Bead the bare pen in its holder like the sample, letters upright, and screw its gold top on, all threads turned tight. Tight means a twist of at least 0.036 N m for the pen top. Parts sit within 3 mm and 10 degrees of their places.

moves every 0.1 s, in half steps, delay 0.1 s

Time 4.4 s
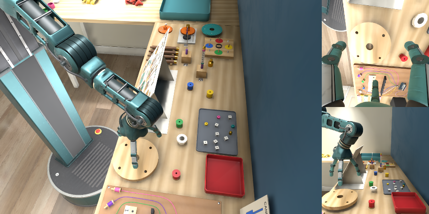C550 R469686362500600500583500445148t500416653i573542653m427542653e434604388

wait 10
R505498493501494494500t500506500i495497500m505497500
R512494486502488488500t500512500i490494500m510494500
R517490477503478479500i490494500m510494500
R521486468504470473500t500509500i491495500m509495500
R519482465502464471500t500506500i491495500m509495500
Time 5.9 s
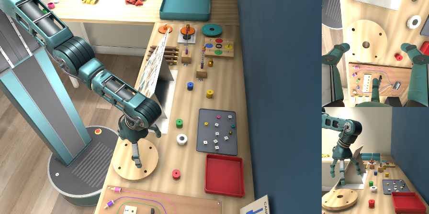C550 R472685360509600502588493452131t500426653i564537653m436537653e431606387

R517476463499460470500t500505500i491495500m509495500
R507472467499458470500t500505500i491495500m509495500
R501470467498456472500t500507500i491495500m509495500
R493468471494456477500t500508500i490495500m509495500
R486466474493456479500t500508500i490494500m510494500
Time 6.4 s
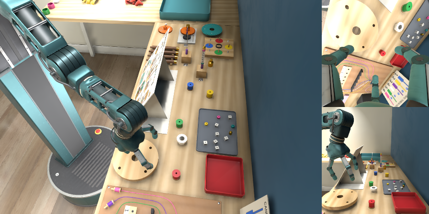C550 R475679350533594510594469487106t500435653i551530653m449530653e424612386

R478464475491454481500t500508500i490494500m510494500
R472466478490454485500t500508500i490494500m510494500
R465466481488456488500t500508500i490494500m510494500
R459464482486456490500t500508500i489494500m511494500
R451466485485454494500t500511500i489494500m511494500
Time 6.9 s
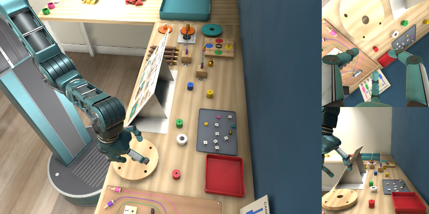C550 R468668344542589519583454532072t500449653i536521653m464521653e414620387

R447466486483454497500t500512500i489493500m511494500
R441466487482456499500t500512500i489493500m511493500
R435466488482458503500t500513500i495497500m507496500
R430468491483458507500t500513499i494497499m506497499
R426468491481458509500t500513499m504498499
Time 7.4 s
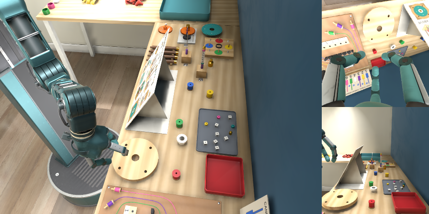C550 R452659340534592520562462569039t500467653i522513653m479512653e405626389

R422468494479460511500t500503499i493496498m506496498
R418468494480462513500t500509496i484491493m516491493
R415466497480464517500t500503500i499500500m500500501
R413464497479466521500t500505499i496498498m504498498
R415466501481468521500t500510497i491495495m509495495
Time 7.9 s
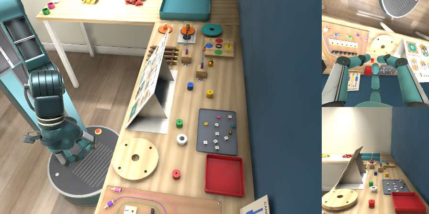C550 R432651338519597513539481590014t500479650i511506649m489506649e399630392

R421470502483472521500t500500501i505503502m495503501
R440476503487480518500m493504503
R458484502492488513500
R480492501497494507500
Rt500499501m498501501
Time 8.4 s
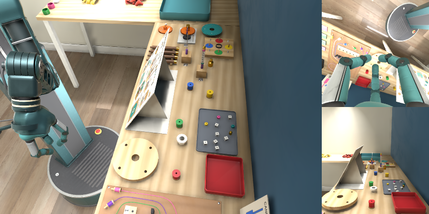C550 R413643338501600500519500598023t500479652i517510652m483510652e394633396

R500500500
hold
hold
B500500504
B500500511
B500500520
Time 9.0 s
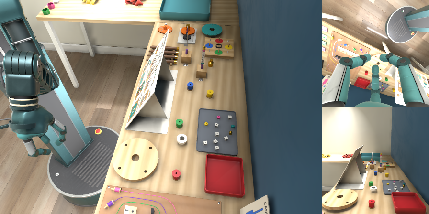C550 R413643338500600500519500598025t500479653i518510652m482510652e394633396

R502500502498498500500 B500500528
B500500536
B500500543
B500500549
R502500500 B500500556
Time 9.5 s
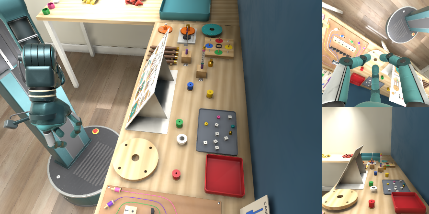C550 R426643346500600500505500600025t500479653i518510652m482510652e400633402

B500500562
B500500567
R500500502 B500500571
B500500575
B500500579
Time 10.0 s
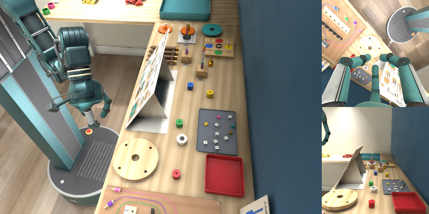C550 R446643365500600500481500598025t500479653i518510652m482510652e408633413

B500500582
B500500584
B500500585
B500500585
B500500585
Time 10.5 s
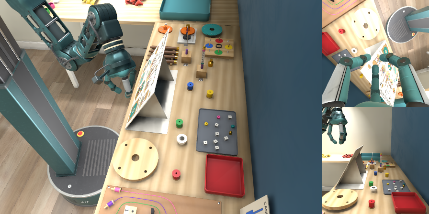C550 R465643396500600500452500588025t500479653i518510652m482510652e413633430

B500500583
B500500581
B500500578
B500500575
B500500570
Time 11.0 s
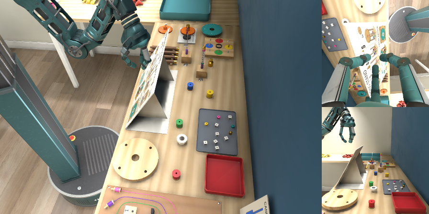C550 R473643426500600500430500571025t500479653i518510652m482510652e414633443

B500500565
B500500559
B500500553
B500500546
R500500498 B500500540
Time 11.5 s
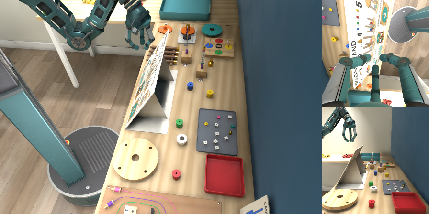C550 R472643455500600500414500551025t500479653i518510652m482510652e411633458

B500500532
B500500524
B500500516
R502500498 B500500509
B504500503
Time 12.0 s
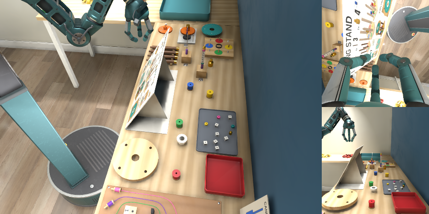C550 R470643465500600500410500543025t500479653i518510652m482510652e410633462

B514500500
B528500499
B541500499
R509506509498500502500 B551500499
B558500500
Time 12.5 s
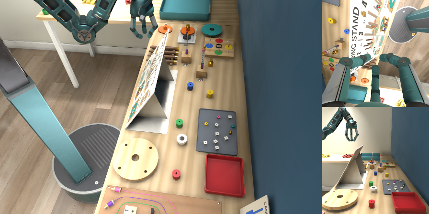C550 R477643472501600501410501543025t500479653i518510652m482510652e417633469

B562500500
B563500500
B560500500
R498498500 B554500500
B544500500
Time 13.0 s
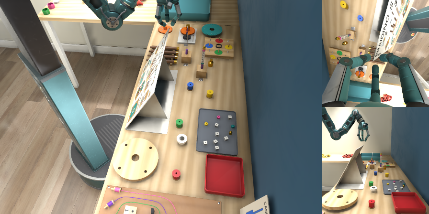C550 R503644494500600500410500543025t500479653i518510652m482510652e442633490

B532500500
B519500500
B507500499
B503500493
B505500484
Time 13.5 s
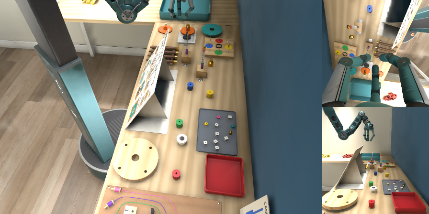C550 R515644505500600500410500543025t500479653i518510652m482510652e453633501

B510500473
R507504503 B513499464
B517499455
R504502499500502500500 B520499448
B523499441
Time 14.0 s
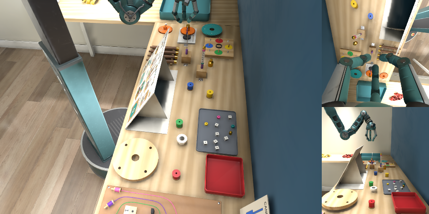C550 R520643495500600500415500552025t500479653i518510652m482510652e459633498

B526498433
B528498428
R502500500 B529498425
B530498422
B531498419
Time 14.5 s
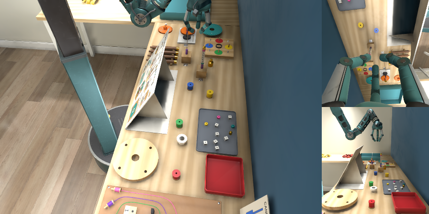C550 R533643470500600500433500574025t500479653i518510652m482510652e477633489

B531497418
B531497418
R500500498 B531497420
B530498424
B528498428
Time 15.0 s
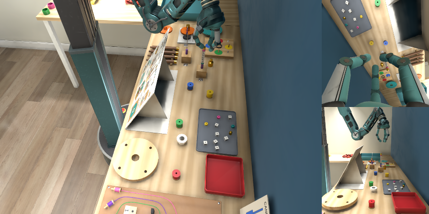C550 R539643440500600500459500591025t500479653i518510652m482510652e491633475

B527498431
B525498436
B522498444
B518499452
B515499460
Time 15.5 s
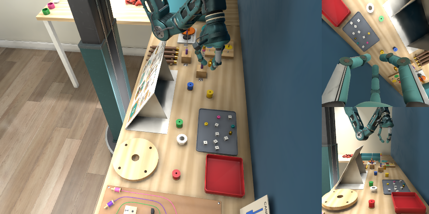C550 R537643416500600500482500598025t500479653i518510652m482510652e499633462

R498500502 B512499468
B509499476
R500500502 B505499487
R500498502
R500498502
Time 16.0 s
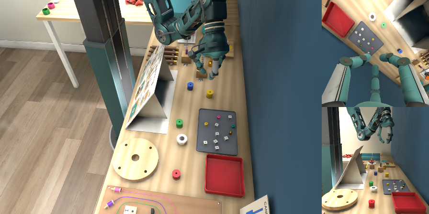C550 R535644407500600500490500600025t500479653i518510652m482510652e500633457

R498498502500498500500
hold
hold
hold
R510518498500496500500 B500500500
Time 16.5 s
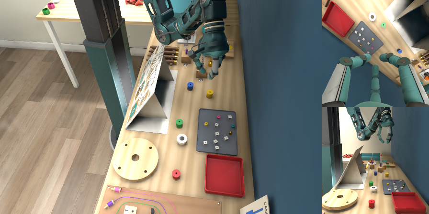C550 R535643407500600500489500599025t500479653i518510652m482510652e500633457

R520536497500494500500
R530558495500490500500
R537572492500486500500
R543584491500484500500
R547588491500484498500
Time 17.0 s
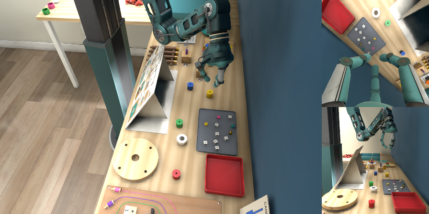C550 R541655406499600500482500598025t500479653i518510652m482510652e498635460

R549590490500484498500
R547592491498484498500
R547590491498484498500
R547590491500484498500
R549590490500484498500
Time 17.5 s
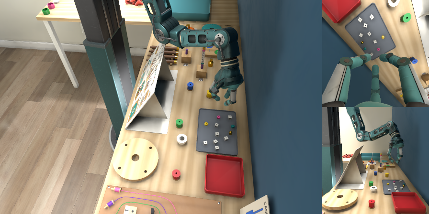C550 R554681404499600500466499594025t500479653i518510652m482510652e500634462

R549588490498484498500
R545582491498486498500
R539574492500486498500
R531556493500490498500
R521536495498492498500
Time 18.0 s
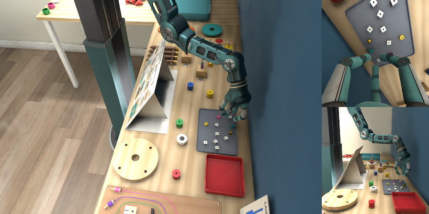C550 R566703402499600501454499589025t500479653i518510652m482510652e509629456

R510518497
hold
R500500500
hold
hold
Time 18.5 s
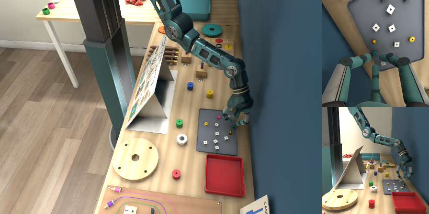C550 R568707401500600500452500588025t500479653i518510652m482510652e510628455

R500506500e500508500
R500516500e500516500
R500518500e500520500
hold
R500502500
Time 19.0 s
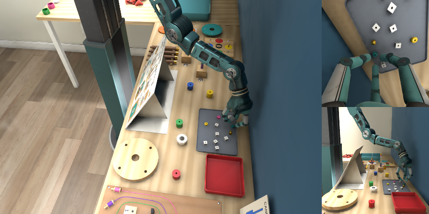C550 R568709401500600500452500588025t500479653i518510652m482510652e510631455

hold
hold
hold
R502514498t500502500i499500500m501500500
R502526498t500503499i498499499m503498499
R500530498t500503500i499499500m502499500
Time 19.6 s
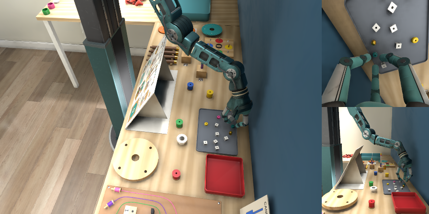C550 R568712401500600500452500588024t500480653i518510652m482510652e511630454

R502524498t500502499m502499499
R500514500t500502499i498499499m502499499
Rt500499500i500500501m499500500
Rt500501500i498499500m502499500
Rt500501500
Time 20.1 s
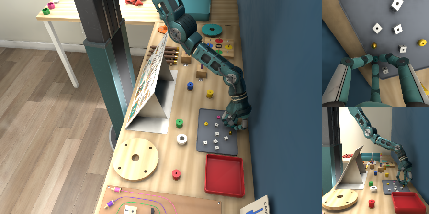C550 R568716401500600500452500588020t500482652i516509652m484509652e513628453

Rt500501501m500500501
Rt500504501i496498501m503498501
hold
hold
Rt500503499i497498498m504498498
Rt500501500i499499500m501499500
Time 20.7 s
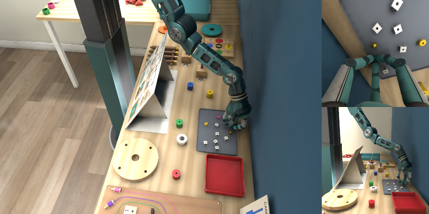C550 R568716401500600500452500588012t500486653i512507653m488507653e513628453

Ri499500500
R494500503
R489500508
R487500510
R487500508
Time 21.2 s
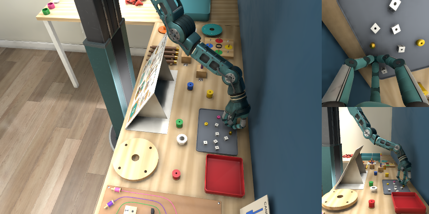C550 R567716402500600500452500588009t500487653i511506653m489506653e511631455

R493500505
hold
R500500500
hold
hold
Rt500496500i504502500m496502500
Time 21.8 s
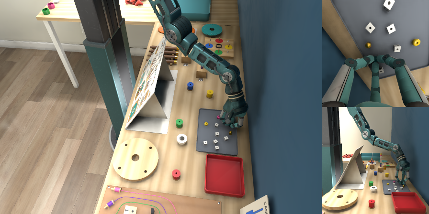C550 R565716402500600500452500588009t500487653i511506653m489506653e509632456

Rt500492500i506504500m493504500
hold
hold
hold
hold
hold
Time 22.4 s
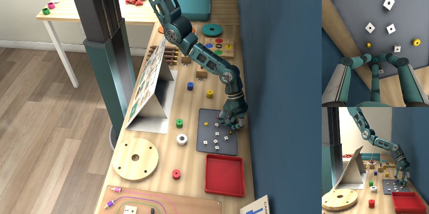C550 R565716402500600500452500588024t500479653i517510653m482510653e509632456

hold
R500508502i501501500
R503516504
hold
Rt500499500
R500504500502500500500
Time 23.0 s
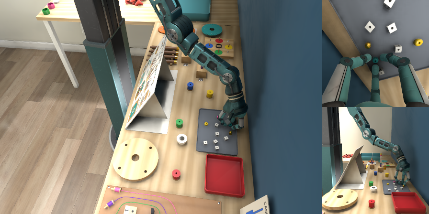C550 R566717403500600500452500588025t500479653i519511653m482510652e511631455

hold
Rm499501500
hold
hold
R500502500
hold
Ri500500499
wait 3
Rt500503500i499499501m502499500
Rt500505500i494497501m504498500
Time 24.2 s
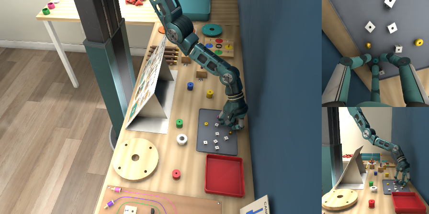C550 R566717403500600500452500588026t500479652i519511652m481511652e511631455

Ri492495501
Rt500506500i495497500m504497500
Rt500505500i495497499m504497500
Rm504497500
Rt500503499i494497498m504498499
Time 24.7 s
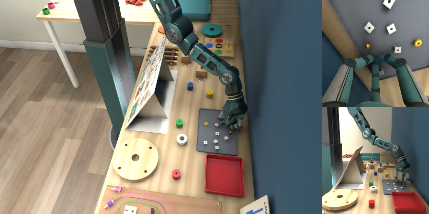C550 R565717403500600500452500588014t500486653i514508653m486508653e510631455

Rt500505497i490494495m507496496
Ri490494495
hold
hold
R502500502
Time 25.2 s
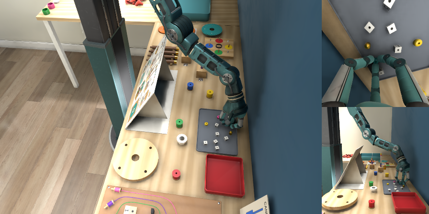C550 R565717403500600500452499588011t500487652i512507652m488507652e510631455

R502490502e498492502
R500476500i492495496e498476500
R500464498e500462500
R498464500e500462500
R500476500e500476500
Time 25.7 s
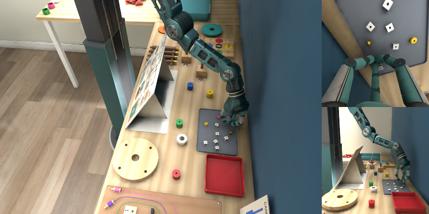C550 R566711403500600500452500588011t500487652i512507652m488507652e510624455

Re500492500
hold
hold
hold
hold
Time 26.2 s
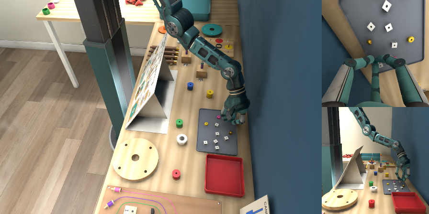C550 R566710403500600500452500588011t500487652i512507652m488507652e510623455

R495482509
R493462519
R486446543500496500500
R479438564500492500500
R472436579500484500500
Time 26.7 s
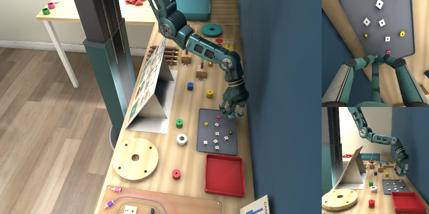C550 R564701409500600500450500587011t500487652i512507652m488507652e504628461

R470438583500480500500
R471440585500478500500
R471440585502476502500i492495496m506495496
R471442587502476502500
R471444589502478502500
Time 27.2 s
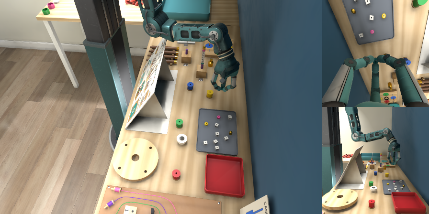C550 R555683434500600499433501574011t500487652i512507652m488507652e485636477

R470448592502478500500
R468454594502476500500
R466462596502476502500
R467468598500478502500i492495496m506495497
R467476600500478502500i492495496m506495497
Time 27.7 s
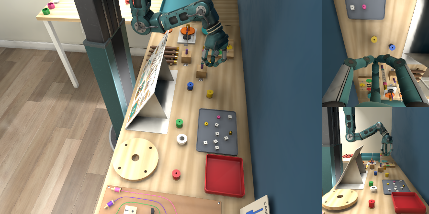C550 R547672456500600500420500560011t500487652i512507652m488507652e474637483

R467484602502476502500i492495496m506495497
R465490602502476500500i492495496m506495497
R465496604502478500500i492495496m506495497
R465500604502478502500i492495496m506495496
R465502604502478502500i492495496m506495496
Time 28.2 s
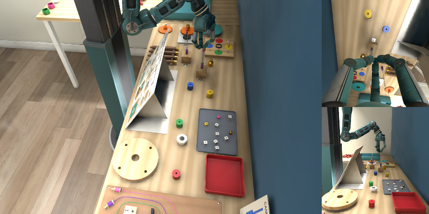C550 R537668486500600499409501541011t500487652i512507652m488507652e461636481

R465502604502478500500i492495496m506495496
R465502604502478500500i492494496m505495497
R469502600502478502500i492494496m505495497
R472502591502480502500i492494496m505495497
R478502570502484500500i492494496m505495497
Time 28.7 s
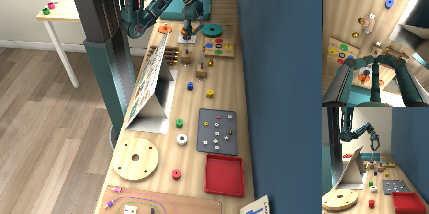C550 R528669512500600500402500522011t500487652i512507653m488507652e465636475

R483502549502490500500i492494496m505495497
R492500526i492494496m505495497
R497500507500498502500i492494495m505495497
Ri492494495m505495497
Ri492494495m505495497
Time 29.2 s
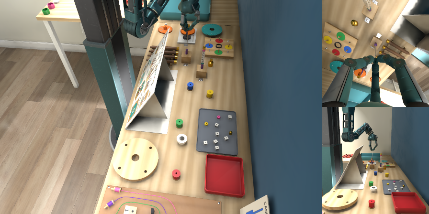C550 R525669519500600500401500517010t500487652i512507653m487507652e467637476

Ri492494496m505494497
R502504500i492494496m505494497
R502508500i492494496m505494497
R500510498i492494496m505494497
R500510498m505494497
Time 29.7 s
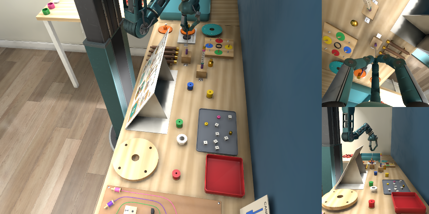C550 R526670519500600500401500517011t500487652i512507653m487507652e467637476

R502510500i492494495m505494497
R502510500i492494495m505494497
R500510500t500503499i495496497m503496498
R500510500i495496497m503496498
R500510500i495496497m503496498
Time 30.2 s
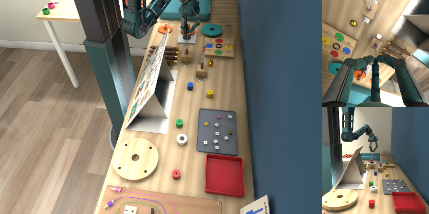C550 R526673518500600500401500517011t500487652i512507653m487507652e466636475

R500510498i495496497m503495498
R500510500i495496497m503495498
R500510500i495496497m503495498
Ri495496497m503495498
Ri495496497m503495498
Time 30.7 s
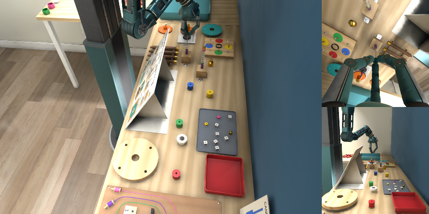C550 R526675518500600500401500517011t500487652i512507653m487507652e466636475

Ri495496497m503495498
R500500500i495496497m503495498
R500504500i495496497m503495498
R500518500i495496497m503495498
R500536500i495496497m503495498
R500554500i495496497m503495498
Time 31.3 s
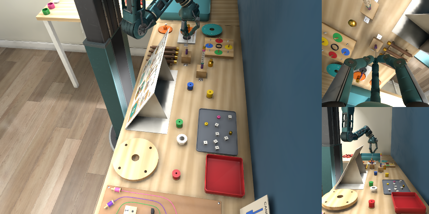C550 R526677518500600500401500517011t500487652i512507653m487507652e465636474

R500566500i495496497m503495498
R500568500i495496497m503495498
R500564500t500504498i494495497m504495498
R500552500i493495496m505494497
R500538500t500505498i493495496m505494497
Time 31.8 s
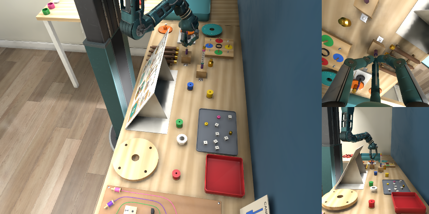C550 R526695518500600500401500517011t500487652i512507652m487507652e464636473

R500520500i492494496m505494497
Ri492494496m505494497
Ri492494496m505494496
Ri492494496m505494496
Rt500504498i494496497m504495497
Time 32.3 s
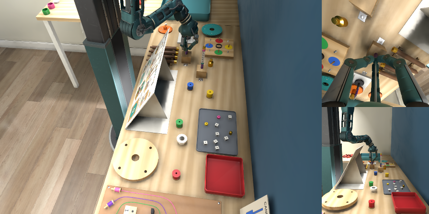C550 R526699518500600500401500517011t500488652i512507653m488507652e464636473

R500498500t500501499i498499499m501498499
Rt500499500i501500500m499500501
Rt500499500i501501500m499501500
Rt500498500i501501500m498501500
Rt500497500i502501500m498501500
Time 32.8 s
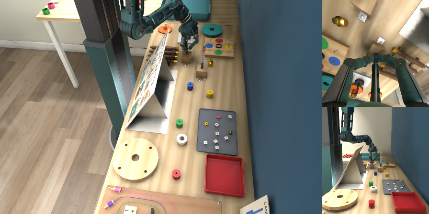C550 R526698518500600500401500517014t500486652i514508653m486508652e464636473

Rt500494500i505503499m495503500
Rt500494500m496502500
hold
hold
hold
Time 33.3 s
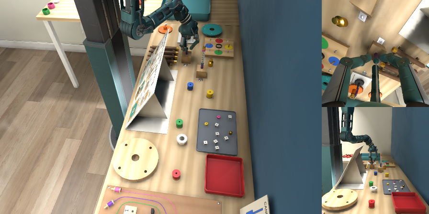C550 R526698518500600500401500517025t500479652i518511652m482510652e464636473

R500498500
R500492500
R500476500
R500456500
R500430500
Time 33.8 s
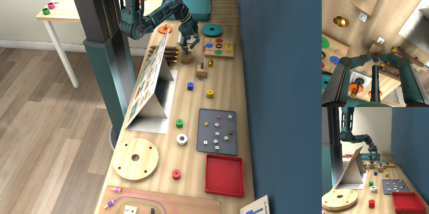C550 R526696518500600500401500517026t500479652i519511652m482511652e464636473

R500410500500502500500
R502398498500510500500
R505400491500518500500
R516426461500520500500
R529456427498522502500
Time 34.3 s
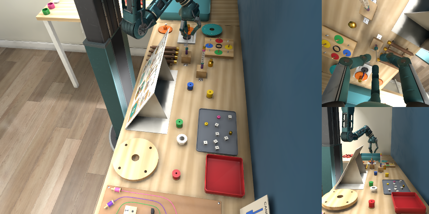C550 R527671517501600501403501525026t500479652i519511652m482511652e466636476

R536482405498522502500
R539494399500522500500
R539500397498522500500
R539502399498522498500
R541502401498522498500
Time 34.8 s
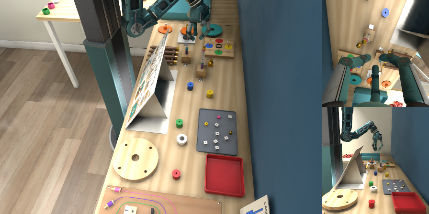C550 R536667491499600501410499544026t500479652i519511652m482511652e464636481

R541502399498522498500
R541504399498520500500
R541506397498520500500
R541512399498522498500
R539522401498522498500
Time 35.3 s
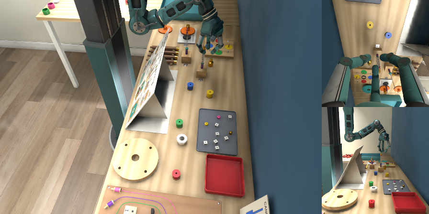C550 R547668464499600501421499561026t500479652i519511652m482511652e475637483

R538534405498522500500
R536544407498522500500
R535554414500522498500
R532564420500522498500
R529574427498522498500
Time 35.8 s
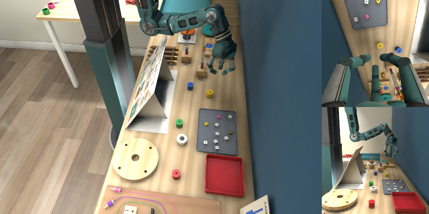C550 R556679440500600501435499576026t500479652i519511652m482511652e487636477

R528578431498522498500
R528582433498522498500
R528582435498520500500
R527578439498520500500
R524570444498518498500
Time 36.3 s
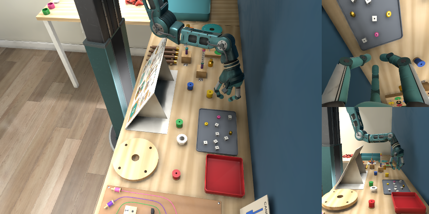C550 R563699421499600501451499587026t500479652i519511652m482511652e500631468

R518554459498514498500
R514536474498510498500
R508518487
hold
hold
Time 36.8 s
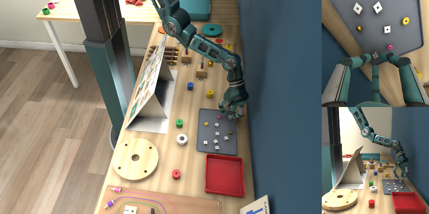C550 R567710413500600500459500591026t500479652i519511652m482511652e508627462

R500500502
R500504502
R502516502
R504528501
R504532501
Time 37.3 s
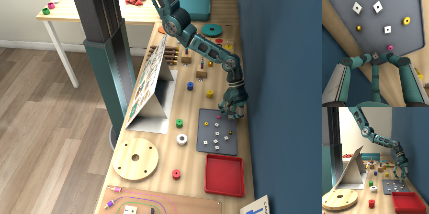C550 R567711413500600500459500591026t500479652i519511652m482511652e509626461

R502530502
hold
R500504500
hold
hold
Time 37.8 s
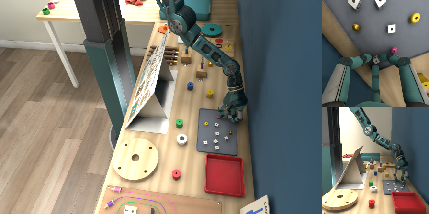C550 R568717413500600500459500591026t500479652i519511652m482511652e513623459

Rt500502500i498499500m502499500
Rt500505500i496498500m504498500
hold
Rt500505500i496498500m504498500
Rt500504500i496498500m504498500
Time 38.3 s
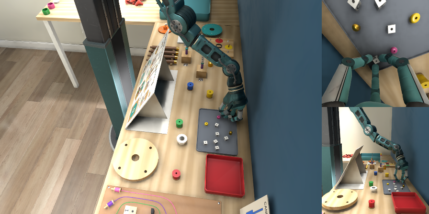C550 R568717413500600500459500591017t500484652i515509652m485509652e513623459

Ri496498500m504498500
Rt500501499i498499499m502499499
Rt500504497i494497496m506496496
Rt500506496i493496495m507496495
Rt500506497i493496496m508496496
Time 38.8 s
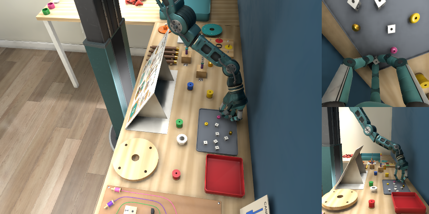C550 R567717413500600500459500591014t500486652i513508652m487508652e513623459

hold
hold
R498480502t500507498i491495496m510494495
R497458509
R491438522
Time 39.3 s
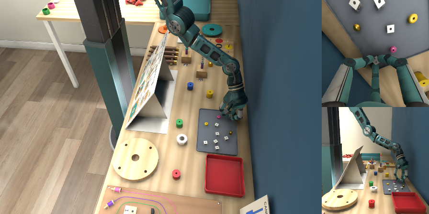C550 R567714413500600500459500591012t500487651i513508651m487508652e512625460

R485426537t500504498i490494495m510494495
R478420554
R474420567
R471426573m511494494
R469430578m511494494
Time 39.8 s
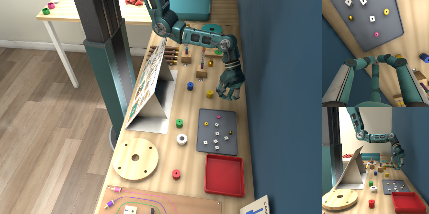C550 R562694426501600499459501591011t500489651i513508652m487507652e497633471

R469436578502496502500m511494494
R471442575502490502500m511495494
R472448571502478502500m511495494
R472456569502468502500i489495494m511495494
R472462569500464500500i489495494m511495494
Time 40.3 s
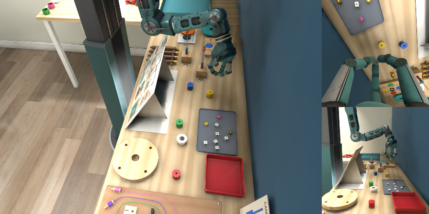C550 R554677448500600500446500584011t500489651i513508652m487507652e483637481

R472466569500462500500i489495494m511495494
R472472571502462502500i489496495m511495494
R473478573502462502500i489496495m511496494
R471482575500462500500t500503498i489496495m511496494
R469488576500462500500i489496495m511496495
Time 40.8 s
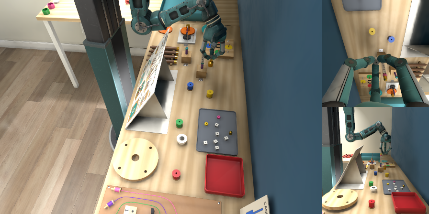C550 R546670467500600499420501560011t500489651i513507652m487507651e471637484

R469492576502462502500i489496495m511496495
R469496576502462502500t500503499i489496495m512496495
R471500575502462500500i488496495m512496495
R471500577502462500500i488496495m512496495
R469500578502462500500i488496494m512496494
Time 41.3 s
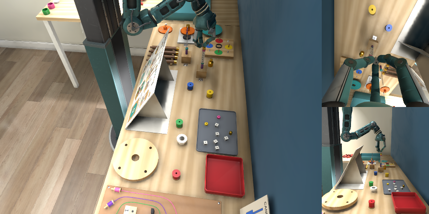C550 R539669486500600499405500532011t500489651i513507652m487507652e462636482

R469502578502462500500i488496494m512496493
R469502578502462502500i488497494m512496493
R469500578502462502500i489497494m512496494
R471500575502464500500i489497495m511497495
R471500575502464500500i489497495m511497495
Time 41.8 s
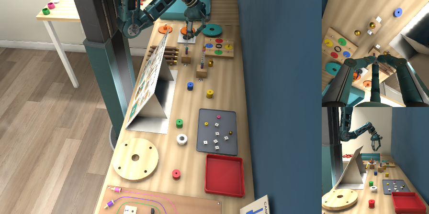C550 R530669509501600500400501494011t500489651i513507651m487507651e460636475

R476502564500468502500i488497495m512496495
R481500547500476502500i488497494m513496494
R490500528502488500500i488497494m513496494
R498500510502496500500i488497494m512496494
R500500500t500502499i488497495m512497494
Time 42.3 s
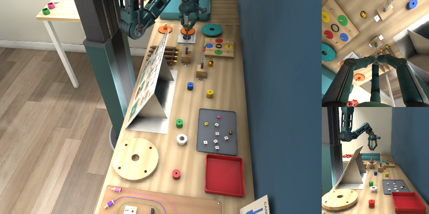C550 R526669520500600500403500475011t500489651i513507651m487507652e463636474

Ri488497495m512497494
Ri488497495m512497494
R500504500500510500500i488497494m512497494
R502508498500522500500i488497494m512497494
R502510498500530500500i488497494m512497494
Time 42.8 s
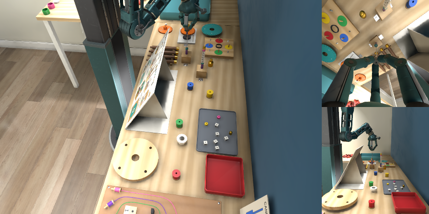C550 R526670519500600500401500483011t500489651i513507652m487507651e464636474

R500510498500532500500i488497494m512497494
R500508498500530500500i488497494m512497494
R499510496500530500500i488497494m512497494
R500510498500520500500i488498494m512497494
R502510498i488498494m512497494
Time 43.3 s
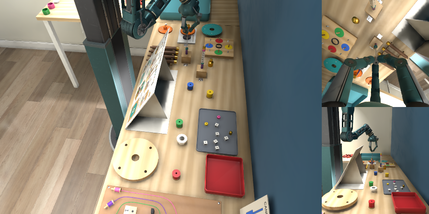C550 R526672519500600501400500508011t500489651i513507651m487507651e465636474

R500510498t500502499i488498494m512497494
R500510498i488498495m512497495
R500510500i488498495m512497494
R500510500i488498495m512497494
R500508500i487497494m513497494
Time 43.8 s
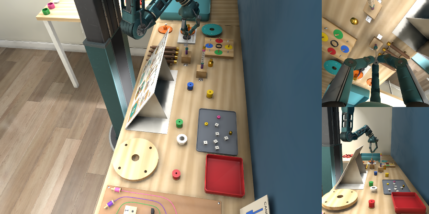C550 R526675518500600500400500509011t500489651i513508651m487507651e465636474

Ri487497494m513497494
Ri488498495m512498495
Rt500501500i488498495m512498495
R500500500i487498495m513498495
R500512500i487497494m513497493
R500528500i487497494m513497494
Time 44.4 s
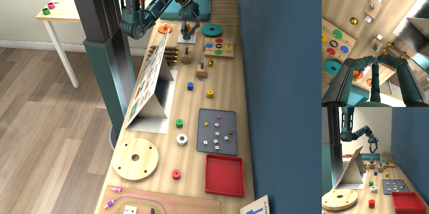C550 R526676518500600500400500509011t500488652i513508651m487507652e465636474

R500546500i487498494m513497494
R500556500i488498494m512498494
R500560500i488498494m512498494
R500560500i488498494m513498494
R500550500i488498495m513498495
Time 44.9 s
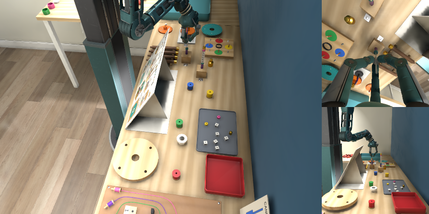C550 R526689519500600500400500509011t500488652i513507651m487507651e463636472

R500534500t500502499i488498495m513498495
R500518500i488498495m513498495
R500506500i487498495m513497494
Ri487498494m513497493
Ri487498494m513497493
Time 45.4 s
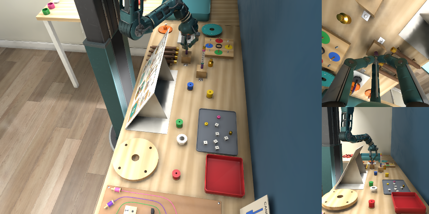C550 R526696519500600500400500509011t500488651i513508651m487507652e463636472

R500500500t500501499i489498495m511498495
Ri495499499m505499499
Rt500499500i501500500m500500501
Rm499501500
Rt500498500i502501499m499501499
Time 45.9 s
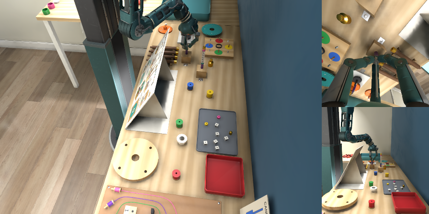C550 R526696518500600500400500509013t500488651i514508652m486508652e463636472

Rt500497500m498501499
Rt500495500i504502500m496502500
hold
Rt500496500m498501500
Rt500497501i500500501
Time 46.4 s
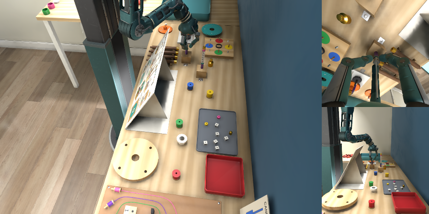C550 R526696518500600500400500509021t500483651i517510652m483510652e463636472

Rt500497501
Ri500500501m499500501
hold
hold
R500496500t500499500
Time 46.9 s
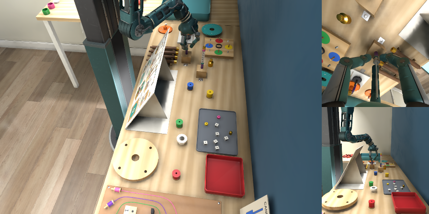C550 R526696518500600500400500509025t500480652i518510653m482510652e463636472

R500478500
R500454500
R500426500
R500406498500502500500
R502398490500512500500
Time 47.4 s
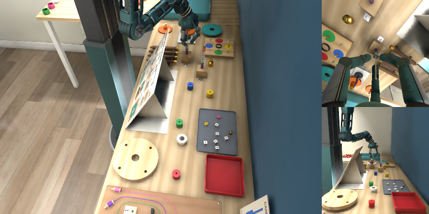C550 R526684518501600501400501509026t500479652i518510653m482511653e463636472

R504404475498522502500
R509438442498526502500
R514474409498528500500
R516496390500528500500
R515502386500528500500
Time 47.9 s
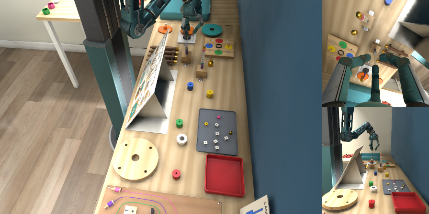C550 R528667507500600500404500527026t500479652i518510653m482511653e462636475

R515506386498528500500
R516510390498528500500
R517514390498528500500
R517518390498528498500
R517522390498528498500
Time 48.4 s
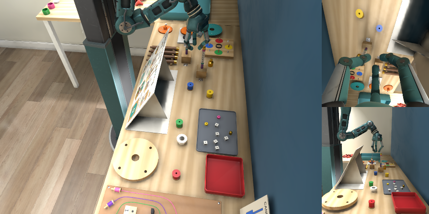C550 R532669474500600501415499553026t500479652i518510653m482511653e456635485

R516526390498528500500
R517528388498528500500
R517530390498528500500
R517530390498528500500
R518530392498528498500
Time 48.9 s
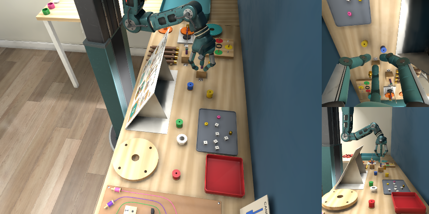C550 R536676445500600501432499573026t500479652i518510653m482511653e470637486

R518530392498528498500
R516530392498528500500
R516530390498528500500
R517528390498528500500
R518528392498528500500
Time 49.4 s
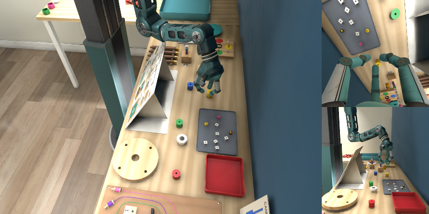C550 R540684416500600501453499588026t500479652i518510653m482511653e485636473

R518530392498528500500
R518530392498528500500
R518528394498528500500
R517526398498528498500
R514524407498524498500
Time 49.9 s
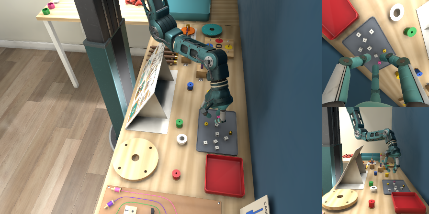C550 R544691391500600502474498597026t500479652i518510653m482511653e497630457

R513520427498518500500
R511512452498514500500
R505506477
R501502494
hold
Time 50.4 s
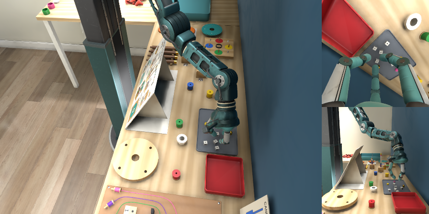C550 R546695374500600501490499599026t500479652i518510653m482511653e506619441

hold
hold
hold
R500510500e500510502
R500526500e500526500
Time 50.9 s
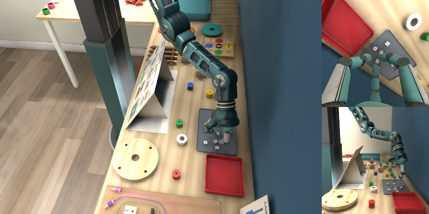C550 R546695374500600501489499599026t500479652i518510653m482511653e506619441

R500542500e500540500
R500550500e502544500
R500550500e502542500
R500544500e502540500
R500532500e499544504
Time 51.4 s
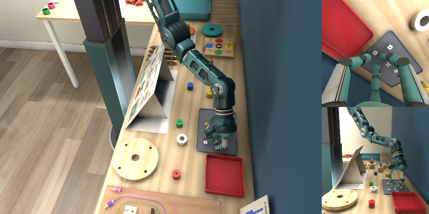C550 R546706374500600501489499599026t500479652i518510653m482511653e506628441

Re499528504
hold
hold
hold
hold
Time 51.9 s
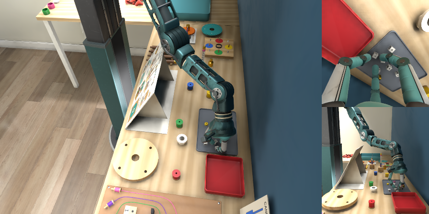C550 R546710374500600501489499599026t500479652i518510653m482511653e506634441

R502514500
R502524500
R500528500
R500522500
R500514500
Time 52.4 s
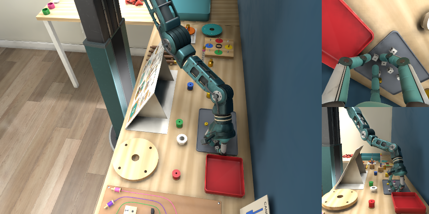C550 R546715374500600501489499599026t500479652i518510653m482511653e508631439

hold
R500500500
hold
Rt500502501i497498500m503498500
Rt500501500i497498499m503498499
Rt500502499i496498498m504498498
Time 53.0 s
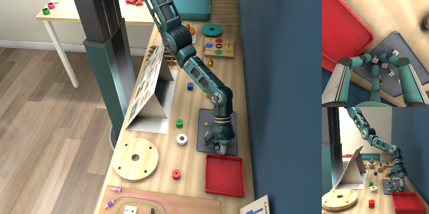C550 R546716374500600501489499599025t500479652i518510653m482510653e508631439

Rt500503499i496498499m504498499
hold
Ri498499500
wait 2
Rt500500501i501501501m499501501
R501500506
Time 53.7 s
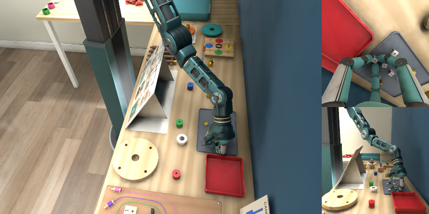C550 R546716374500600501489499599016t500483652i514508652m486508652e508631439

R502500512
R502500516
R502500514
hold
R501500504
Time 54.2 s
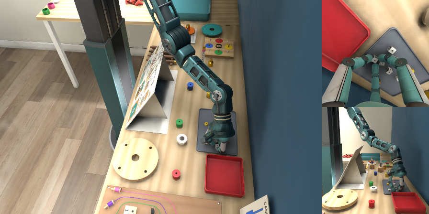C550 R547716377500600500489500599018t500483653i515508653m485509653e507634442

hold
hold
hold
Rt500497500i503502500m497502500
hold
hold
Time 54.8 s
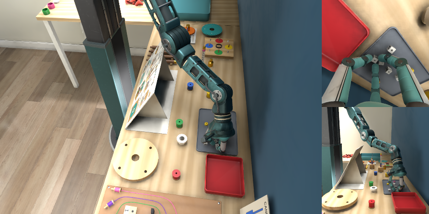C550 R547716377500600501489499599020t500481653i516509653m484509653e507634442

hold
hold
hold
R500506500498504500500t500499500i501500500
R500510502498508500500
R502508502500508500500
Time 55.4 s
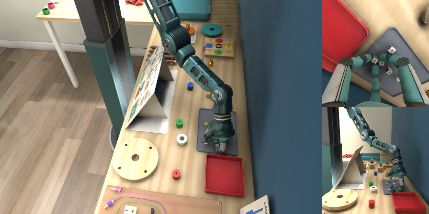C550 R547717377500600500492500600025t500479653i518510653m482510653e507633442

hold
R500500500500500500500
hold
hold
Rt500503500i497498500m503498500
Rt500505500i495497500m505497500
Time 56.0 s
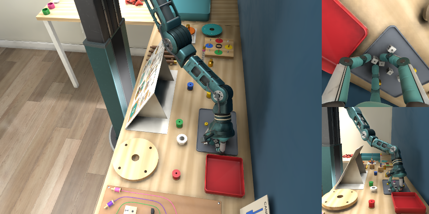C550 R547717377500600500494500600025t500479653i518510653m483510653e508633442

Rt500505500
Rt500505500i494497500m505497500
Rt500503499i495497498m504497498
Rt500506497i491495495m508495495
Rm509495495
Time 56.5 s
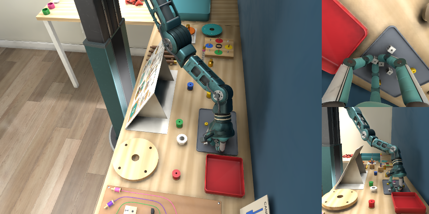C550 R547717377500600500494500600014t500484653i514508653m487507653e508633442

Rt500506497
hold
Rm507496496
hold
R500498500
R500490500e500492500
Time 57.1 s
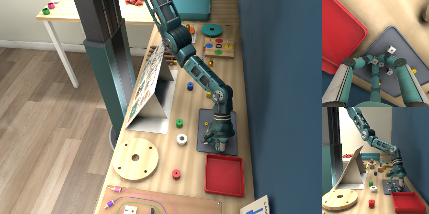C550 R547717377500600500494500600013t500485652i513508652m488507652e508633442

R500474500e500474500
R500458500e498462502
R500448500e497462505
R498450500e497464505
R500458500e498460502
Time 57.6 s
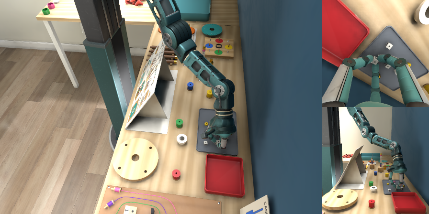C550 R547709377500600500494500600013t500485652i513508652m488507652e507627442

R500470502e504456497
R500484500e505464495
R500496500
hold
hold
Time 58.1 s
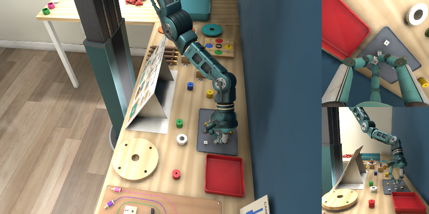C550 R547702377500600500494500600013t500485652i513508652m488507652e508618441

hold
R498486514
R495474533t500507497i490494495m509494495
R491466558m510494495
R488464577i489494494
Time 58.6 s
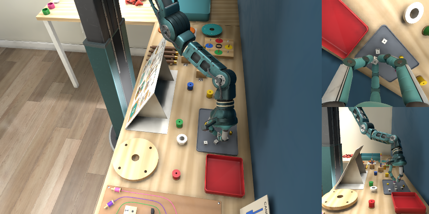C550 R547700380500600500494500600013t500485652i513508652m488507652e505622446

R486464591
R485464597
R483466600
R485468597
R485468599
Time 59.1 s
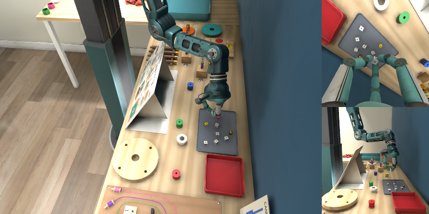C550 R543690403500600499494501600013t500485652i513508652m488507652e493633466

R485468599
R484468595500490502500
R487470589500480502500
R487472587502470500500
R487472585502466500500
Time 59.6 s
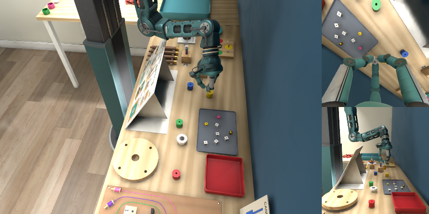C550 R539680431500600499484501599013t500485652i513508652m488507652e478637481

R487472585502464500500
R487474585502464502500
R487476585502464502500
R487480587502464500500
R487482587502464500500
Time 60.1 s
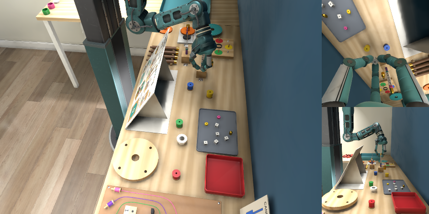C550 R535674452500600499455501589013t500485652i513508652m488507652e467637485

R487484587502464500500
R487488589502464500500
R487492589502464500500
R487494589502464502500
R487496589502464502500
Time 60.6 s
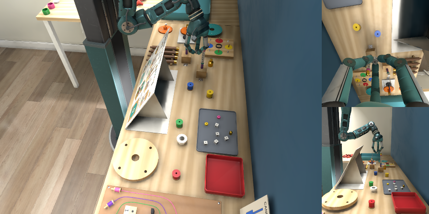C550 R531670478500600499426501567013t500485652i513508652m488507652e457635480

R488500591502464500500
R488502591502464500500
R485502589502464502500
R487502589502466502500
R487502589502466500500
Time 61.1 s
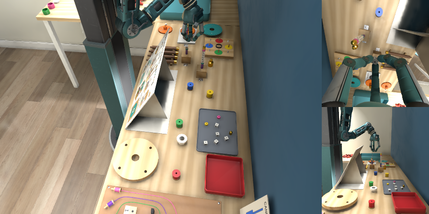C550 R528669499500600499409500542013t500485652i513508652m488507652e459635474

R489502585502468500500
R492502566500474502500
R495500545500482502500
R498500525502490500500
hold
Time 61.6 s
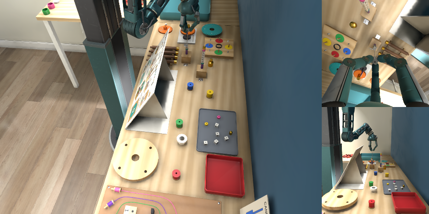C550 R525670519500600499401500516013t500485652i513508652m488507652e467637476

hold
R500500498
hold
R500504500
R500508498500502500500
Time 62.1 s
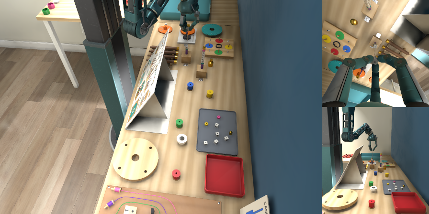C550 R525670519500600500401500516013t500485652i513508652m488507652e467636476

R499512496
R501512496500502500500
R502512498
R500510500500502500500
R500510500
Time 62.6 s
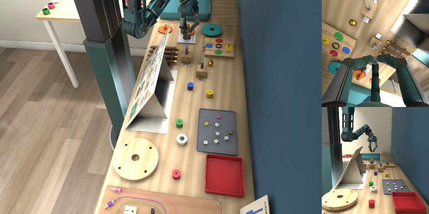C550 R525673519500600500401500517013t500485652i513508652m488507652e466636475

R500512500
R500512500
R500510500
R500506500
hold
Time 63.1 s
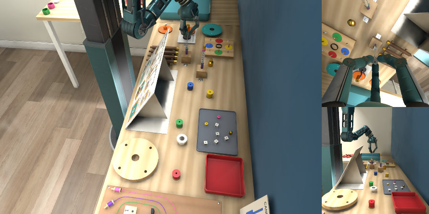C550 R525675519500600500402500518013t500485652i513508652m488507652e466636474

hold
hold
R500520498
R500540498
R500558498
R500564500
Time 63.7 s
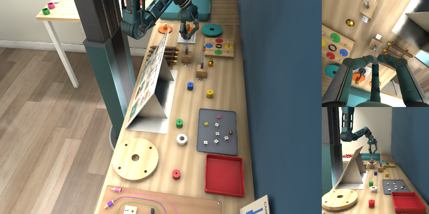C550 R525680519500600500402500518013t500485652i513508652m488507652e465636473

R500558500
R500542500
R500522500
hold
hold
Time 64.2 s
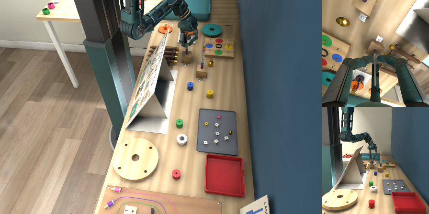C550 R525693519500600500402500518012t500485652i513508652m488507652e464636472

Rt500506497i492496496m507495496
Rt500502499i497499499m502498499
Rt500499500i501500500m499500500
Rt500498500i501501500m499501500
Rt500498500i501501500m498501500
Rt500498500i502501500m498501500
Rt500496500i503502500m497502500
Rt500497500m496502500
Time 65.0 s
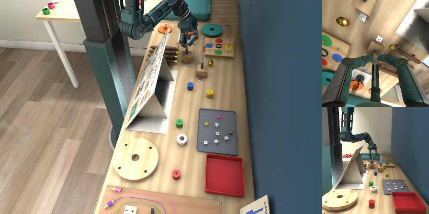C550 R525693519500600500402500518018t500482652i515509653m485508652e464636472

hold
Rt500499500
hold
Rt500499500
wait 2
R500478500
R500452500
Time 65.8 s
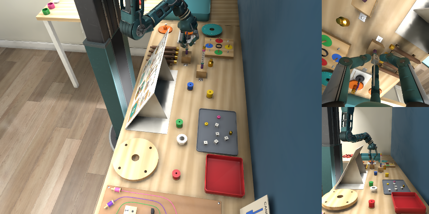C550 R525692518500600500402500518025t500479652i518510653m482510652e464636472

R500426500
R502410498500504500500
R507408479500516500500
R511422456500528502500
R517454427498536502500
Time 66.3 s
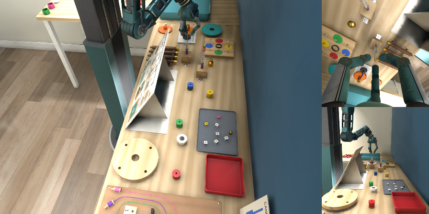C550 R526671516501600500403501525025t500479652i518510653m482510652e466636475

R524484403498538500500
R526502393498536500500
R528508391498536500500
R528512391498536500500
R528516392498536498500
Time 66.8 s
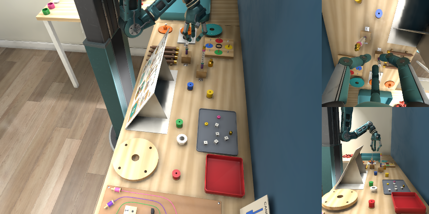C550 R532668490499600500417499556025t500479652i518510653m482510652e460636479

R528518392498536498500
R528520392498538498500
R528522392498538498500
R528522392498536500500
R526524393498536500500
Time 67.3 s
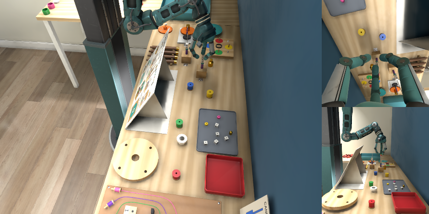C550 R538672464500600501438500579025t500479652i518510653m482510652e466637484

R528524392498536498500
R528524392498538498500
R528522392498538500500
R528522392498536500500
R528522392498536500500
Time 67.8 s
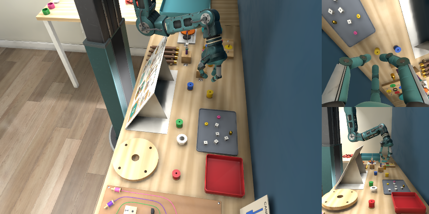C550 R545678436500600501468499595025t500479652i518510653m482510652e482637480

R526522395498536500500
R528522392498536500500
R528522394498536500500
R526522395496536499500
R525520401496536499500
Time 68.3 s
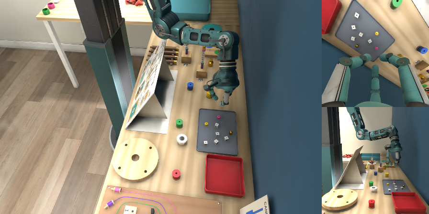C550 R553685404500600501504499600025t500479652i518510653m482510652e503628460

R523518410498532500500
R520514430500524500500
R513510451498516500500
R507504477498508498500
hold
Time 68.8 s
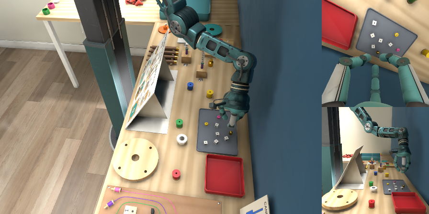C550 R557689385499600500527500596025t500479652i518510653m482510652e515616445

hold
hold
hold
hold
R500506500
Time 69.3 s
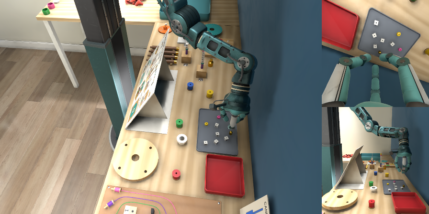C550 R558688385500600500527500596025t500479652i518510653m482510652e515617446

R500516500e502514500
R500530500e502532500
R500544500e502540500
R500552500e504538497
R500546500e504538497
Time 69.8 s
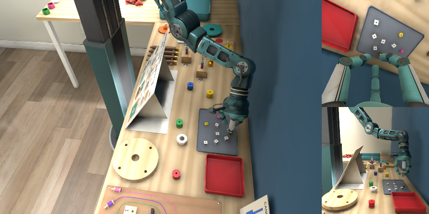C550 R558695385500600500527500596025t500479652i518510653m482510652e515622446

R500542500e502538500
R500536500e502538500
R500536500e500538500
R500536500e500540500
R500534500e500542500
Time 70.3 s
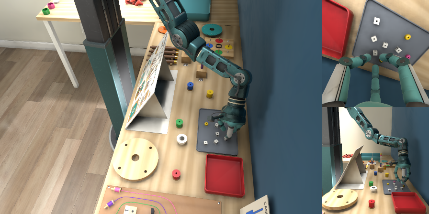C550 R558706385500600500527500596025t500479652i518510653m482510652e515632445

R500522500e498540502
hold
hold
hold
hold
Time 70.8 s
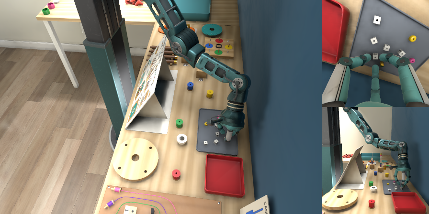C550 R558711385500600500527500596025t500479652i518510653m482510652e515639446

R500500500
R500506500500502500500t500501500i497499499m502499499
R498518500500508500500t500504498i493496497m506496497
R498526500500510500500t500501500i498499499m502499499
R500528500i502501501m499501501
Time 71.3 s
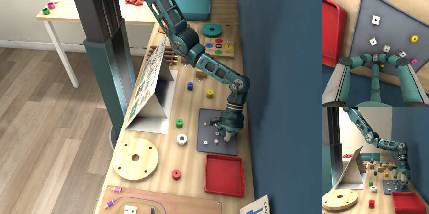C550 R557714385500600500530500595019t500481651i514508651m485509651e515638445

R500522500
hold
hold
R500500500
hold
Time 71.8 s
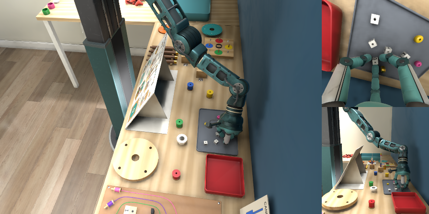C550 R557717385500600500532500595023t500480652i517510653m483510652e517636443

hold
Rt500504500i495497500m504498500
hold
Rt500504501m504497500
Rt500504501i497498500m504498500
Rt500502499i496498498m504498498
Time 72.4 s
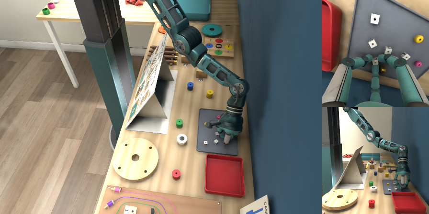C550 R558717385500600500532500595016t500483652i514508653m486508653e518636443

Rt500505496i492495495m508496495
Rt500505496
Rt500507497i491495496m508496497
Ri493496497
hold
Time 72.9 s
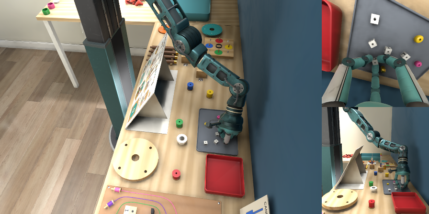C550 R557717385500600500532500595012t500484652i511507652m488507651e518636443

hold
R500496500
R500486500e502486500
R500470500e502466498
R500454500e500456500
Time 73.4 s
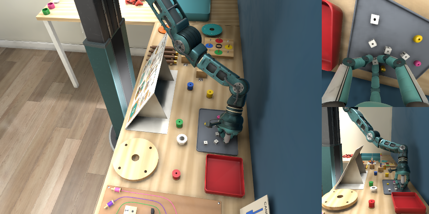C550 R557716385500600500532500595012t500484652i512507652m488507652e517635443

R498446502e496458503
R498444502e496460503
R500450500e500456500
R500454500t500507497i493495497m507495496e502454500
R500456500i494495497m507495496e502454498
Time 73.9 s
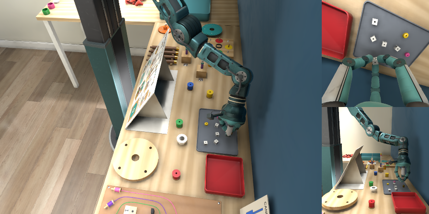C550 R557702385500600500532500595012t500484652i512507652m488507652e517623444

R500462500i494495497m507495496e505450495
R500478500i494494496m506495496e507456493
Ri494494496m506494496e505480495
R500500500i494494496m506494496
Ri494494496m506494496
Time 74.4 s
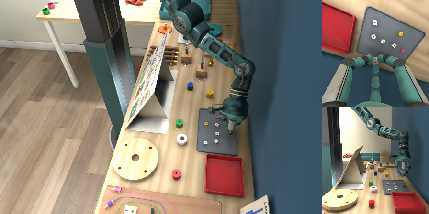C550 R557695385500600500532500595012t500484652i511507652m488507652e518613443

Ri494494497m506494496
Ri494494497m506494496
R497494507t500509496i492493495m508493495
R495484521t500510496i492492495m509492495
R491476544500498500500i492492495m509492495
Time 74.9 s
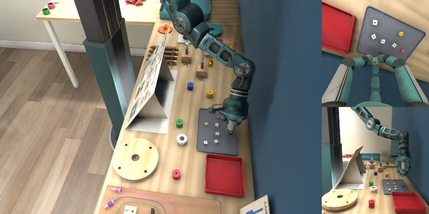C550 R557694386500600500532500595012t500484652i511507652m488507652e516616446

R484472567500494500500i492492495m509492495
R479472586500488502500i492492495m509492495
R476474597500480502500i492492495m509492495
R475476601502474500500i492492495m508492495
R475478601502470500500i492492495m508492495
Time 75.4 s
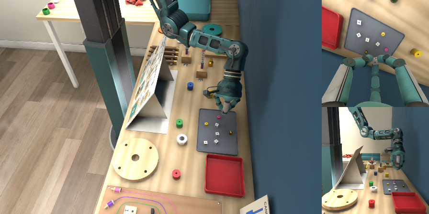C550 R552687406500600499521501598012t500484653i511507652m488507652e501630464

R477478599502470500500i492492495m508492494
R477478599500472502500i492492495m508492494
R475478601500472502500i492492495m508492495
R475478601502472500500i492492495m508492495
R477478599502472500500t500510495i492492495m508492495
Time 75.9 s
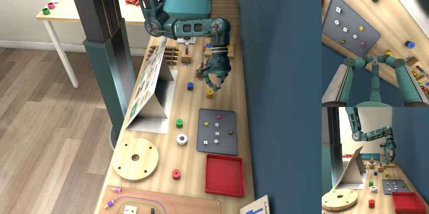C550 R546681433500600499494501600012t500485653i511507652m488507652e484636479

R477478599502472502500i492492495m508492495
R477478599502470502500i493492495m508492495
R477480599502470500500i493492495m508492495
R477480601502472500500i493492495m508492495
R477480601502472500500i493492495m508492495
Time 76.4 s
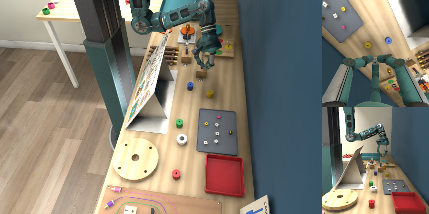C550 R539675460500600499468501595012t500485652i511507652m488507652e470637484

R477482601502472502500i493492495m508492495
R477486601502472502500i493492495m508492495
R477488603502472502500i493492495m508492495
R477490603502472500500i493492495m507492495
R477492603502472500500i493492495m507492495
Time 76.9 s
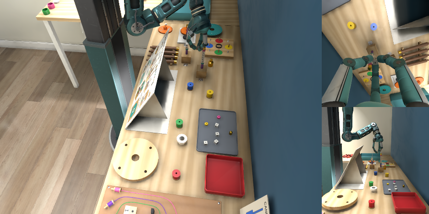C550 R533670487500600499445501583012t500485652i511507652m488507652e466636480

R477496603502472502500i493492495m507492495
R479498600502474502500i493492495m507492495
R480502596502474502500i493492495m507492495
R484502581502478500500i493492496m507492496
R487502561502484500500i493492496m507492496
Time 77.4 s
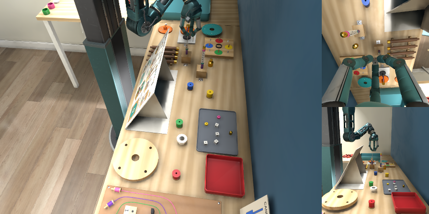C550 R527669512500600499426501567012t500485652i511507652m488507652e472637481

R494500537502490502500i493492496m507492496
R497500517i493492495m507492495
Ri493492495m507492495
Ri493492495m507492495
R502500500i493492496m507492496
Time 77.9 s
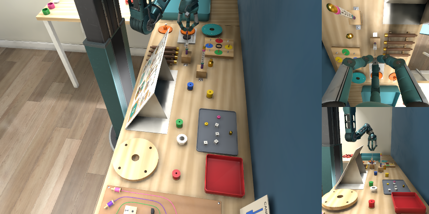C550 R525669519500600500422500562012t500485652i511507652m488507652e473637483

Ri493492496m507492496
Ri494492496m507492496
R500504500i493492495m507491495
R500508498i493492495m507491495
R502510498i493492495m507491495
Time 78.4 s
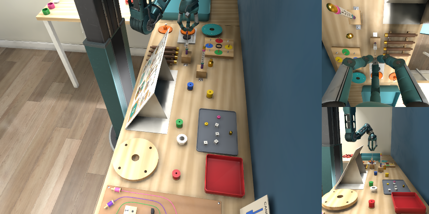C550 R525670519500600500422500562012t500485652i511507653m488507652e473637483

R502510498i494492496m507491496
R500510498i494492496m507491496
R500510498i494492496m507491496
R500510498i494492496m507491495
R500508498i494492496m507491495
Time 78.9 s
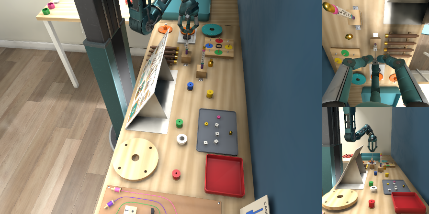C550 R526672519499600500422500562012t500485652i511507653m488507653e472637482

R500508498i494492496m507491495
R500510500i494492496m506491495
R500510500t500510495i494492496m506491495
R500510500i494492496m506491495
Ri494492496m506491496
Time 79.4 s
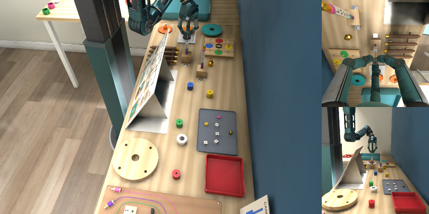C550 R525675518499600500422500562012t500485652i512507653m488507652e472637481

Ri494492496m506491496
Ri494492496m506491496
Ri494492496m507491495
R500502500i494492496m507491495
R500514500500504498500i494492496m506491495
R500530500500506500500i494492496m506491496
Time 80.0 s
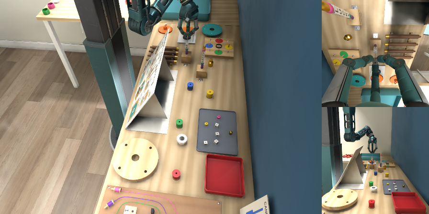C550 R525676518500600500422500562012t500485652i512507653m488507652e472637481

R500544498500514500500i494492496m506491496
R500550498500524500500i494492496m506491496
R500546500500524500500i494492496m506491496
R500534502500518500500i494492496m506491496
R500518502500510500500t500507496i496494497m504494497
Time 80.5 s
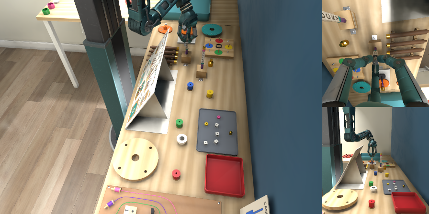C550 R526688518500600500433500574012t500485652i512507653m487507652e472637481

R500506500i496494497m504494497
Ri496494497m504494497
Rt500509496i496494497m504494497
Rt500507497i497495498m503495498
Rt500503499i499498499m501498499
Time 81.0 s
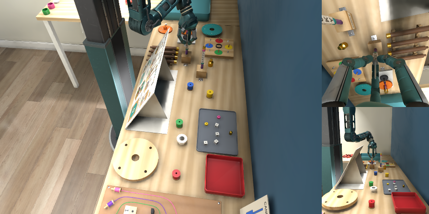C550 R525689518500600500435500576012t500485652i512507653m487507652e472637481

Rt500499500i501500500m499500500
Rt500499500
Rt500498500i502501500m498501500
Rt500498500i502501500m498501500
Rt500496500i504502500m496502500
Ri505503500
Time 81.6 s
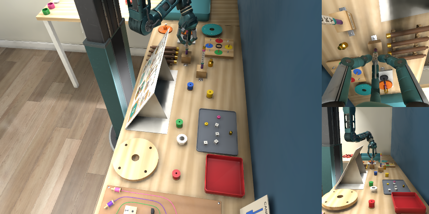C550 R526689518500600500435500576018t500482652i514508653m485509652e472637481

Rt500498500m497502500
hold
hold
hold
R500480500500498500500
R500456500500492500500
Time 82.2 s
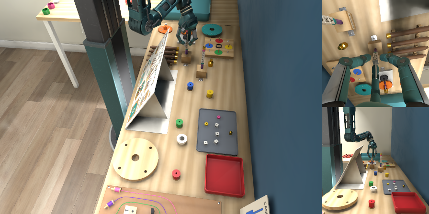C550 R525689518500600500435500576026t500479652i518511653m482511652e472637481

R500432500500482500500
R499418496500476500500
R504420471500480500500
R510438444
R514466417500510500500
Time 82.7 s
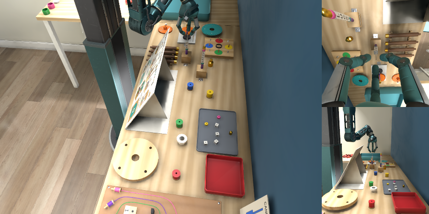C550 R526672516500600500425500566026t500479652i519511653m482511652e472637481

R515488403500526500500
R514498397498534500500
R516502396498536500500
R516502396498532500500
R516502394498524498500
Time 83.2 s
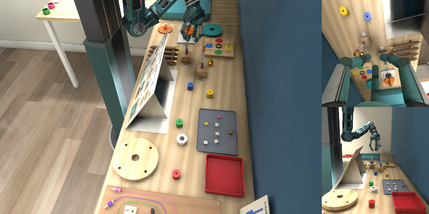C550 R530667488499600501443499582026t500479652i519511653m482511652e464636480

R516504394498518498500
R516508394498514500500
R518514396498514500500
R518518396498514498500
R519524398498512498500
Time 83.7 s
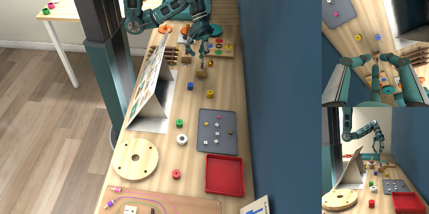C550 R534669463499600501455499589026t500479652i519511653m482511652e466636484

R517530398498512500500
R517534400498512500500
R517538400498512498500
R517540402498512498500
R516542405498512498500
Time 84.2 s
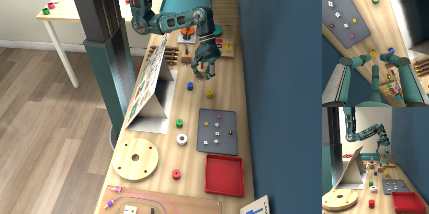C550 R538677434500600501466499594026t500479652i519511653m482511652e478637481

R518544404498512500500
R518546404498512500500
R518544404498512498500
R516544405500514498500
R516544406500514498500
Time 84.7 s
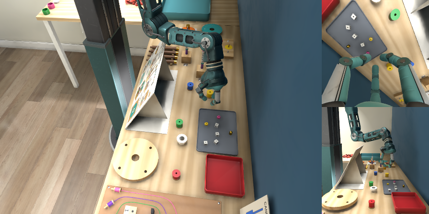C550 R542689408500600500477500597026t500479652i519511653m482511652e491634468

R518544406498512500500
R517542412498510500500
R516536421498510498500
R511528440498508498500
R508518458498506500500
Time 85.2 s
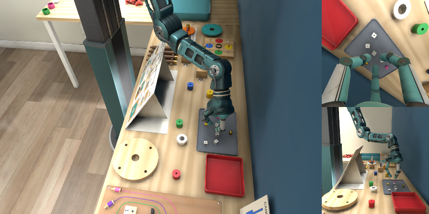C550 R546699387500600501486499599026t500479652i519511653m482511652e501627453

R505510481
R503502493
R500500502500500498500
hold
hold
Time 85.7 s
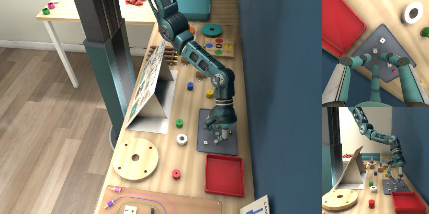C550 R547701381500600500489500599026t500479652i519511653m482511652e504622447

hold
R500510500e500512500
R500526500e500528500
R500538500e502540500
R500538500e500540500
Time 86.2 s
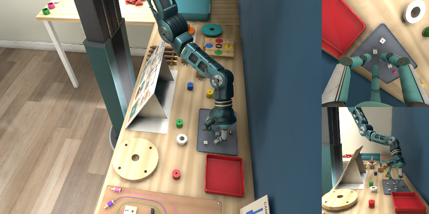C550 R547704381500600500489500599026t500479652i519511653m482511652e504625447

R500528500e500530500
R500514500e500514500
Re502504500
hold
hold
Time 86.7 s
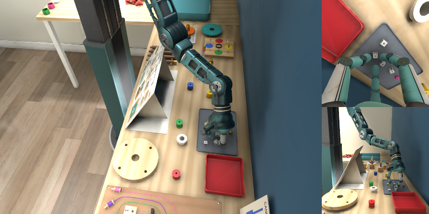C550 R547710381500600500489500599026t500479652i519511653m482511652e504632447

R500514500500498500500
R498530498500496500500
R497534496
R498528498
R500516500
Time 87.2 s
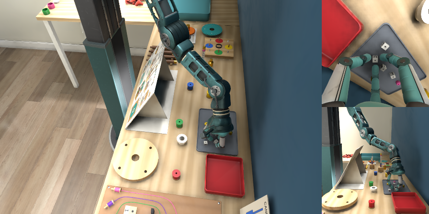C550 R546716381500600500487500599026t500479652i519511653m482511652e506629444

hold
hold
hold
Rt500505500i495497500m504497500
hold
Rt500505500i495497500m504497500
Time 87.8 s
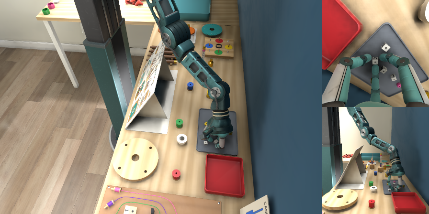C550 R546717381500600500487500599022t500481652i517510653m483510653e507629444

Rt500505500i495497500m505497500
Rt500503499i496498498m504498498
Rt500504498i494496496m505497497
hold
hold
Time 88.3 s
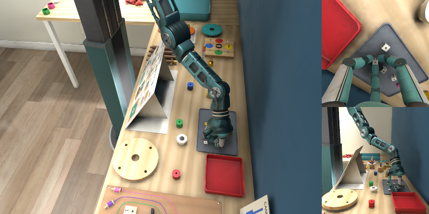C550 R546717381500600500487500599014t500485652i513508652m487507652e507629444

Rt500504498
hold
hold
R500494500i494496497m505497498e500494500
R500482500e500482500
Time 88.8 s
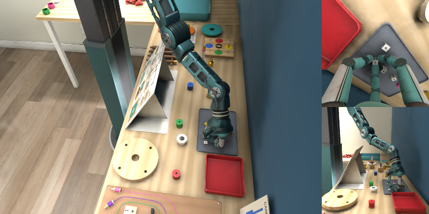C550 R546717381500600500487500599013t500485652i513508652m487507652e507629444

R500466500t500505498e500466500
R500460500e502458500
R500464500i494496497e502462498
R500478500i494496497e500476500
hold
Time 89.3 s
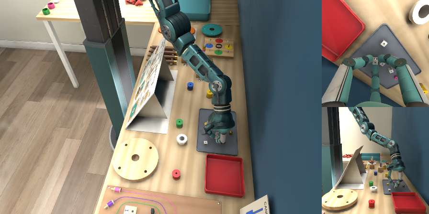C550 R546708381500600500487500599013t500485652i513508652m487507652e507621444

hold
hold
hold
R498498502
R496484515t500506497i492495496m507496496
R497470531i492494496
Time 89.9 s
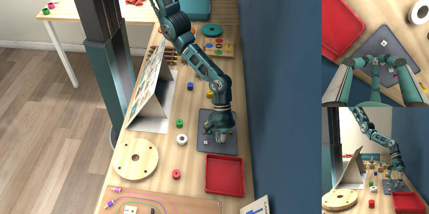C550 R546707381500600500487500599013t500485652i513508652m487507652e505622446

R492458556t500507497i491494496m508495496
R488450577i490493495m508495496
R486448591i490493495
R487448597i490493495
R485450597t500508496i491493495
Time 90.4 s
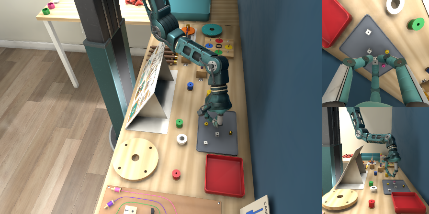C550 R544695400500600499487501599012t500485652i513507652m488507652e493633465

R485450597
R487452597
R487452597502498502500i491493494
R487452597502490502500i491493494
R485452597502480502500i491493494
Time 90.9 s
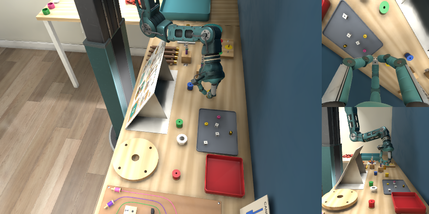C550 R540683423500600499486501599012t500485652i513507652m488507652e483636477

R485456599500474502500i491493495
R485462601500472500500i491493495
R486468603502472500500i491493495
R484474606502472502500i491493495
R484480608502472502500i491493495m507495496
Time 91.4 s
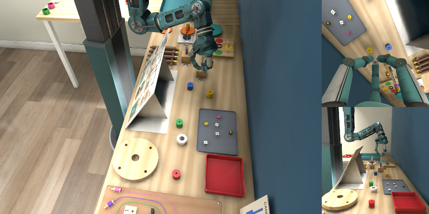C550 R535671452500600499463501593012t500485652i513507652m488507652e468637485

R486486609502472500500i491493495
R486494609502474500500i491493495
R484498610502474502500i491493495
R484500610502472502500i491493495
R485502612502472500500i491492495
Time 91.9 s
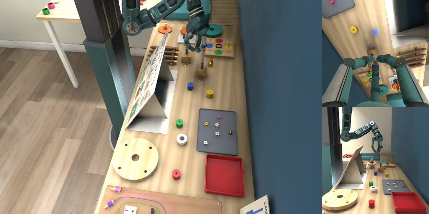C550 R531668481500600499441501581012t500485652i513507652m488507651e462636479

R487504611502472500500i491492495
R487502611502472500500i491492494
R488502605502474502500i491492494
R489502597502478502500i491492494
R491502576502482500500i491492495
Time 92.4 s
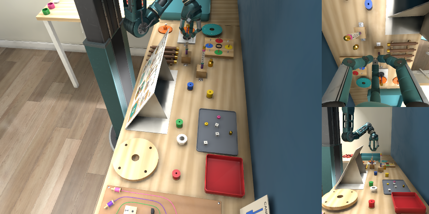C550 R527669507500600499424501565012t500485652i513507652m488507652e468637478

R494500552502488500500i491492495
R496500527502494502500i491492495
Ri491492494
Ri491492494
R502500498500500500500t500507497i493493495m505496497
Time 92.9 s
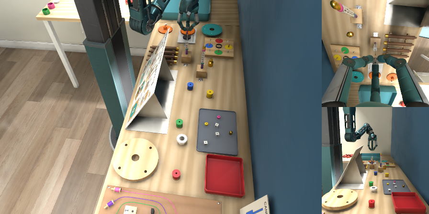C550 R525669519500600500418500558012t500485652i513507652m488507651e473637482

R500502500i493493496
R500504500i493493496
R500508498500498500500i493493496
R499510496i492493496
R500510498500498500500i492493496
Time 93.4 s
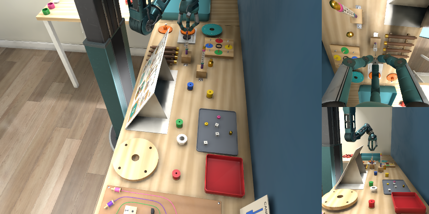C550 R525670519500600500418500557013t500485652i513508652m488507652e472637482

R502510498i492493496
R502510498500498498500i492493495
R500510498i492493495
R500510498i492493495
R500510500i493493495
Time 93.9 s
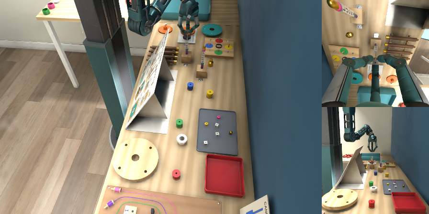C550 R525673518500600500417500556013t500485652i513507652m488507652e471637480

R500510500i492493495
R500510500i492492495
R500508500i492492495
R500504500i492492495m506496497
R500502500t500508496i492492495
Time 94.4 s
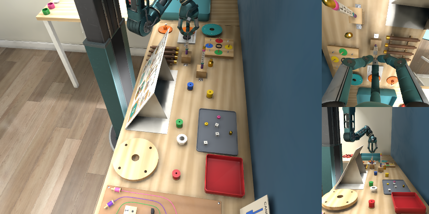C550 R526675518500600500417500556013t500485652i513507652m488507652e470637479

Ri492492495
Ri491492495m507496497
R500502500i491492494
R500512500i491492494
R500524500i491492494
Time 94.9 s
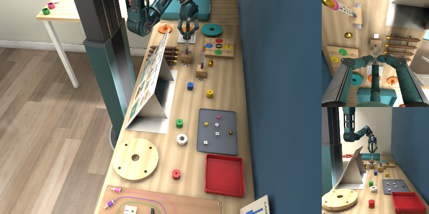C550 R526676518500600500417500556012t500486652i513507652m488507652e470637479

R500532500i491492495
R500536500i491492495
R500532500i491492495
R500524500i491491494
R500514500i491491494m507496496
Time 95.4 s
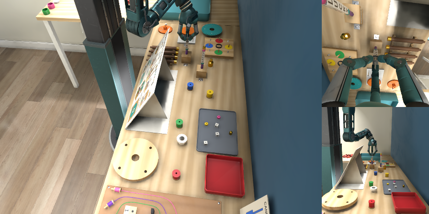C550 R526684518500600500417500556013t500486652i513507652m488507652e469637478

Ri491491494
Ri491492495
Ri491491495
Rt500506497i493493496m505497497
Rt500502499i498498499m502499499
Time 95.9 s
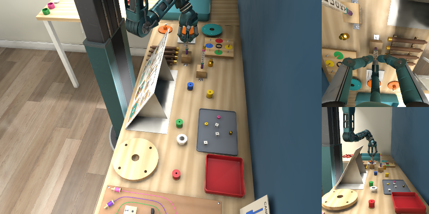C550 R526685518500600500417500556012t500485652i513507652m488507652e469637478

Rt500499500i501500500m499500500
Rt500499500i501501500m499501500
Rt500498500i501501500m498501500
Rt500498500i502501500m498501500
Rt500497500i503502500m497502500
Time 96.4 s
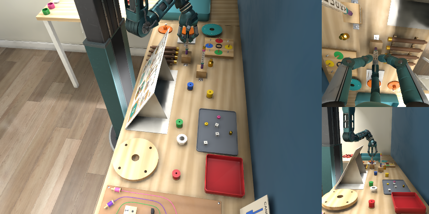C550 R526685518500600500417500556017t500483652i515508653m486508652e469637478

hold
Rt500498500
Rm498501501
Rt500499501i501501500
hold
Rt500499500
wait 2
R500478500
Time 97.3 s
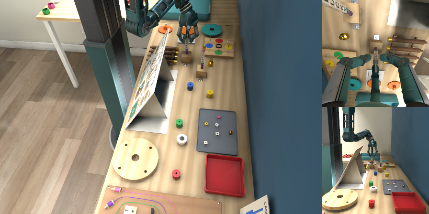C550 R526685518500600500417500556025t500479652i518511653m482510653e469637478

R500454498
R501430496500502500500
R504420487500506502500
R510436458500516502500
R516464423500526500500
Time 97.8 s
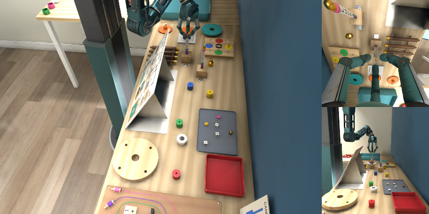C550 R526672517500600500418500557025t500479652i518511653m482510653e471637480

R521486400500534500500
R522496395498534500500
R522500395498534500500
R524502395498534498500
R524504395498536498500
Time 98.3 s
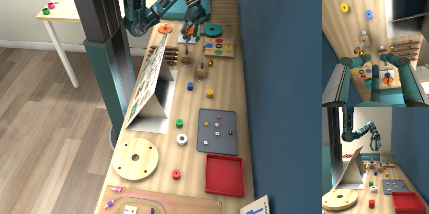C550 R531667490499600501440499580025t500479652i518511653m482510653e466637480

R525506397498534500500
R524510395498534500500
R524516395498534500500
R525524397498534498500
R523532401498534498500
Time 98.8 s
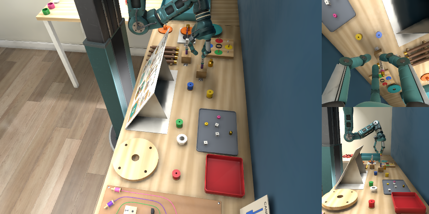C550 R538670462499600501468499595025t500479652i518511653m482510653e473637484

R522540404498534500500
R522546406498534500500
R522552408498536498500
R523558410498536498500
R523562412496534501500
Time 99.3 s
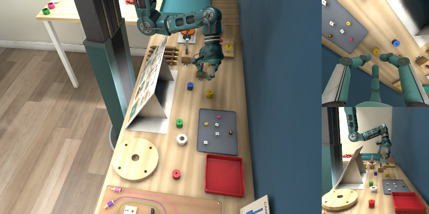C550 R542680439500600501496499600025t500479652i518511653m482510653e482636480

R521562414498534500500
R521560414498534498500
R521560414498534498500
R520556418498532500500
R517550427498528500500
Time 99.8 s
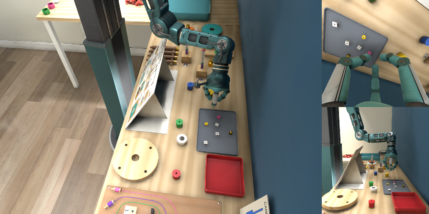C550 R548697413500600501531499595025t500479652i518511653m482510653e501630465

R514538443498522498500
R510526462498516498500
R505514483
R501504496
hold
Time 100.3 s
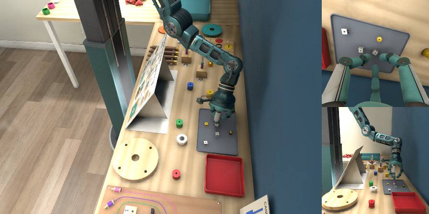C550 R551705402500600500544500590025t500479652i518511653m482510653e509624456

R500498502500500500500
hold
R500502500
R500510500e500510500
R500522500e500522500
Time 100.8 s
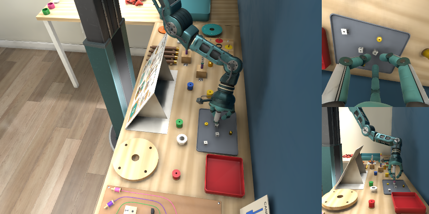C550 R551705402500600500544500590025t500479652i518511653m482510653e509624456

R500526500e500530500
R500520500e500524500
hold
hold
hold
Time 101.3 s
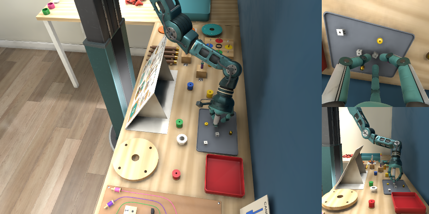C550 R551710402500600500544500590025t500479652i518511653m482510653e509629456

hold
hold
R502516502500502500500
R502530502
R502534502
R500528500
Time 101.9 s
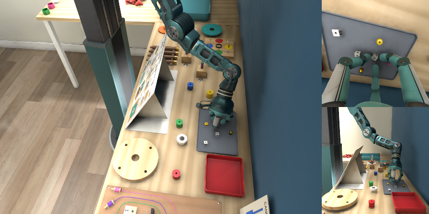C550 R551714403500600500545500589025t500479652i518511653m482510653e511628455

R500516500
hold
hold
hold
Rt500502500i497498500m503498500
Rt500504500i495497500m505497500
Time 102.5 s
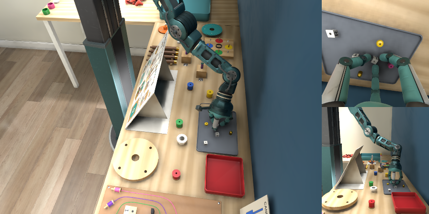C550 R551717403500600500545500589025t500479652i518511653m482510653e513626453

hold
Rt500504501i495497500m505497500
Rt500504501
Rt500501500i498499499m502499499
Rt500503497i494497496m506497496
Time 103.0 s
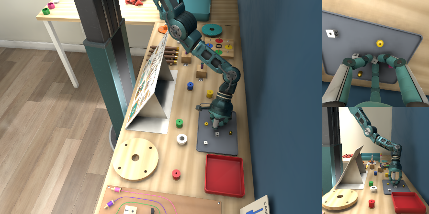C550 R551717403500600500545500589015t500484654i514508653m487508653e513626453

Rt500505496i492495495m508495495
hold
hold
hold
R500490500e502490500
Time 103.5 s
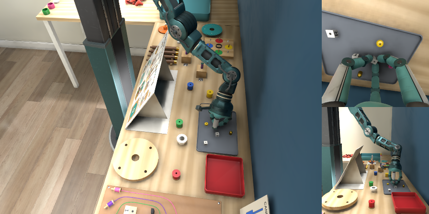C550 R551717403500600500545500589013t500484652i513507652m488507652e513626453

R502478500e502478500
R502472500e502470500
R500478500e502476500
hold
hold
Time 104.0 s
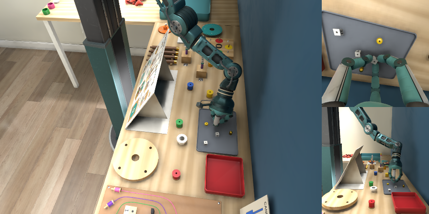C550 R551712403500600500545500589013t500484652i513507652m488507652e514621453

hold
hold
R497482509
R495460519t500507497i490494495m510494495
R490446542
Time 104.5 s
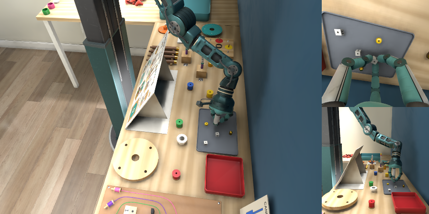C550 R551708404500600500545500589013t500484652i513507652m488507652e510624457

R485440561
R482438578
R481440588
R480444592
R478448592
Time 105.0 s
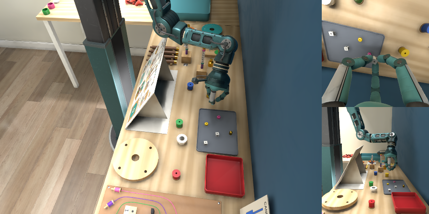C550 R546692425500600499545500589013t500484652i512507652m488507652e496633472

R480454582502498502500
R483460571502492502500
R487466561500480500500
R490470552500470500500
R489474548502464502500
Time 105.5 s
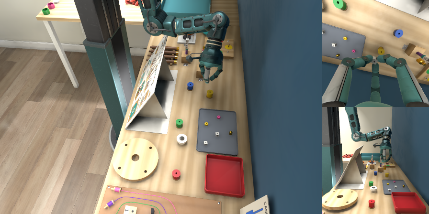C550 R542682442500600499536501593013t500484652i512507652m488507652e487636479

R487474549502462502500
R488476550502462500500
R490476552500462500500
R490478552500462500500
R488480552502462500500
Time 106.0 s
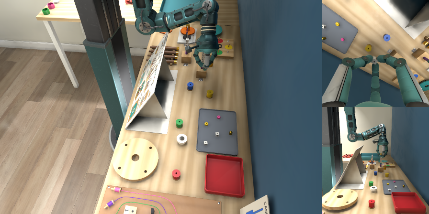C550 R539675455500600499502501600013t500484652i512507652m488507652e478637483

R488484552502462500500
R488484552500462500500
R488486554500464500500
R488488554502464500500
R488490554502462500500
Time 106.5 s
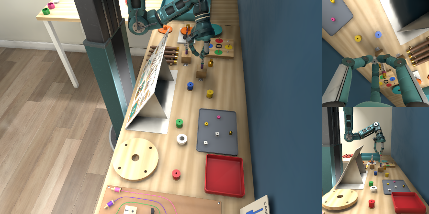C550 R536671470500600499467501594013t500484652i512507652m488507652e469637483

R486490555502462500500
R486494555500462502500
R488496556500462500500
R488496556502462500500
R486498557502464500500
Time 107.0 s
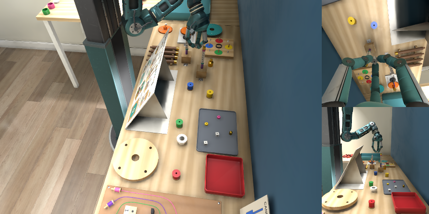C550 R532669485500600499436501577013t500484652i512507652m488507652e463636480

R486500557502464500500
R486500557502462502500
R488500554500462502500
R488502554500462500500
R488502556502462500500i491493495m510493495
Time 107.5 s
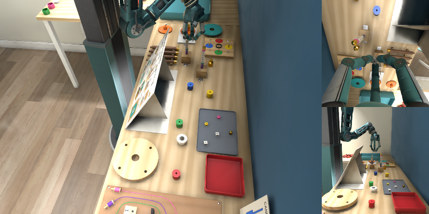C550 R529669500500600499414500550013t500484652i512507652m488507652e462636476

R486500557502462500500i491493495m510493495
R486500557502464500500i491493495m509493495
R488500554502464502500i491493495m509493494
R490500550500466502500i491493495m509493494
R490500542500472500500i491493495m509493494
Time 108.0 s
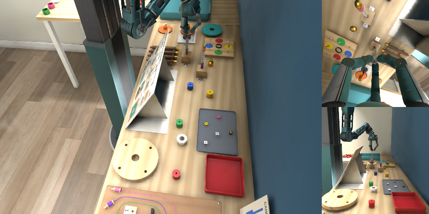C550 R525669516500600499401500515013t500484652i513507652m488507652e466636475

R494500525502484500500i491493495m509493495
R497500509502494500500i491493495m509493495
R500500500i491493495m509493495
Ri491493495m509493495
Ri491493495m509493495
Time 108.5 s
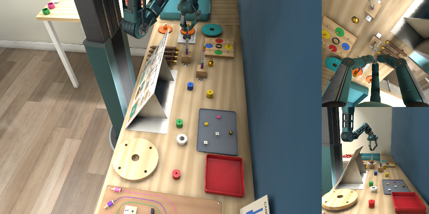C550 R525669519500600500400500508013t500484652i512507652m488507652e466636475

R502504500i491493495m509493495
R502508498i491493495m509493495
R499510496i491493495m509493495
R499508496500498500500i491493495m509493495
R500508498i491493495m509493495
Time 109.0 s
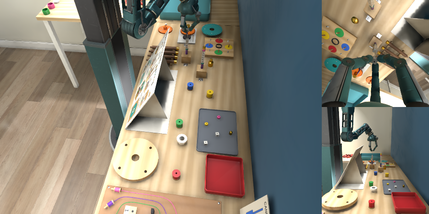C550 R525671519500600500400500507013t500484652i512507652m488507652e465636474

R500510498i491493495m509493495
R500510498i491493495m509493494
R500510498i491493495m509493494
R500510500i491493495m509493495
R500510500i491492495m509493495
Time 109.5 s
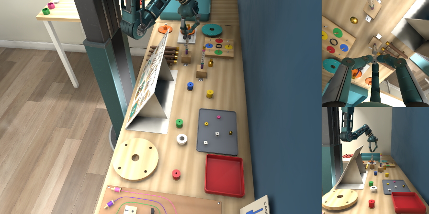C550 R525673518500600500400500507013t500484652i512507652m488507652e465636473

R500510500i491492495m509493495
R500508500i491492495m509493495
R500506500i491492495m509493495
Ri491492495m509493495
R500500500i491492495m509493495
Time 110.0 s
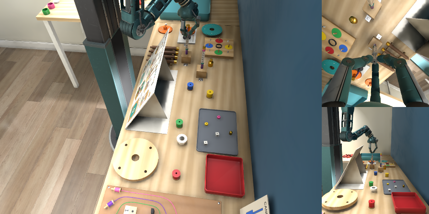C550 R525675518500600500400500507013t500484652i512507652m488507652e464636473

Ri491492494m509493494
Ri491492494m509493494
R500504500i491492494m509493494
R500516500i491492495m509493495
R500528500i491492495m509493495
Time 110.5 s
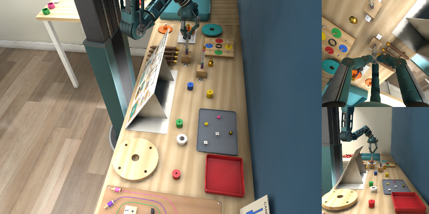C550 R525676518500600500400500507013t500484652i512507652m488507652e464636473

R500530500i491492495m509493495
R500524500i491492495m509493495
R500512500i491492495m509493495
Ri491492495m509493495
Ri491492494m509493495
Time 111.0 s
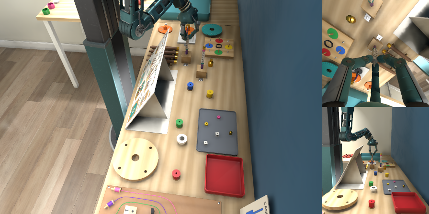C550 R525682519500600500400500507013t500484652i512507652m488507652e463636472

Ri491492494m509492495
Rt500505498i494495497m506495497
Rt500501499i499499499m501499499
Rt500499500i501500500m499500500
Rt500498500i501501500m499501500
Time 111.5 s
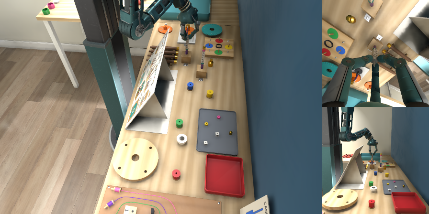C550 R525682519500600500400500507014t500483652i513508653m487507652e463636472

Rt500498500i502501500m498501500
Rt500497500i502501500
Rt500497500i503502500m497502500
Rt500499500i504502500m496502500
Rt500499500
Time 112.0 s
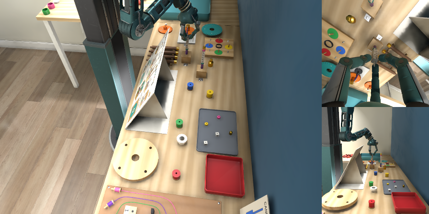C550 R525682519500600500400500507022t500479652i517510653m484509652e463636472

hold
hold
hold
R500480500500508500500t500500501
R501456496500516500500
R507442479500526500500
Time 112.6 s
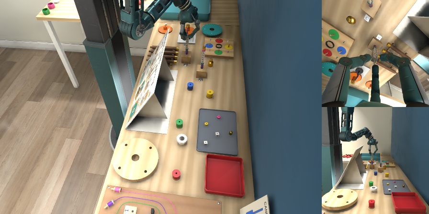C550 R525677518500600500401500512026t500479653i518511653m482510652e464636473

R513442455500532500500
R522462430500536502500
R527486411498536502500
R528498403498538500500
R528500403498538498500
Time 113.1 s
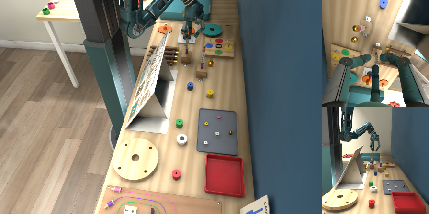C550 R530669502499600501408499540025t500479653i519511653m482510652e463636476

R528502403498536498500
R528502403498536500500
R530502402498538500500
R530500402498538500500
R530500402498536498500
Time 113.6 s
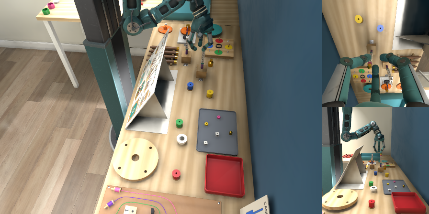C550 R538669474500600501430499572025t500479653i519511653m482510652e465637483

R530502402498536500500
R530502402498538500500
R530504402498538500500
R528514405498536500500
R528524405498536500500
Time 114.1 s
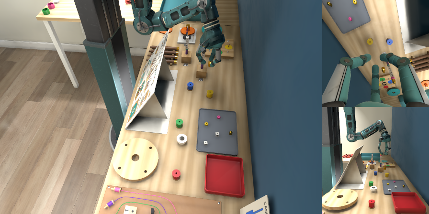C550 R544670450500600501455499589025t500479653i518511653m482510652e476637483

R526538409498532498500
R525550415498524498500
R523566424498512500500
R522580432498504500500
R518590445
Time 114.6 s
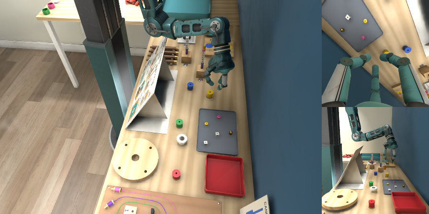C550 R551685426499600501476499597025t500479653i519511653m482510652e490635474

R515594453
R512594460
R513586464
R510566474
R507544483
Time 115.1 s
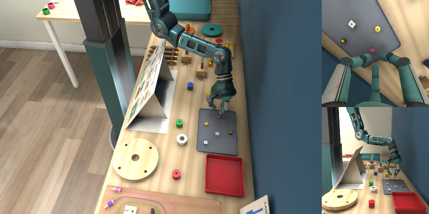C550 R554706415499600501476499597025t500479653i519511653m482510652e496633469

R503522491
R500508498
hold
hold
R500514502
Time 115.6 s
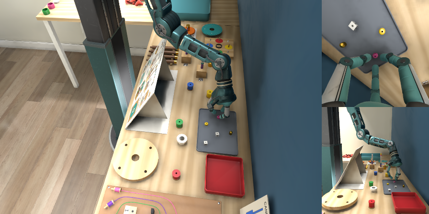C550 R554710414500600500475500597025t500479653i519511653m482510652e499631466

R502530502
R502534500
R502528500
R500516500
hold
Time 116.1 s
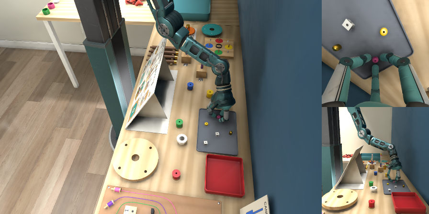C550 R555717414500600500475500597025t500479653i519511653m482510652e502630464

Rt500499500
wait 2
Rt500499500
Rt500505500i496497500m504498500
hold
Ri495497500m504497500
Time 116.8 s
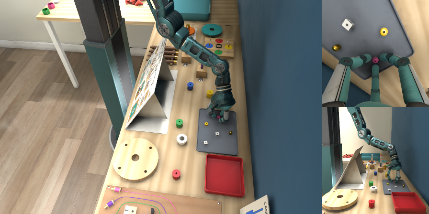C550 R555717414500600500475500597023t500481653i518510653m483510653e502630464

Rt500505500i495497500m505497500
Rt500504500i494497499
Rt500501499i496498498m502499499
Rt500505498i491495496m506496497
Rt500506497i490494495m508495495
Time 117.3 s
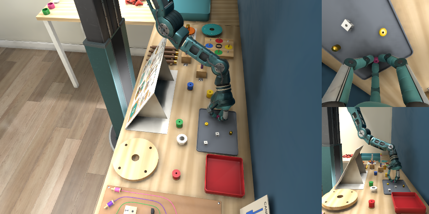C550 R555717414499600500475500597013t500486652i514508653m488507652e502630464

Ri491495496m507496496
hold
hold
R500482500
R500460502
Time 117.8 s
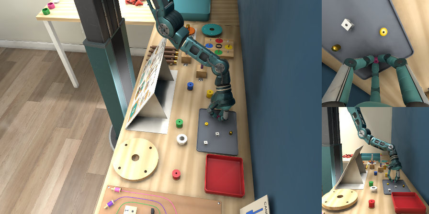C550 R555717414500600500475500597011t500488652i514508652m489506652e502630464

R498434510
R493418521
R488408538
R486410553500500500500
R481418564
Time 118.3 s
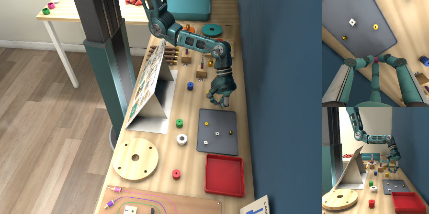C550 R553695421500600500475501597010t500488652i513508652m489506652e492634473

R481426572
R480436578500496502500
R478444580500492502500
R478454578502480502500
R479462574502470502500
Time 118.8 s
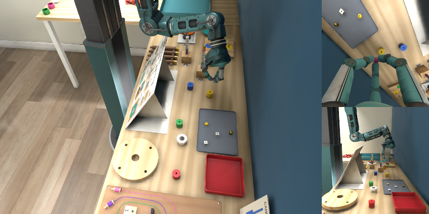C550 R548679439500600499471501596010t500488652i513508652m489506652e483636479

R479468574502464502500
R479472576502464500500
R480476578502464500500
R478480578500462500500
R478484578500462502500
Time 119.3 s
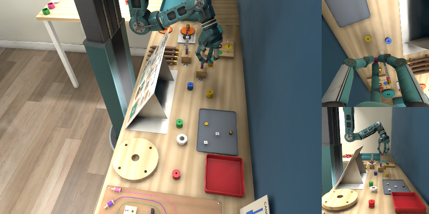C550 R542671460500600499442501581010t500488652i513508652m489506652e472637484

R478490580502464502500
R478494580502464500500m506495497
R478498580502464500500
R478500580502464500500m506495497
R478500582502464500500m506495497
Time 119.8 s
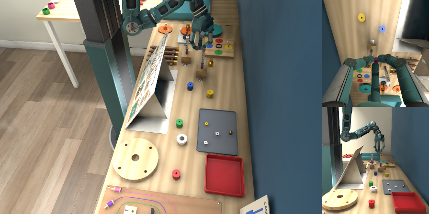C550 R536669481500600499418501557011t500488652i513508652m489506652e462636482

R478502580502462502500m506495497
R478502580502462502500m506495497
R478502580502464500500m506495497
R478500580502464500500m506495496
R480500580502464502500m506495496
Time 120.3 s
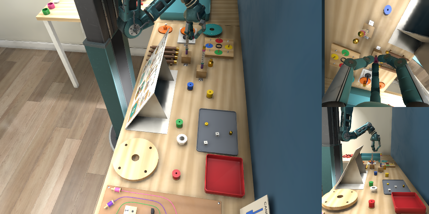C550 R529669505501600499402501522010t500488652i513508652m489506652e461636475

R479500576502466502500m506495496
R483502561500472500500m506495497
R489502544500480500500m505495497
R494500525502490502500m505495497
Rm506494496
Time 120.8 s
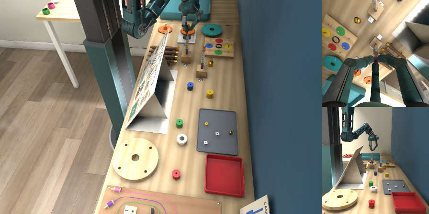C550 R526669519500600499400500500011t500488652i513508652m489506652e466636475

Rm506494496
Rm506494496
Rm506494497
R502504498m506495497
R502508498m506494497
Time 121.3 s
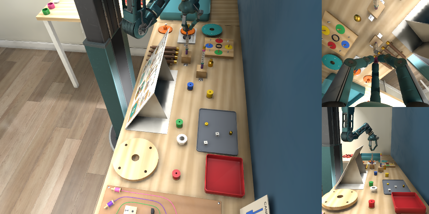C550 R526669520500600500400500500010t500488652i513508653m489506652e466636475

R501510496i493495496m506494496
R501510496m506494496
R501512496m506494496
R500512498m506494496
R500510498m505494496
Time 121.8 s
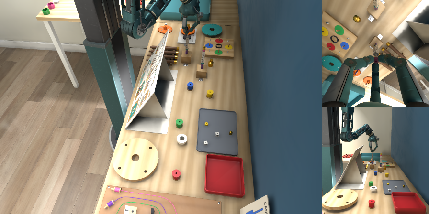C550 R526672519500600500400500500010t500488652i514508653m489506652e465636474

R500510500m505494496
R500510500m505494496
R500510500i493495497m506494497
R500510500i493495497m506494497
R500510500i493495497m506494497
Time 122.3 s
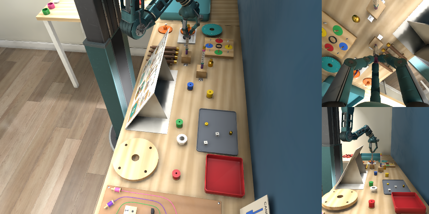C550 R526675519500600500400500500011t500488652i514508653m489506652e464636474

R500510500i493495496m506494496
R500512500i493495496m506494496
R500512500i493495496m506494496
R500510500i493495496m505494496
Ri493495496m505494496
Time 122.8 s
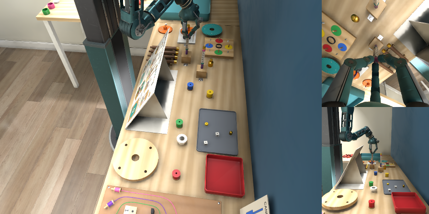C550 R526678519500600500400500500010t500488652i514508653m489506652e463636473

Ri493495496m505494496
Ri493495496m505494496
Ri493495497m505494497
Rt500504498i495496497m504495497
Rt500501499i498499499m501498499
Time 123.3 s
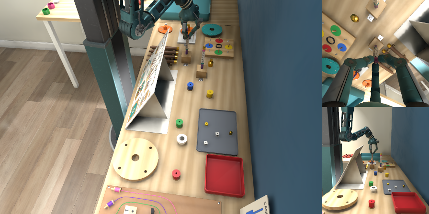C550 R526678519500600500400500500011t500488652i514508653m489506652e463636473

Rt500499500i501500500m499500500
Rt500498500m499501500
Rt500498500i502501500m498501500
Rt500498500m498501500
Rt500495500i504503499m495503500
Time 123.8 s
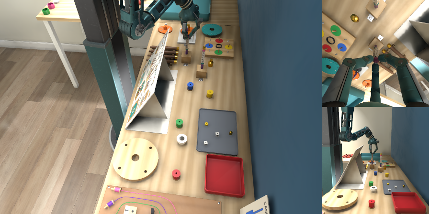C550 R526678519500600500400500500015t500485652i516509653m487508652e463636473

Rt500494500i503502499
Ri502501500
hold
R500498500m499501500
R500496500t500500501
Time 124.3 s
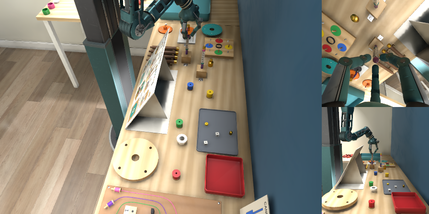C550 R526678519500600500400500500025t500479652i518511653m482510652e463636473

R502492500
R501478496500506500500
R502462490500512500500
R512460462500520500500
R522468432500526500500
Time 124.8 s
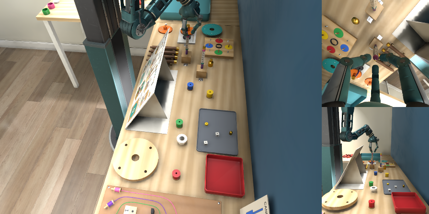C550 R527672515500600500400500508025t500479653i518511653m482510652e464636474

R527482411498530500500
R529492400498532500500
R531500398498532500500
R531502398500532498500
R531502398498532498500
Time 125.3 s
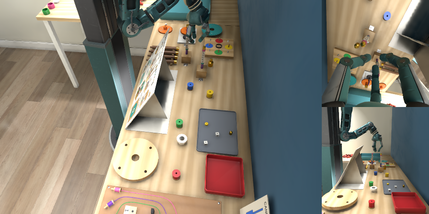C550 R535669490500600501407499536025t500479653i518511653m482510652e459636479

R531502398498534500500
R533506398498532500500
R533510396498532498500
R533516398498532498500
R531520400498532500500
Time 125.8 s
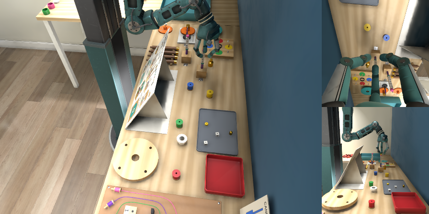C550 R543671462500600501422500563025t500479653i518511653m482510652e468637484

R531526400498532500500
R531532400498534500500
R532536404498532498500
R530538404498530498500
R530542406498524500500
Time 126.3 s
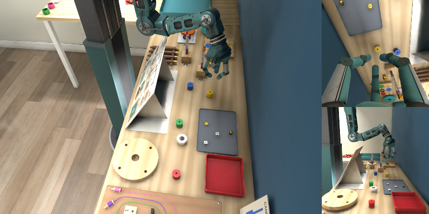C550 R551680436500600501444499583025t500479653i518511653m482510652e483636479

R530544406498518500500
R530544406
R530544408
R530544408
R530544408498500498500
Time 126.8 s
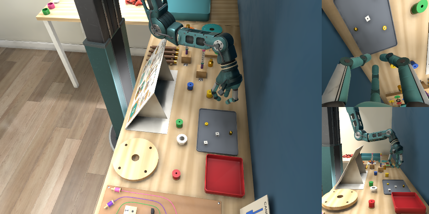C550 R558691411499600501451499587025t500479653i518511653m482510652e497632466

R529540413
R527536423
R519528440
R514520459
R507510481
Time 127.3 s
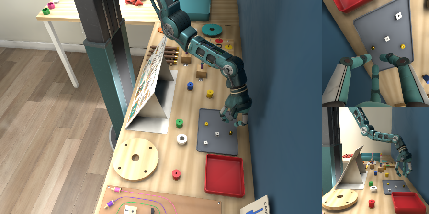C550 R563699393500600501451499587025t500479653i518511653m482510652e507624453

R503502495
hold
hold
hold
hold
hold
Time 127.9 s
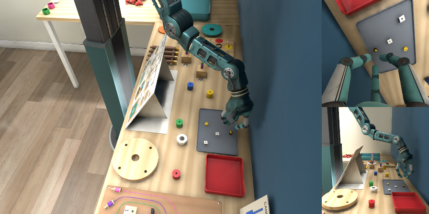C550 R564700392500600500451500587025t500479653i518511653m482510652e509622450

R502500500
hold
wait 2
R500506500
R500520500e502518500
R500534500e500536500
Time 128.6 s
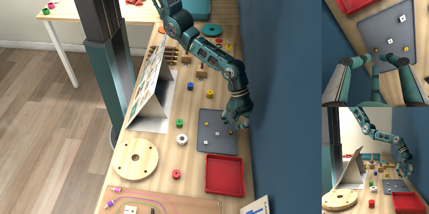C550 R564701392500600500450500587025t500479653i518511653m482510652e510622450

R500542500e500544500
R500538500e500542500
R500528500e500534500
hold
hold
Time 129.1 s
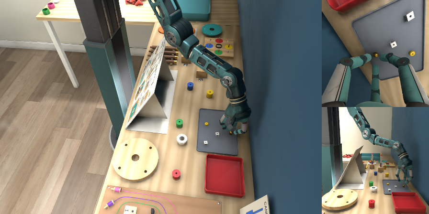C550 R564710392500600500451500587025t500479653i518511653m482510652e510631450

hold
hold
R500516502
R500532502
R500536500
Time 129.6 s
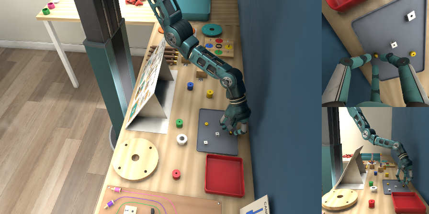C550 R564711392500600500451500587025t500479653i518511653m482510652e510631450

R502528500
R500516500
hold
Rt500499500
hold
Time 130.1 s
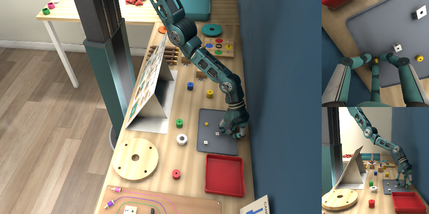C550 R564717392500600500451500587025t500479653i518510653m482510652e513628447

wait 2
Rt500506500i495497500m504498501
Rm508495501
Rt500506500m504498501
R500502500t500506500i495497500m505497500
Rt500503499i497498499m504498498
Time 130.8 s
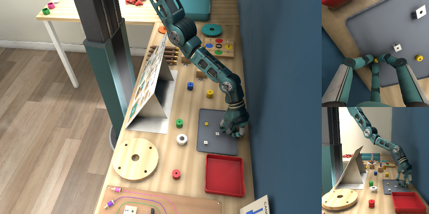C550 R564717392500600500450500587015t500485653i514508653m487508653e513628447

Rt500505497i493496496m508495496
Rt500506497i491495495m509495495
Rt500506497
Rm507496496
hold
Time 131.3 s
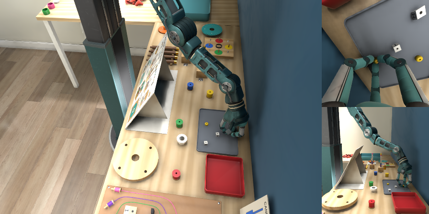C550 R564717392500600500451500587010t500487652i512507652m489506652e513628447

hold
R500496500e502494500
R500482500e502482500
R500466500e500466500
R500456502e500458500
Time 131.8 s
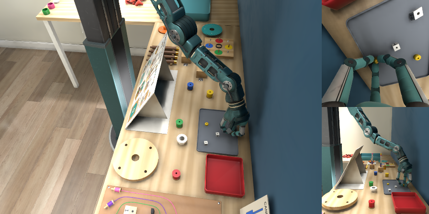C550 R564713392500600500451500587010t500487652i512507652m489506652e513625447

R498458502e502456500
R498472500e502468498
hold
hold
R502500500
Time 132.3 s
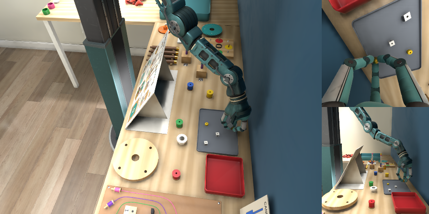C550 R564708392500600500450500587010t500487652i512507652m489506652e513618447

hold
hold
R496484513
R492468528
R485458549500498500500i492494496m506497497
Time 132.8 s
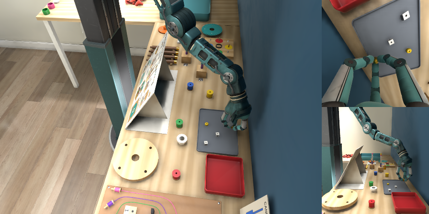C550 R564704395500600500451500587010t500487652i512507652m489506652e509623452

R480452566500494500500i492494495
R474450581500486500500i492494495
R473448587500480502500i492494496
R473450589502478502500i493494496
R473450589502478500500i493494496
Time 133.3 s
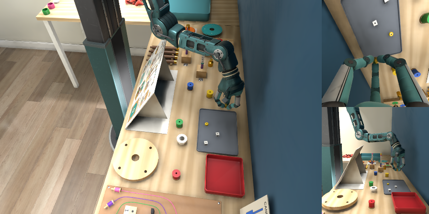C550 R558692413500600499441501581010t500487652i512507652m489506652e496632466

R473450589502478500500i493494496
R473450589500478502500i493494496
R473452589500476502500i493494495
R473454589502476502500i493494495
R474458593502478500500i493494495
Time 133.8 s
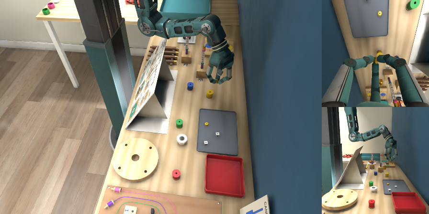C550 R550678440500600499424500565010t500487652i512507652m489506652e479637481

R472464595502478500500i493494496
R470470596502478502500i493494496
R470474598502478502500i493494496
R471482600502478500500i493494496
R471488602500478500500i493494496
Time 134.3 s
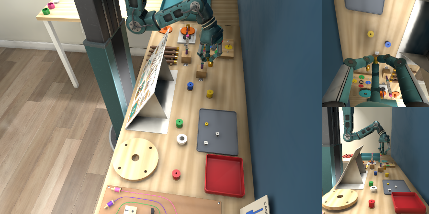C550 R542670465500600500413501549010t500487652i512507652m489506652e466637485

R471494602500478502500i493494496
R471498602502478502500i493494496m506497497
R471500602502478500500i493493496
R471502602502478500500i493493496
R469502602502478502500i493493496
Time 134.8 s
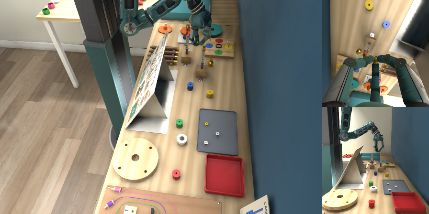C550 R534669490500600499405501532010t500487652i512507652m489506652e459635480

R471502602502478502500i493493496
R472502597502478500500i493493496
R475502589502480500500i493493496
R480502568502486502500i493493495
R487500549502490502500i493493495
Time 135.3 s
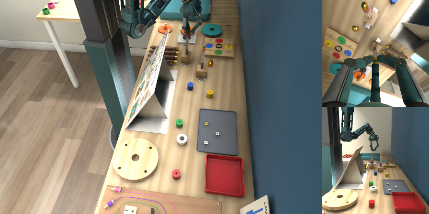C550 R526669516500600499401500512010t500487652i512507652m489506652e465636475

R494500525i493493495
Ri493493496
R500500500i493493496
Ri493493496
Ri493493496
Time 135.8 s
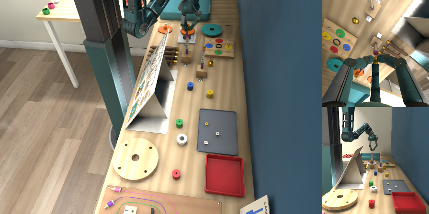C550 R526669519500600500401500510010t500487652i512507652m489506652e467636476

Ri493493496
R502500500i493493496 B499500500
R506500497i493493496m505497498 B498500500
R506500497t501506497i493493496 B497500500
R506500499i493493496 B496500500
R510500498i493493495m506497497 B495500500
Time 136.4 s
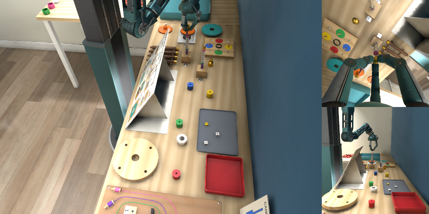C550 R526669519500600500401500510010t500487652i512507652m489506652e466636476

R512500496i493493495 B494500500
R514500496i493493495 B493500500
R516498496i493493496 B492500500
R516498496i493493496 B492500500
R516500496i493493496 B491500500
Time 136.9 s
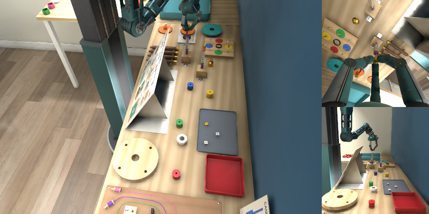C550 R526669519500600500401500510010t500487652i512507652m489506652e464637479

R519500493i493493496 B490500500
R521500493i493493496 B489500500
R521500493i493493495 B489500500
R523500492t501506497i493493495 B488500500
R525500492t501506497i493493495 B487500500
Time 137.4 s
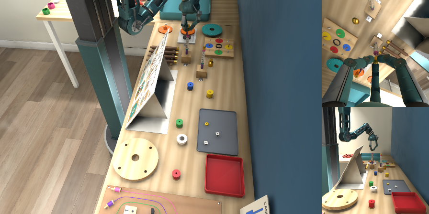C550 R526669519500600500401500510010t500487652i512507652m489506652e460637484

R527500492t501506497i494493496 B486500500
R527498494t501506497i494493496 B486500500
R527498492t501506497i493493496 B486500500
R529500490t501506497i493493496 B485500500
R531500491t501506497i493493496 B484500500
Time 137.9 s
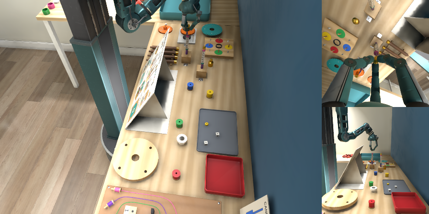C550 R526669519500600500401500510010t500487652i512507652m489506652e457637488

R531500491t501506497i493493496 B484500500
R531500491t501506497i493493496m506497497 B484500500
R531500491t501506497i493493496m506497497 B484500500
R533500489t501506497i493493495m506497497 B483500500
R533498489t501506497i493493495m506497497 B483500500
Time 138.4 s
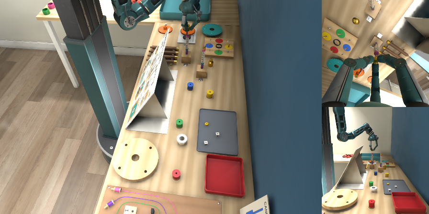C550 R526669519500600500401500510010t500487652i512507652m489506652e454637493

R533500489t501506497i493493495m506497497 B483500500
R533500489t501506497i494493496m506497497 B482500500
R535500489t501506497i494493496m506497497 B482500500
R535498491t501506497i494493496m506497497 B482500500
R535498491t501506497i494493496m506497497 B483500500
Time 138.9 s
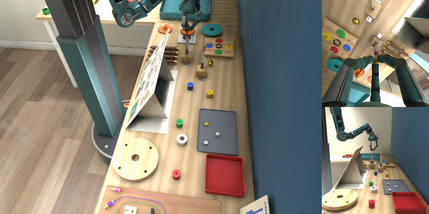C550 R526669519500600500401500510010t500487652i512507652m489506652e452636498

R533500491t501506497i494493496m506497497 B483500500
R533500489t501506497i494493496m506497497 B483500500
R535500489t501506497i494493496m506497497 B482500500
R533500489t501506497i494493496m506497497 B483500500
R531500491t501506497i494493496m506497497 B483500500
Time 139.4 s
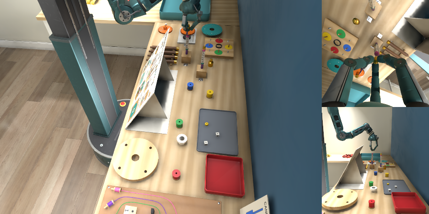C550 R527669519500600500401500510010t500487652i512507652m489506652e450635502

R531498491t501506497i494493496m506497497 B483500500
R533500489t501506497i494493496m506497497 B484500500
R531500489t501506497i494493496m506497497 B484500500
R531500491t501506497i494493496m506497497 B485500500
R529498491t501506497i494493496m506497497 B485500500
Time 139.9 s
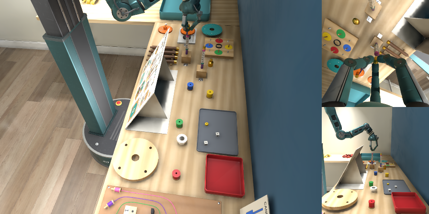C550 R527669519500600500401500510010t500487652i512507652m489506652e448632506

R527500492t501506497i494493496m506497497 B486500500
R527500492t501506497i494493496m506497497 B486500500
R525500492t501506497i494493496m506497497 B487500500
R525500492t501506497i494493496m506497497 B487500500
R523500492t501506497i494493496m506497497 B488500500
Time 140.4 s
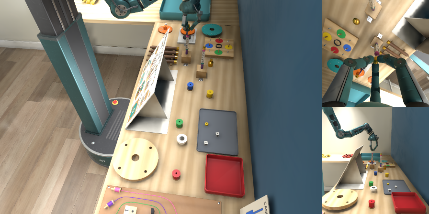C550 R527669519500600500401500510010t500487652i512507652m489506652e447631508

R521498493t501506497i494493496 B488500500
R519500495t501506497i494493496 B489500500
R519500495t501506497i494493496 B490500501
R517500495t501506497i494493496 B492500501
R517500493t501506497i494493496 B492500500
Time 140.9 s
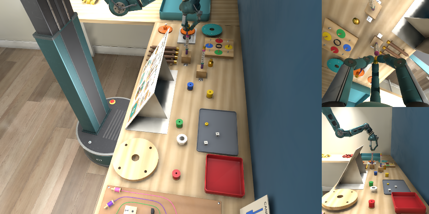C550 R527669519500600500401500510010t500487652i512507652m489506652e446628510

R515500494t501506497i494493496 B493500500
R514500496t501506497i494493496 B493500500
R510500497t501506497i494493496 B494500500
R508500497t501506497i494493496 B495500500
R506500499t501506497i494493496 B497500500
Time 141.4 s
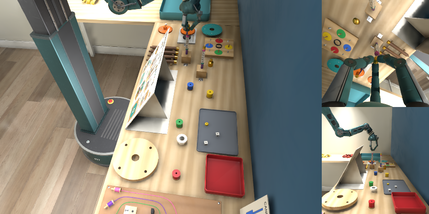C550 R527669519500600500401500510010t500487652i512507652m489506652e446627511

R506500499t501506497i494493496 B497500500
R506500497t501506497i494493496
Rt501506497i494493496
Rt501506497i494493496
Rt501506497i494493496
Rt501506497i494493496
Rt501506497i494493496
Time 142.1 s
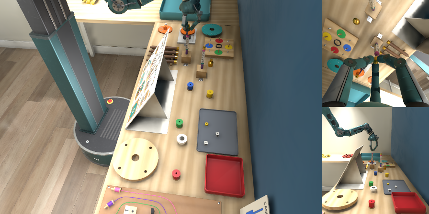C550 R527669519500600500401500510010t500487652i512507652m489506652e446627511

Rt501506497i494493496m506497496
Rt501506497i494493496m506497496
Ri494493497m506497497
Rt501506497i494493497m506498497
Rt501505497i494493496m506498497
Rt501505497i493492495m506498497
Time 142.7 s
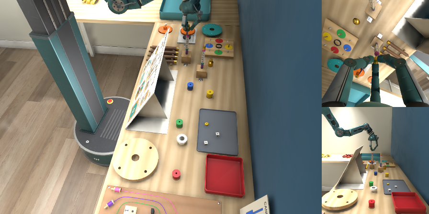C550 R527669519500600500401500510010t500487652i512507652m489506652e446627511

R500502500t501505497i493492495m506498497
R498506498i494493496m506498497
R496510499i495493496m506498497
R496512499i495493496m506498497
R498512498t501506498i494493496m506498497
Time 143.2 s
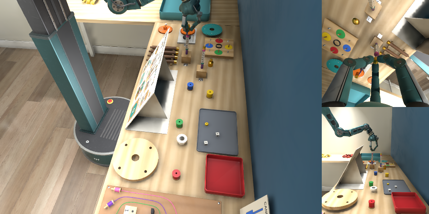C550 R526671519500600500401500510010t500487651i512507652m489506652e445627511

R498512498t501506498i494492496m506498498
R498512498t501506498i494492496m506498498
R498512498t501506497i494492496m506498497
R500510500t501506497i494492496m506498497
R500510500t501506497i494492496m506498497
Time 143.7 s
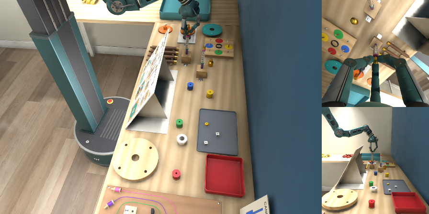C550 R526674519500600500401500510010t500487652i512507652m489506652e444628510

R500508500t501505497i494492496m506498497
Rt501505497i494492496m506498497
Rt501505497i494492496m506498497
Rt501506498i493492496m506498498
Rt501506498i493492496m506498498
R500502500500506500500t501506497i492491495m507497497
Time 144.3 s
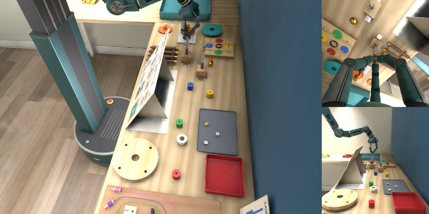C550 R526675519500600500401500510010t500487652i512507652m489506652e444628510

R500502500500520500500t501507497i492491495m508497496
R500502500500548500500t501507497i492491495m508497496
R500502500500584500500t501506497i493492495m508497496
R500502502500610500500t501506497i493492495m508497496
R502502502498620500500t501507497i493492495m508497496
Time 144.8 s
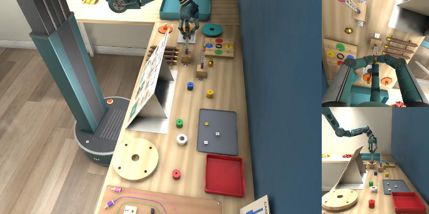C550 R525675519500600501422500562009t500487652i512507652m489506652e448625514

R502502502498620500500t501507497i493492496m507497497
R502500502500620500500t501507497i493492496m507497497
R502502500500620500500t501506497i493492496m507497497
R502502500500620500500t501506497i492491495m508497496
R500502500502620500500t501506497i492491495m508497496
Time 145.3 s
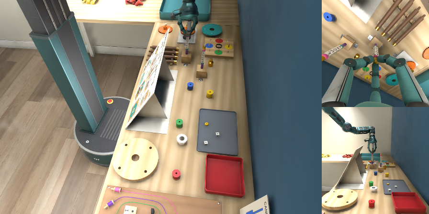C550 R526675519501600500521500598009t500487652i512507652m489506652e465610520

R500502498504620497500t501506497i492491495m508497496
R500500498503620495500t501506497i493492495m507497496
R500502498503618495500t501506497i493492495m507497496
R500502498506620497500t501506497i493491495m507497496
R500502498506620499500t501506497i493492495m508497496
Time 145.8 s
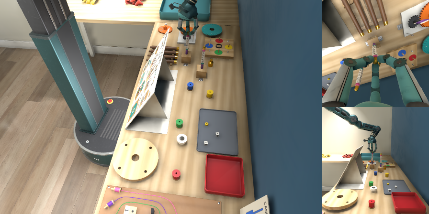C550 R526676519505600500593495537009t500487651i512507652m489506652e477596517

R500500498504620501500t501506497i493492495m508497497
R500500498505620505500t501506497i493491495m508497497
R500502498505620507500t501506497i492491495m508497497
R502502498503620506500t501506497i492491495m508497496
R500502500501620504500t501506497i493491495m508497496
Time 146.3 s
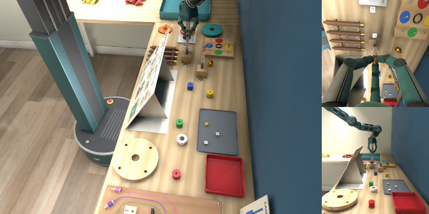C550 R526676518501600499566499425009t500487651i512507652m489506652e473604505

R498502500500620500500t501506497i493491495m508497496
R498502500502620498500t501506497i493491495m507497496
R498502500502620498500t501506497i493491495m507497496
R500502500500620498500i493491495m507497497
R500502500500620498500i492491495m507497497
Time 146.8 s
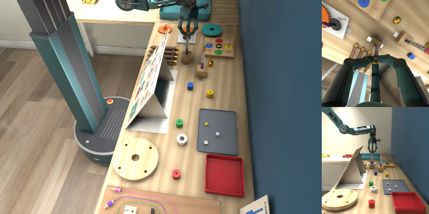C550 R526676518499600500463499407009t500487651i512507652m489506652e454622504

R500502500500620498500i492491495m507497497
R498502500500620500500t501506497i492491494m508497496
R500500502500592498500i493491495m508497497
R502500502500546498500t501506497i493491495m508497496
Rt501506497i493492495m508497496
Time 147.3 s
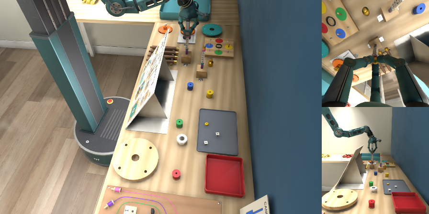C550 R526676519500600500406500466009t500487651i511507652m489507652e444628507

Rt501506497i493491495m508497496
Rt501506497i493492495m508497496
Rt501506497i493491495m508497496
Rt501506497i493491495m508497496
R498500500t501506497i493491495m508497496
Rt501506497i493491495m508497496
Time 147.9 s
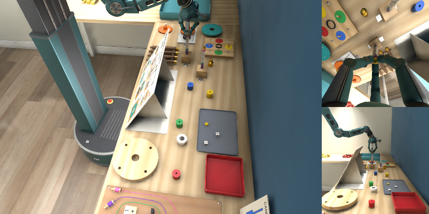C550 R526676519500600500405500468009t500487651i511507652m489506652e444628508

Rt501506497i493491495m508497496
Rt501506497i493491495m508497496
Rt501506497i493491495m507497496
Rt501505498i495493496m506498497
R500502500500496500500t500502499i498498499m502499499
R500500500500492500500t500499500i501500500m499500500
R500500500500488500500t500499500i501501500
R500502500500478500500t500498500i501501500m498501500
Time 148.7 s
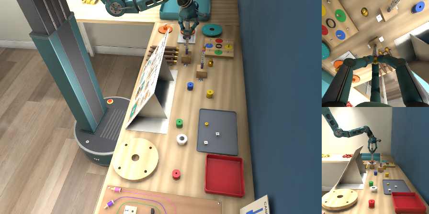C550 R525675519500600500407500464012t500486652i513507652m488507652e444628507

R500502500500440500500t500498500i502501500m498501500
R500500498500402500500t500498500m498501500
R500500498500384500500t500498500m498501500
R502500500500380500500t500498500i501501500m498501500
R504500499500380500500
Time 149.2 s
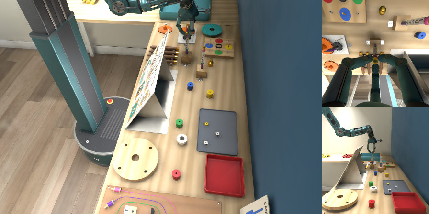C550 R525676518500600499455499411017t500483652i515508652m486508652e453622504

R502500500500380500500i501501500
R502500500500380500500
R502500502500380500500
R500500502500380498500
R498500500499380496500
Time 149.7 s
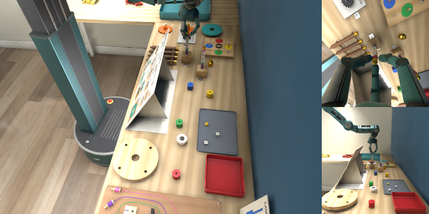C550 R526676518501600499560499420019t500482652i516509652m484509652e472605505

R498500500497380494500
R498500502497380494500
R498500502495378497500
R498500502494380499500
R498500502494380503500
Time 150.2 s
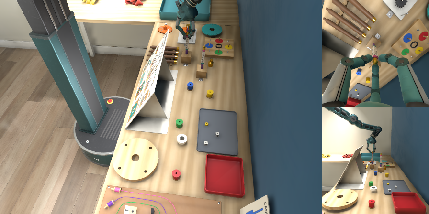C550 R526676518506600501600494507019t500482652i516509652m484509652e478596512

R500500502495380507500
R502500500495380507500
R500502500497380505500
R498502500498380500500
R496502499498380498500
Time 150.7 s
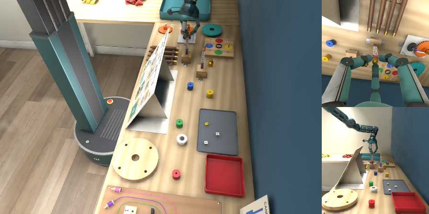C550 R526676519500600501527499596020t500482652i516509652m484509652e465611520

R496500499498380500500
R498500498498380500500
R500502500500380500500
R500502498500382500500
R500500498500382500500
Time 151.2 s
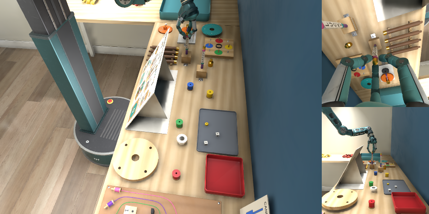C550 R525677519499600500434499575020t500482652i516509652m484509652e450623516

R500500498500390498500
R500500498502428498500
R500500498502472498500
hold
hold
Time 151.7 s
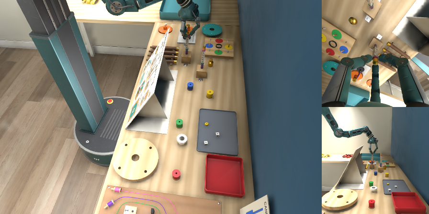C550 R525677519501600500400501509020t500482652i516509652m484509652e443628510

R500500500500504500500t500501500i499499500m501499500
R500500500500508502500t500504500i496498500m504498500
R500500500500514502500
R500500500500524500500i496498500m504498500
R500500500498560500500t500504500i496498500m504498500
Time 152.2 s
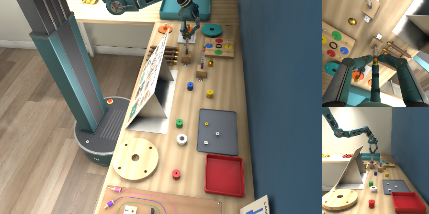C550 R525677519500600500401500515014t500485652i513508652m487508652e443628511

R498500500498598502500i496498500
R500500502500616500500t500501499i497498498m503498498
R502500502500620498500t500504497i493496495m507496495
R502500502500620500500t500506496i490495494m510495494
R502500500500620500500i491495495m509495495
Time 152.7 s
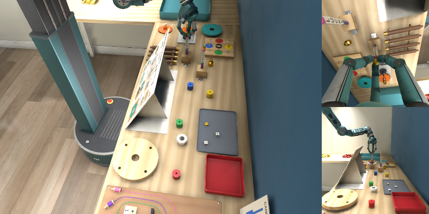C550 R525677519500600501445500584010t500486652i512507652m489507652e452622517

R502498500500620500500
R502498500500620500500t500505498
R500498500500620498500
R500498498501620496500
R500500498505620495500
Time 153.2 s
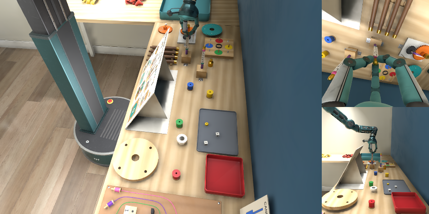C550 R526677519502600500550499586009t500487651i511506652m489506652e471605520

R497498496505620495500
R497498496506620497500
R500500498506620499500
R502500500505620503500
R500500500505620507500
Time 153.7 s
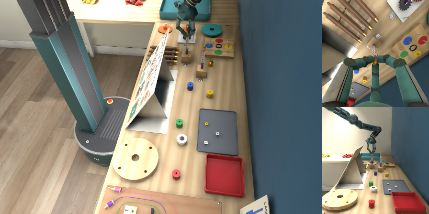C550 R526677519506600500600494494009t500487651i511506652m489506652e478597511

R500500500503620508500
R500500498503620506500
R500500498502620502500
R498500500502620500500
R496500501500620500500
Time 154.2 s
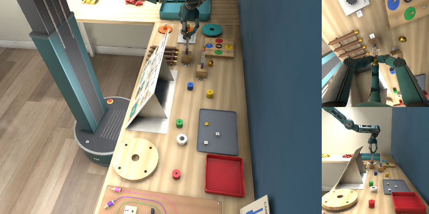C550 R526677518500600499539499408009t500487651i511506652m489506652e467611504

R496500501500620500500
R498500500500620500500
R500500500500620498500
R500500502500618498500
R500500502500610498500
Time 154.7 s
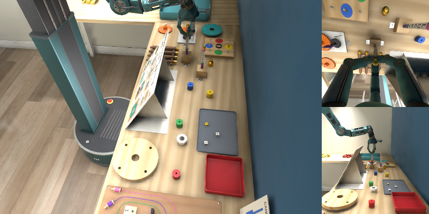C550 R525677518500600499427499432009t500487651i511506652m489506652e446627506

R500500502502572498500
R500500502502528498500
hold
hold
R500500500498496502500t500504498i493496497m506496497
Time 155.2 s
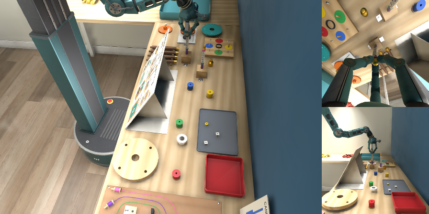C550 R526677519501600500405501468009t500487651i511506652m489506652e443628508

R500500500498492502500t500502499i497498499m502498499
R500500500500486500500t500499500i501500500m499500500
R500500500500476500500
R498500498500440500500t500498500i502501500m499501500
R498500498500402502500t500498500i502501500m498501500
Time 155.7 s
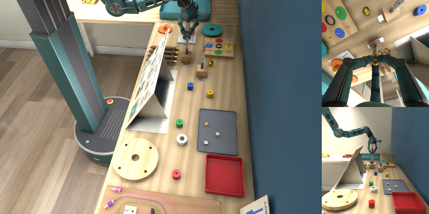C550 R526677519500600500409500458012t500486652i512507652m488507652e444628507

R500500498500384500500t500498500
R504498499502380500500i502501500m498501500
R504500499502380500500t500498500m498501500
R502500500500380500500m498501500
R500500500500380500500t500498501i501501500
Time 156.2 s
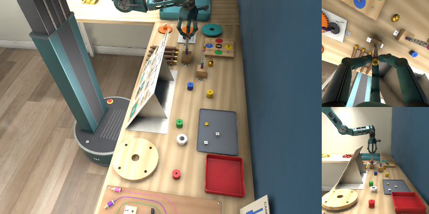C550 R525677518500600500498500400018t500483652i515509652m485508652e461617503

R502498502500380500500
R500498502500380498500
R498498502499380496500
R498500500497380494500
R498498500495380495500
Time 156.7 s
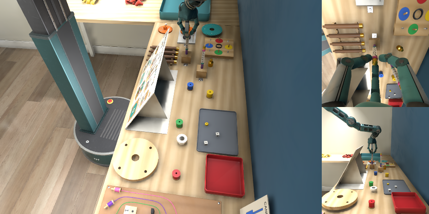C550 R526677518503600500589497454020t500481653i516509652m484509652e477598508

R498498502495380497500
R498500502496380499500
R500500502494380503500
R500500500493380507500
R502500500495380507500
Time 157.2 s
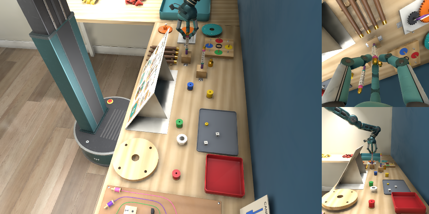C550 R526677519503600501581497559020t500481653i516509652m484509652e475599518

R500502500497380505500
R498500500498380500500
R496500501498380500500
R496500499498380500500
R498500498500380500500
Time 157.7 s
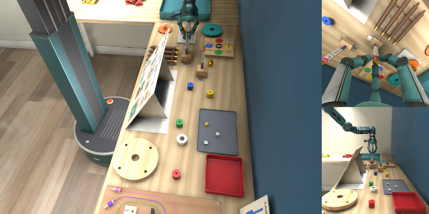C550 R526677519500600500484500599020t500481653i516509652m484509652e457618518

R498500500500380500500
R500500500500380500500
R500500498500382498500
R500500498502390498500
R502500498500428498500
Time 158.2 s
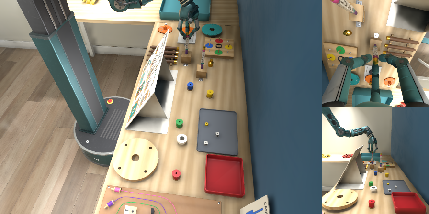C550 R525677519500600500405500531020t500481653i516509652m484509652e444628511

R502500498500472498500
hold
hold
R500500500500504502500t500503500i498499500m501499500
R500500498500510502500t500506500i496498500m504498500
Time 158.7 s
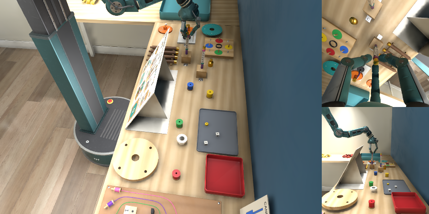C550 R526677519501600500400501509020t500481653i516509652m484509652e443628510

R500498498500514500500
R500500500500524500500t500506500i496497500m504498500
R498500502500560500500i496497500m504498500
R498500502500596500500t500502498i497498498m503498498
R500502502500616500500t500505497i493496496m507496496
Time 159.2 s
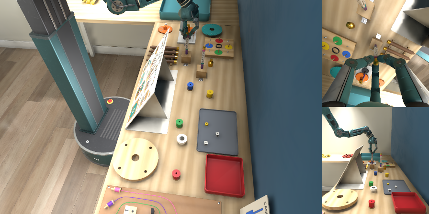C550 R525677519500600500410500543010t500488653i512507653m488507653e446626513

R502502502500620500500t500507496i490494494m510495494
R502500502500620500500m509495495
R502500500500622500500
R502498500500620500500i491495495
R502498500500620500500
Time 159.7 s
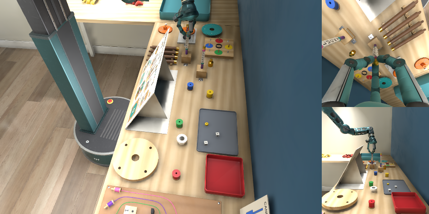C550 R525677519501600501486499599009t500489652i511507652m489507652e459617519

R502500500502620500500
R500500498502620498500
R497498496503620495500
R497498496505620493500
R497498496506620497500
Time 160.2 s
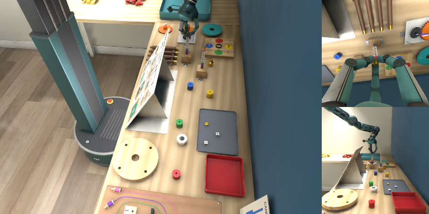C550 R526677519504600501588496547009t500489652i511507652m489507652e477597516

R500500498506620501500
R502500500505620503500
R502500500503620508500
R502502498503620506500
R500502498503620504500
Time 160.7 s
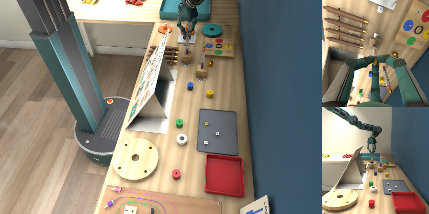C550 R526677519502600499588497452009t500489652i511507652m489507652e477599508

R496500499502620502500
R496500501502620500500
R498500500502620500500
R498500500500620500500
R498500500500620500500
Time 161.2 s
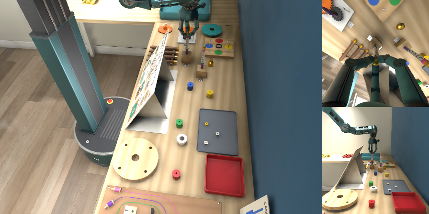C550 R526677518500600500485500401009t500489652i511507652m489507652e455621503

R498500502500620500500
R498500502500618498500
R500500500500610498500
R500500502500572498500
hold
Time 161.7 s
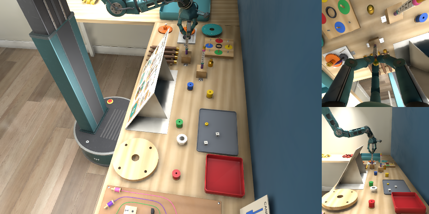C550 R525677518500600500410500456009t500489652i511507652m489507652e444628507

R500500500500506500500
hold
hold
hold
R500500500500494500500t500504498i494497497m506497497
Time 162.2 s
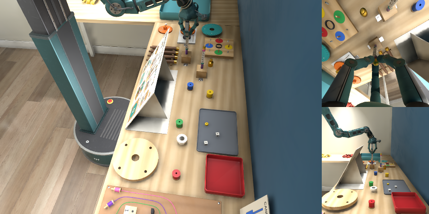C550 R525677518500600500405500469009t500489652i511507652m489507652e443628508

R500500500500490500500t500501499i498499499m501499499
R500500500500486500500t500499500i501500500m499500500
R500500500500476500500t500499500i501501500m499501500
R500500500500442500500t500498500i502501500m498501500
R500500500500404502500t500497500i502501500m498501500
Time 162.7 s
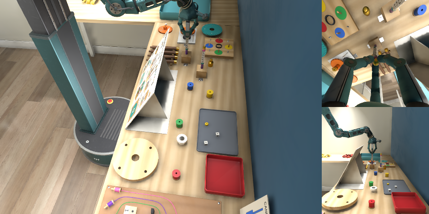C550 R525677519500600500409500458012t500487652i513507653m487507652e444628507

R500500500500384502500t500497500i503502500m497502500
R502498498500380500500t500496500i502501500m498501500
R502500498502380500500
R502500500502380500500
R502498502500380500500
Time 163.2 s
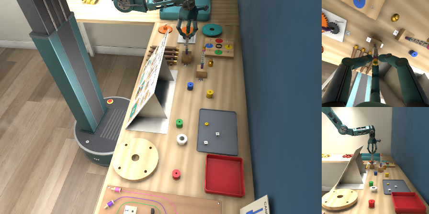C550 R525677518500600500498500400019t500482652i516509652m484509652e461617503

R502498502500380500500
R500498500500380498500
R498500500499380496500
R498500502497380494500
R498498502497380494500
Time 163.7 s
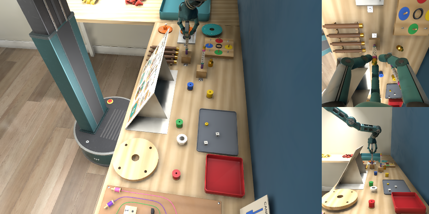C550 R526677518502600500583498444020t500482652i516509652m484509652e475601507

R496498503495380497500
R498500502494380499500
R500500502494380503500
R500500500495380507500
R500502500495380507500
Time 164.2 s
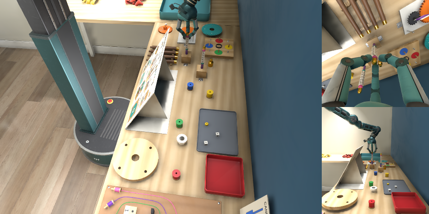C550 R526677519504600501587496549020t500482652i516509652m484509652e477597517

R500502500497380505500
R498500500498380500500
R498500500500380500500
R498500498500380500500
R498500498500380500500
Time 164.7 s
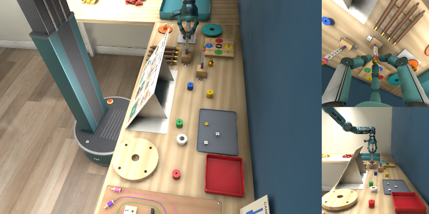C550 R526677519500600501484499599020t500482652i516509652m484509652e457618518

R498500498500380498500
R500500498500380498500
R500500498500382498500
R500500498500390498500
R500500498500428498500
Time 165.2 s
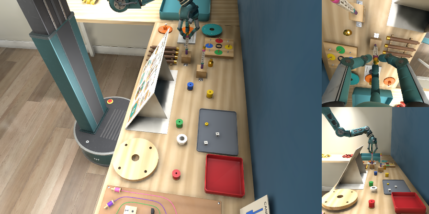C550 R525677519500600500405500531020t500482652i516509652m484509652e444628511

hold
R502500500500496500500
hold
Rt500502500i498499500m501499500
R498500500500504500500t500504500i496497500m504498500
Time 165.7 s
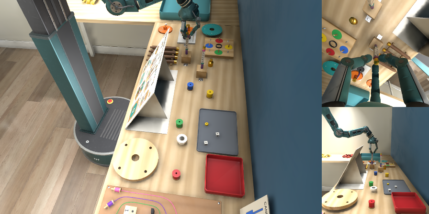C550 R526677519500600500400500509020t500482652i516509652m484509652e443628510

R498500500500508500500t500504500
R500500500500512500500t500504500i495497500m504498500
R500500500500520500500t500504500m504498500
R500500500500556502500t500501499i497498498m502499499
R498500500500596502500t500504497i493496495m506496496
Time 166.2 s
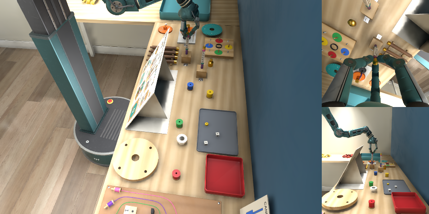C550 R525677518500600500403500524011t500486653i512507653m488507653e444627512

R500500502500616500500t500506496i490494493m510495494
R502500502498620498500i491495495
R502498502498620500500m508495495
R502498500500620500500
R502498500500620500500
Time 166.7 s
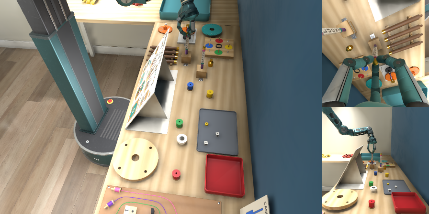C550 R525677519500600500473500596009t500487651i511506652m489506652e459617519

R502498500500620500500
R502498500502620498500
R500498498501620496500
R498498498503620495500
R498498498505620495500
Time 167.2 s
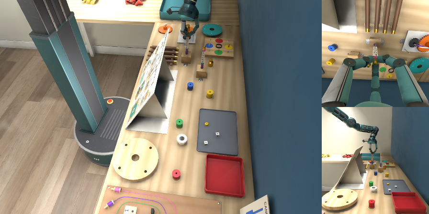C550 R526677519503600500574498567009t500487651i511506652m489506651e476598518

R499500496505620495500
R500500498506620499500
R500500498505620503500
R500500500505620507500
R500500500503620508500
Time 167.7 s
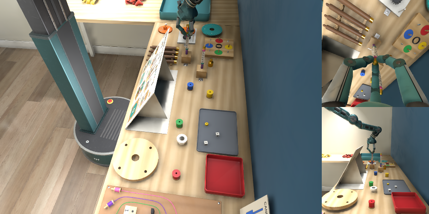C550 R526677519504600499593496463009t500487651i511506652m489506651e476599508

R500500498503620506500
R500500498502620502500
R498500500500620500500
R496500501500620500500
R498500500502620500500
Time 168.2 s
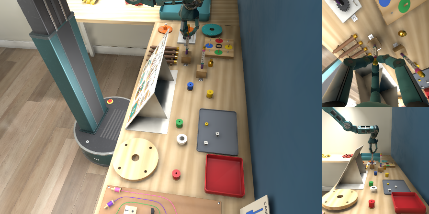C550 R526677518500600499520499402009t500487651i511506652m489506651e463614503

R498500500502620500500
R498500500500620500500
R498500502498618498500
R500500502500612498500
R500500502502576498500
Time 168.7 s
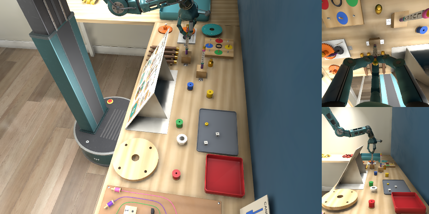C550 R525677518500600500415499447009t500487651i511506652m489506651e444628507

R500500502500532498500
hold
hold
R500500500500496502500t500505498i493495496m506496497
R500500500500492502500t500502499i497498498m503498498
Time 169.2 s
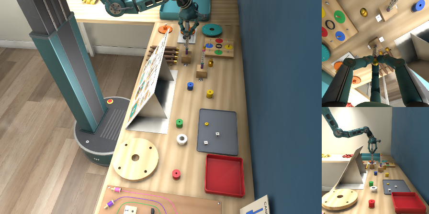C550 R525677519501600500405500468009t500487651i511506652m489506651e443628508

R500500500500486500500t500499500i501500500m499500500
R500500500500476500500
R500500498500440500500t500498500i501501500m499501500
R500500498500402500500t500498500i502501500m498501500
R500500498500384500500
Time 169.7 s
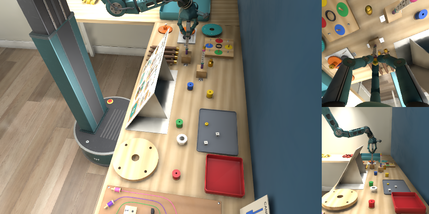C550 R525677519500600499416500446012t500485652i512507652m487507652e445627506

R502498500500380500500
R502498500500378500500t500499500i502501500
R502500500500380502500t500499500i502501500m499501500
R502500500500380502500t500498500i502501500
R502498502500380500500t500498500
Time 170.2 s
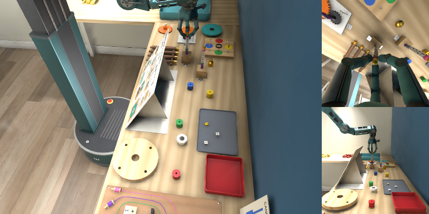C550 R525677518500600499520499402017t500483652i515509652m485508652e465613503

R500498502500380498500t500499501m499501501
R498500500499380496500
R498500500499380494500
R498498502497380494500
R498498502495380497500
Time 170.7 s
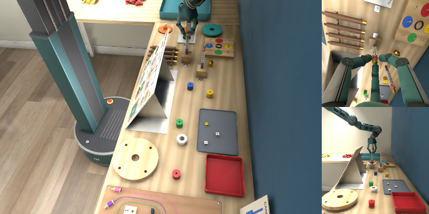C550 R526677518504600500597496474020t500482653i516509652m484509653e478596510

R498500502494380499500
R500500502494380503500
R500500500495380507500
R500500500495380507500
R498502500497380505500
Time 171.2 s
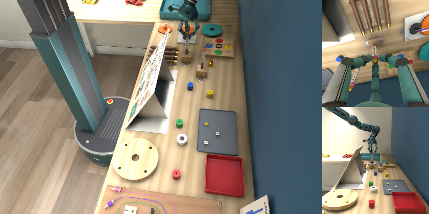C550 R526677519502600501566498575020t500482653i516509652m484509653e473602519

R498502500498380500500
R498500500498380500500
R498500498498380500500
R498500498500380500500
R498500498500380500500
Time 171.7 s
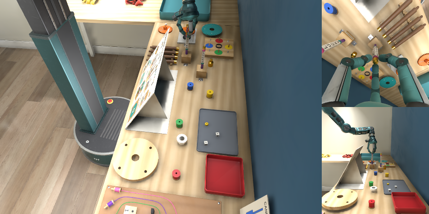C550 R526677519499600500462500593020t500482653i516509652m484509653e454621517

R498500498500380498500
R500500498500382498500
R500500500500390498500
R502498500500428498500
R502500498500472500500
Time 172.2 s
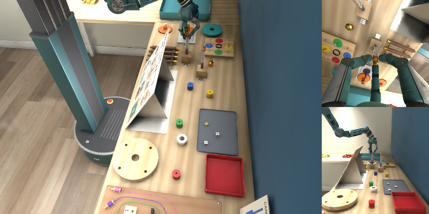C550 R525677519500600500401500515020t500482653i516509652m484509653e443628511

hold
hold
R500500500500504500500t500503500i498499500m503498500
R498500498500508500500t500505500i496498500m505497500
R498500500502514500500t500505500
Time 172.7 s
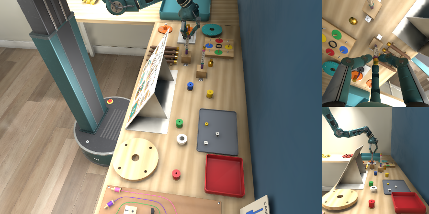C550 R526677519500600499401500511018t500483653i515509652m485509653e443628511

R500500500500524500500t500505500i496498500m505497500
R500500500500560500500t500504500i496498500
R500500502500598502500t500503498i496498498m505497497
R500500502500616500500t500505496i492495495m509495494
R502500502498620500500t500506496i491495494m510494494
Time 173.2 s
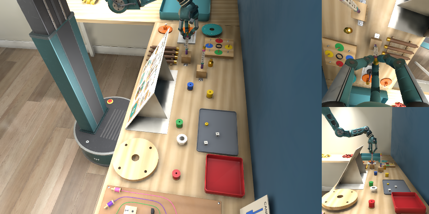C550 R525677519499600501421499561010t500487653i512507653m489506653e449624515

R502500500500620500500t500508496i490494494m510494494
R502498500500620500500i489494494m511494494
R500498500500620500500
R500498500500620500500
R502498500500620498500
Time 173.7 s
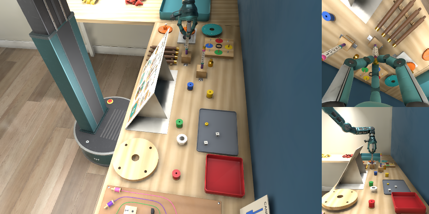C550 R525677519500600501508499600008t500488652i512507652m490506652e463613519

R500498498501620496500
R498498498503620495500
R498498498505620495500
R499498496506620497500
R500500498506620499500
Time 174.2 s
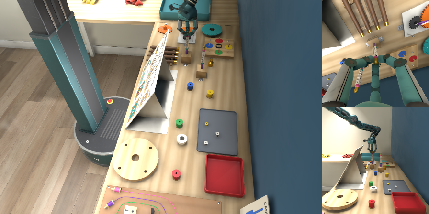C550 R525677519505600500596495527008t500488652i512507652m490506652e478595514

R502500500505620503500
R500500500505620507500
R500500498503620508500
R500500498503620504500i488493493m511495494
R500502500502620502500
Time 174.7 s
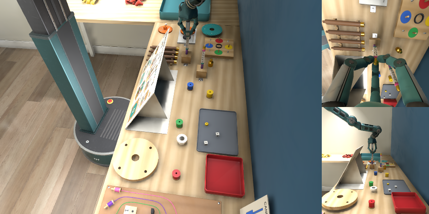C550 R526677519501600499575499433008t500488652i512507652m490506652e474602506

R496500501502620500500
R496500501500620500500
R498500500500620500500
R500500500500620500500
R498500500500620500500
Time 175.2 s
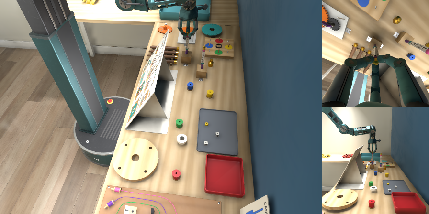C550 R525677518499600499463499407008t500488652i512507652m490506652e452623504

R498500502500618498500
R500500502500610498500
R500500502502572498500
R500500502502528498500m511495494
Rm511495494
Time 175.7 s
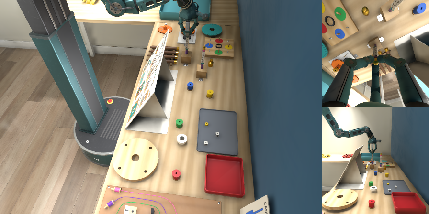C550 R525677519500600500405500468008t500488652i512507652m490506652e443628507

R500500500498500500500m511495494
Rm511495494
Rm511495494
Rt500506498i491494495m509496495
R500500498500496500500t500502499i496498498m504498498
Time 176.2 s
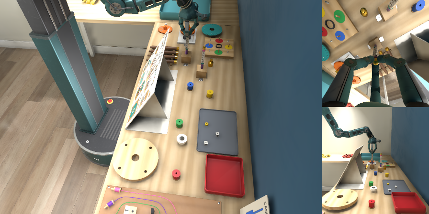C550 R525677519500600500405500468008t500488652i512507652m490506652e443628508

R500500498500492500500t500499500i501500500m499500500
R500500498500488500500
R500500500500480500500t500498500i501501500m498501500
R500500500500444502500t500498500i502501500m498501500
R500500500500406502500t500497500i503502500m497502500
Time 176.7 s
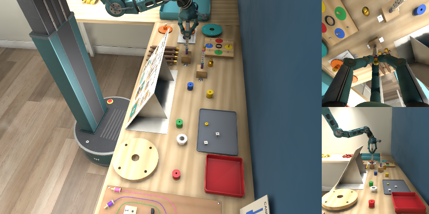C550 R525677518500600500409500459012t500486652i513508652m488507653e444628507

R502500500500386500500i502501500
R502500498502380500500t500498500m497502500
R502498498502378500500t500498500m498501500
R502498500500380500500
R502500502500380500500
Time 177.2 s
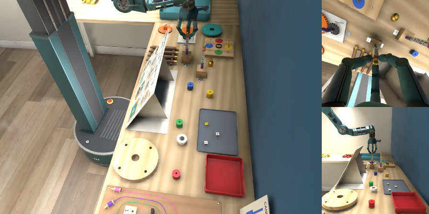C550 R525677518500600500485500401019t500483652i516509652m484509653e457620503

R502500502500380500500
R500498500500380498500
R498498500499380496500
R498500502497380494500
R498500502497380494500
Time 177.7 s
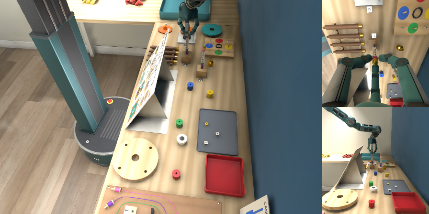C550 R526677518503600500587497452020t500482652i516509652m484509653e477598508

R498498502495380497500
R498498502494380499500
R500500502494380503500
R500502500495380505500
R500500500495380505500
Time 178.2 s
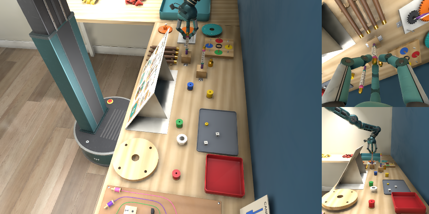C550 R526677519503600501582497557020t500482652i516509652m484509653e476599518

R498502500497380505500
R498500500498380502500
R498500498498380500500
R498500498498380500500
R498500500498380500500
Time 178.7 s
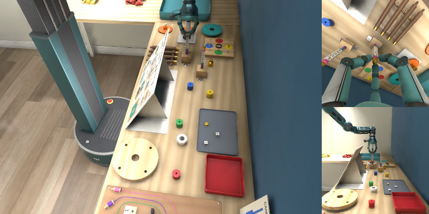C550 R526677519500600501497499600020t500482652i516509652m484509653e461614519

R498502500500380500500
R498502498500380500500
R500500498500382498500
R500498498502388498500
R500498498500424498500
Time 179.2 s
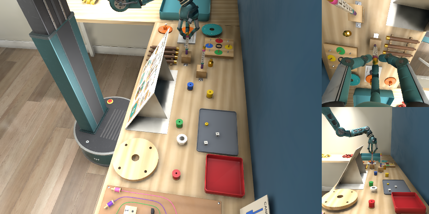C550 R525677519500600500406500533020t500482652i516509652m484509653e444627511

R502500498500468498500
hold
hold
R500500500500504500500t500501500i499499500m502499500
R498500498500508500500t500504500i496498500m505497500
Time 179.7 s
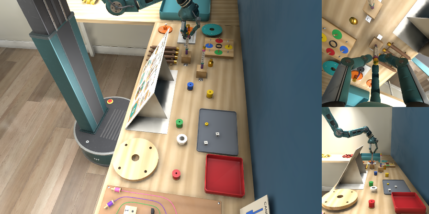C550 R526677519501600500400501509020t500482652i516509652m484509653e443628510

R498500498500514500500
R500500500500524502500t500504500i496498500m505497500
R500500502500554502500t500504500i496497500m504498500
R500500502500584500500t500501500i498499499m503498499
R500500500500600500500t500505497i493496495m508496495
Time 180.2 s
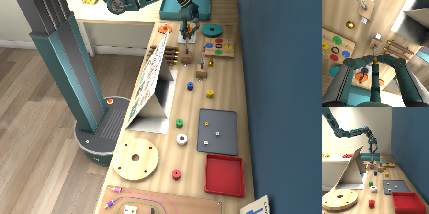C550 R525677519500600500408500540011t500486653i512507653m489507654e446626513

R502500502500604500500t500508495i488493492m513493492
R502500502500604500500t500510494i487492492m514492491
R502498500498604500500i488493494
R502498500498604500500i489494494m511493493
R500498500500604500500t500511495
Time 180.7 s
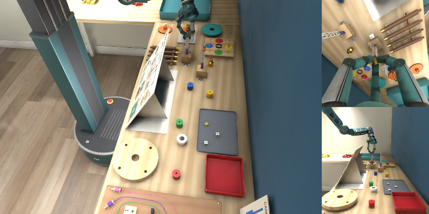C550 R525677519500600500470500595008t500486652i510506651m491505652e456619518

R500498500500604500500m511493493
R500498498500604500500
R500498498501604496500
R500498498503604493500
R498498498505604493500
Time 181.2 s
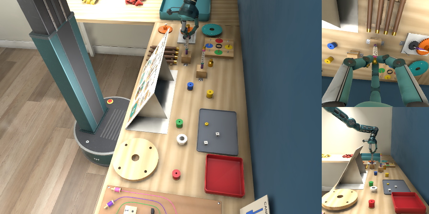C550 R526677519502600500561499579008t500486652i510506651m491505652e473602519

R498498498505598495500
R500498498504562497500i490493494m511492493
R500498498i490493494m511492493
R500498500500504500500i490493494m510492493
Ri490492494m510492493
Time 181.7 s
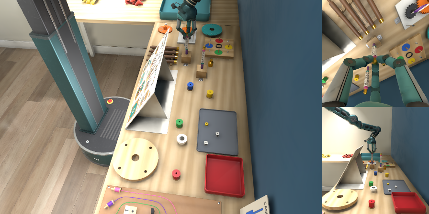C550 R525677518505600501597495525008t500486652i510506651m491505652e478597514

Ri490492494m510492493
Ri490492494m510492493
Ri490492493m510492493
Ri490492493m510492493
R500496500i491492493m510492493
Ri491492494m510492493
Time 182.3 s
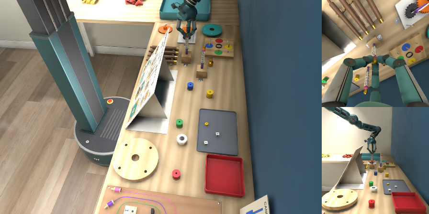C550 R525677518505600500597495525008t500486652i510506651m490505652e478596514

Ri491492494m510492493
Ri491492494m510491493
Ri491492494m510491493
R500498500500508500500t500511494i491491494m510491493
R500500500502526500500i491491494m510491493
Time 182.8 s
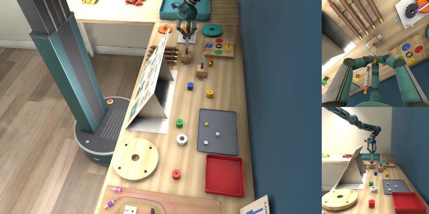C550 R525677519505600500597495523008t500486652i510506651m491505652e478596514

R502500500502538500500i491491494m509491493
R502498500502542500500i491491494m509491493
R500498500502534502500i491491495m509491494
Ri491491495m509491494
Ri491491494m509491494
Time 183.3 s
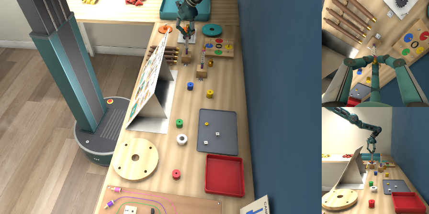C550 R526676519505600500600495494008t500486652i510506652m490506652e479595512

Ri491491494m509491494
Ri492491494m509491494
Ri492491494m509491493
Ri492491494m509491493
Ri492491494m509491494
R500500500502516500500i492491494m509491494
R500500500502538500500i492491494m509491494
R500500498503562504500i492491494m509491494
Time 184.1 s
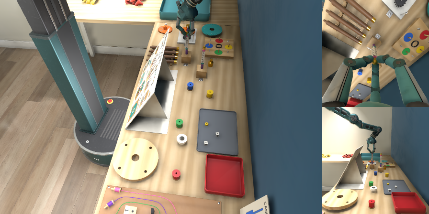C550 R526677519505600501599495486008t500486652i510506652m490506652e478597510

R500500498501584506500i492491494m509491494
R502500500501598506500i492491494m509491494
R500500500503602504500i492491495m509491494
R500500500502600502500i492491495m509490494
R498500500500600502500i492491495m509490494
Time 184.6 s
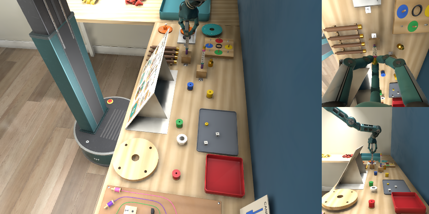C550 R526677518501600500558499418008t500486652i510506652m490506652e469609504

R498500500500600502500i492491494m508490494
R498500500502602500500i492490494m508490494
R500500500500602498500i492490494m508490494
R500500500500600500500i493491495m508490494
R498500500500600500500i493491495m508490494
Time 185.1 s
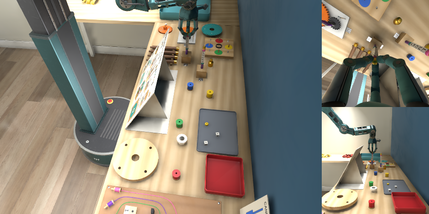C550 R526677518500600500478499403008t500486652i510506652m490506652e456620503

R498500500500600498500i493491495m508490494
R500498502500574498500i493490495m508490494
R500498502500534498500i493490495m508490494
R502500500500508500500i493490494m508490494
Ri493490494m508490494
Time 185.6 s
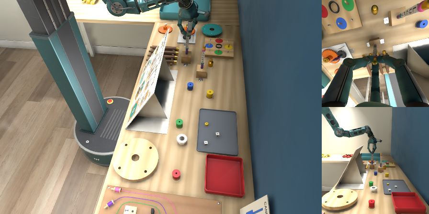C550 R525676519500600500420500440008t500486652i510506652m490506652e446627506

R500498500500500500500t500512494i493490494m508490494
R500498500500504500500i493490495m508490494
R500500500500518500500t500511494i493490495m508490494
R500500500500532500500i493490495m508490494
R500500500500540500500i493490494m507490494
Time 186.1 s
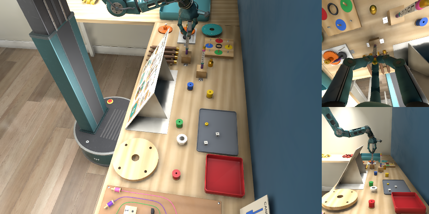C550 R525677518500600500415500448008t500486651i510506652m490506652e445627506

R502500500500540500500i493490494m507490494
R502500500500526498500t500512494i492490494m507490494
Rt500512494i491489493m507490494
Ri490489493m508491494
Rt500509495i490489493m508491494
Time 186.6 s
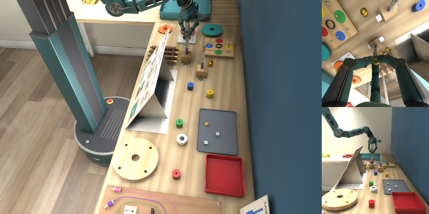C550 R526677519501600500405500468008t500489651i512507652m490506652e443628508

Ri489488493m508491495
Ri489488493m508491495
Rt500505498i494494497m504495498
Rt500501500i499500500m500500499
Rt500499500i501500500m499500500
Rt500499499i501501499m499501499
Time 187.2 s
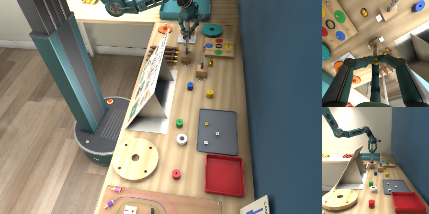C550 R526676519501600500405501468010t500488651i513508653m489506652e443628508

Rt500498499i502501499m499501499
R500500500m499501500
hold
Rm499501500
Rt500499501m498501500
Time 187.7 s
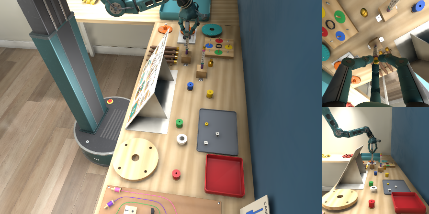C550 R526676518501600500405501468016t500485651i515509652m486508652e443628508

Rt500498502i500500501m497501501
Rt500497502
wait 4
R498502500
hold
hold
hold
R500480500t500495500i504502500m495503500
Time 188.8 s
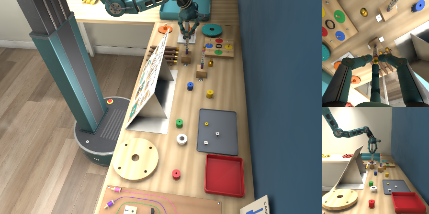C550 R525677519501600500405501468018t500483652i515509653m485509653e443628508

R500458500t500489500i509505500m490506500
R500432500t500484500i514508500m486508500
R496416499500498502500t500487500i512507500m488507500
R481408497500496502500
R463412496500494502500
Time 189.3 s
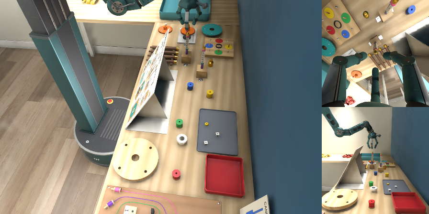C550 R524659518500600500406500467050t500466652i529517653m471517653e446627508

R448426494500492500500
R440442493
R448460494500496502500
R465474495500496502500
R484488498
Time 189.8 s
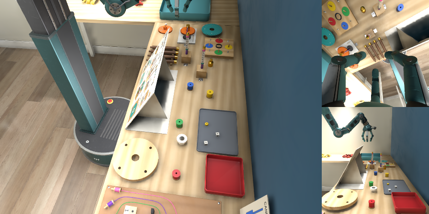C550 R511644517501600500408501462053t500465652i530517653m470518653e443628507

hold
hold
R500500500
hold
hold
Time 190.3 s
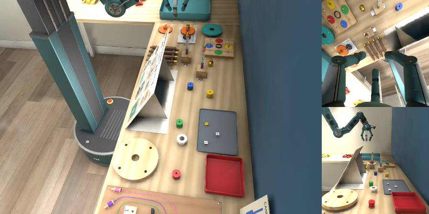C550 R511644517501600500408501462053t500465652i530517653m470518653e443628507

hold
hold
hold
hold
hold
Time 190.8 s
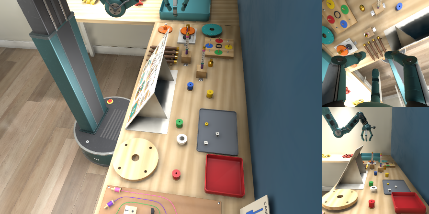C550 R511644517500600500408501462053t500465652i530517653m470518653e443628507

hold
hold
hold
hold
hold
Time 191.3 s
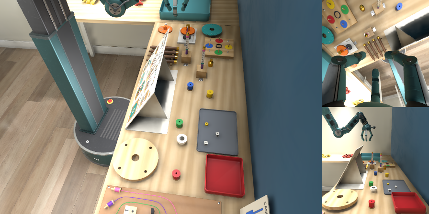C550 R511644517501600500408501462053t500465652i530517653m470518653e443628507

done
